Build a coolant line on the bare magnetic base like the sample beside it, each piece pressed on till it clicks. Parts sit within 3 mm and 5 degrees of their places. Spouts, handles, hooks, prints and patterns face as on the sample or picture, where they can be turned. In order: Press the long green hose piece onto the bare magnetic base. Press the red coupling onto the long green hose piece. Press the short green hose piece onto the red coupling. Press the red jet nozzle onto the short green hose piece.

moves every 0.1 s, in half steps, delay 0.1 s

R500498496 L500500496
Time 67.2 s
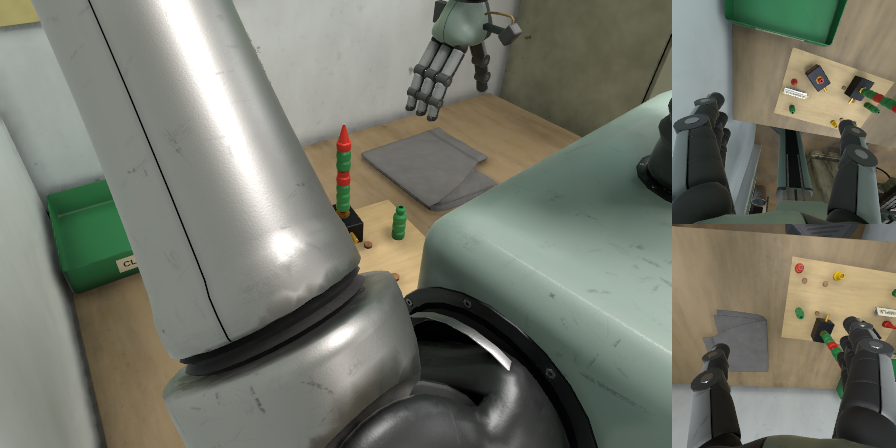C538 R548581436500600500421500438126t500425645i523574647m500574647r477574647e617499405 L441568398500600501578500562126t500576645i523426647m500426647r477426647e468501325

B499497500
B498487500
L503498497 B496475500
B494463500
B492454499
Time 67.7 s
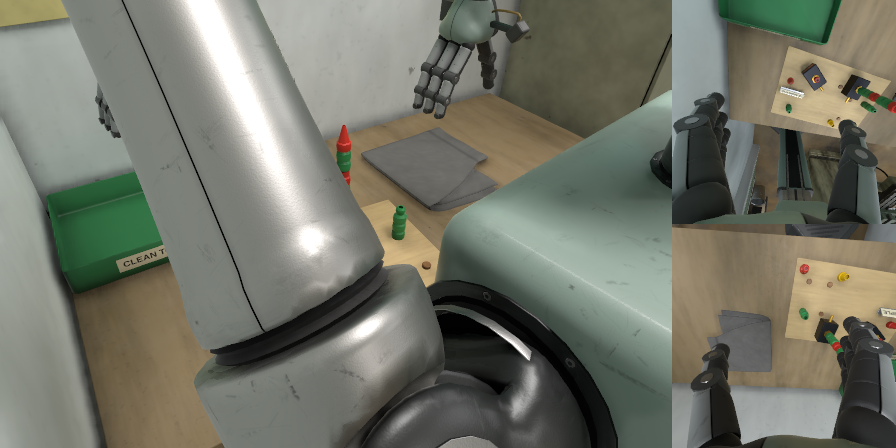C538 R555581439501600500421501438126t500425645i523574647m500574647r477574647e626499410 L448568402501600501578499562126t500576645i523426647m500426647r477426647e476501330

B491447499
B490443499
R499498497 B490442500
B491445500
B492447500
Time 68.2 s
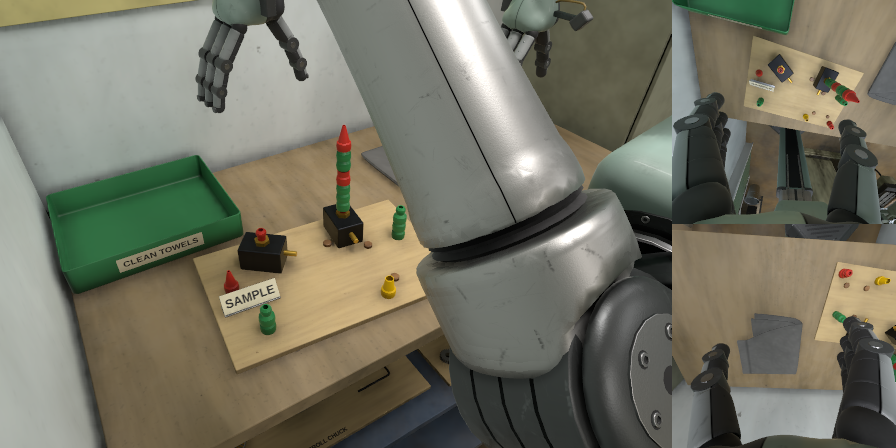C538 R585581455500600500421500439126t500425645i523574647m500574647r477574647e653499425 L477567418500600500578500562126t500576645i523426647m500426647r477426647e504501345

B493455500
B494464499
B496475499
B498487500
hold
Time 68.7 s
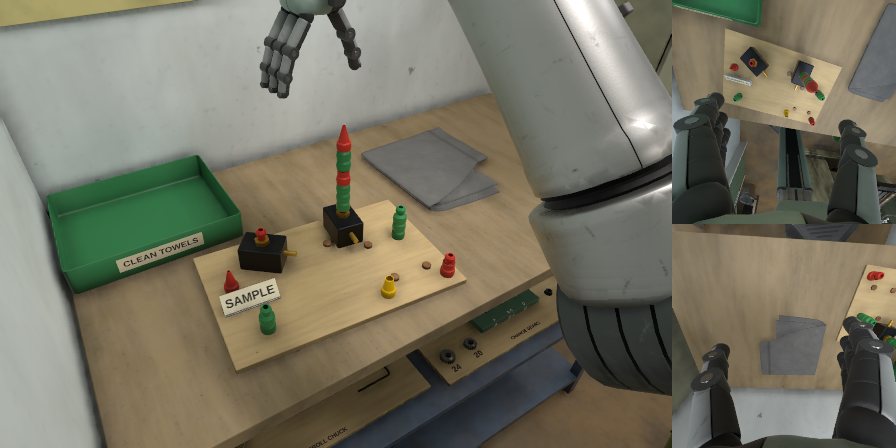C538 R601581464500600499421500439126t500425645i523574647m500574647r477574647e668499433 L493567427500600500578500562126t500576645i523426647m500426647r477426647e519501354

hold
hold
hold
hold
hold
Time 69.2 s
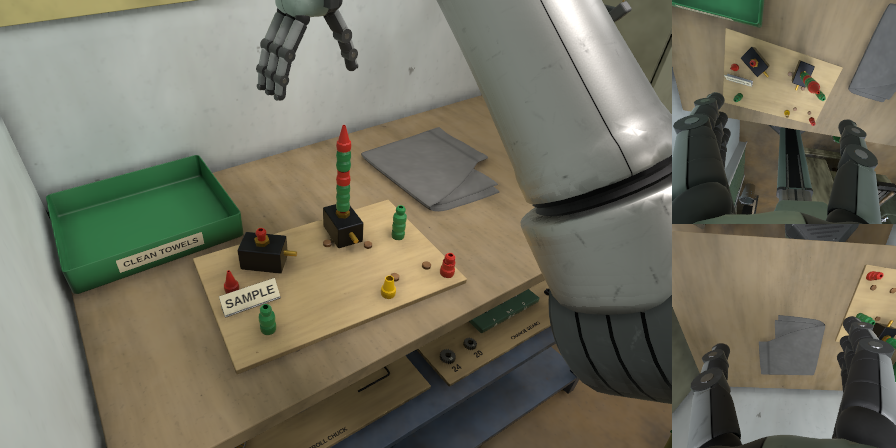C538 R599581464500600500421500439126t500425645i523574647m500574647r477574647e668499433 L492568426500600500578500562126t500576645i523426647m500426647r477426647e519501354

hold
hold
L498500495
Li500498499r500498499
Li500490495r500490495
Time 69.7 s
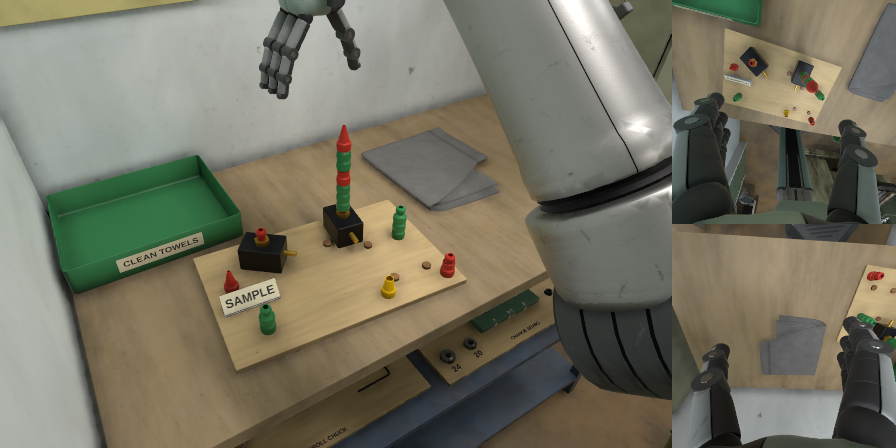C538 R599581464500600500421500439126t500425645i523574647m500574647r477574647e668499433 L492568427500600500578500562126t500576645i523426646m500426647r477426646e519501354

Li500486493r500486493
Li500480489r500480489
Li500485491r500485491
Li500487491r500487491
Li500491493r500491493
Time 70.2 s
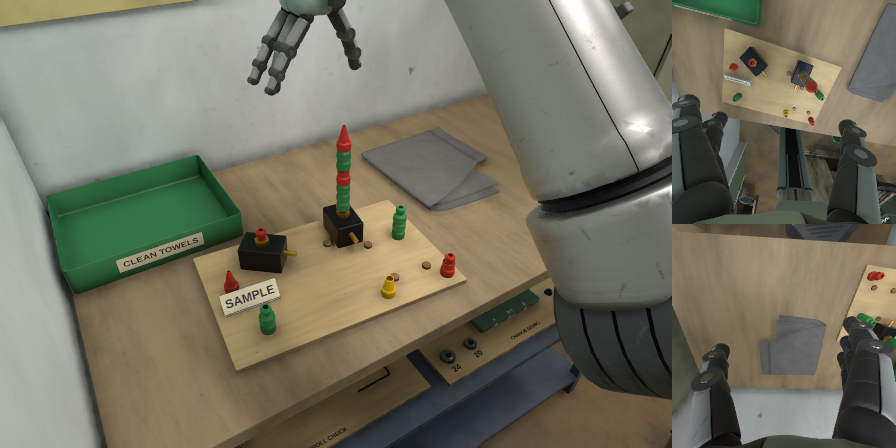C538 R600581464500600500421500439126t500425645i523574647m500574647r477574647e668499433 L492568427500600500578500562126t500576645i523403634m500426647r477403634e519501354

hold
hold
L512498492t500496500m500504500
L532498485t500493500m500507500e498486482
L549498479499498502500t500490500m500510500e501476470
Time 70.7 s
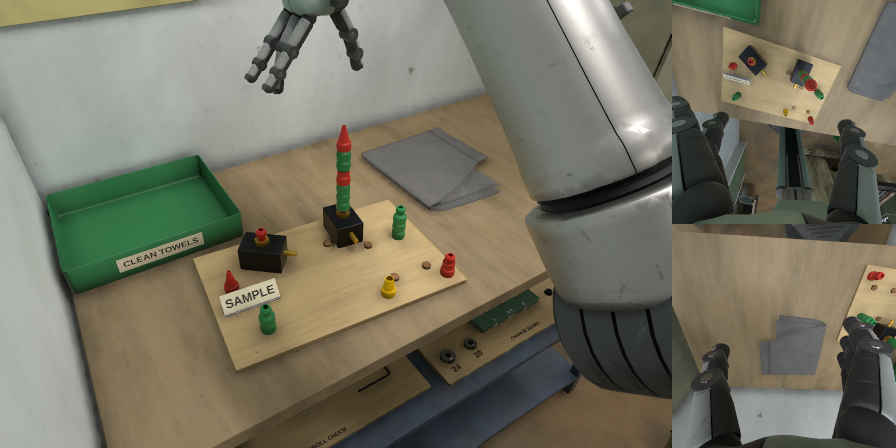C538 R600581464500600500421500439126t500425645i523574647m500574647r477574647e668499433 L495568426500600500578500562124t500572645i523399630m500430647r477399630e518499351

L563498476t500489500m500510500e504474469
R501498496 L568506480500498500500t500491500m500510500e499484476
L567518484500496500500t500492500m500511500
L559534491t500494500m500511500
L549550500498498499500t500494499m500511499
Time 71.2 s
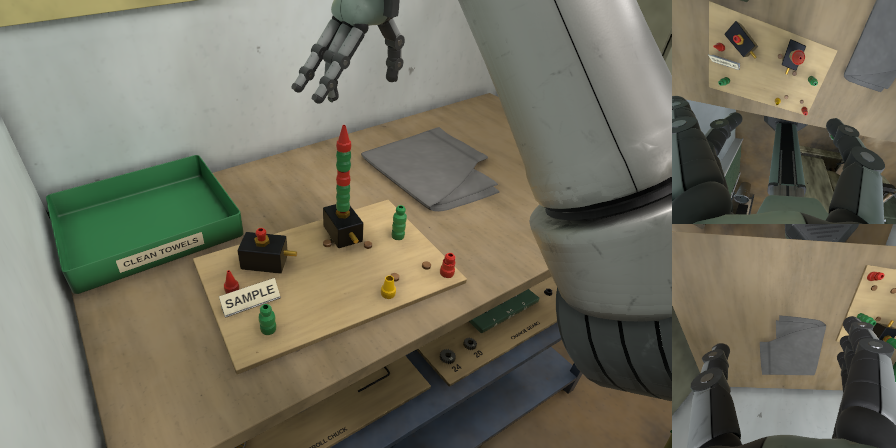C538 R600581464500600500421500439126t500425645i523574647m500574647r477574647e668499433 L513572422499600500577501564095t500559646i523399630m500447647r477399630e517496345

L538562508498496499500t500494499m500511500
L529566514t500493499m500511500
L522568515500498500500t500492499m500511500
L520568514500498500500t500491500m500512500
L519568516500498500500t500491500m500505500
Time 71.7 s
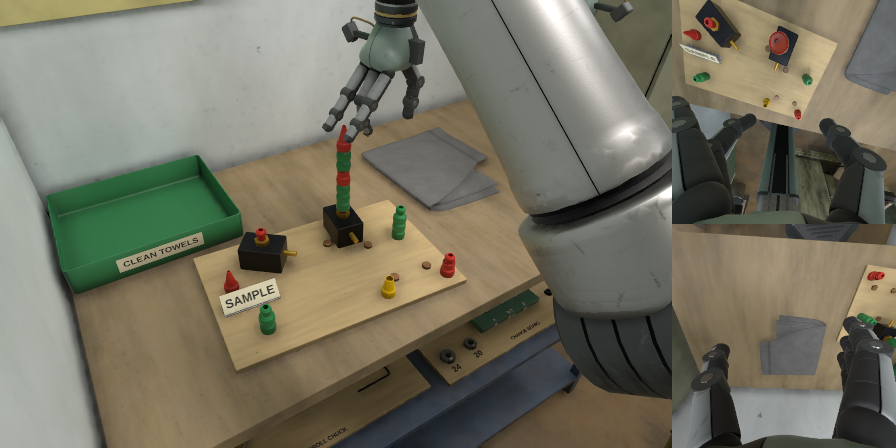C538 R600581464500600500421500439126t500425645i523574647m500574647r477574647e668499433 L521590426498600498575502566069t500549645i523399630m500463647r477399630e513504353

L519568516500498500500t500491500m500505500
L519568516502498501500t500491500
L519568516501498503500t500491500
L519568516499498502500t500499500m500502500
L519568518500496500500t500488498i500501500m500520495r500501500
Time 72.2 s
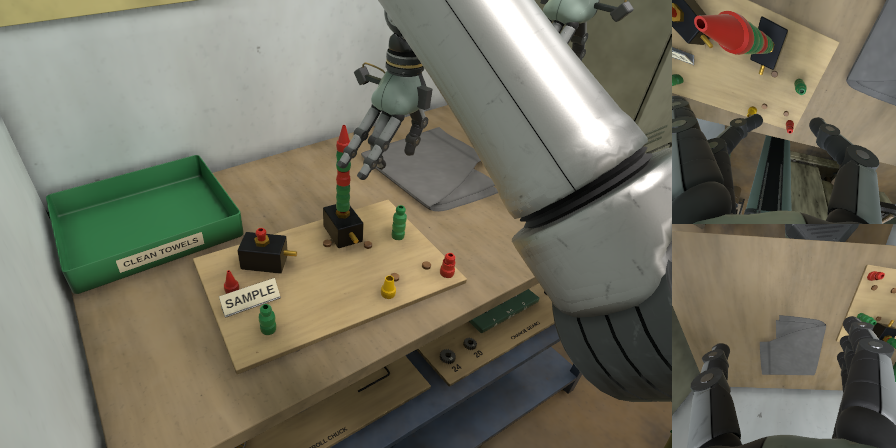C538 R600581464500600500421500439126t500425645i523574647m500574647r477574647e668499433 L526609432497600497574504568053t500539645i523399630m500468647r477399630e513515363

L517564517t500499500i500499499m500501500r500499499
L516560515500498500500t500496500m500496501
L515554512i500496496r500496496
L513546510502498501500
L509528506
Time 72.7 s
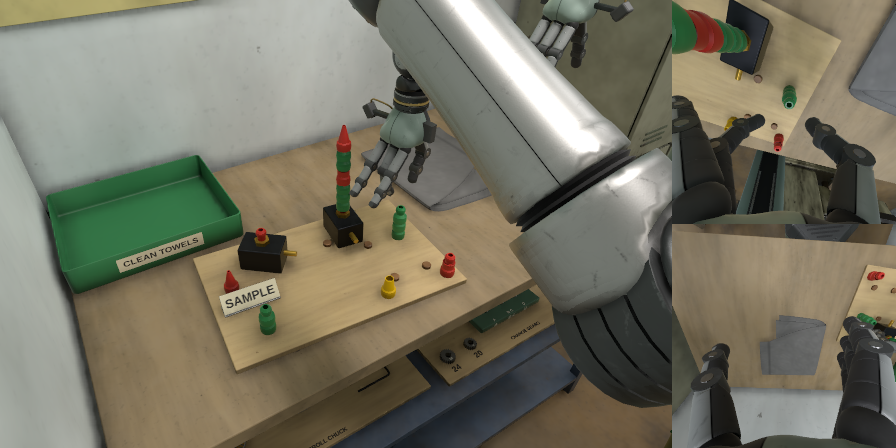C538 R600581464500600500421500439126t500425645i523574647m500574647r477574647e668499433 L530626437497600497572504569047t500534645i523400632m500469647r477400632e515525370

Li500496496r500496496
Li500496496r500496496
L500498496500500500500
Li500497497m500501500r500497497
L500510496t500497500m500504500
L500530496t500495500m500505500
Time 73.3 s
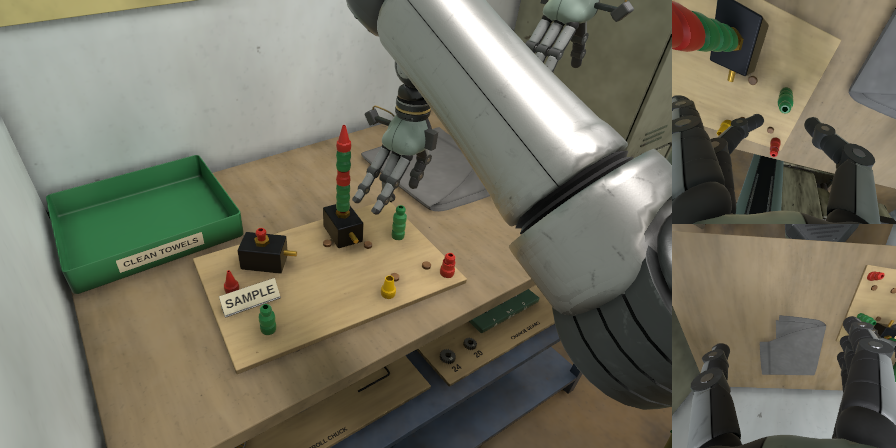C538 R600581464500600500421500439126t500425645i523574647m500574647r477574647e668499433 L531627437497600497572504569047t500534645i523401632m500469647r477401632e515527371

L500542494m500505500
L502542494t500495500m500505500
L501534496t500496500m500504500
L500528496t500496500m500503500
L499516497i500497497m500506498r500497497
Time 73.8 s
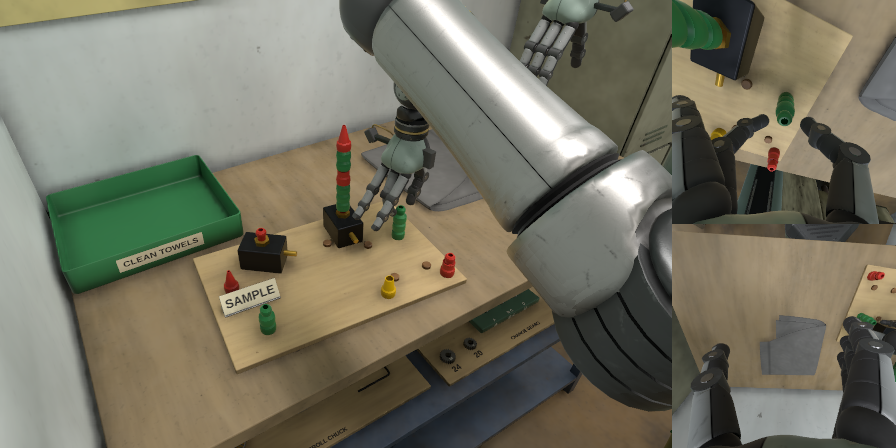C538 R600581464500600500421500439126t500425645i523574647m500574647r477574647e668499433 L531638437497600497572504569034t500528645i523401632m500476647r477401632e514533374

Lt500488497i500499499m500519494r500499499
L501500496t500498500i500496497m500499500r500496497
Lm500495502
Lm500490503
Lm500496501
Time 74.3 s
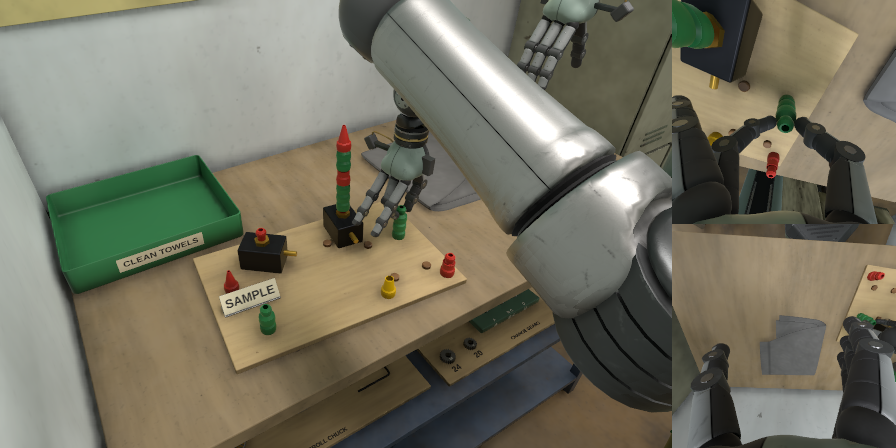C538 R600581464500600500421500439126t500425645i523574647m500574647r477574647e668499433 L531640437497600497572504569025t500523644i523399630m500480646r477399631e514533374

hold
L500496496
hold
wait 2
L501498498t500497500m500504500
L500498500t500494500m500507500
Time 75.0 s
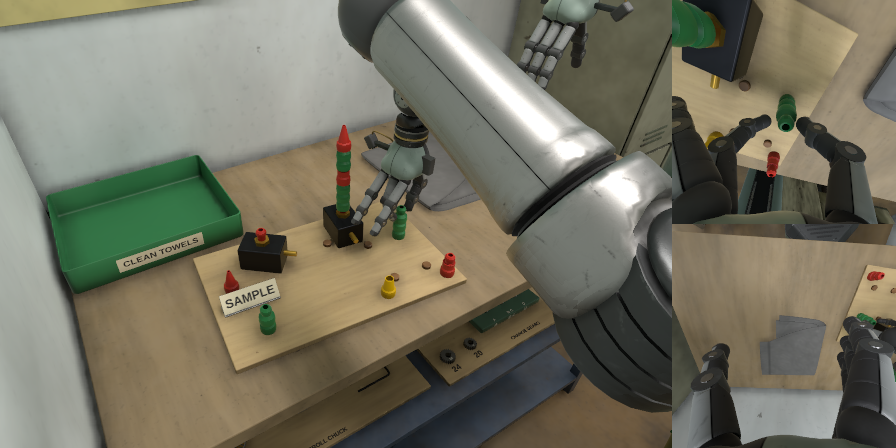C538 R600581464500600500421500439126t500425645i523574647m500574647r477574647e668499433 L531639437497600497572504569029t500524645i523398629m500477647r477398629e514533374

Lt500490500m500510500
Lt500499500m500503499
L499498497t500493498i500503502m500512496r500503502
L499494497500498500500t500487495i500506505m500522490r500505505
L500474496t500481492i500506505m500527487r500506505
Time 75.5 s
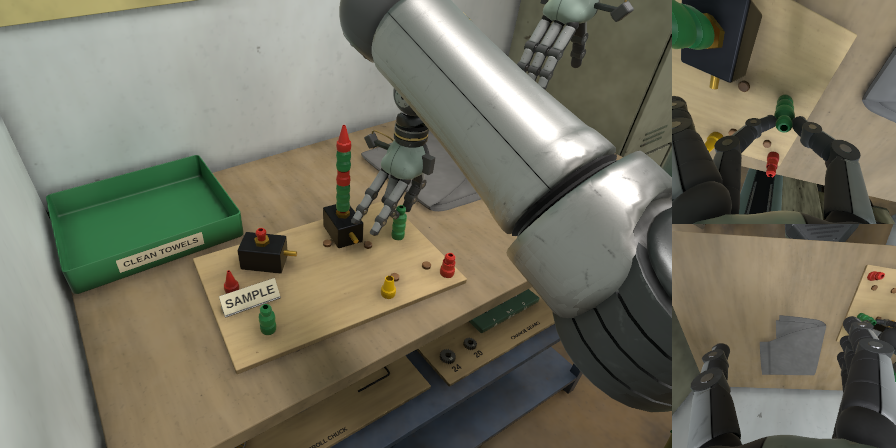C538 R600581464500600500421500439126t500425645i523574647m500574647r477574647e668499433 L531639437497600497572504570014t500518644i523400631m500486646r477400631e514533374

L504450491i500506505m500524488r500506505
L508428475t500482492i500506505m500525487r500506505
L510416459500498500500i500507505r500507505
L497414447499496502500i500507504r500507505
L479420440500496500500i500505503
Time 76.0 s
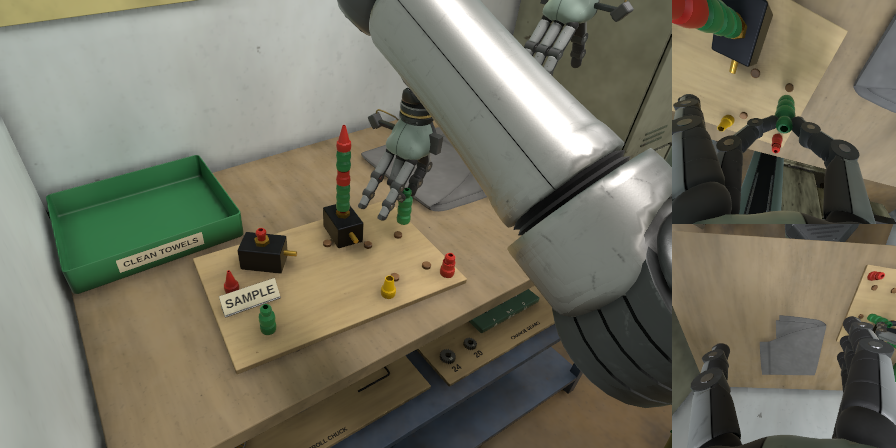C538 R600581464500600500421500439126t500425645i523574647m500574647r477574647e668499433 L533622431497600497571504571011t500516644i523409638m500487646r477409638e511521365

L446444442498496499500i500506503r500504503
L415468449498496499500i500507504
L401488456r500501500
L401496463500496500500i500505503r500499499
L397498468
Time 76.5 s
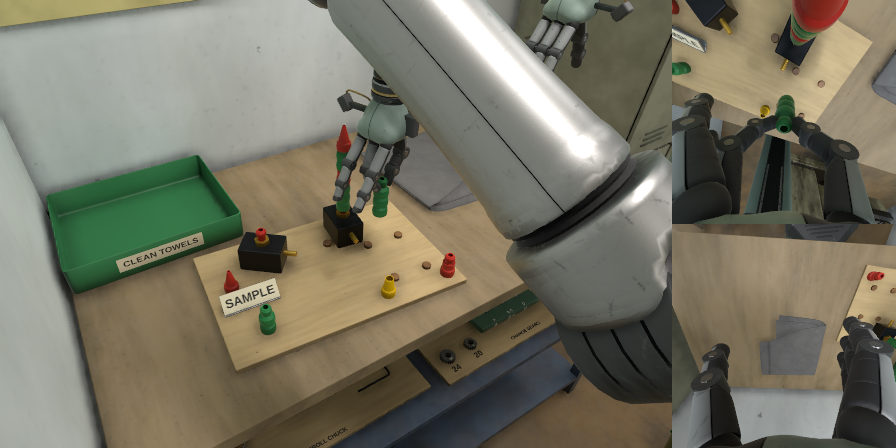C538 R600581464500600500421500439126t500425645i523574647m500574647r477574647e668499433 L513612417497600497568504573011t500516644i523418644m500487646r477414642e498515349

L396498474500498500500
L393498483500496500500
L393498492
L399500501499498502500
L407498506499498502500e495526517
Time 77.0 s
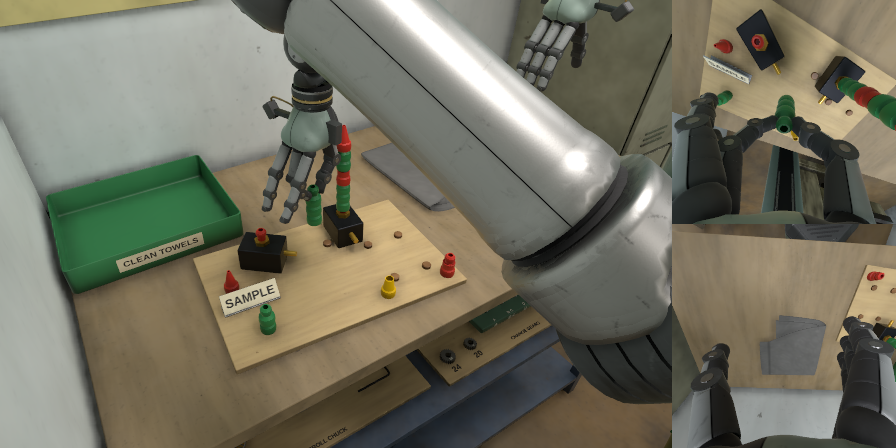C538 R600581464500600500421500439126t500425645i523574647m500574647r477574647e669499433 L484612413498600497566504575011t500516644i523420645m500487646r477416643e492518344

L427498505499498502500e494528519
L443498503e500520517
L470498501502498501500e502510512
hold
hold
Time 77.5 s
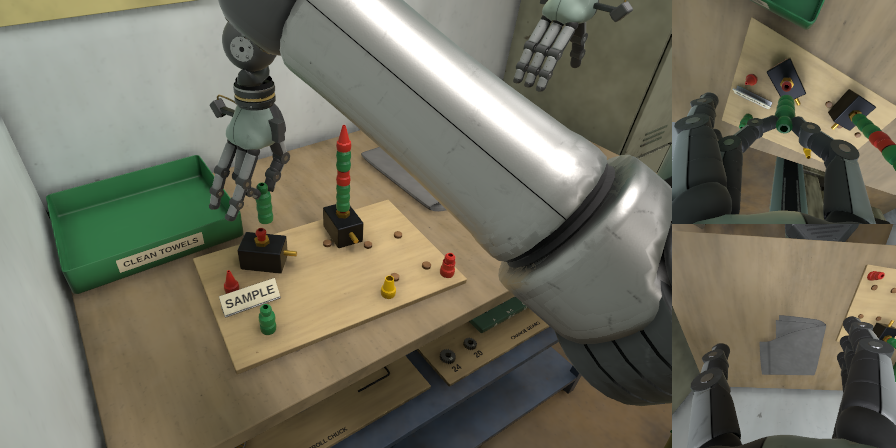C538 R600581464500600500421500439126t500425645i523574647m500574647r477574647e669499433 L469612415498600497564504576011t500516644i523420645m500487646r477416643e491522346

hold
hold
hold
L503500499
hold
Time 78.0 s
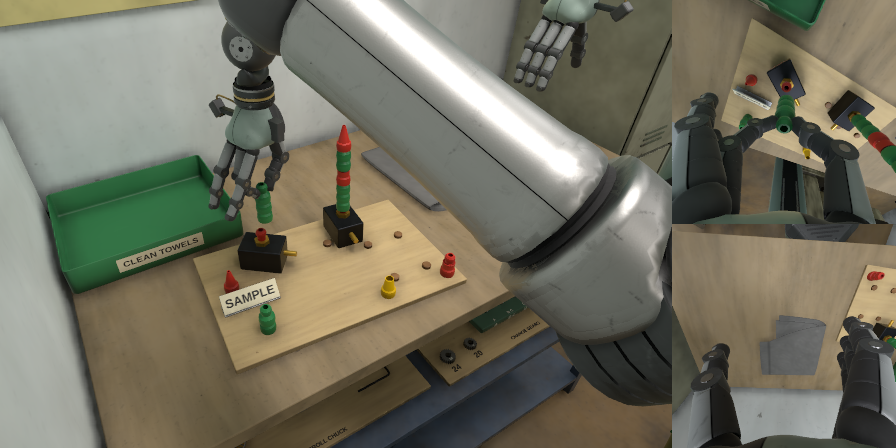C538 R600581464500600500421500439126t500425645i523574647m500574647r477574647e669499433 L469612415497600497564504576011t500516644i523420645m500487646r477416643e491521346

hold
L501500496
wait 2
L495504502
L490512504499500502500
L488518504
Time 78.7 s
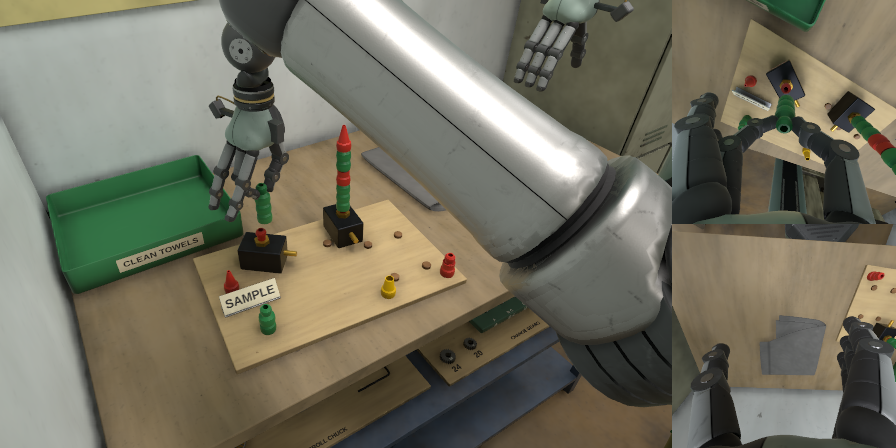C538 R600581464500600500421500439126t500425645i523574647m500574647r477574647e669499433 L468614416497600497564504576011t500516644i523420645m500487646r477416643e492523348

L490520503
L493522502
L496522500
L499520497
L501516498
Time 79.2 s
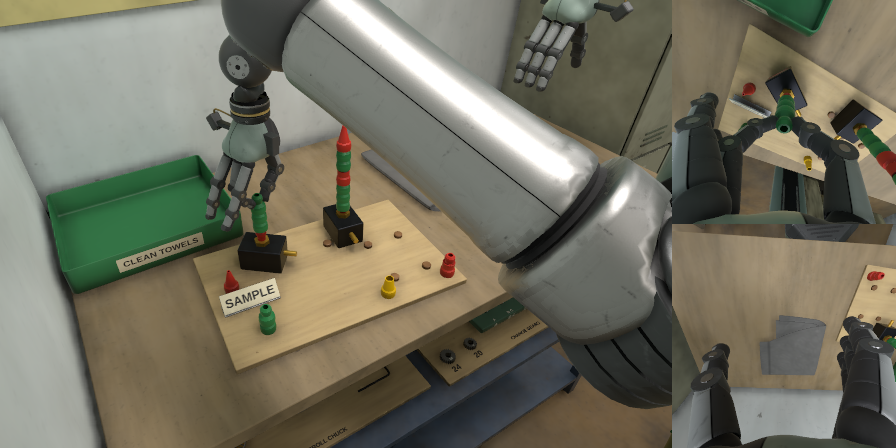C538 R600581464500600500421500439126t500425645i523574647m500574647r477574647e669499433 L466620417497600496564505576011t500516644i523420645m500487646r477416643e491526350

L501514498e494522509
L501514498e493526508
L501516496
L501516496500500500500
L503516497
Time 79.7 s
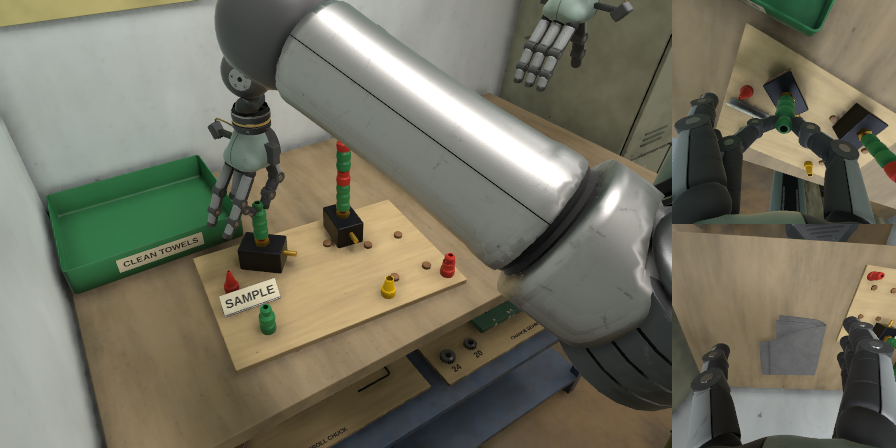C538 R600581464500600500421500439126t500425645i523574647m500574647r477574647e669499433 L466623417496600497564505576011t500515644i523420645m500487646r477416643e489530350

L503520497
L503524497
L501528496
hold
hold
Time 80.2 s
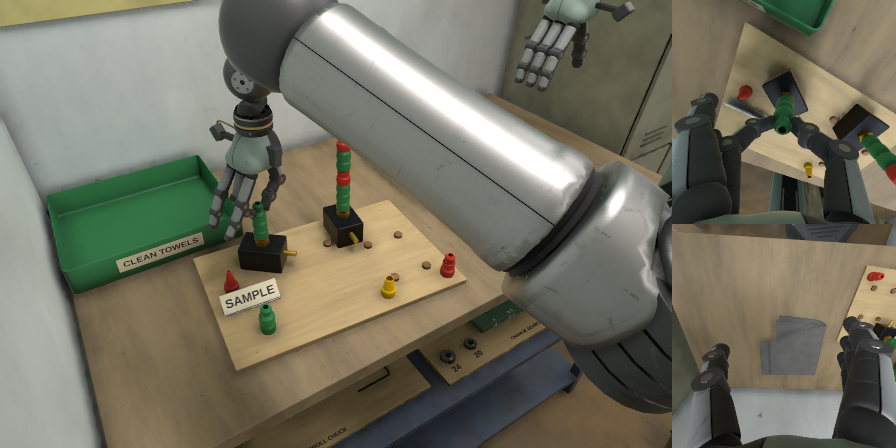C538 R600581464500600500421500439126t500425645i523574647m500574647r477574647e668499433 L466624417496600497564505577011t500514643i523420645m500485645r477416643e489531351

L501516496
L499506497
L499500497
L499494497
hold
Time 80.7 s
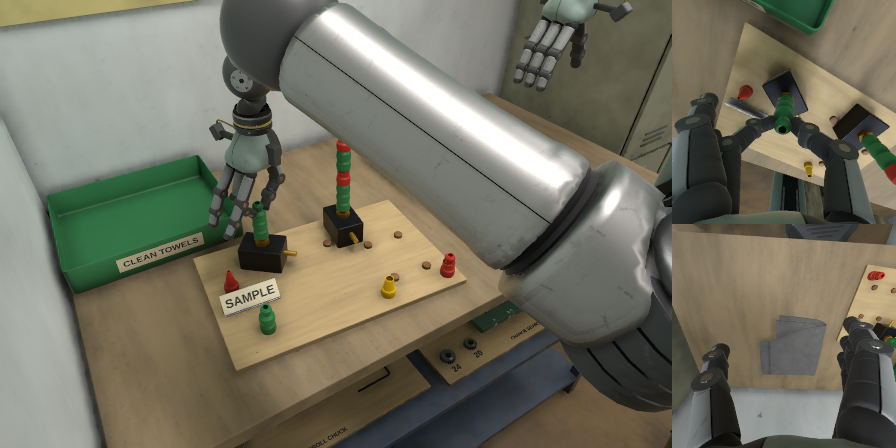C538 R600581464500600500421500439126t500425645i523574647m500574647r477574647e668500433 L466624417496600496564506576011t500514643i523420645m500486646r477416643e490531351

L501494498
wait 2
L501498498t500492497m500514495r500498499
L501500498t500500499m500501500r500499500
Lt500501500m500499500
hold
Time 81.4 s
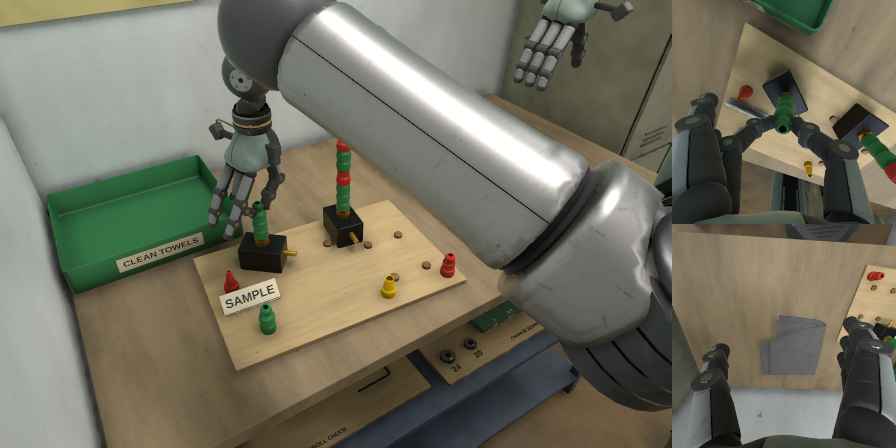C538 R600581464500600500421500439126t500425645i523574647m500574647r477574647e669499433 L466624417496600496564505576013t500516643i523420645m500485646r477415643e490530351

L501498498t500501500m500499500r500501500
L501494498t500501500i500499499m500499500r500499500
L501482498t500506500i500495497m500494500r500497498
L506470496501500498500t500511501i500487492m500489500r500489493
L531462493t500514501i500485491m500487500r500489492
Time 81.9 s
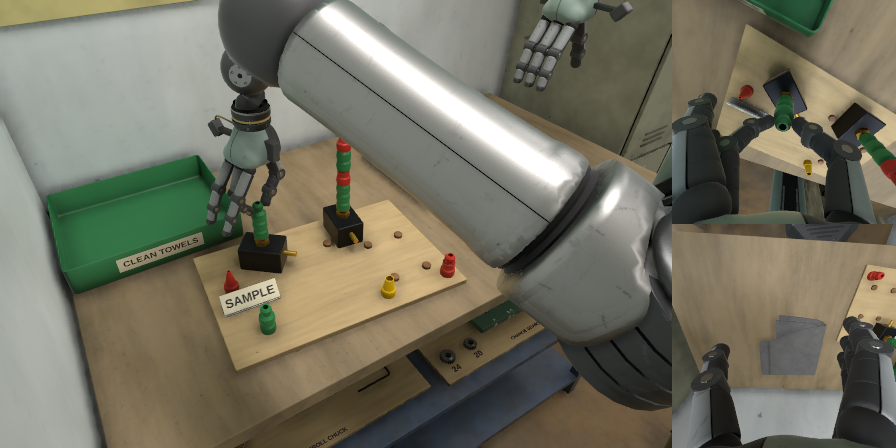C538 R599581464500600500421500439126t500425645i523574647m500574647r477574647e669499433 L466620417497600497564505576025t500521644i523415642m500478646r477412641e490529350

L558460491500498500500t500512501i500485490m500489500r500490493
L581468491500496500500i500489492m500494500
L594480490500496500500i500493494r500495496
L600488488r500496496
L601488490500498500500i500498498r500496496e514478501
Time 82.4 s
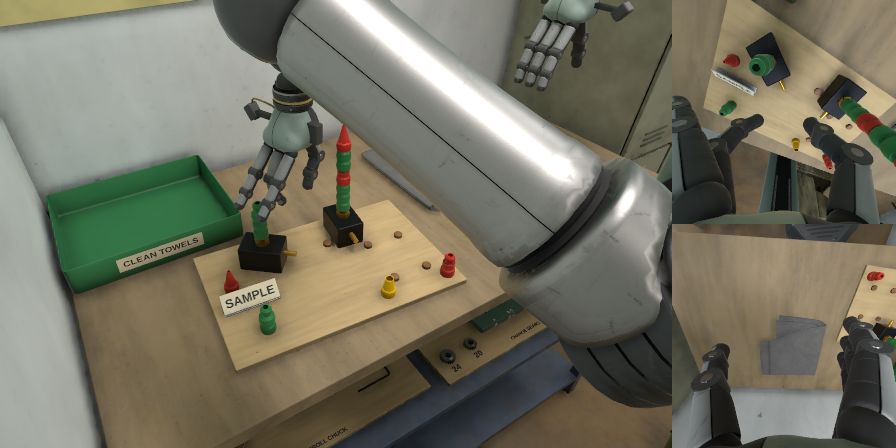C538 R600581464500600500421500439126t500425645i523574647m500574647r477574647e669499433 L488613415497600497563505578046t500532645i523400632m500468646r477403634e491522346

L601494490501496498500i500496497e520474508
L601504489e518486514
L600516488499496497500i500498498
L597528489
L590540490500498500500
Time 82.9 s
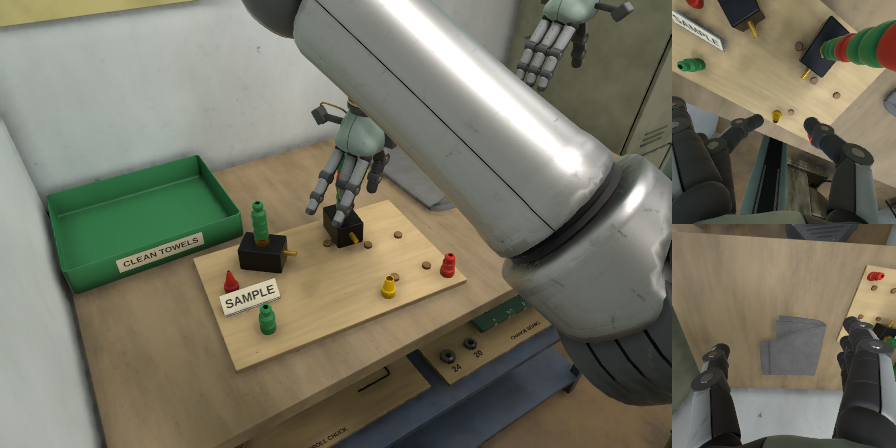C538 R600581464500600500421500439126t500425645i523574647m500574647r477574647e668499433 L515616413497600496560505580047t500533645i523398629m500468646r477404634e495520349

L588548490500498500500
L586550489501496498500
L586550489
L584550490500498500500
L579548491500498500500
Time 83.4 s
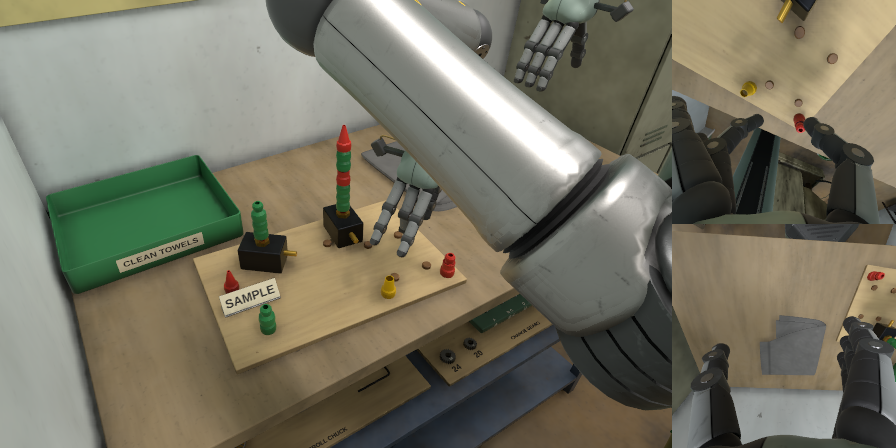C538 R600581464500600500421500439126t500425645i523574647m500574647r477574647e668499433 L539630412497600496558505581047t500533645i523398629m500468646r477404634e500528361

L570544491501498498500
L554534494501498498500
L528518494
hold
L500498496
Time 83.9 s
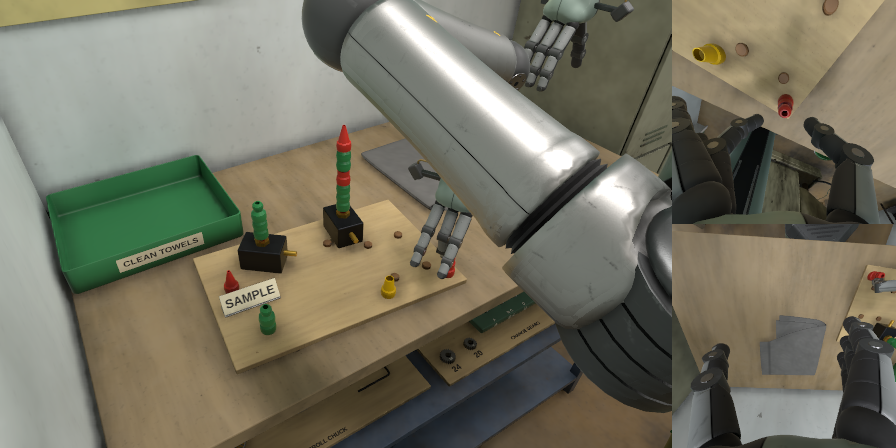C538 R600581464500600500421500439126t500425645i523574647m500574647r477574647e668499433 L551638411498600496557504582047t500533645i523398629m500468646r477404634e505533368

hold
hold
hold
hold
L497498497
hold
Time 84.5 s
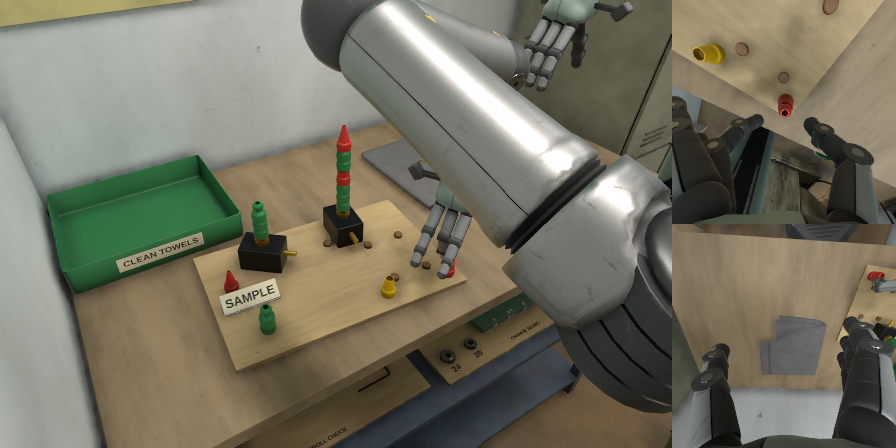C538 R600581464500600500421500439126t500425645i523574647m500574647r477574647e668499433 L551638411498600496557504582047t500533645i523398629m500468646r477404634e505533367

L499498497
hold
hold
L501520496t500497500m500503500r500494495e504506506
L502542494t500495500m500505500
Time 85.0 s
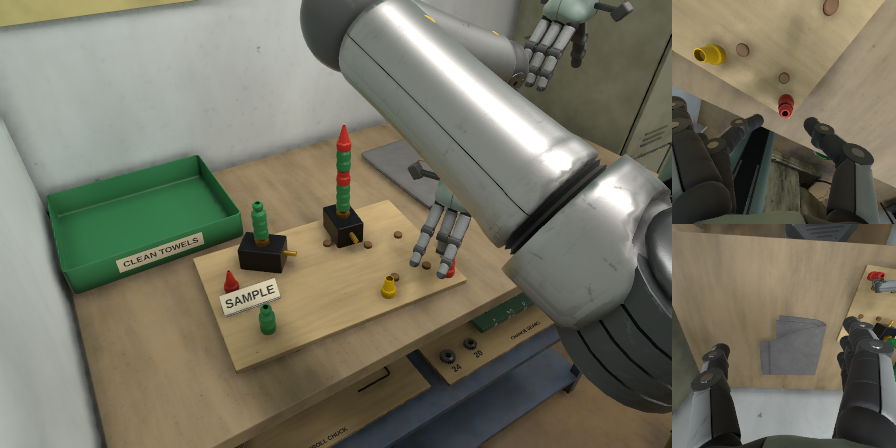C538 R600581464500600500421500439126t500425645i523574647m500574647r477574647e668499433 L551639411498600496557504582046t500532645i523398629m500469646r477403634e505534368

L501542496
L501530498t500495500m500505500r500497497
L501516498t500495500m500505500
Lt500498500m500503500
Lt500492498i500503503m500512497r500501500
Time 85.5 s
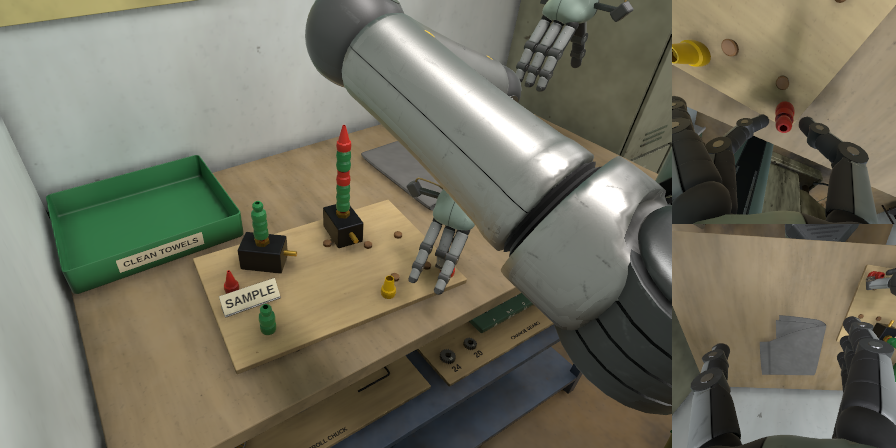C538 R600581464500600500421500439126t500425645i523574647m500574647r477574647e668499433 L551647411498600496557504582032t500526645i523398629m500476646r477400631e506538370

Lt500499500i500499500m500501500r500497498
Lt500494499i500502502m500508498r500498498
L499498497502500501500t500500501i500499499m500499502r500495496
Lt500496501m500503501
L499498497t500494501m500502501
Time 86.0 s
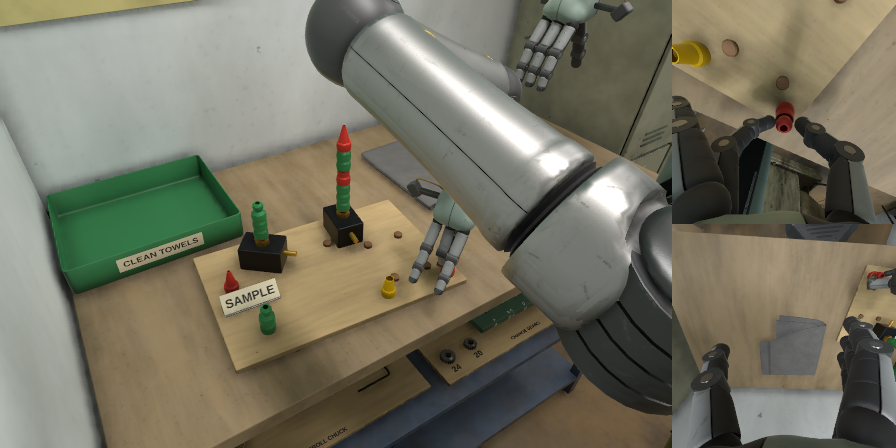C538 R600581464500600500421500439126t500425645i523574647m500574647r477574647e668499433 L551646410498600497557504582022t500522645i523399631m500482646r477400631e506538370

Lt500491500m500504500
Lt500495500m500505500
L499496497t500498499m500503499
L494478498500502500500t500493496i500501500m500514494r500501500
L488456497t500485493i500503503m500524488r500504503
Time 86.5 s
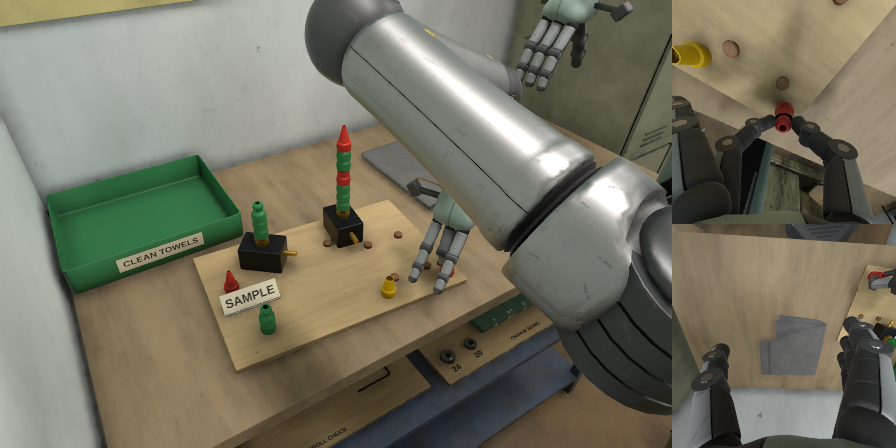C538 R600581464500600500421500439126t500425645i523574647m500574647r477574647e668499433 L550645411497600497557504582014t500517645i523400631m500485646r477399631e505537369

L467442497500504500500t500482491i500506505m500527486r500506505
L444436499500504500500t500483492i500506505m500526487r500506504
L429436500500504500500i500506505r500504503
L422434501500506500500t500483493i500505504r500503502
L421436503500506500500i500504503
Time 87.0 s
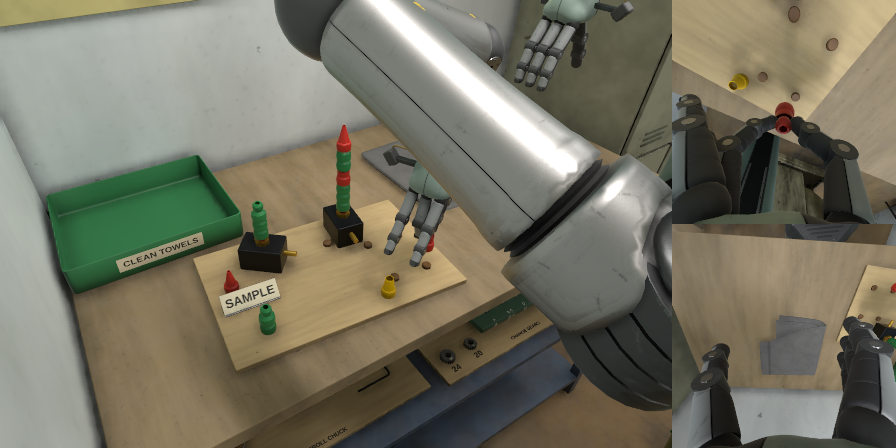C538 R600581464500600500421500439126t500425645i523574647m500574647r477574647e668499433 L535628411497600497561504579012t500515644i523409638m500486646r477411640e498526358

L421436503500506500500
L422438501500506500500
L418438502500506500500
L411446501499506502500
L409458502499506502500e499478476
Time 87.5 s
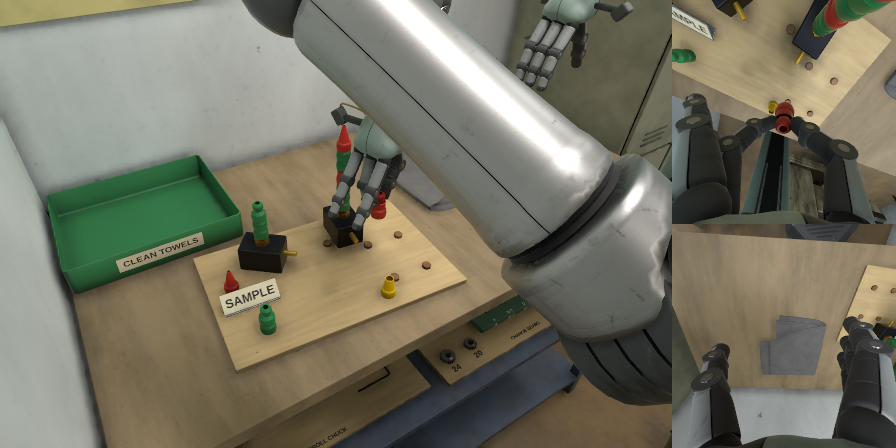C538 R600581464500600500421500439126t500425645i523574647m500574647r477574647e669499433 L513611412497600497565504576012t500515644i523411640m500486646r477413641e494518346

L404472503500506500500r500498499e498486482
L400482503500506500500
L398492502500506500500
L400496503501506503500
L404498503501506503500
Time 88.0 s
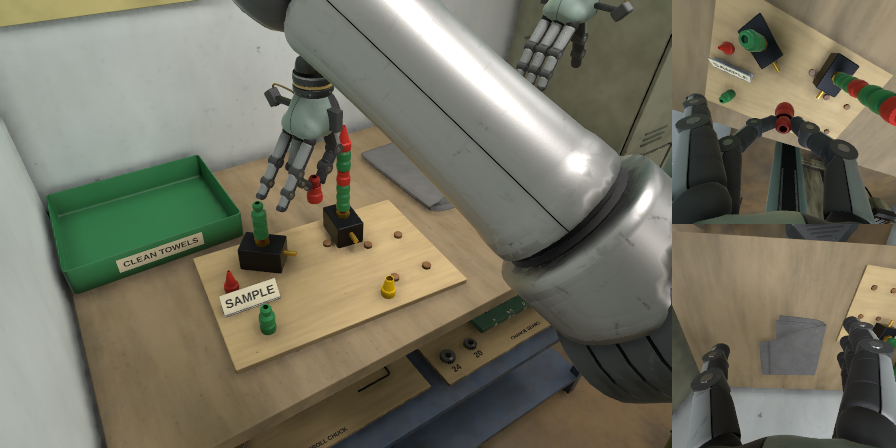C538 R600581464500600500421500439126t500425645i523574647m500574647r477574647e668499433 L485607414497600497570504572012t500515644i523411640m500486646r477411640e493516343

L413498502
L431498501500504500500
L451500500
L475500499501502503500
L494498498
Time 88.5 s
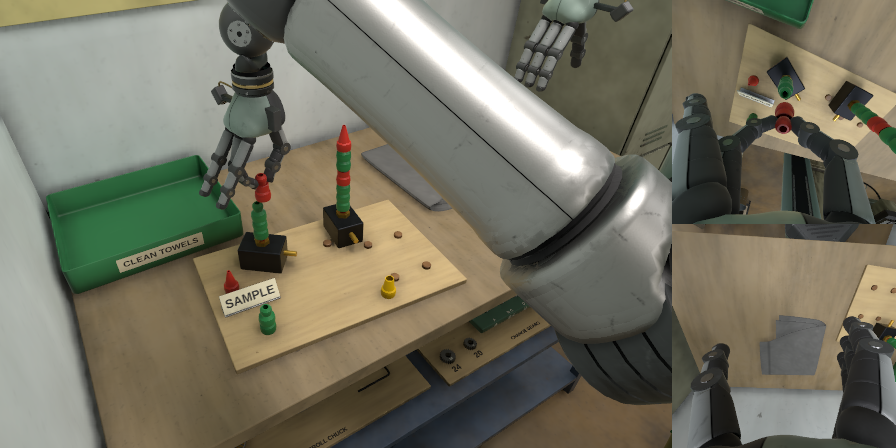C538 R600581464500600500421500439126t500425645i523574647m500574647r477574647e669499433 L468607414497600497572504569012t500515644i523411640m500486646r477411640e493519345

hold
hold
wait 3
L501500496
hold
hold
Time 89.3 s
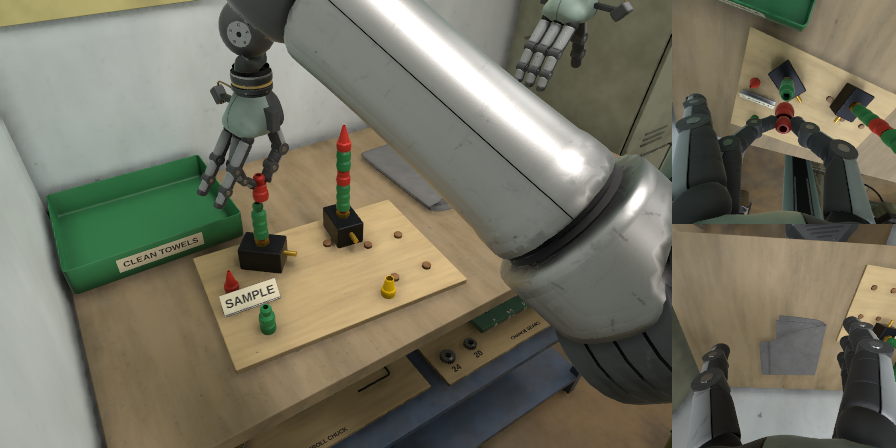C538 R600581464500600500421500439126t500425645i523574647m500574647r477574647e669499433 L468607414497600498572504569012t500515644i523411640m500486646r477411640e492519345

hold
L497502503
L493506508
L493510508
L493512506
L494512504
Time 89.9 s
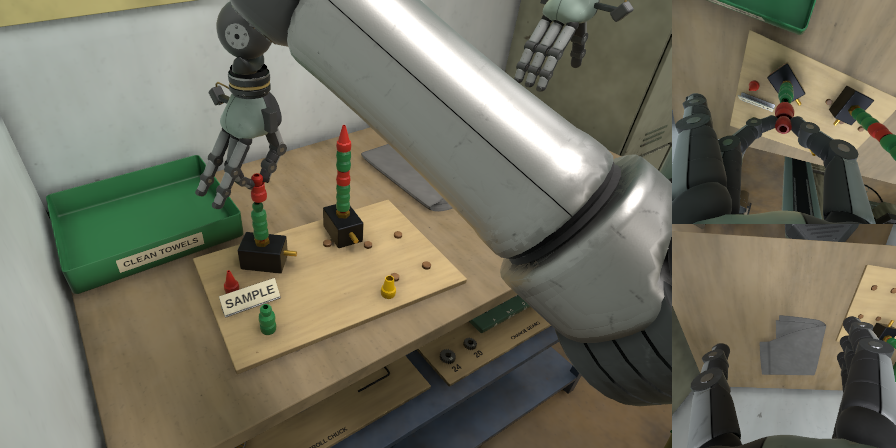C538 R600581464500600500421500439126t500425645i523574647m500574647r477574647e669499433 L467609416497600497572504569012t500515644i523411640m500486646r477411640e493521348

L496514500500500500500
L498514499
L501514498
L501514496
L501514496
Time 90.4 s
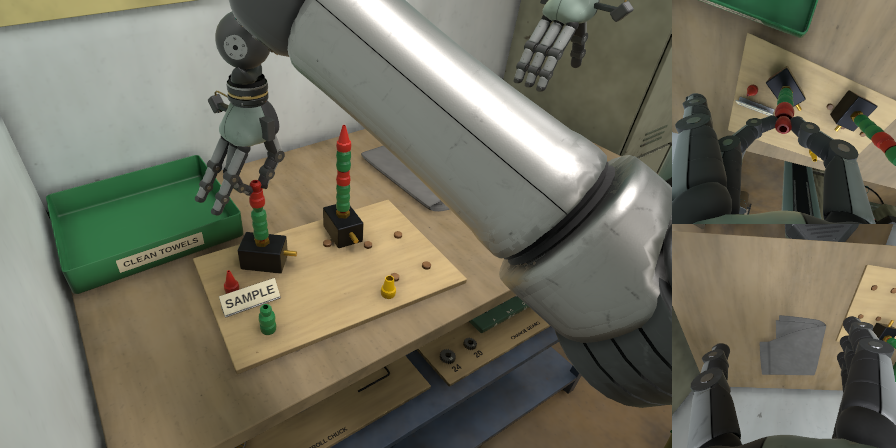C538 R600581464500600500421500439126t500425645i523574647m500574647r477574647e669499433 L466613417497600497572504569012t500515644i523411640m500486646r477411640e492523349

L501516496
L501520496
L501524496
L501528496
L501528496
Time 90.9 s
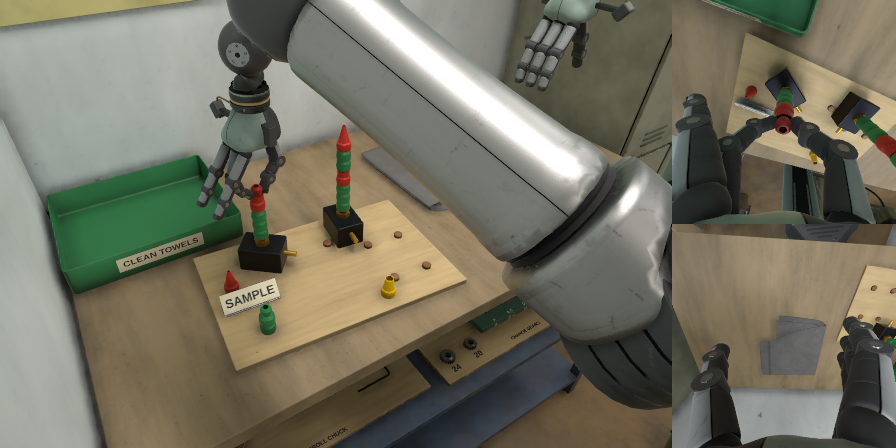C538 R600581464500600500421500439126t500425645i523574647m500574647r477574647e668499433 L466615417496600498572504569011t500515644i523411640m500486645r477411640e492524349

L503528497
hold
L502528494t500487495m500522491
Lt500492497i500499499m500516495r500498499
Lt500496499i500497498m500510498r500497497
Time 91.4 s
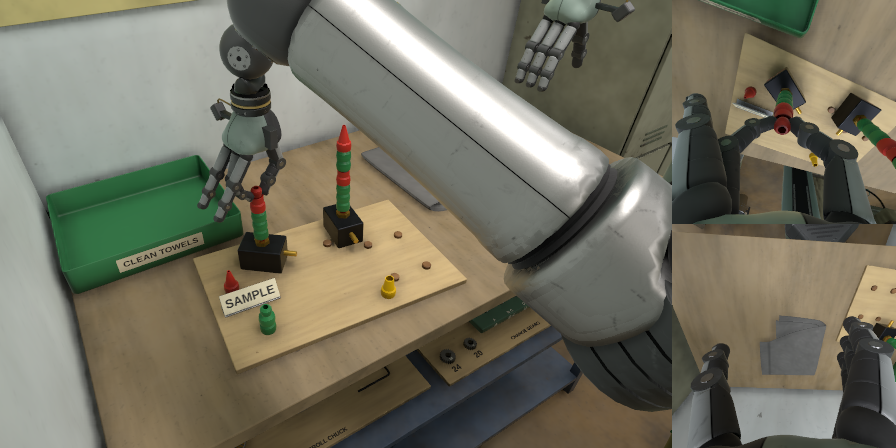C538 R600581464500600500421500439126t500425645i523574647m500574647r477574647e668499433 L466616417496600498572504570012t500514643i523411640m500484644r477411640e492525350

L502526494t500498500i500495496m500507499r500495496
L501516496i500493495r500494495
L501506496i500493495r500492494
L500500496
L500494496i500496497m500509499r500493495
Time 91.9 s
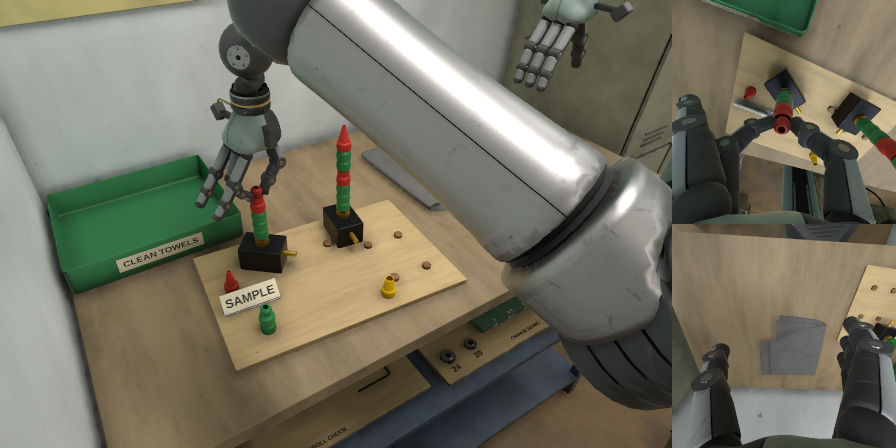C538 R600581464500600500421500439126t500425645i523574647m500574647r477574647e668500433 L466615418496600497572504569013t500515644i523405635m500484645r477408638e492525350

Lt500496499m500510498
L501496498t500494498m500511497r500497497
Lt500492497i500501500m500511496r500499499
Li500501501m500513495
Lt500493497m500510496r500499499
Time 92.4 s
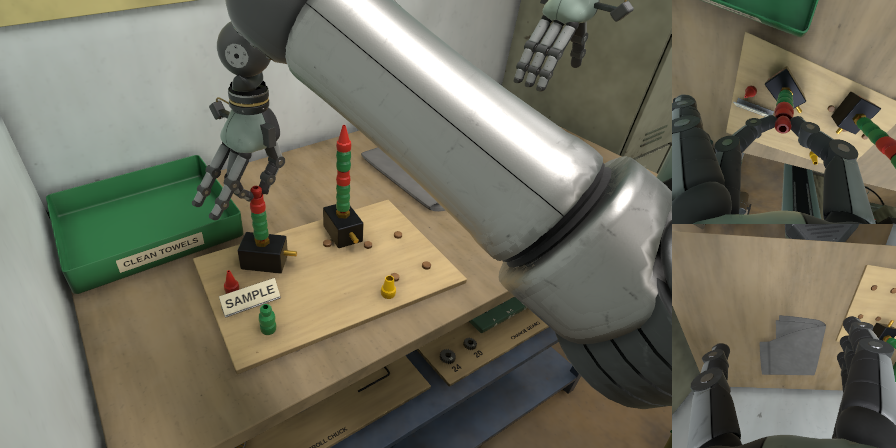C538 R600581464500600500421500439126t500425645i523574647m500574647r477574647e669499433 L466615417497600497572504569013t500515644i523404635m500485646r477406637e492524350

L501500498t500498499i500499500m500503499
L501502498t500501500m500499500
Lr500497498
Lt500501500i500499499m500499500
L501498496t500502500
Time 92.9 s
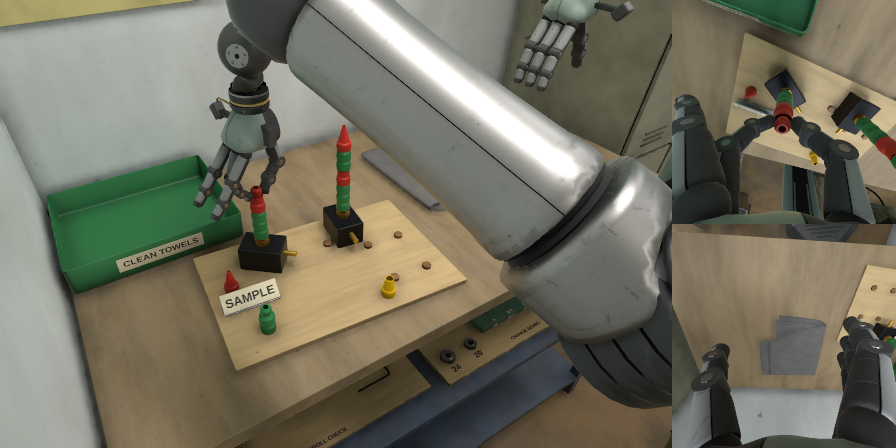C538 R600581464500600500421500439126t500425645i523574647m500574647r477574647e669499433 L466615418497600497572504569016t500517644i523405636m500483646r477406637e492524350

L501494496t500504500m500497500
L501482496t500508500i500496496m500493500r500497498
L501470492t500511500m500490500r500495496
L505464465500504500500t500512500i500496497m500489500r500495496
L511468435500510500500t500510500i500495496m500492500
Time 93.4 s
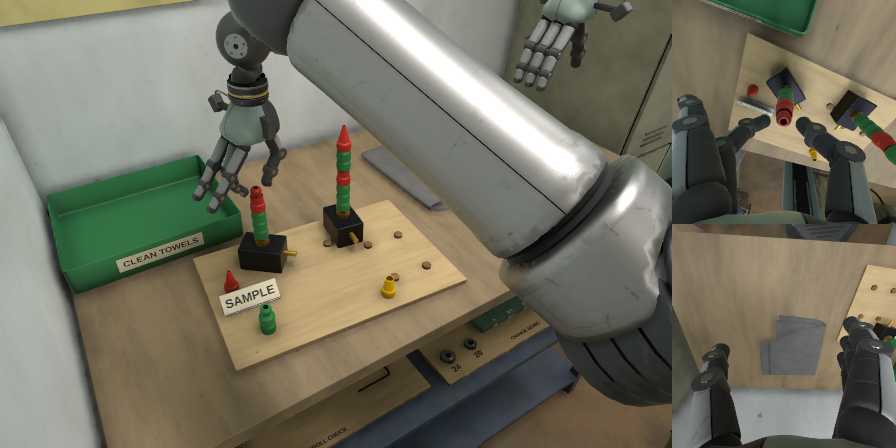C538 R600581464500600500421500439126t500425645i523574647m500574647r477574647e669499433 L467610415497600497573504569036t500527645i523406636m500473646r477402633e492521346

L513488413501512498500i500496497m500495500r500496496
L514514400501514498500i500496497
L514540405500512500500i500496497r500497497
L513560413498512499500i500496496r500497498
L512572425498510499500i500496496e460544443
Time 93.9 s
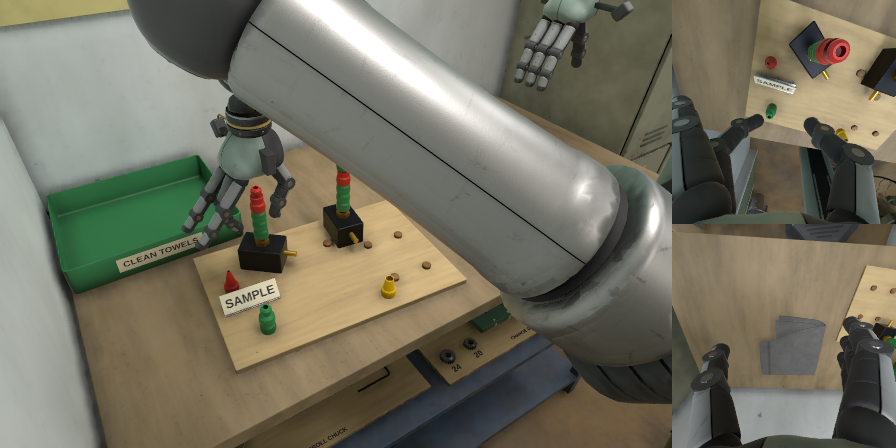C538 R600581464500600500421500439126t500425645i523574647m500574647r477574647e668499433 L470616391496600498580504559047t500533645i523400632m500468646r477401632e482519322

L511576433498510499500r500497497e460558450
L510566442501508498500
L508550454501506498500e478538468
L507528472e487526484
hold
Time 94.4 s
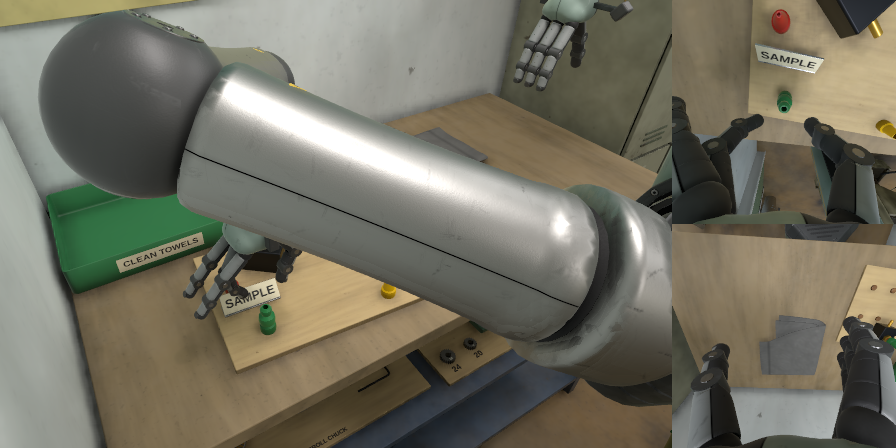C538 R599581464500600500421500439126t500425645i523574647m500574647r477574647e669499433 L472632377497600498584503554047t500533645i523397629m500468646r477398629e474531311

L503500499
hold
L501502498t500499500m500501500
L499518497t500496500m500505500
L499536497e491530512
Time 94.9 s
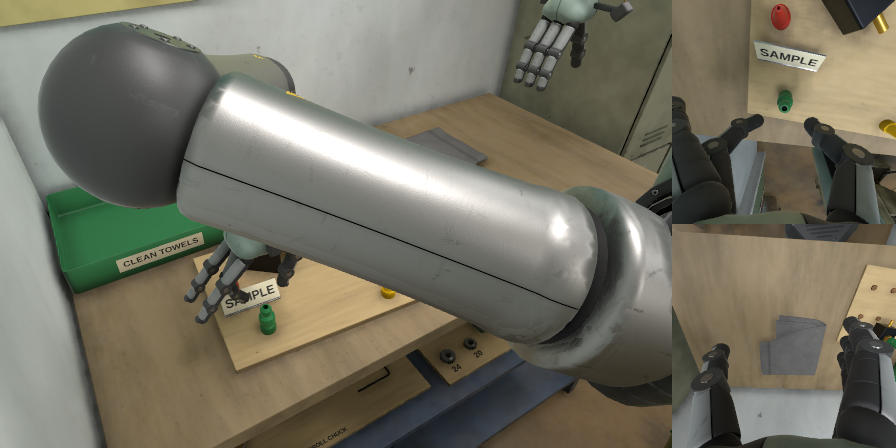C538 R600581464500600500421500439126t500425645i523574647m500574647r477574647e668499433 L472634377497600498584504554045t500532645i523397629m500470646r477398629e474532311

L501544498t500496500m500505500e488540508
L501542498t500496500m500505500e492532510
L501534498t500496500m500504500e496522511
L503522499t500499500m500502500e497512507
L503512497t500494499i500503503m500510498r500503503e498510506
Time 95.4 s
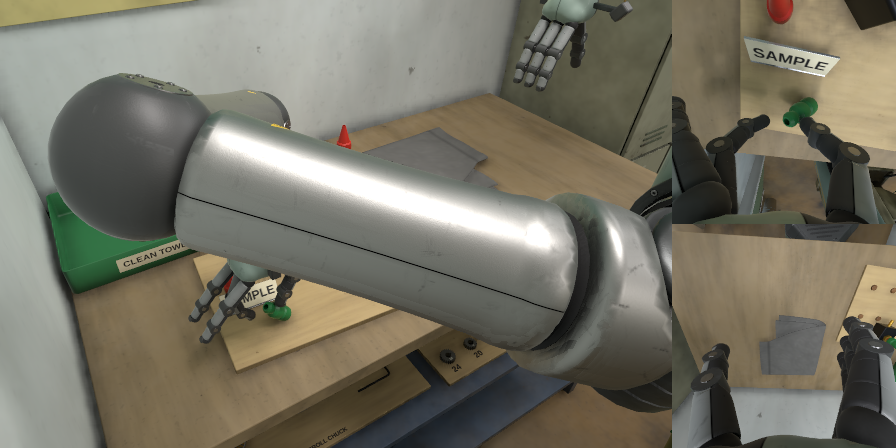C538 R599581464500600500421500439126t500425645i523574647m500574647r477574647e668499433 L472644377497600498584503554033t500527644i523397629m500476646r477398629e472539313

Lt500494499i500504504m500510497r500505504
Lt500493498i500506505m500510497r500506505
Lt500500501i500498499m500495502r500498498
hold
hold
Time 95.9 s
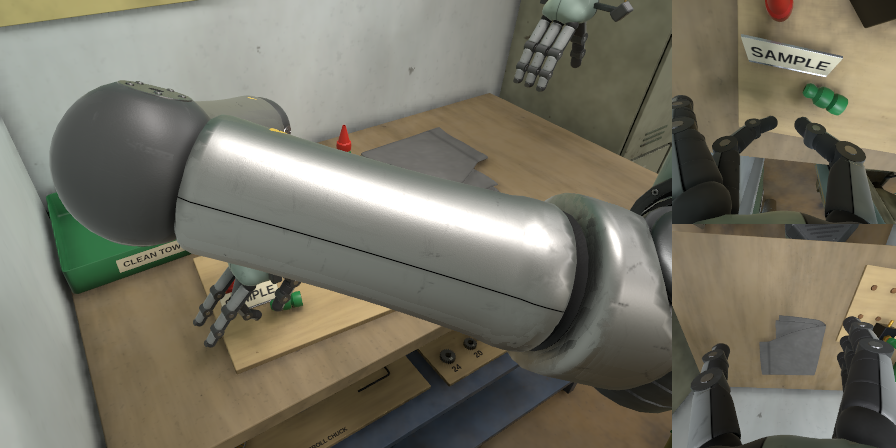C538 R599581464500600500421500439126t500425645i523574647m500574647r477574647e668499433 L472645377497600498584504554024t500523644i523399631m500481646r477400631e471540313

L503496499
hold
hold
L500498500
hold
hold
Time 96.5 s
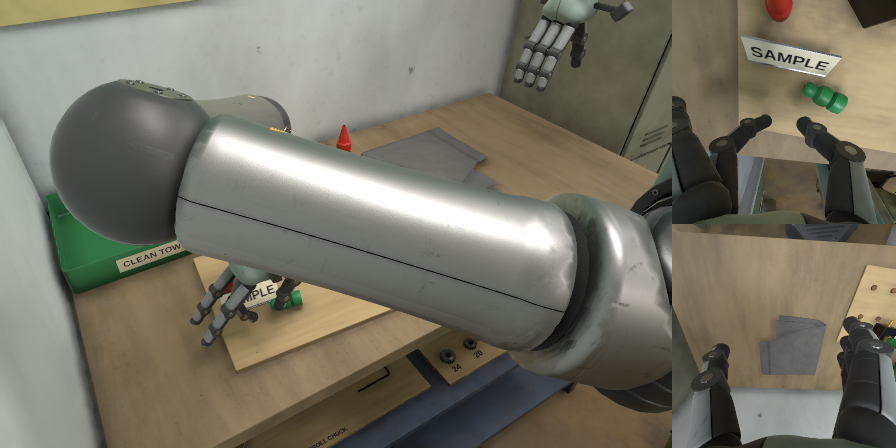C538 R599581464500600500421500439126t500425645i523574647m500574647r477574647e668499433 L472644377497600498584504554028t500524645i523398629m500478647r477398629e472540313

L506498502499490502500t500503500m500497500
L509498506499478502500t500504500m500496500
L510498508499470502500m500496500
L509498510500468500500
L509496510500466500500
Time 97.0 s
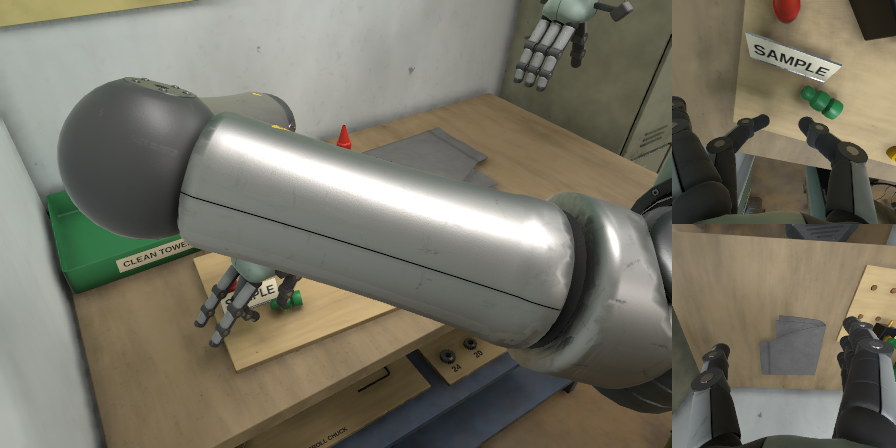C538 R599581464500600500421500439126t500425645i523574647m500574647r477574647e668499433 L473644379497600497573505568035t500527645i523398629m500474647r477398629e472540316

L511496511499466502500
L511498511499466502500
L508498512500466500500
L509496510500466500500
L512496509499466502500
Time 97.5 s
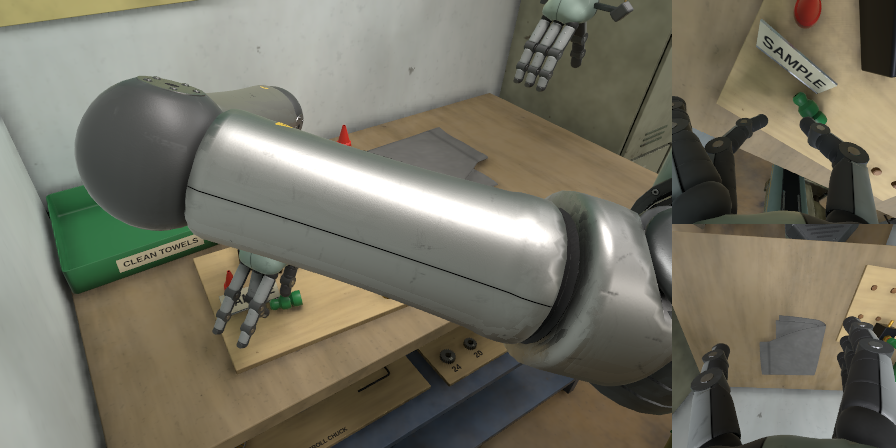C538 R600581464500600500421500439126t500425645i523574647m500574647r477574647e668499433 L475644383498600495547505588037t500528645i523398629m500474647r477398629e472542320

L511498511499466502500
L508498512500464500500
L509496510500464500500e505500519
L511496511498466499500
L511496511498466499500
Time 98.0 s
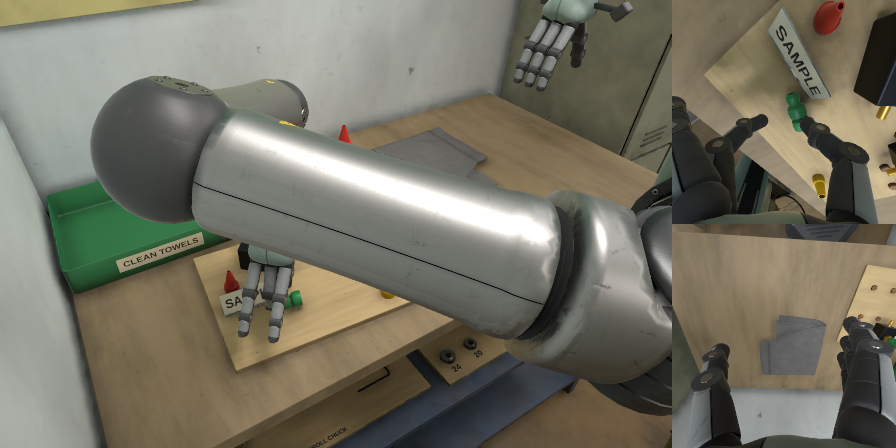C538 R599581464500600500421500439126t500425645i523574647m500574647r477574647e668499433 L478643386499600494516506599037t500528645i523398629m500474647r477398629e473542324

L509498510499466502500
L509498510499466502500
L509498510500466500500
L507496509500472500500
L507498505500478500500
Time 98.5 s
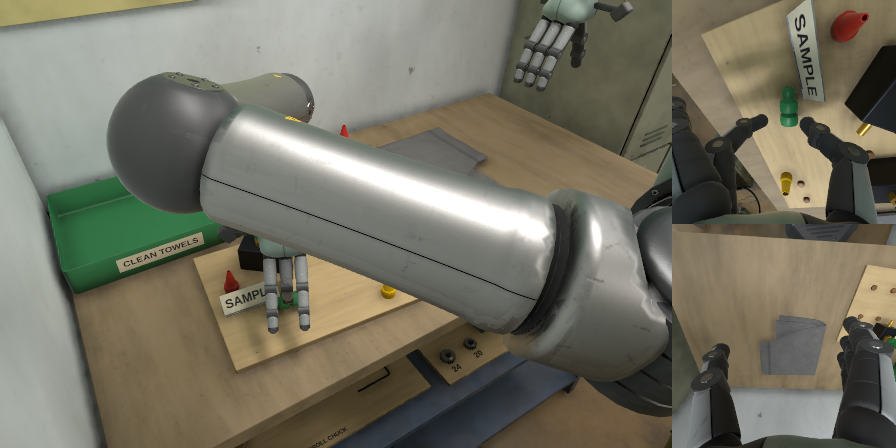C538 R600581464500600500421500439126t500425645i523574647m500574647r477574647e668499433 L480643389501600493483507598037t500528645i523398629m500474647r477398629e473544327

L506498502500486500500
hold
hold
hold
L501520498500504500500
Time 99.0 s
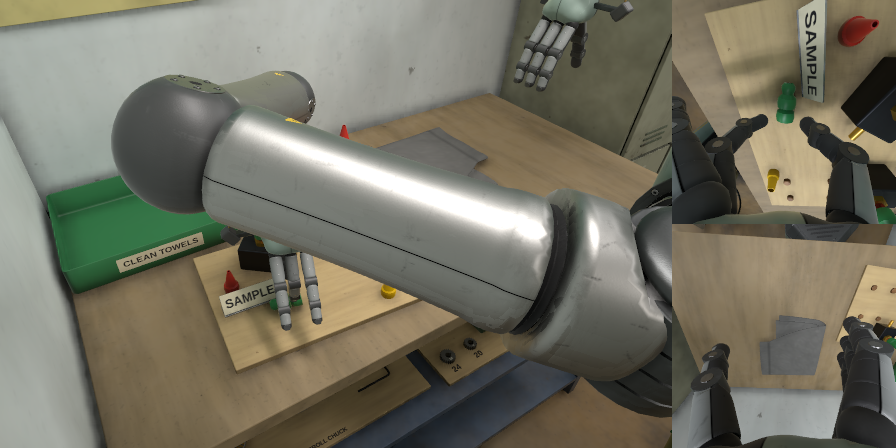C538 R600581464500600500421500439126t500425645i523574647m500574647r477574647e668499433 L481643390502600493475507597037t500528645i523398629m500474647r477398629e473545327

L503540499
L503540499
L501528498500502500500
L501516498
hold
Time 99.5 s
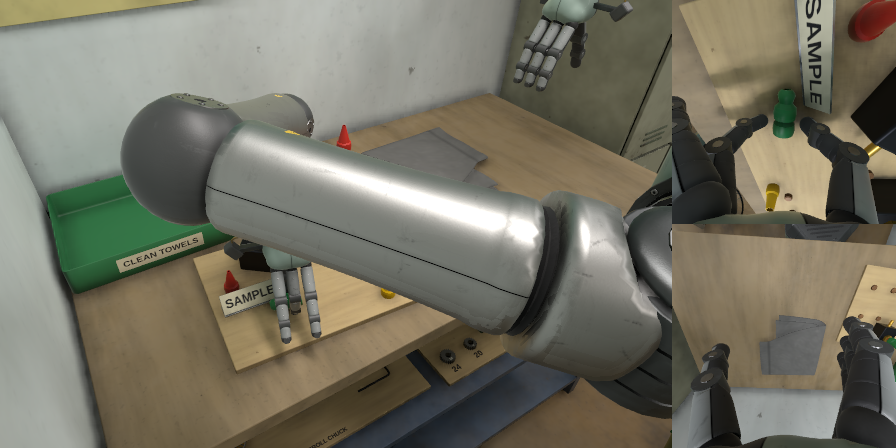C538 R599581464500600500421500439126t500425645i523574647m500574647r477574647e668499433 L481651390502600492478508597037t500528645i523398629m500474647r477398629e473549329

hold
hold
Lt500496500m500504500
L499496497502498501500t500495500m500506500
Lt500495500
Lt500495500m500506500
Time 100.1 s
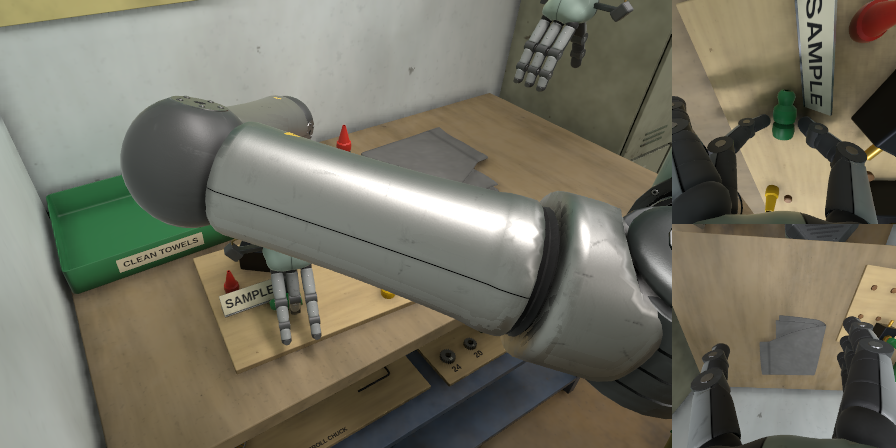C538 R600581464500600500421500439126t500425645i523574647m500574647r477574647e669499433 L481651390501600493477507597028t500524645i523398629m500478647r477398629e473549329

Lt500499500m500503499
L503496499t500495499i500502502m500508498r500502502
L508482501t500497500i500499500m500501500r500499500
L517470507500496500500t500497499i500500501m500504499r500500501
L539474516500490500500t500495498i500503503m500509497r500503503e510488523
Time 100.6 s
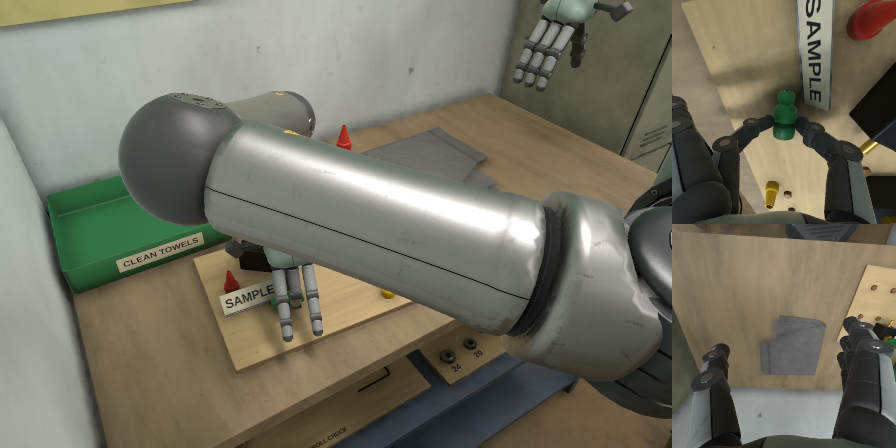C538 R599581464500600500421500439126t500425645i523574647m500574647r477574647e668499433 L482648391501600493475507597022t500521645i523397629m500481647r477398629e473548329

L564486523500486500500t500493498i500507506m500512496r500507506e519478540
L578494531500484500500t500493498e523480550
L584498533500482500500t500492498i500506505m500512496r500506505e525492555
L572504529500484500500i500506505m500512495r500507505e520508547
L558512521501488498500i500506505r500506504e517516539
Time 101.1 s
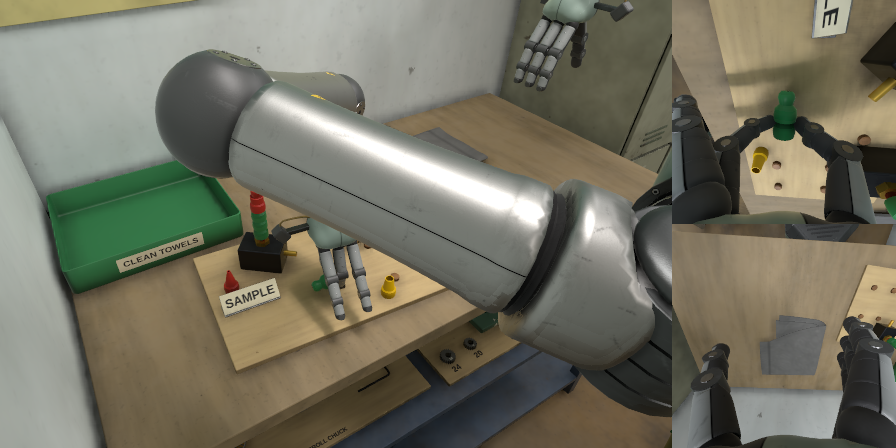C538 R600581464500600500421500439126t500425645i523574647m500574647r477574647e668499433 L502647399502600494461507592020t500520645i523406636m500483646r477406637e479545341

L532520511501492498500m500512496
L512522503i500503502m500511496r500505503
L503516499r500506503
hold
Lt500493498i500499499m500510497r500505503
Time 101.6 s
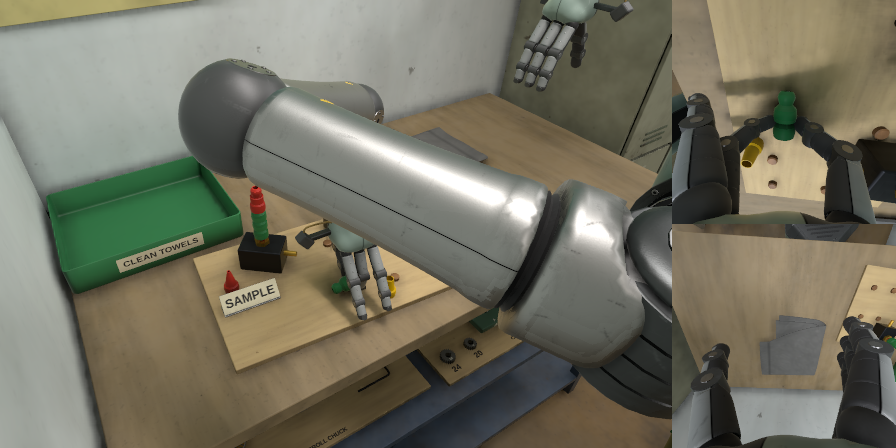C538 R600581464500600500421500439126t500425645i523574647m500574647r477574647e668499433 L506651401503600494458507591020t500520645i523413641m500483646r477416642e480548344

Lt500494498r500505503
hold
Lm500509497r500502501
L500498496t500495498
L498500495i500495497m500508497
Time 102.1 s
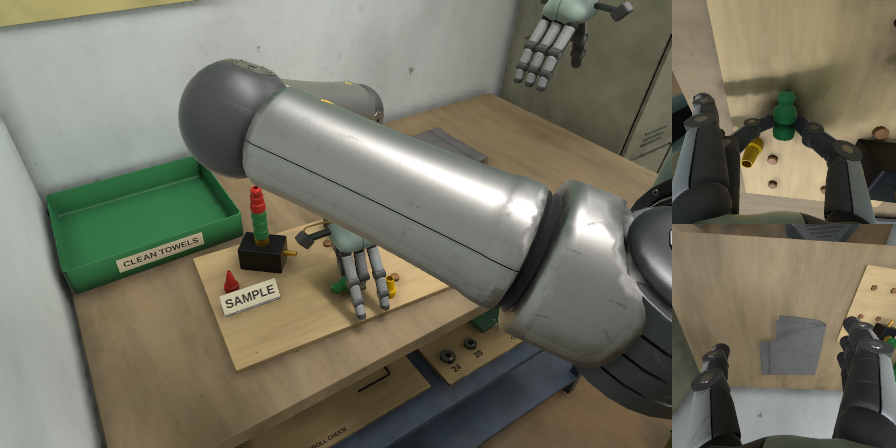C538 R600581464500600500421500439126t500425645i523574647m500574647r477574647e669499433 L506651401503600494458507591020t500520645i523416643m500483646r477420645e480548344

L499500497r500499499
Lt500494498m500510497
Lt500495499m500508498r500501500
Lt500496499i500498498m500507498r500499499
Lt500498500i500499499m500504499r500499500
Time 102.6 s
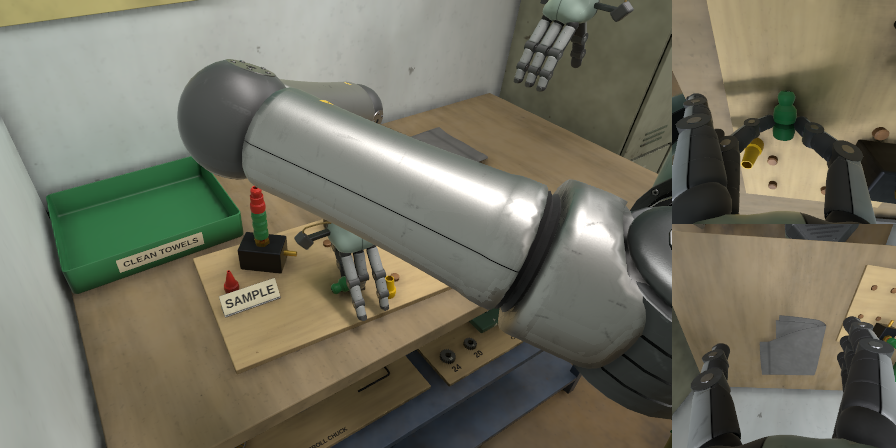C538 R600581464500600500421500439126t500425645i523574647m500574647r477574647e668499433 L506651401503600494458507591020t500521645i523411640m500482647r477420644e480548344

Lt500500499i500501500m500501500r500499500
Lt500501500m500499500
hold
Lt500501500m500499500r500501500
Lt500502500i500495497
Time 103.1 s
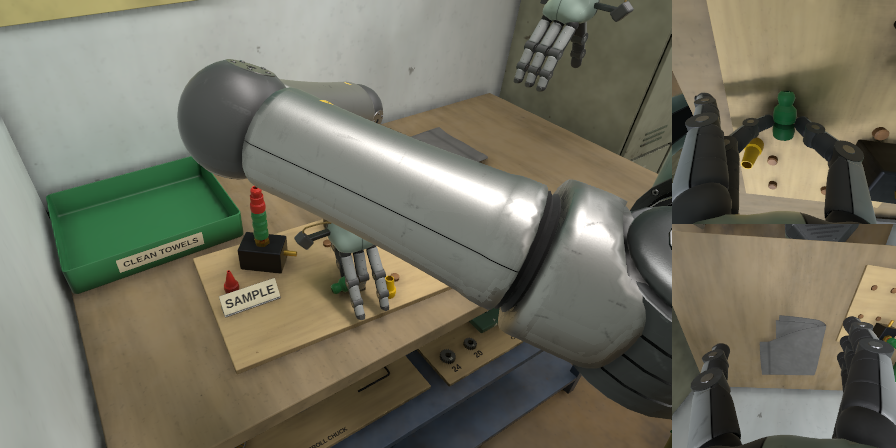C538 R600581464500600500421500439126t500425645i523574647m500574647r477574647e668499433 L506651401503600494458507591023t500522645i523417644m500481647r477419644e480548344

Lt500505500i500494496m500495500r500499499
Lt500506500i500492495m500493500r500488493
Li500488492r500484490
Li500491493r500484490
Li500489491r500489492
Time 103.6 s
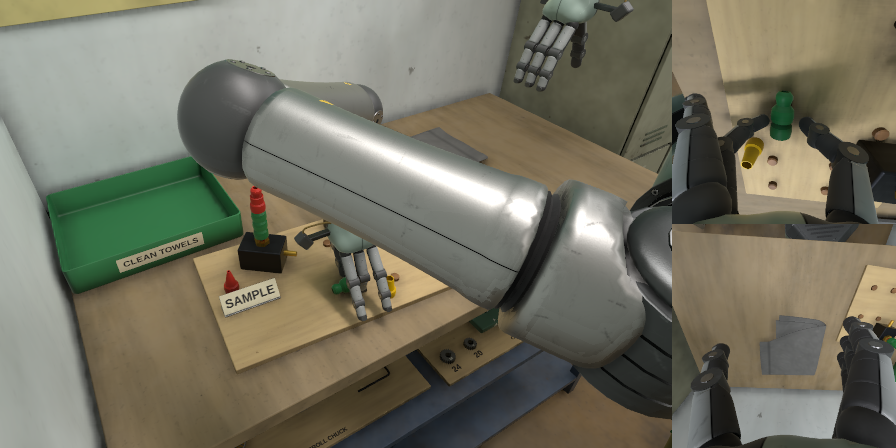C538 R600581464500600500421500439126t500425645i523574647m500574647r477574647e669499433 L506651401503600494458507591036t500528645i523408638m500474647r477405635e480548344

Li500491492r500493494
hold
Li500494495r500497498
L497498497501500496500i500494495r500498498
L495496496505498487500i500494495r500496496
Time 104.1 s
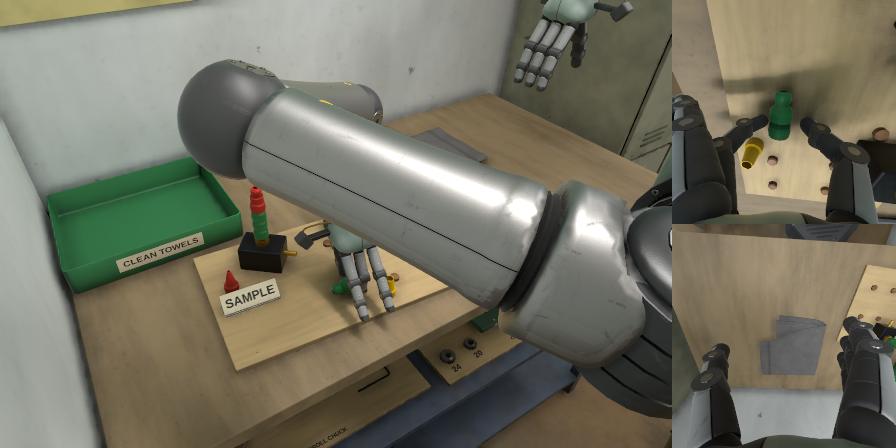C538 R600581464500600500421500439126t500425645i523574647m500574647r477574647e669499433 L506651401504600494458507591037t500528645i523402633m500474647r477400632e479548343

L492496493510498480500i500496496
L488496491512498475500i500498498
L488496491514498471500
L488496491514498469500
L488496493514496469500
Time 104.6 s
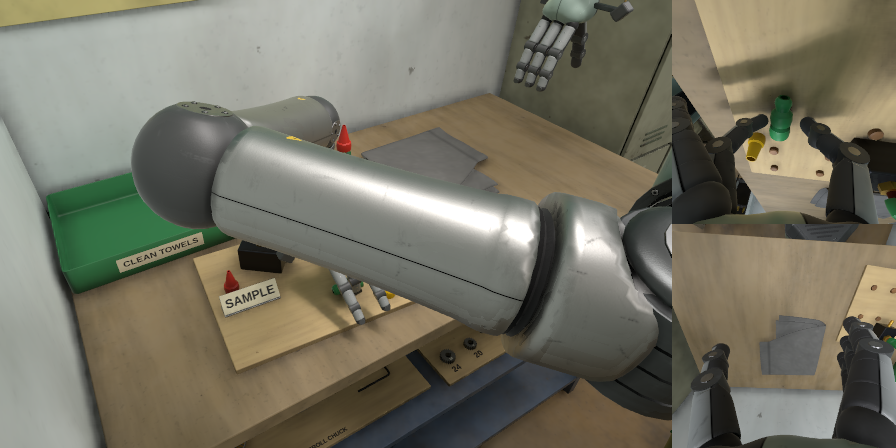C538 R600581464500600500421500439126t500425645i523574647m500574647r477574647e669499433 L504650399528596505458507591037t500528645i523398629m500474647r477398629e472553328

L488498493514496469500
L488500491514498469500
L488502491514498469500
L488502493514498471500
L490504494513498473500
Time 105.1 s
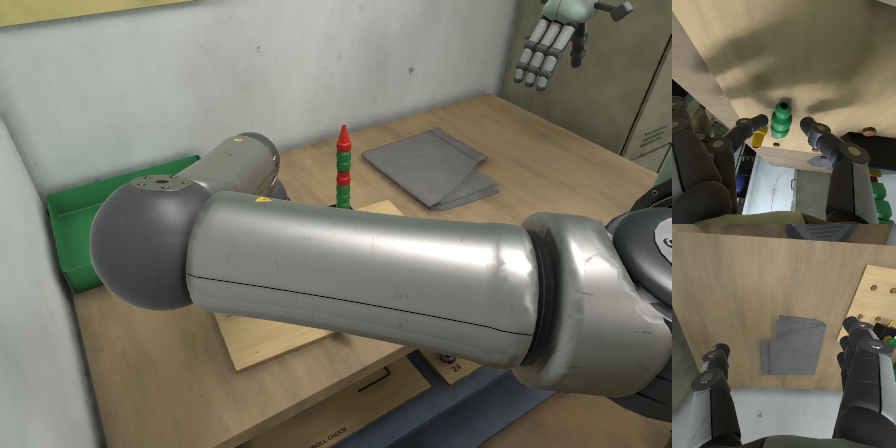C538 R599581464500600500421500439126t500425645i523574647m500574647r477574647e669499433 L501650398553583518458507591037t500528645i523398629m500474647r477398629e469560315

L491504494512496475500
L493502495510498480500
L498500495505500487500
hold
hold
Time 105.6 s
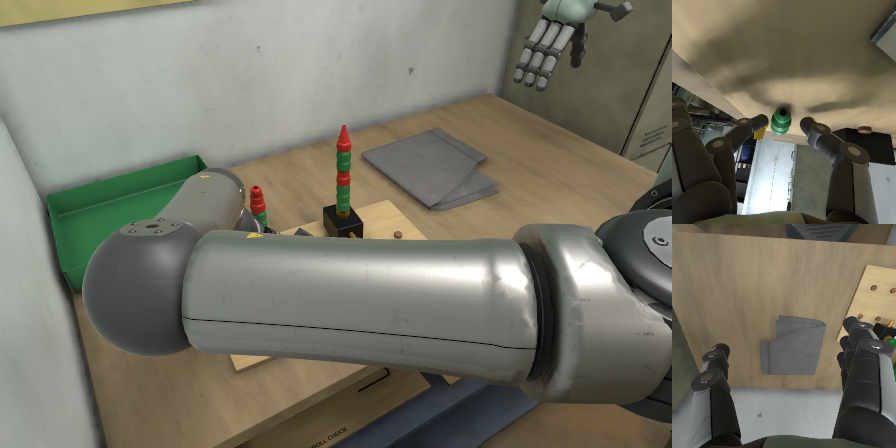C538 R599581464500600500421500439126t500425645i523574647m500574647r477574647e668499433 L499651397565572524458507591037t500528645i523398629m500474647r477398629e469565311

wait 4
L502498501
hold
L503498499
hold
hold
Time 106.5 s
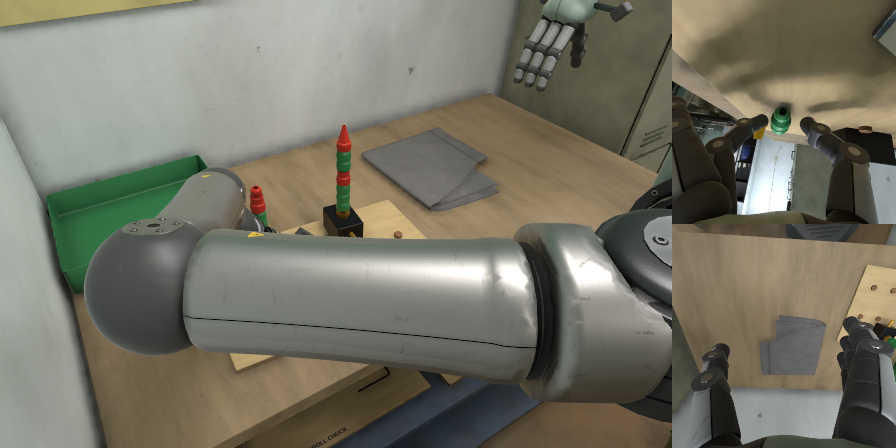C538 R599581464500600500421500439126t500425645i523574647m500574647r477574647e668499433 L499651398565572524458507590037t500528645i523398629m500474647r477398629e469565311

L502504494503502499500t500497500m500504500
L501510492503506499500t500493500m500508500
L500508494t500490500m500511500
Lt500489500m500506500
Lt500495500m500506500
Lt500495500
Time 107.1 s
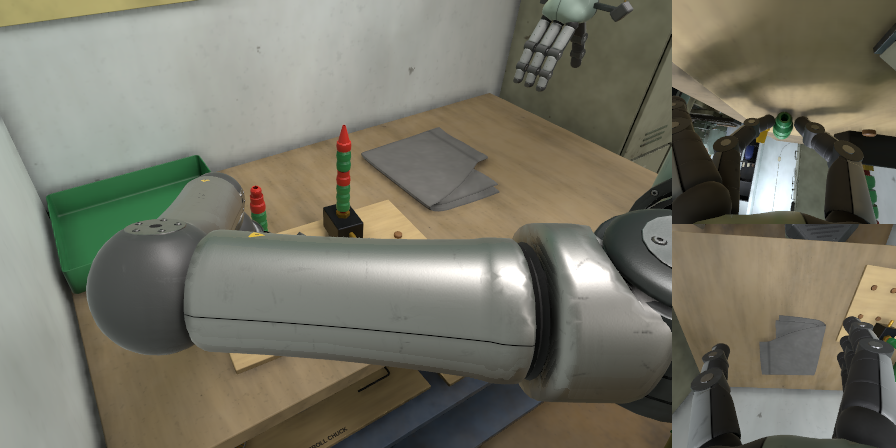C538 R599581464500600500421500439126t500425645i523574647m500574647r477574647e668499433 L499653397566571523461507592018t500519645i523398629m500483647r477398629e469565312

Lt500497499i500501501m500507498r500501501
L503498499499502502500t500494497i500506505m500511495r500504504
L501488498496504509500t500496498m500508496r500506505
L500476500494506515500t500495498i500506505m500508497r500506505
L500472504493510523500i500506505r500506505
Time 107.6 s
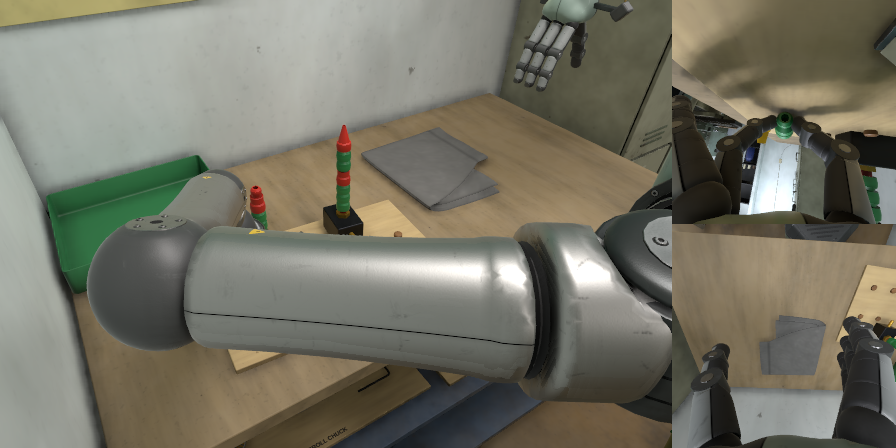C538 R599581464501600500421500439126t500425645i523574647m500574647r477574647e668499433 L499651397563575521462507592014t500517644i523403634m500486646r477402633e469562313

L501474503491512529500i500507505m500508498r500506505e509452538
L499476502489512532500t500494498r500507505
L499480502490514535500m500509497r500504503
L499484502490514535500i500504503
L499484502490514535500t500493498i500505503m500510496r500502501
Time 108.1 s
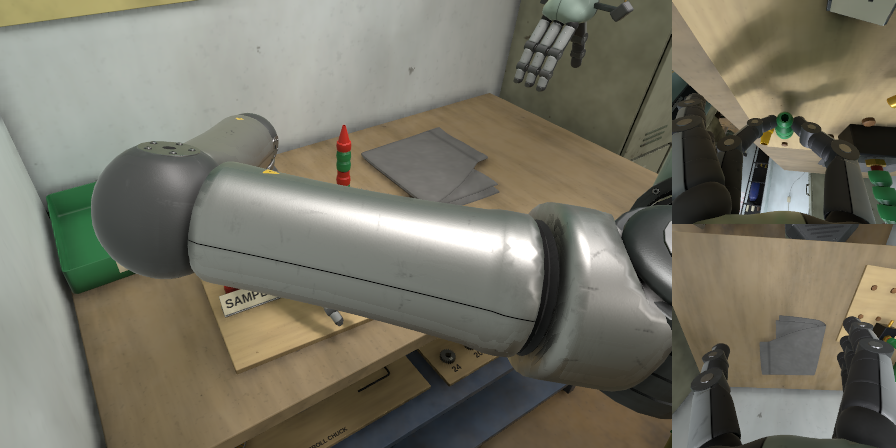C538 R600581464500600500421500439126t500425645i523574647m500574647r477574647e668499433 L498646397541591508471505596014t500517644i523410639m500486647r477409639e471550323

L500486500492512536500m500511496r500502501
L500488500495512535500i500501500
L500488500495514535500i500502501r500504502
L499490502493514534500i500503502r500505503
L499492502495512535500t500492497i500504502m500512495r500505503
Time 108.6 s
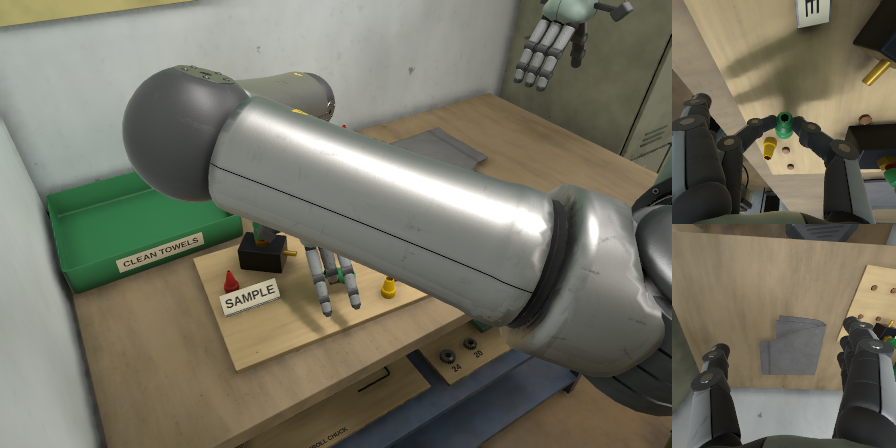C538 R600581464500600500421500439126t500425645i523574647m500574647r477574647e668499433 L497642398510600498482504598013t500517645i523415642m500486647r477413641e477541334

L500492500497512535500r500504502
L500494500497512535500i500501500
L500496500497512535500i500502501m500513495e537476553
L500496500499512536500i500503501r500502501e548462558
L501498498499512536500t500491497r500503501e552468559
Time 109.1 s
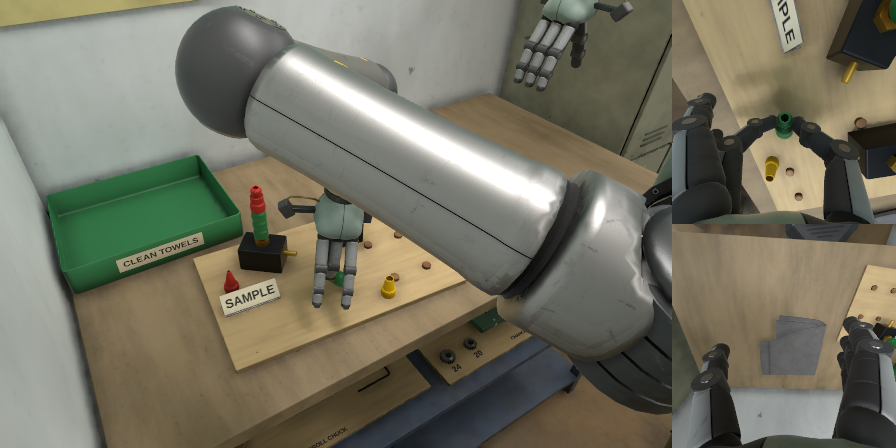C538 R600581464500600500421500439126t500425645i523574647m500574647r477574647e668499433 L496641398476597495492503600013t500517644i523419644m500486646r477418644e486534347

L500498500500512537500
L498500499501512535500i500501500m500514495r500502501e549494556
L499502497501512535500r500502501e564486562
L499504497504512534500m500515494e574488564
L499506497503512536500e585492568
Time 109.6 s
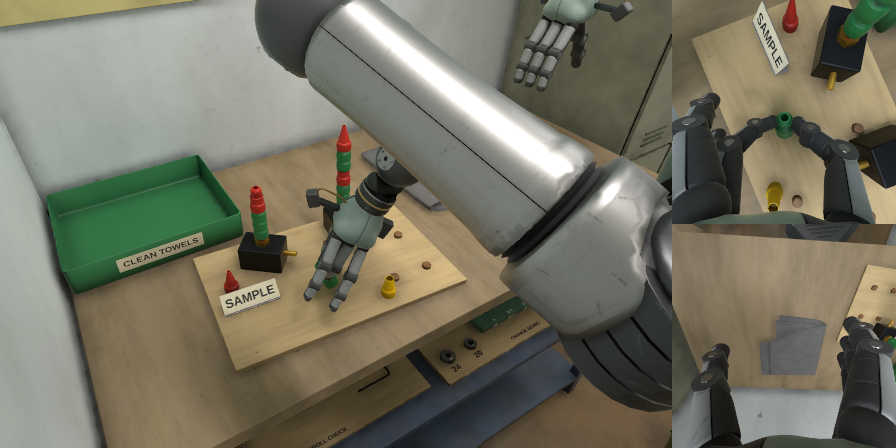C538 R600581464500600500421500439126t500425645i523574647m500574647r477574647e668499433 L495641399445584500503501600013t500516644i523423645m500486647r477422645e502530364

L497504497503510536500t500490497e587504567
L499504497504510534500t500490496e586514560
L499506497505510530500m500516493e584522553
L496504499506508524500
L498500499503506519500m500515494
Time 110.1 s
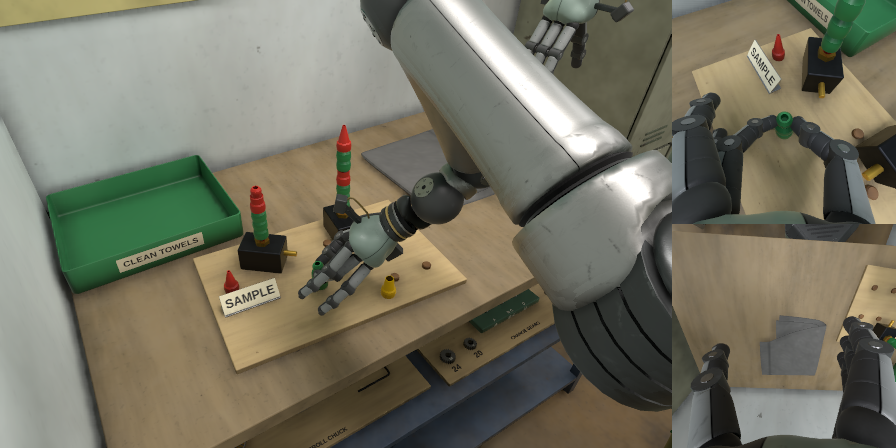C538 R600581464500600500421500439126t500425645i523574647m500574647r477574647e668499433 L494643399423563510513500599012t500516644i523422645m500486647r477423645e524533379

L499500497502504512500
hold
hold
hold
hold
L500500496
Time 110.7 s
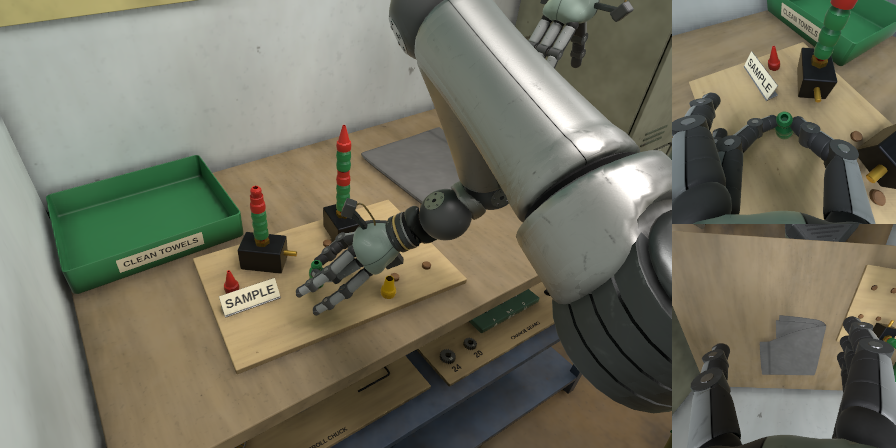C538 R600581464500600500421500439126t500425645i523574647m500574647r477574647e668499433 L494643400419557512515500599012t500516644i523422645m500486647r477423645e527535380

L498500495
L498500495
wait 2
Lt500492497m500513495
L501502498496500499500t500494498m500511496
L499504497493500497500t500495498i500499500m500509497r500499499
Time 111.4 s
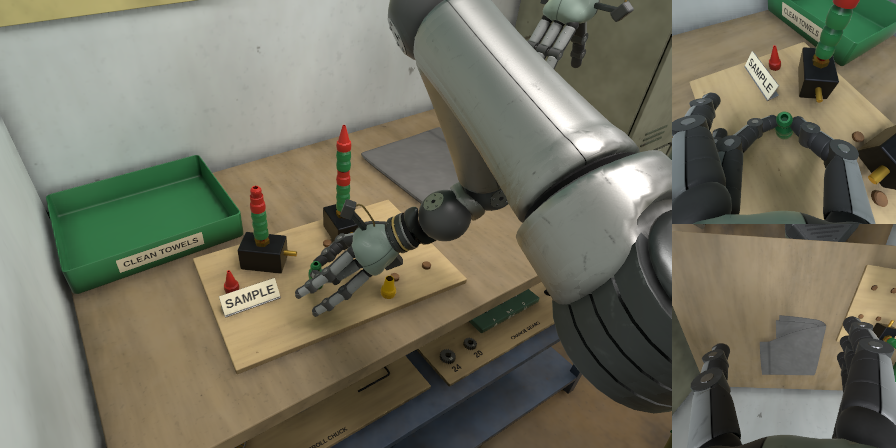C538 R600581464500600500421500439126t500425645i523574647m500574647r477574647e668499433 L493643399419558512515500599012t500516644i523422645m500486647r477423645e526536380

L499506497493500497500t500496499i500497499m500507498r500497498
L499506497494500498500t500497499i500495498m500506498r500494497
L501506496496500499500i500493497m500505498r500493496
L501506496t500497499i500493496r500492496
Li500493496m500505498r500493496
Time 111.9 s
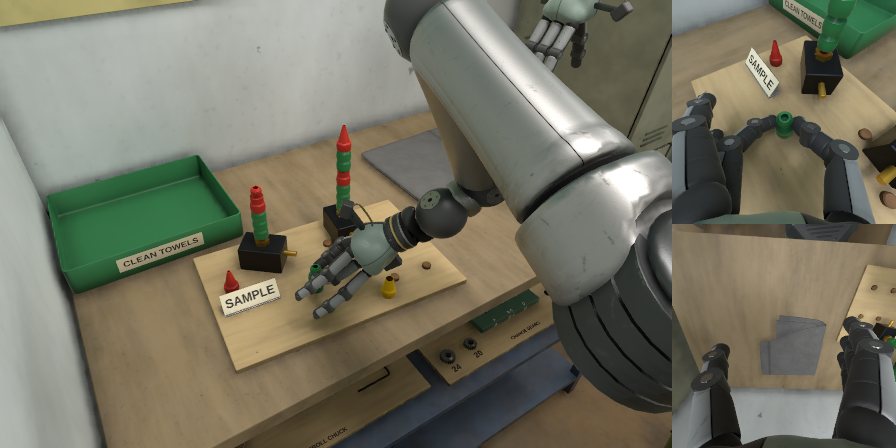C538 R600581464500600500421500439126t500425645i523574647m500574647r477574647e668499433 L493645399420560509515505599014t500517645i523416642m500485647r477417642e526536380

L499504497t500498499i500494496r500494497
Li500495497m500504499r500495497
Li500496497r500496498
Li500497498r500497498
hold
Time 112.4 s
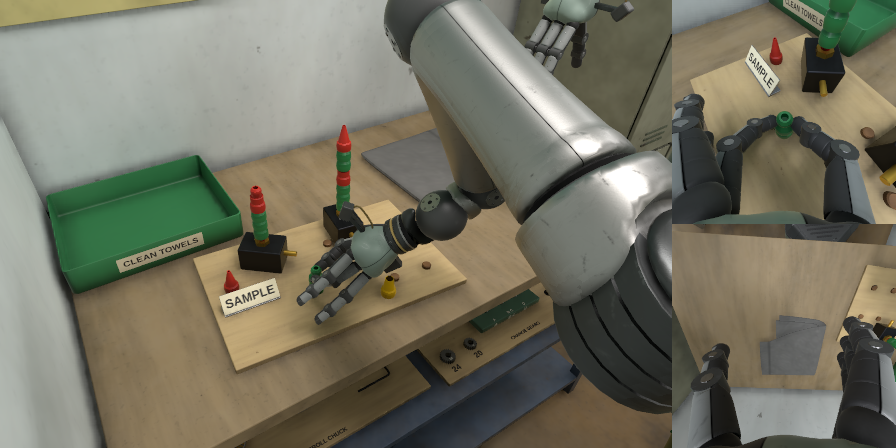C538 R600581464500600500421500439126t500425645i523574647m500574647r477574647e668499433 L493646399420560509515505599014t500517645i523409638m500485647r477408637e526537381

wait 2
Li500499499r500499499
hold
Lt500499500m500503499
Li500500501m500501500r500500501
L501498496t500501500m500499500
hold
Lt500501500i500500499m500499500
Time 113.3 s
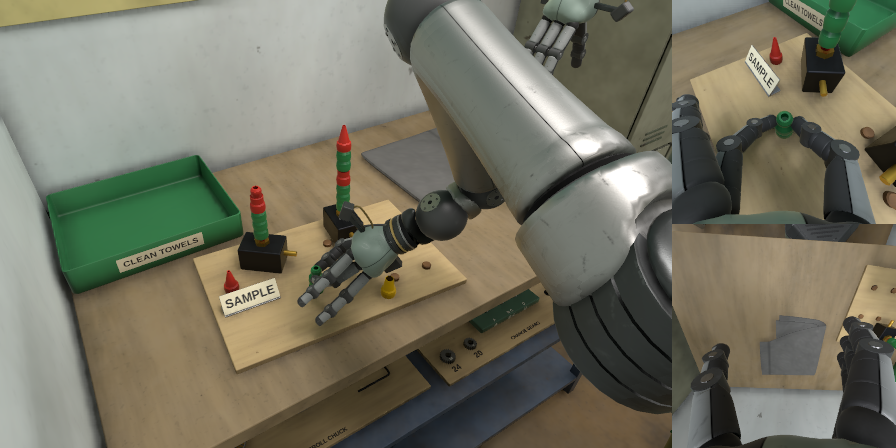C538 R600581464500600500421500439126t500425645i523574647m500574647r477574647e668499433 L493646399420560509515505599016t500518645i523406636m500484647r477406636e526537380

Lt500502500i500498498m500499500r500500499
Lt500505500i500498498m500496500r500499499
Lt500508500i500494496m500492500r500496497
Lt500508500m500491499r500494495
Lr500494495
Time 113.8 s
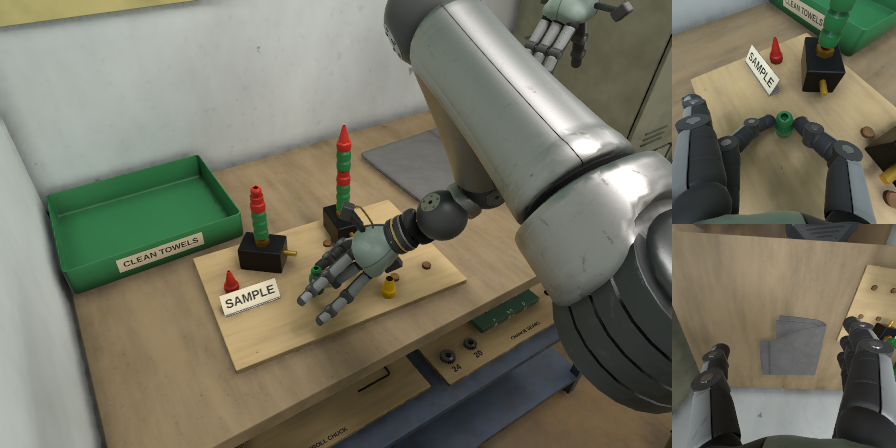C538 R600581464500600500421500439126t500425645i523574647m500574647r477574647e668499433 L493646399420560509515505599027t500523645i523407637m500479647r477404635e526537381

Lr500495496
Li500496497r500496497
Li500496497
Li500496497
Li500496496
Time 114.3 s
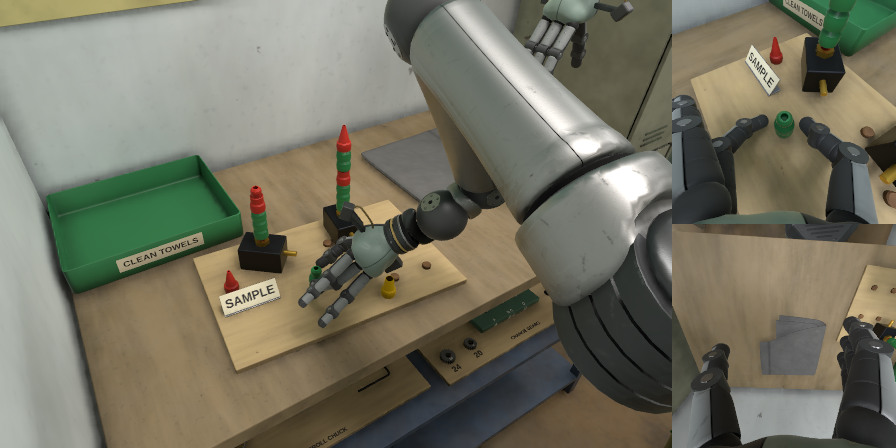C538 R600581464500600500421500439126t500425645i523574647m500574647r477574647e668499433 L493646399420560509515505599036t500527645i523402633m500474646r477398630e526537381

Li500496496
L499498497501502498500i500497497
L499498497499504491500
L497496497498506484500
L495494496496510477500
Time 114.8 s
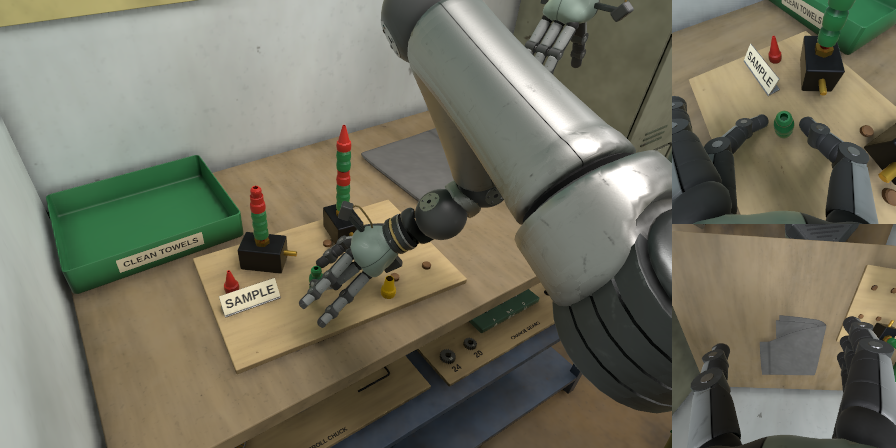C538 R600581464500600500421500439126t500425645i523574647m500574647r477574647e668499433 L493645399423563510517505598036t500528645i523398629m500474646r477398630e521533378

L495492496493512474500
L495492496492512471500e416470434
L496492499493512469500e402486422
L496492499493512469500e402498416
L496494499492514471500e414510419
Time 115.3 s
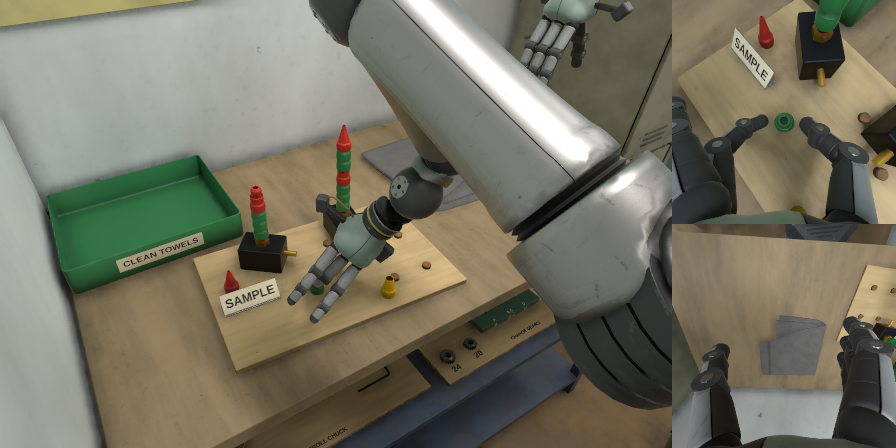C538 R600581464500600500421500439126t500425645i523574647m500574647r477574647e668499433 L493644399444582513529505595036t500528645i523398629m500474646r477398630e499527359

L494496498490514470500e425518423
L496498499490514470500e436524429
L496498499488514471500e446530440
L496498500488512471500e455536450
L496500500488512471500e464538460
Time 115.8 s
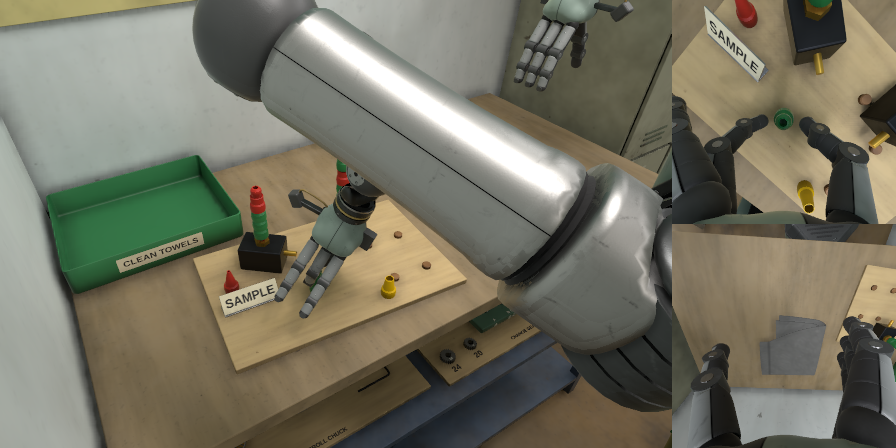C538 R600581464500600500421500439126t500425645i523574647m500574647r477574647e669499433 L492644399470595509543505590036t500528645i523398629m500474646r477398630e483533341

L496500500487514473500e474534473
L496500499486514475500
L498500499487512478500
L498500499490508481500
L498500499491506486500
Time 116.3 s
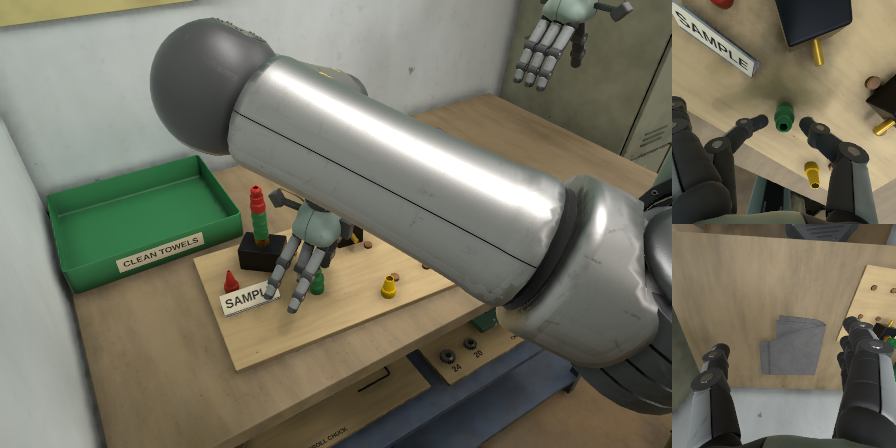C538 R600581464500600500421500439126t500425645i523574647m500574647r477574647e668499433 L491644399493600500554504584036t500528645i523398629m500474646r477398630e479538337

hold
L501500498
hold
hold
L501498498500502500500t500498500m500502500
Lt500494500m500505500
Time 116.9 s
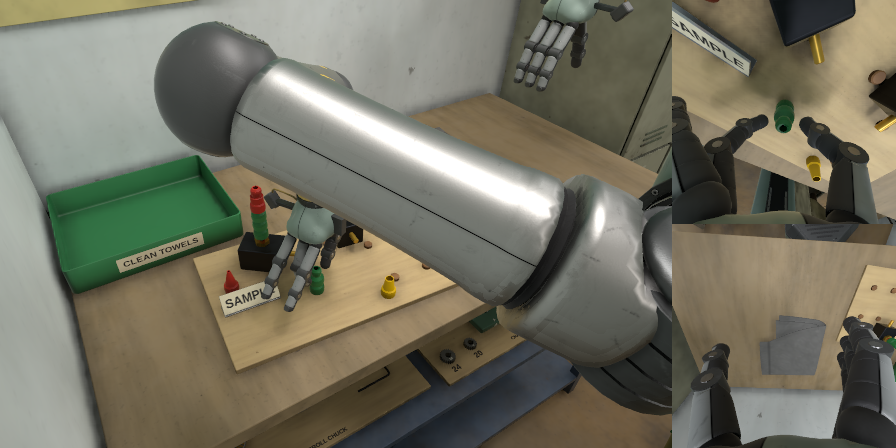C538 R600581464500600500421500439126t500425645i523574647m500574647r477574647e669499433 L491645399498600496556504583036t500527645i523398629m500474646r477398630e479539338

Lt500491500m500508500
Lt500489500m500510500
Lt500489500m500511500
L501500496t500496499i500501501m500506498
Lt500490496i500504504m500515494r500503502
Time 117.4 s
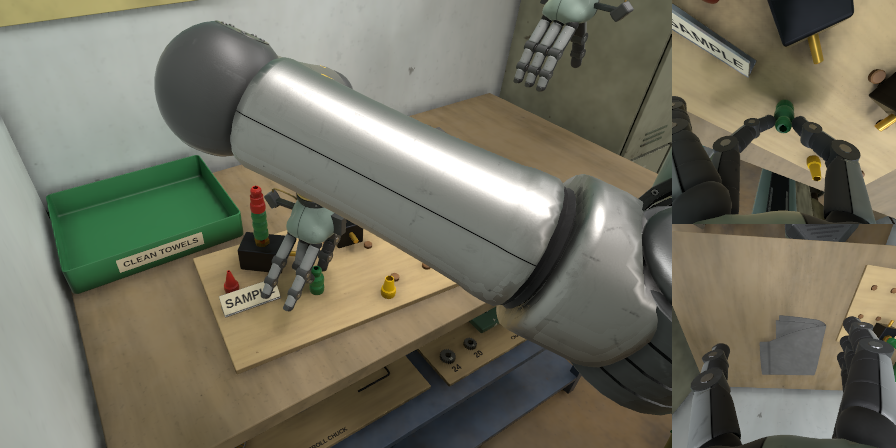C538 R600581464500600500421500439126t500425645i523574647m500574647r477574647e669499433 L491644400498600496557504582015t500517645i523398629m500484647r477398630e479539338

L499496497t500484492i500506505m500525487r500506505
L499478497t500483492i500506505m500526487r500506505
L498456499t500483492i500506505m500526487r500506505
L491436505502502501500i500506505r500506505
L486420509500506500500i500507505r500507505
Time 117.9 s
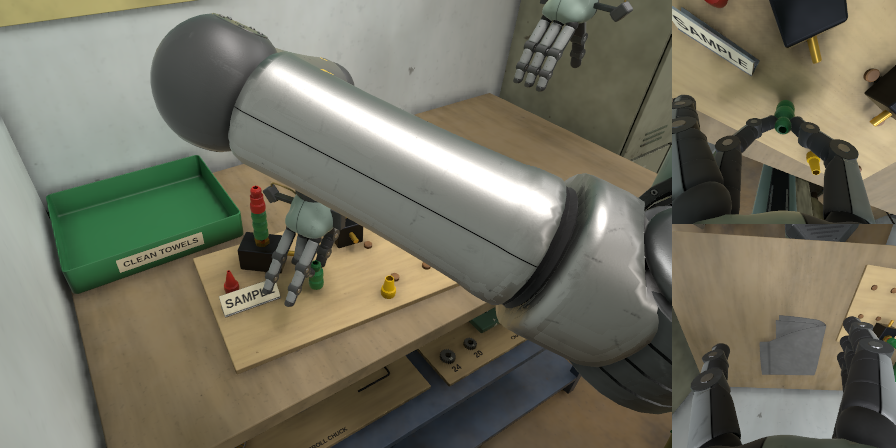C538 R600581464500600500421500439126t500425645i523574647m500574647r477574647e669499433 L491638400498600497557504582012t500515644i523405635m500486646r477405636e480534336

L480412512500508500500
L475408514500510500500
L474408516500510500500t500484493i500504502r500504502e526450504
L474406518500510500500e539436509
L469410518500512500500i500504502r500504502e542442514
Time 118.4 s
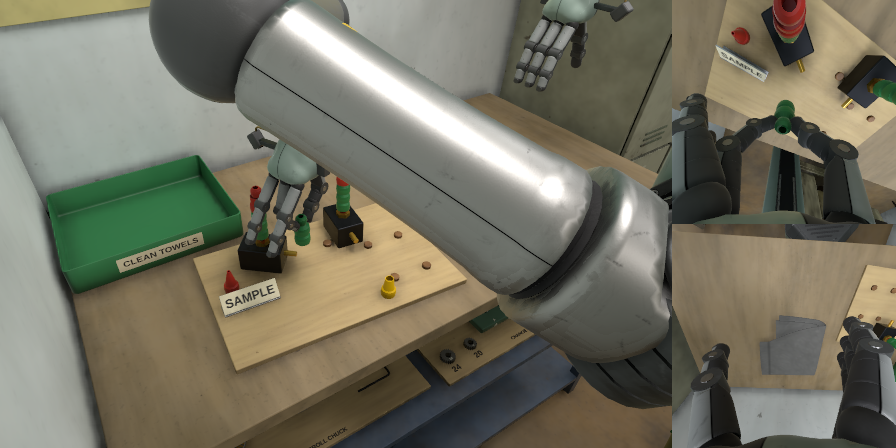C538 R599581464500600500421500439126t500425645i523574647m500574647r477574647e668500433 L484614404498600497563503577011t500515644i523413641m500486646r477413641e486520334

L463416522500514500500i500505503r500505503
L455440527499516502500
L446460532499520502500
L451482532500520500500
L460494525500516500500
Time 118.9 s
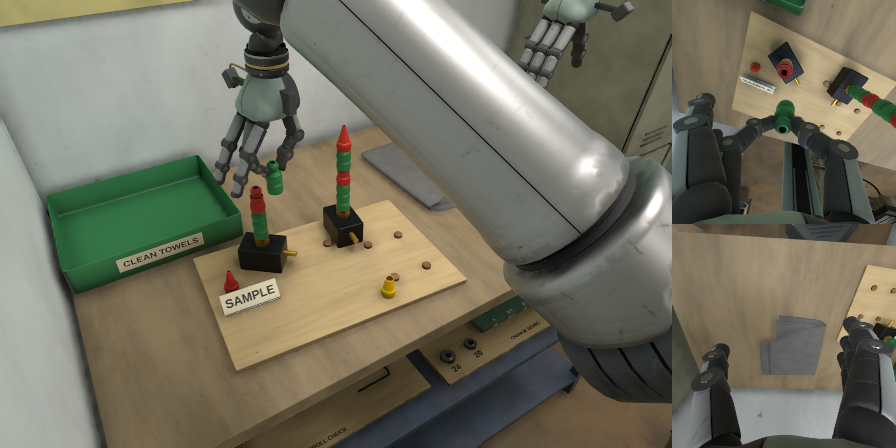C538 R600581464500600500421500439126t500425645i523574647m500574647r477574647e668500433 L472597412497600497575504566011t500515644i523418644m500486646r477418644e494514343

L478500511
hold
hold
hold
L497502503499500502500
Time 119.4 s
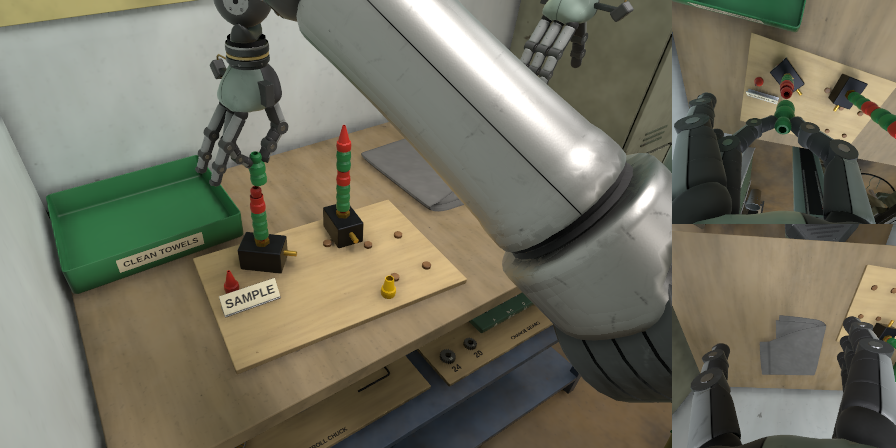C538 R600581464500600500421500439126t500425645i523574647m500574647r477574647e669500433 L468597414497600497578504562011t500515644i523419644m500486646r477418644e496515345

L493508508
L494512510499500504500
L495514507
L497514503499500502500
L498514499
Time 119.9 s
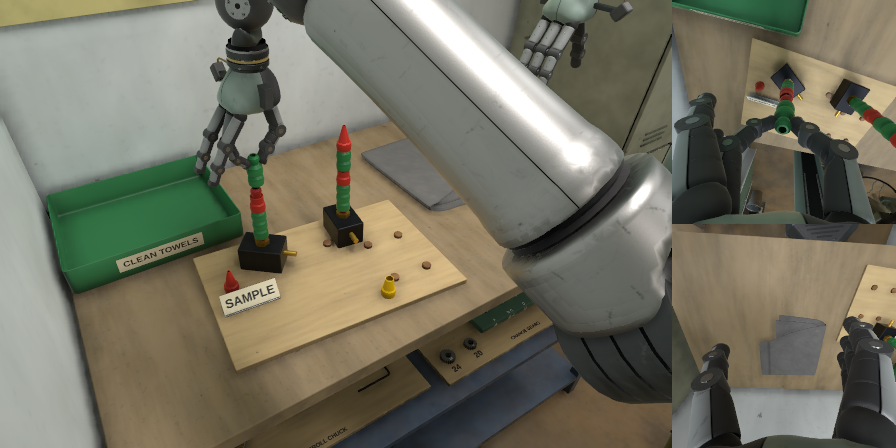C538 R600581464500600500421500439126t500425645i523574647m500574647r477574647e669500433 L466600417495600496578506562011t500515644i523419644m500486646r477418644e497517349

L499514497
L501514498
L501516498
L501516498
L501514498
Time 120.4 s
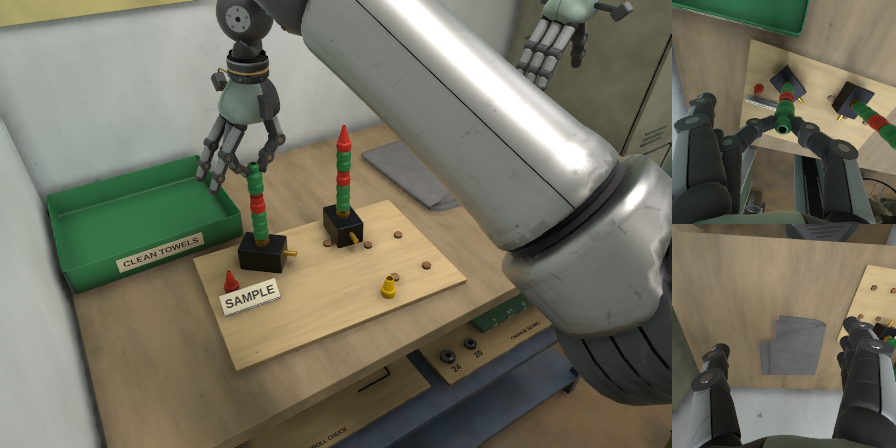C538 R600581464500600500421500439126t500425645i523574647m500574647r477574647e669500433 L466604417495600496578507562011t500515644i523419644m500486646r477418644e496520350

L501514496
L503518497
L503522497
L503526497
L503528497
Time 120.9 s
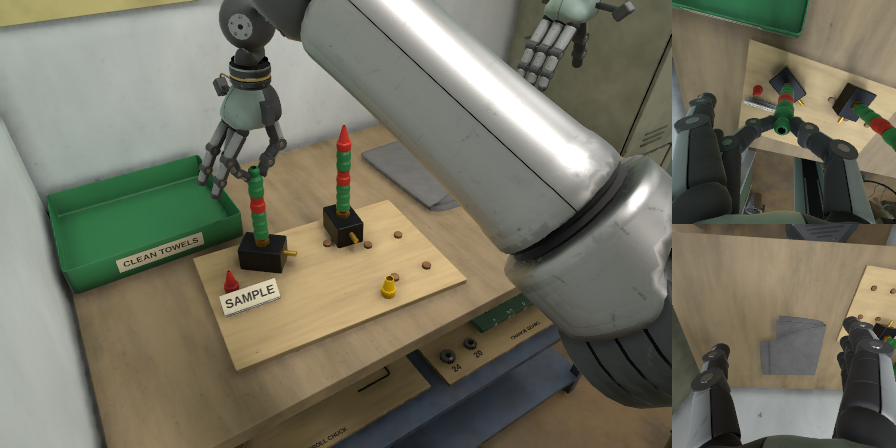C538 R600581464500600500421500439126t500425645i523574647m500574647r477574647e668500433 L466606417494600497578507563011t500514643i523419644m500484646r477418644e495520350

L501528496
L501528496
hold
hold
L501518496
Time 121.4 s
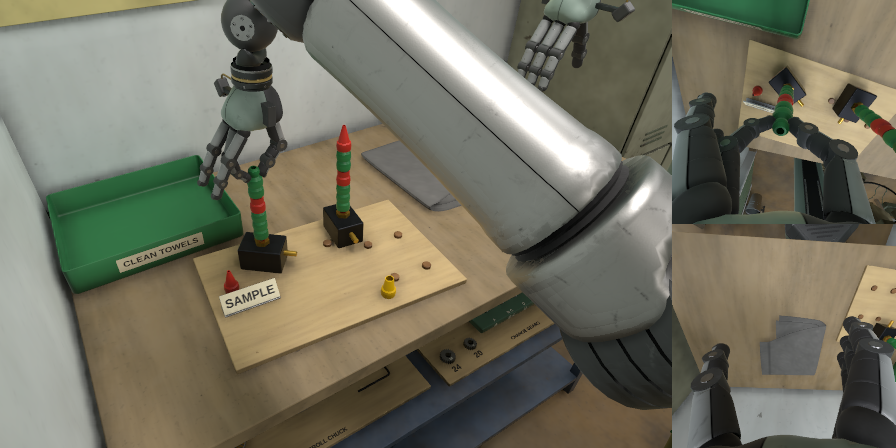C538 R600581464500600500421500439126t500425645i523574647m500574647r477574647e668500433 L467606417493600496578508563011t500512642i523419644m500483645r477418644e495521351

L499508497
L499500497
L501494496
L501494496
hold
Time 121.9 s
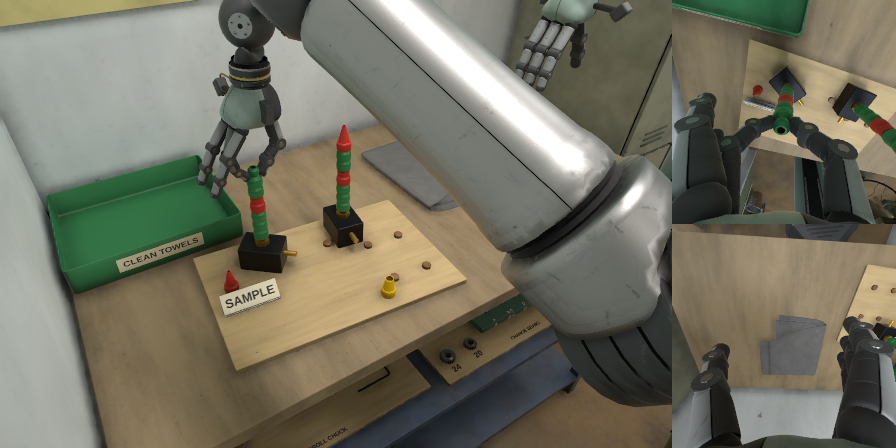C538 R599581464500600500421500439126t500425645i523574647m500574647r477574647e668500433 L466606418494600496578507562011t500513643i523419644m500484646r477418644e496520351

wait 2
L501498498t500488495m500521491
L501500498t500496499m500507498
Lt500501500m500499500
hold
L501498496t500501500
L501494496501500498500t500501500m500500499
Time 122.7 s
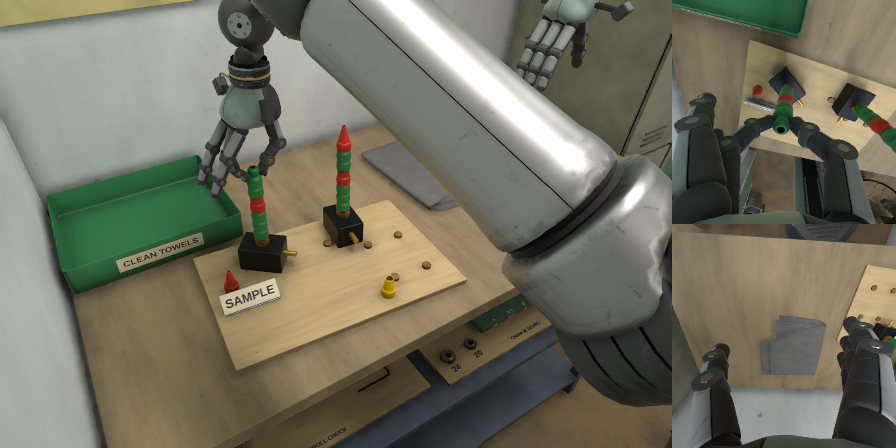C538 R600581464500600500421500439126t500425645i523574647m500574647r477574647e669500433 L466606418495600496578507562015t500515643i523419644m500482647r477418644e496520350

L501482496501500496500t500503500m500498500
L497468492503502497500t500509500i500493496m500493499r500493496
L484458474503512497500t500514501i500488493m500489500r500488493
L470456451501524498500t500515501i500485490m500488500r500485490
L455472430500532500500i500487491r500487491
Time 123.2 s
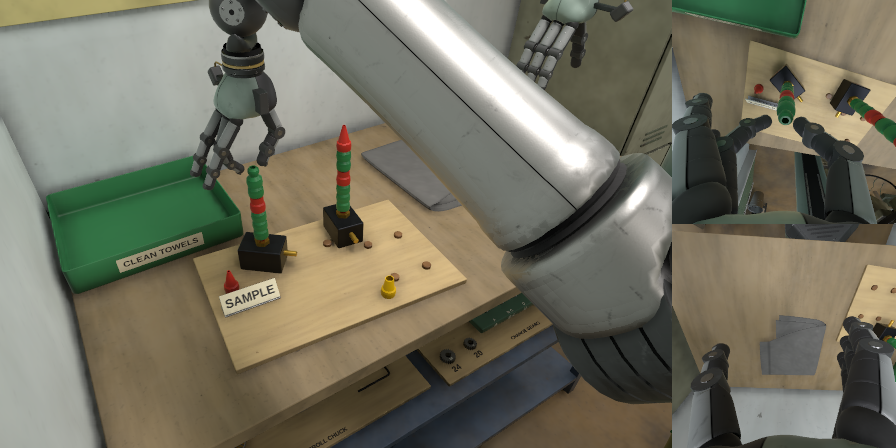C538 R600581464500600500421500439126t500425645i523574647m500574647r477574647e669500433 L464598414497600498582504557033t500524644i523410639m500474646r477410639e495515345

L446494420500532500500i500492493m500496500r500492493
L456538433500524500500i500494494r500496496
L473580459500516500500i500496496r500496496
L490602481498510499500i500497497e460556493
L500604496r500497498e462566502
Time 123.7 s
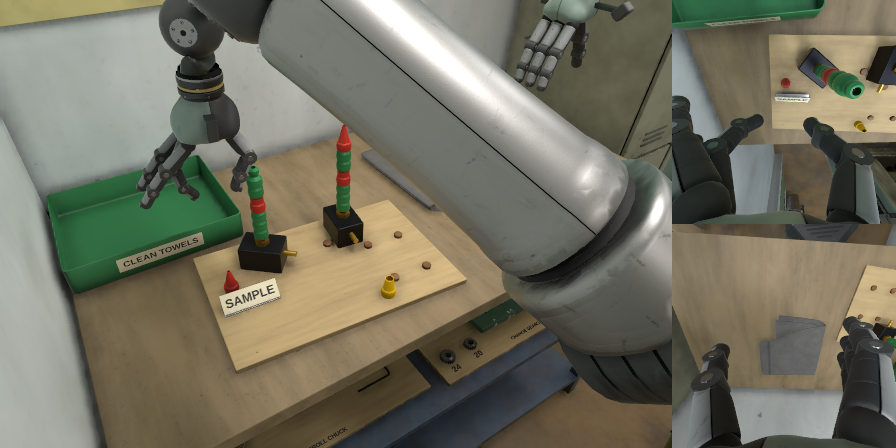C538 R599581464500600500421500439126t500425645i523574647m500574647r477574647e668499433 L453608399497600499593504537046t500532645i523399630m500468646r477399631e485520333

L503604499500504500500e465572506
L503602497502504501500i500499500e473568509
L501588496e480558507
L501568496502502501500e484554509
L503538497e489538506
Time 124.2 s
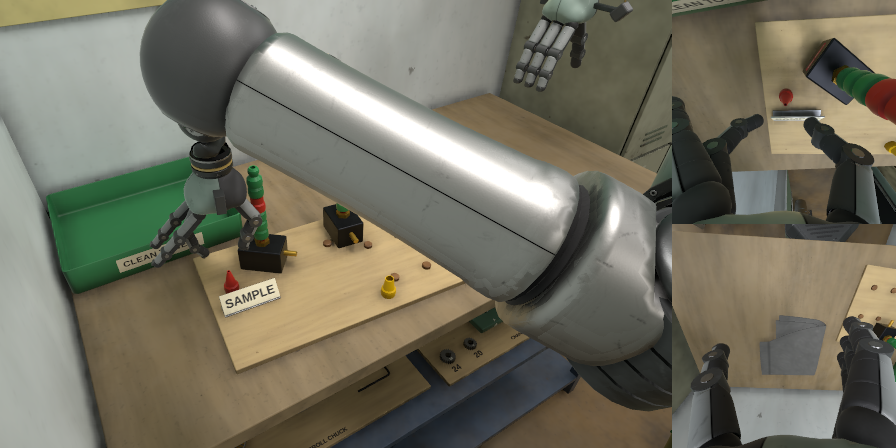C538 R599581464500600500421500439126t500425645i523574647m500574647r477574647e669499433 L453635399497600499594504534047t500533645i523397628m500468646r477397629e478536334

hold
L501498498
hold
hold
hold
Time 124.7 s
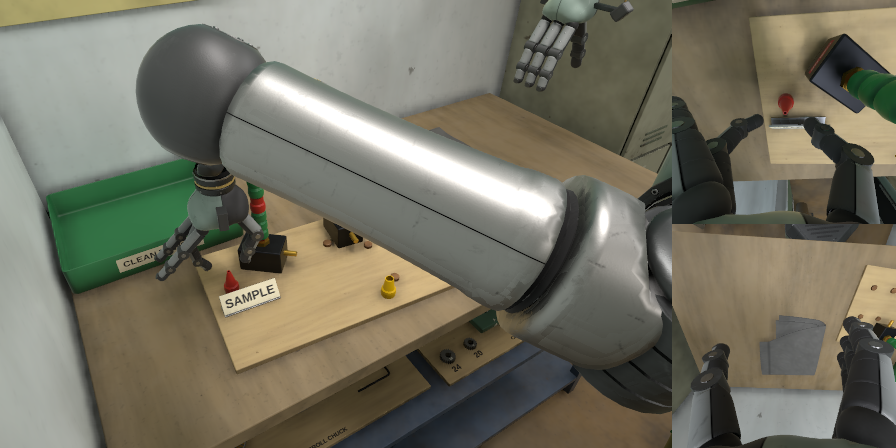C538 R600581464500600500421500439126t500425645i523574647m500574647r477574647e669499433 L453638399496600499594504534047t500533645i523397629m500468646r477397629e477538334

L502496501
hold
hold
hold
L501522498t500497500m500503500
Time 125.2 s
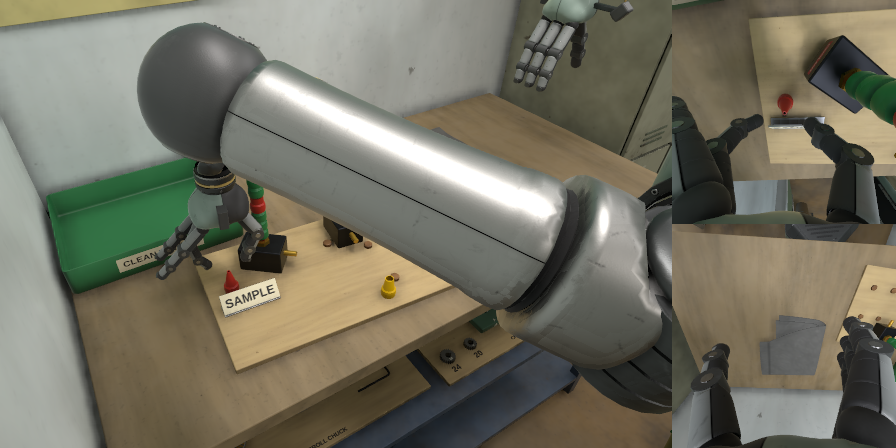C538 R600581464500600500421500439126t500425645i523574647m500574647r477574647e669499433 L453638399496600499594504534047t500533645i523397629m500468646r477397629e478538334

L501544498t500498500
L500552496t500492499i500502502m500512498r500502502
L499550497t500498500i500501500m500502500r500501500
L501540498t500496499m500505499
L503528497t500501501i500498498m500497501r500498498
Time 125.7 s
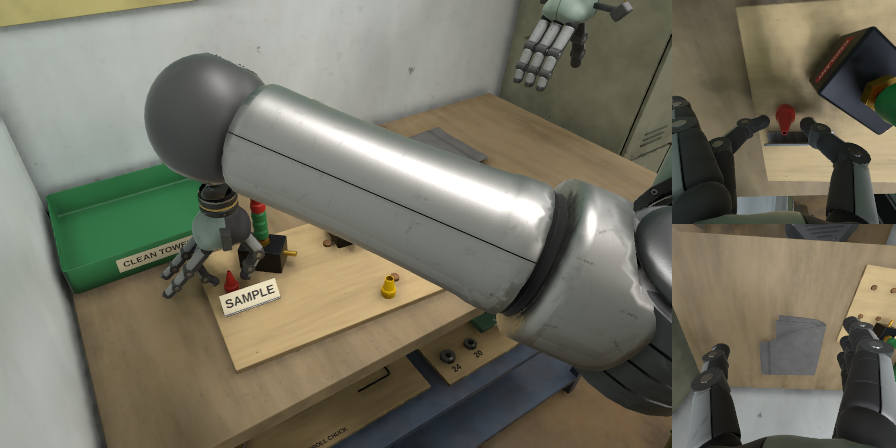C538 R599581464500600500421500439126t500425645i523574647m500574647r477574647e669499433 L453650399497600499594504534035t500528644i523401632m500475646r477400632e477545336

L503512497i500498498r500498498
hold
L501498498r500496496
Lr500496496
Lt500498500i500496496m500501500
L501500498t500494500m500505500r500496497
L498502499t500491500m500508500
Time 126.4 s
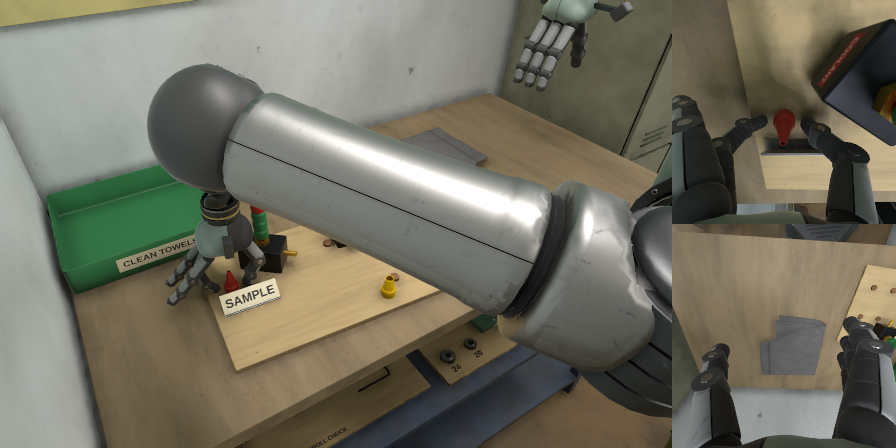C538 R600581464500600500421500439126t500425645i523574647m500574647r477574647e669499433 L453652399496600499594504534035t500527645i523402633m500474646r477401632e477546336

Lt500495500m500510500
Lt500494500m500505500
Lt500495500m500504500
L503496497t500495498i500496497m500506498r500501501
L503476497t500491497i500499499m500514495r500505504
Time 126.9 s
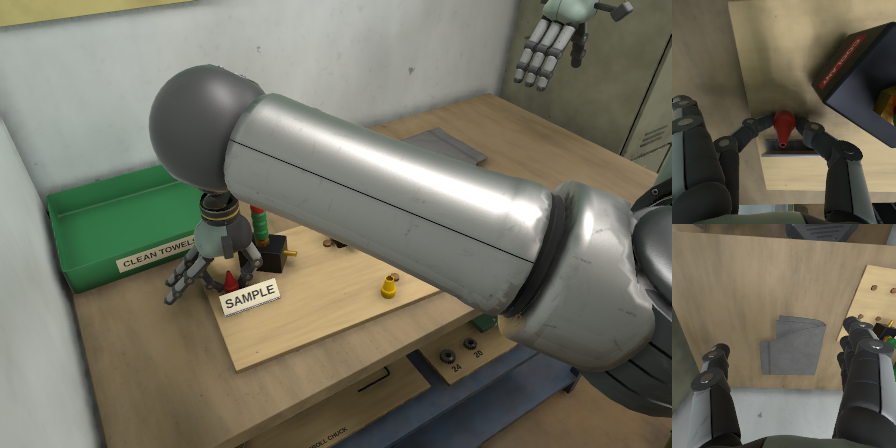C538 R600581464500600500421500439126t500425645i523574647m500574647r477574647e669499433 L453652399496600499594504534023t500521645i523402633m500481647r477398629e477546337

L503450497t500488495i500503502m500520492r500506505
L508422490i500506505r500506505
L515406484t500487495i500506505m500520492r500506505
L517398483i500507505r500506505
L518392481r500507505
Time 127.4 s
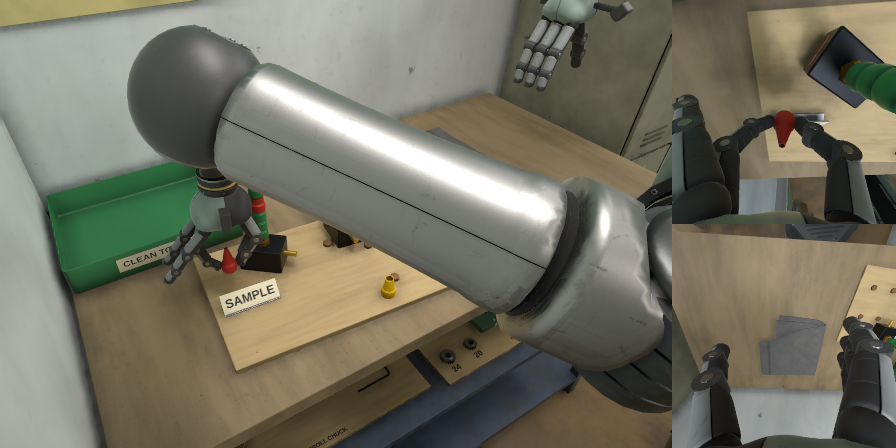C538 R600581464500600500421500439126t500425645i523574647m500574647r477574647e669499433 L455631397496600499594504534021t500520645i523407637m500482646r477406636e477534330

L519394480498500499500
L518394481i500505503e520442482
L522394483i500505503r500503502e530432488
L528398490e536432495
L541414512i500504502e543438517
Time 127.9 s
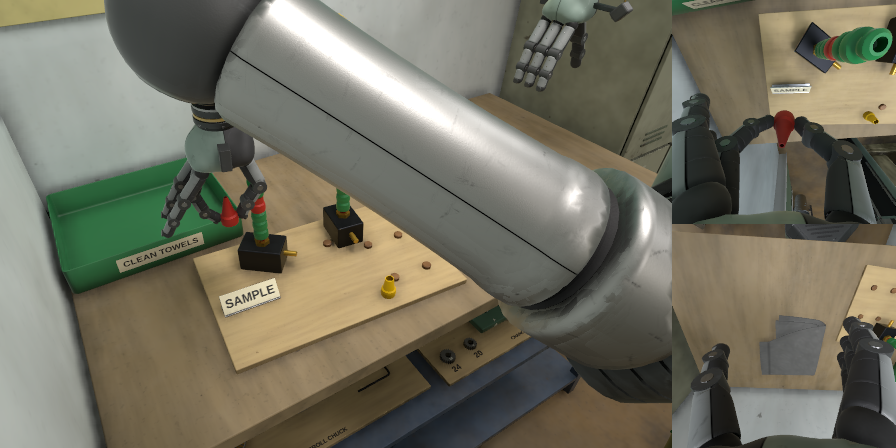C538 R599581464501600500421500439126t500425645i523574647m500574647r477574647e668499433 L461603393496600499594504534021t500520645i523415642m500482646r477412641e483517323

L551440540e545456544
L535472568
L514492583i500503501
L498500575
L493500555i500503501
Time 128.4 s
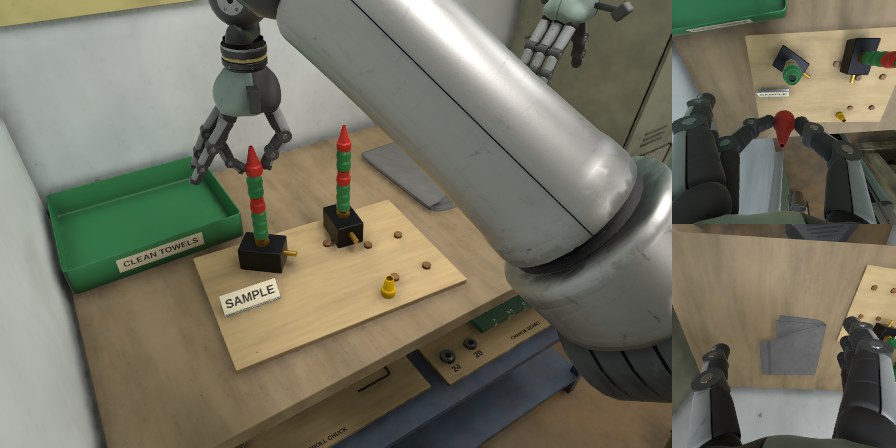C538 R600581464500600500421500439126t500425645i523574647m500574647r477574647e668500433 L468595410497600498594504534021t500520645i523419644m500482646r477413641e494513340

L496498526i500503501
L499498504
hold
hold
hold
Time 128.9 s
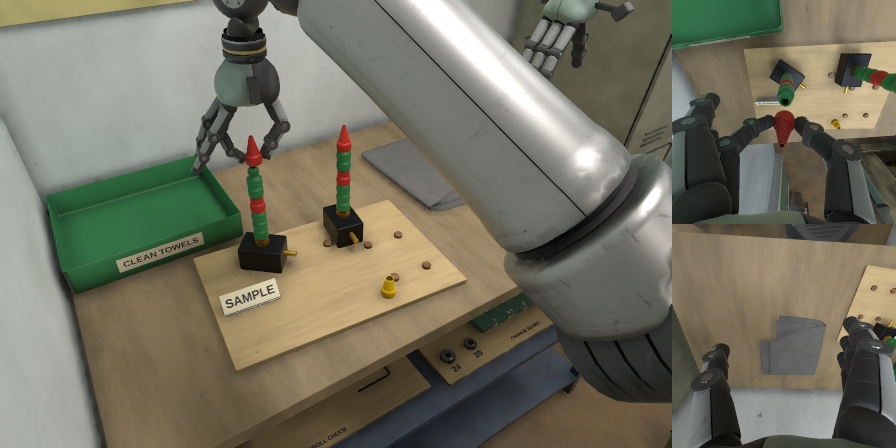C538 R600581464500600500421500439126t500425645i523574647m500574647r477574647e669500433 L467595414497600499594504534021t500520645i523422645m500482646r477413641e496514344

hold
hold
L500500496
hold
hold
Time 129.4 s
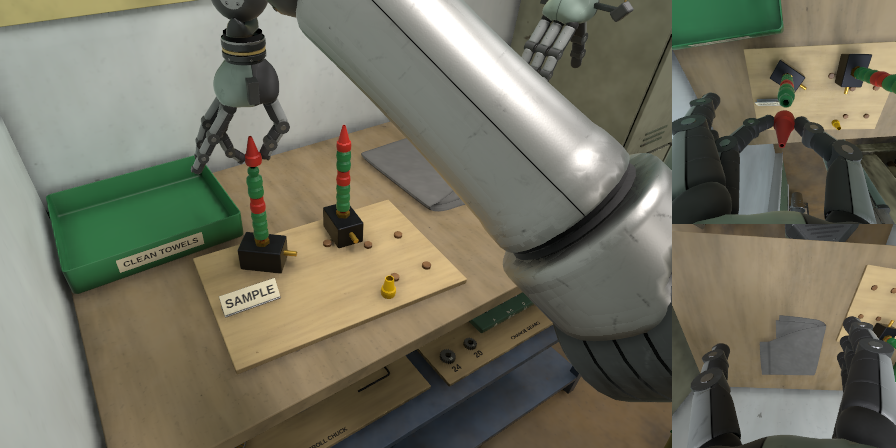C538 R600581464500600500421500439126t500425645i523574647m500574647r477574647e669500433 L467595414497600499594504534021t500520645i523422645m500482646r477413641e495514344

hold
L499502504t500485494i500499500m500524489r500499499
L497506512499500502500t500476489i500498499m500536480r500498499
L497510512t500472487i500499500m500540476r500499499
L498512510t500472486m500541475r500501501
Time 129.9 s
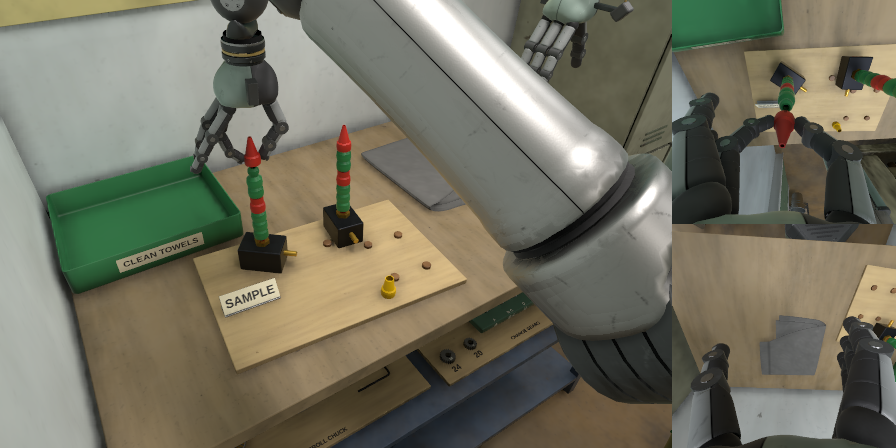C538 R600581464500600500421500439126t500425645i523574647m500574647r477574647e669500433 L466597416496600498594505533019t500520644i523421644m500483646r477412641e496515347

L498514506i500501500m500540475r500501500
L499514502t500473487m500540476r500501501
L501514498t500474487i500501500m500539476r500499499
L501514498
L501514498
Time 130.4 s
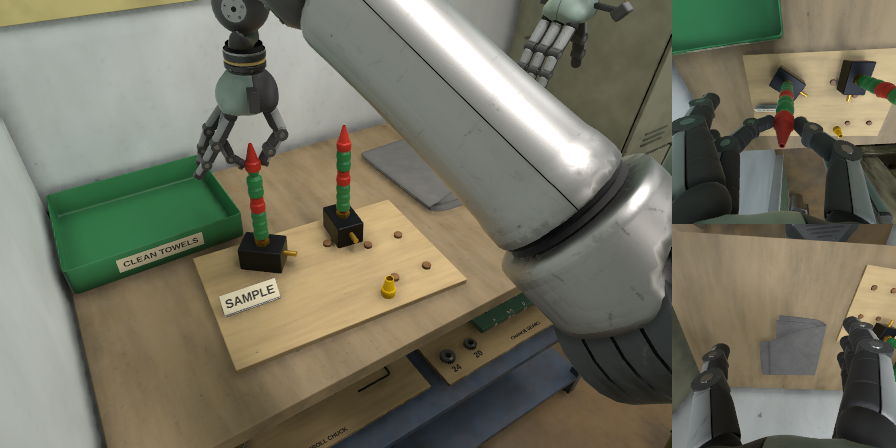C538 R600581464500600500421500439126t500425645i523574647m500574647r477574647e669500433 L466601417496600498594505534019t500519644i523422645m500482646r477415642e496518349

L501514496
L501520496
L501524496t500473487m500541475
L502526494m500542474
L502528494t500470484m500545471
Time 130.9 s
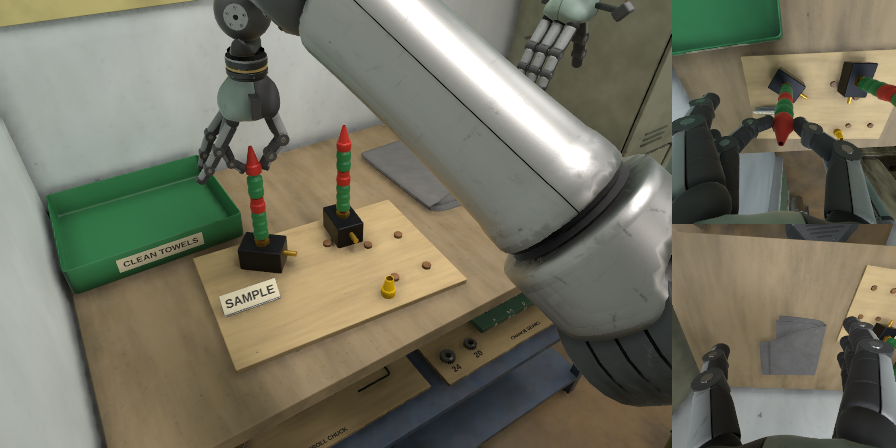C538 R600581464500600500421500439126t500425645i523574647m500574647r477574647e668500433 L466603418495600499594505534019t500518644i523422645m500481646r477415643e495519348

L502532494498500499500t500469483m500546469
L503534493t500468482m500548468
L500528494t500467482m500550466
L500528494t500466480m500552462
Lt500465479m500554460
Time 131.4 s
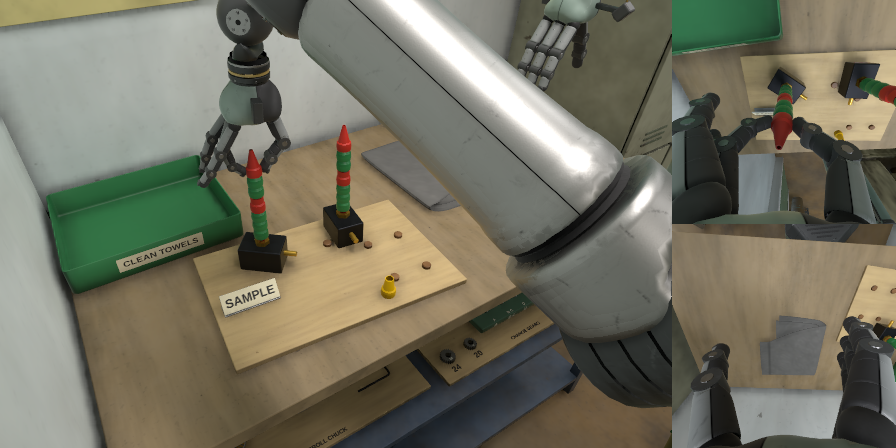C538 R600581464500600500421500439126t500425645i523574647m500574647r477574647e668500433 L467604418494600499594506534019t500517643i523422645m500480645r477415643e495519348

hold
L500526494t500465478m500554459
L500518496
L499508497
L499500497m500554458
L499496497
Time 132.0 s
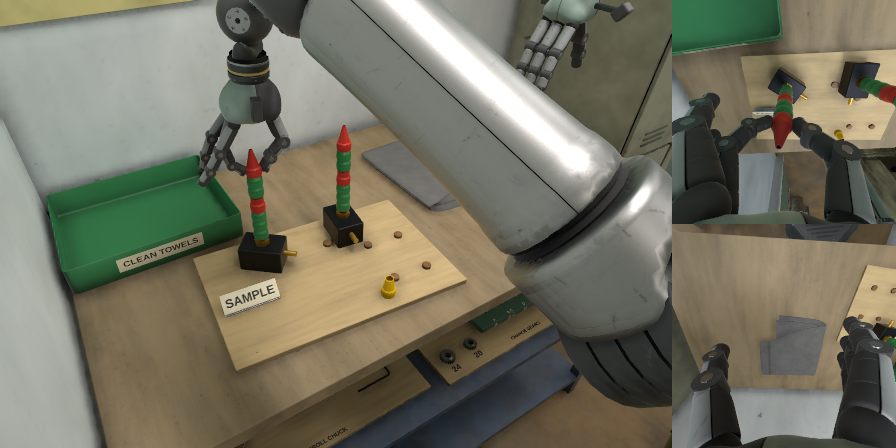C538 R600581464500600500421500439126t500425645i523574647m500574647r477574647e668500433 L466603418495600498594505534018t500517643i523422645m500481645r477415643e495519349

L501494496
L501496496
hold
hold
L501498496t500472486m500544473r500497498
L501500496t500490496m500517494r500499499
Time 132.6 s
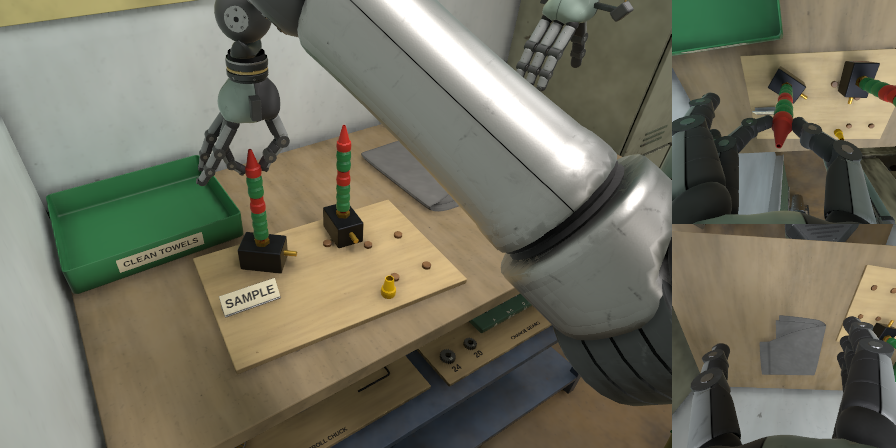C538 R600581464500600500421500439126t500425645i523574647m500574647r477574647e669500433 L466603418495600498594505534019t500517643i523422645m500481646r477415643e495519349

Lt500500499m500500501r500499500
Lt500500499
L501498498t500500499m500500499r500498499
L501494498t500500499
L501478496t500503500i500497499m500498499r500498499
L501462496t500509501i500490495m500494500r500493495
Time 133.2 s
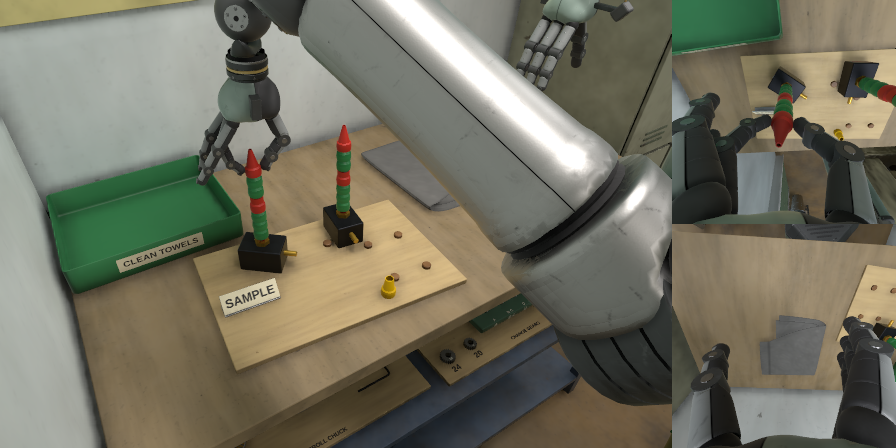C538 R600581464500600500421500439126t500425645i523574647m500574647r477574647e669500433 L466602418495600498594505534024t500520643i523422645m500478646r477415642e496518349

L501456496t500513502i500484491m500490501
L501452496501500498500i500484490r500489492e524478510
L506434496i500486490e538464508
L512418496i500491493r500492494e553454508
L517420494i500494495r500492493
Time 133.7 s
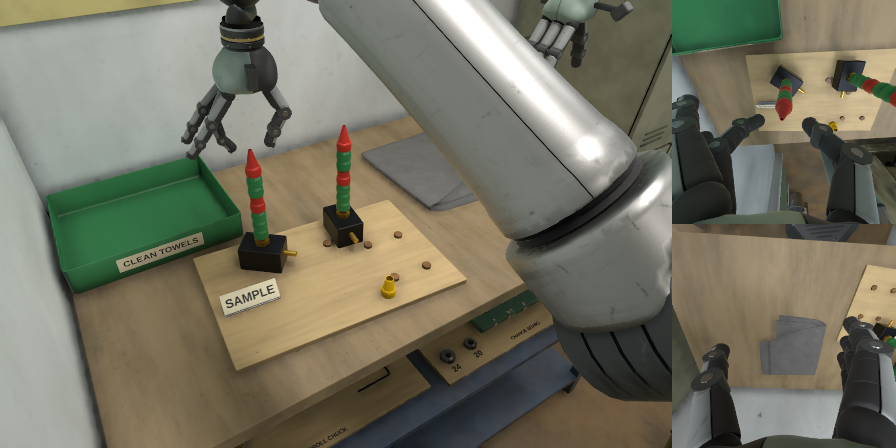C538 R599581464500600500421500439126t500425645i523574647m500574647r477574647e669499433 L467587418496600499594504534045t500532644i523402633m500469647r477405636e504508349

L518432492r500493494
L511460494
Li500499499r500496496
Lr500498498
hold
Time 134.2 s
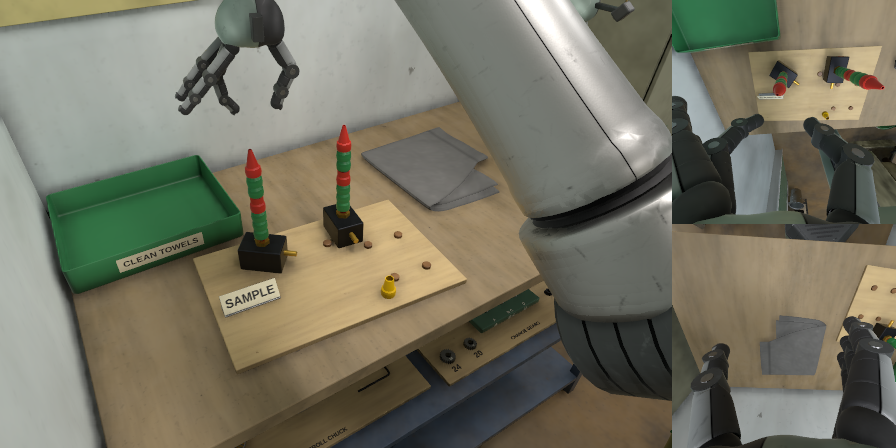C538 R600581464500600500421500439126t500425645i523574647m500574647r477574647e668499433 L470576417496600498594504534046t500532645i523398629m500469647r477399630e510504350

L501500496
hold
L504498495
L504498495
L502498494
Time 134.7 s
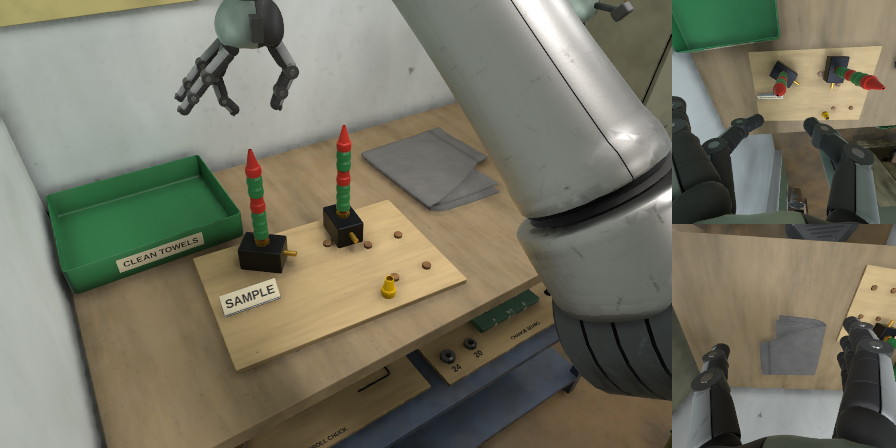C538 R600581464500600500421500439126t500425645i523574647m500574647r477574647e669499433 L470576417496600498594504534046t500532645i523398629m500469647r477398629e510504349

hold
hold
hold
hold
hold
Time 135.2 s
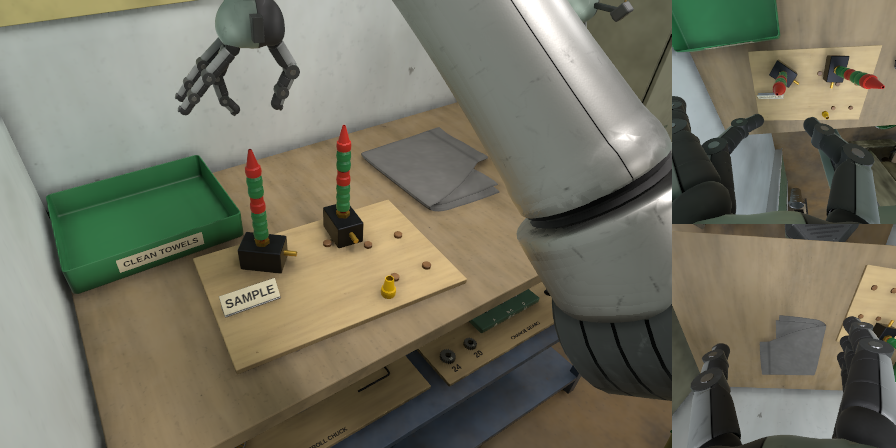C538 R600581464500600500421500439126t500425645i523574647m500574647r477574647e669499433 L470576417496600498594504534046t500532645i523398629m500469647r477398629e509504349

hold
hold
hold
hold
hold
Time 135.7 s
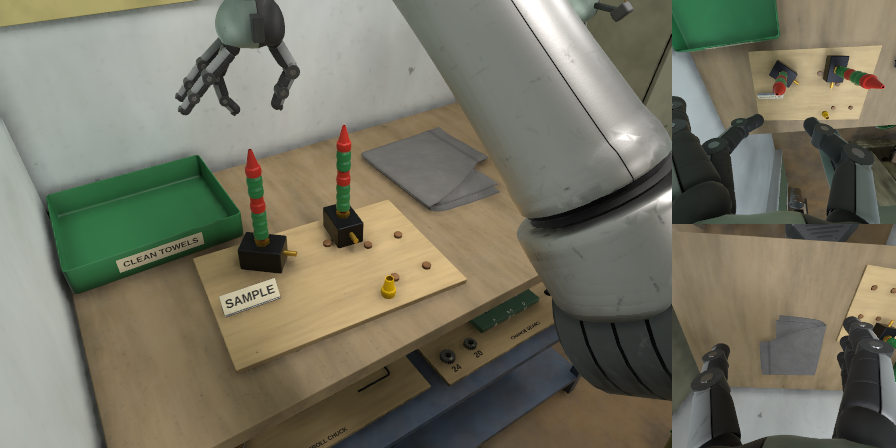C538 R600581464500600500421500439126t500425645i523574647m500574647r477574647e669499433 L470576417496600498594504534046t500532645i523398629m500469647r477398629e509504349

done
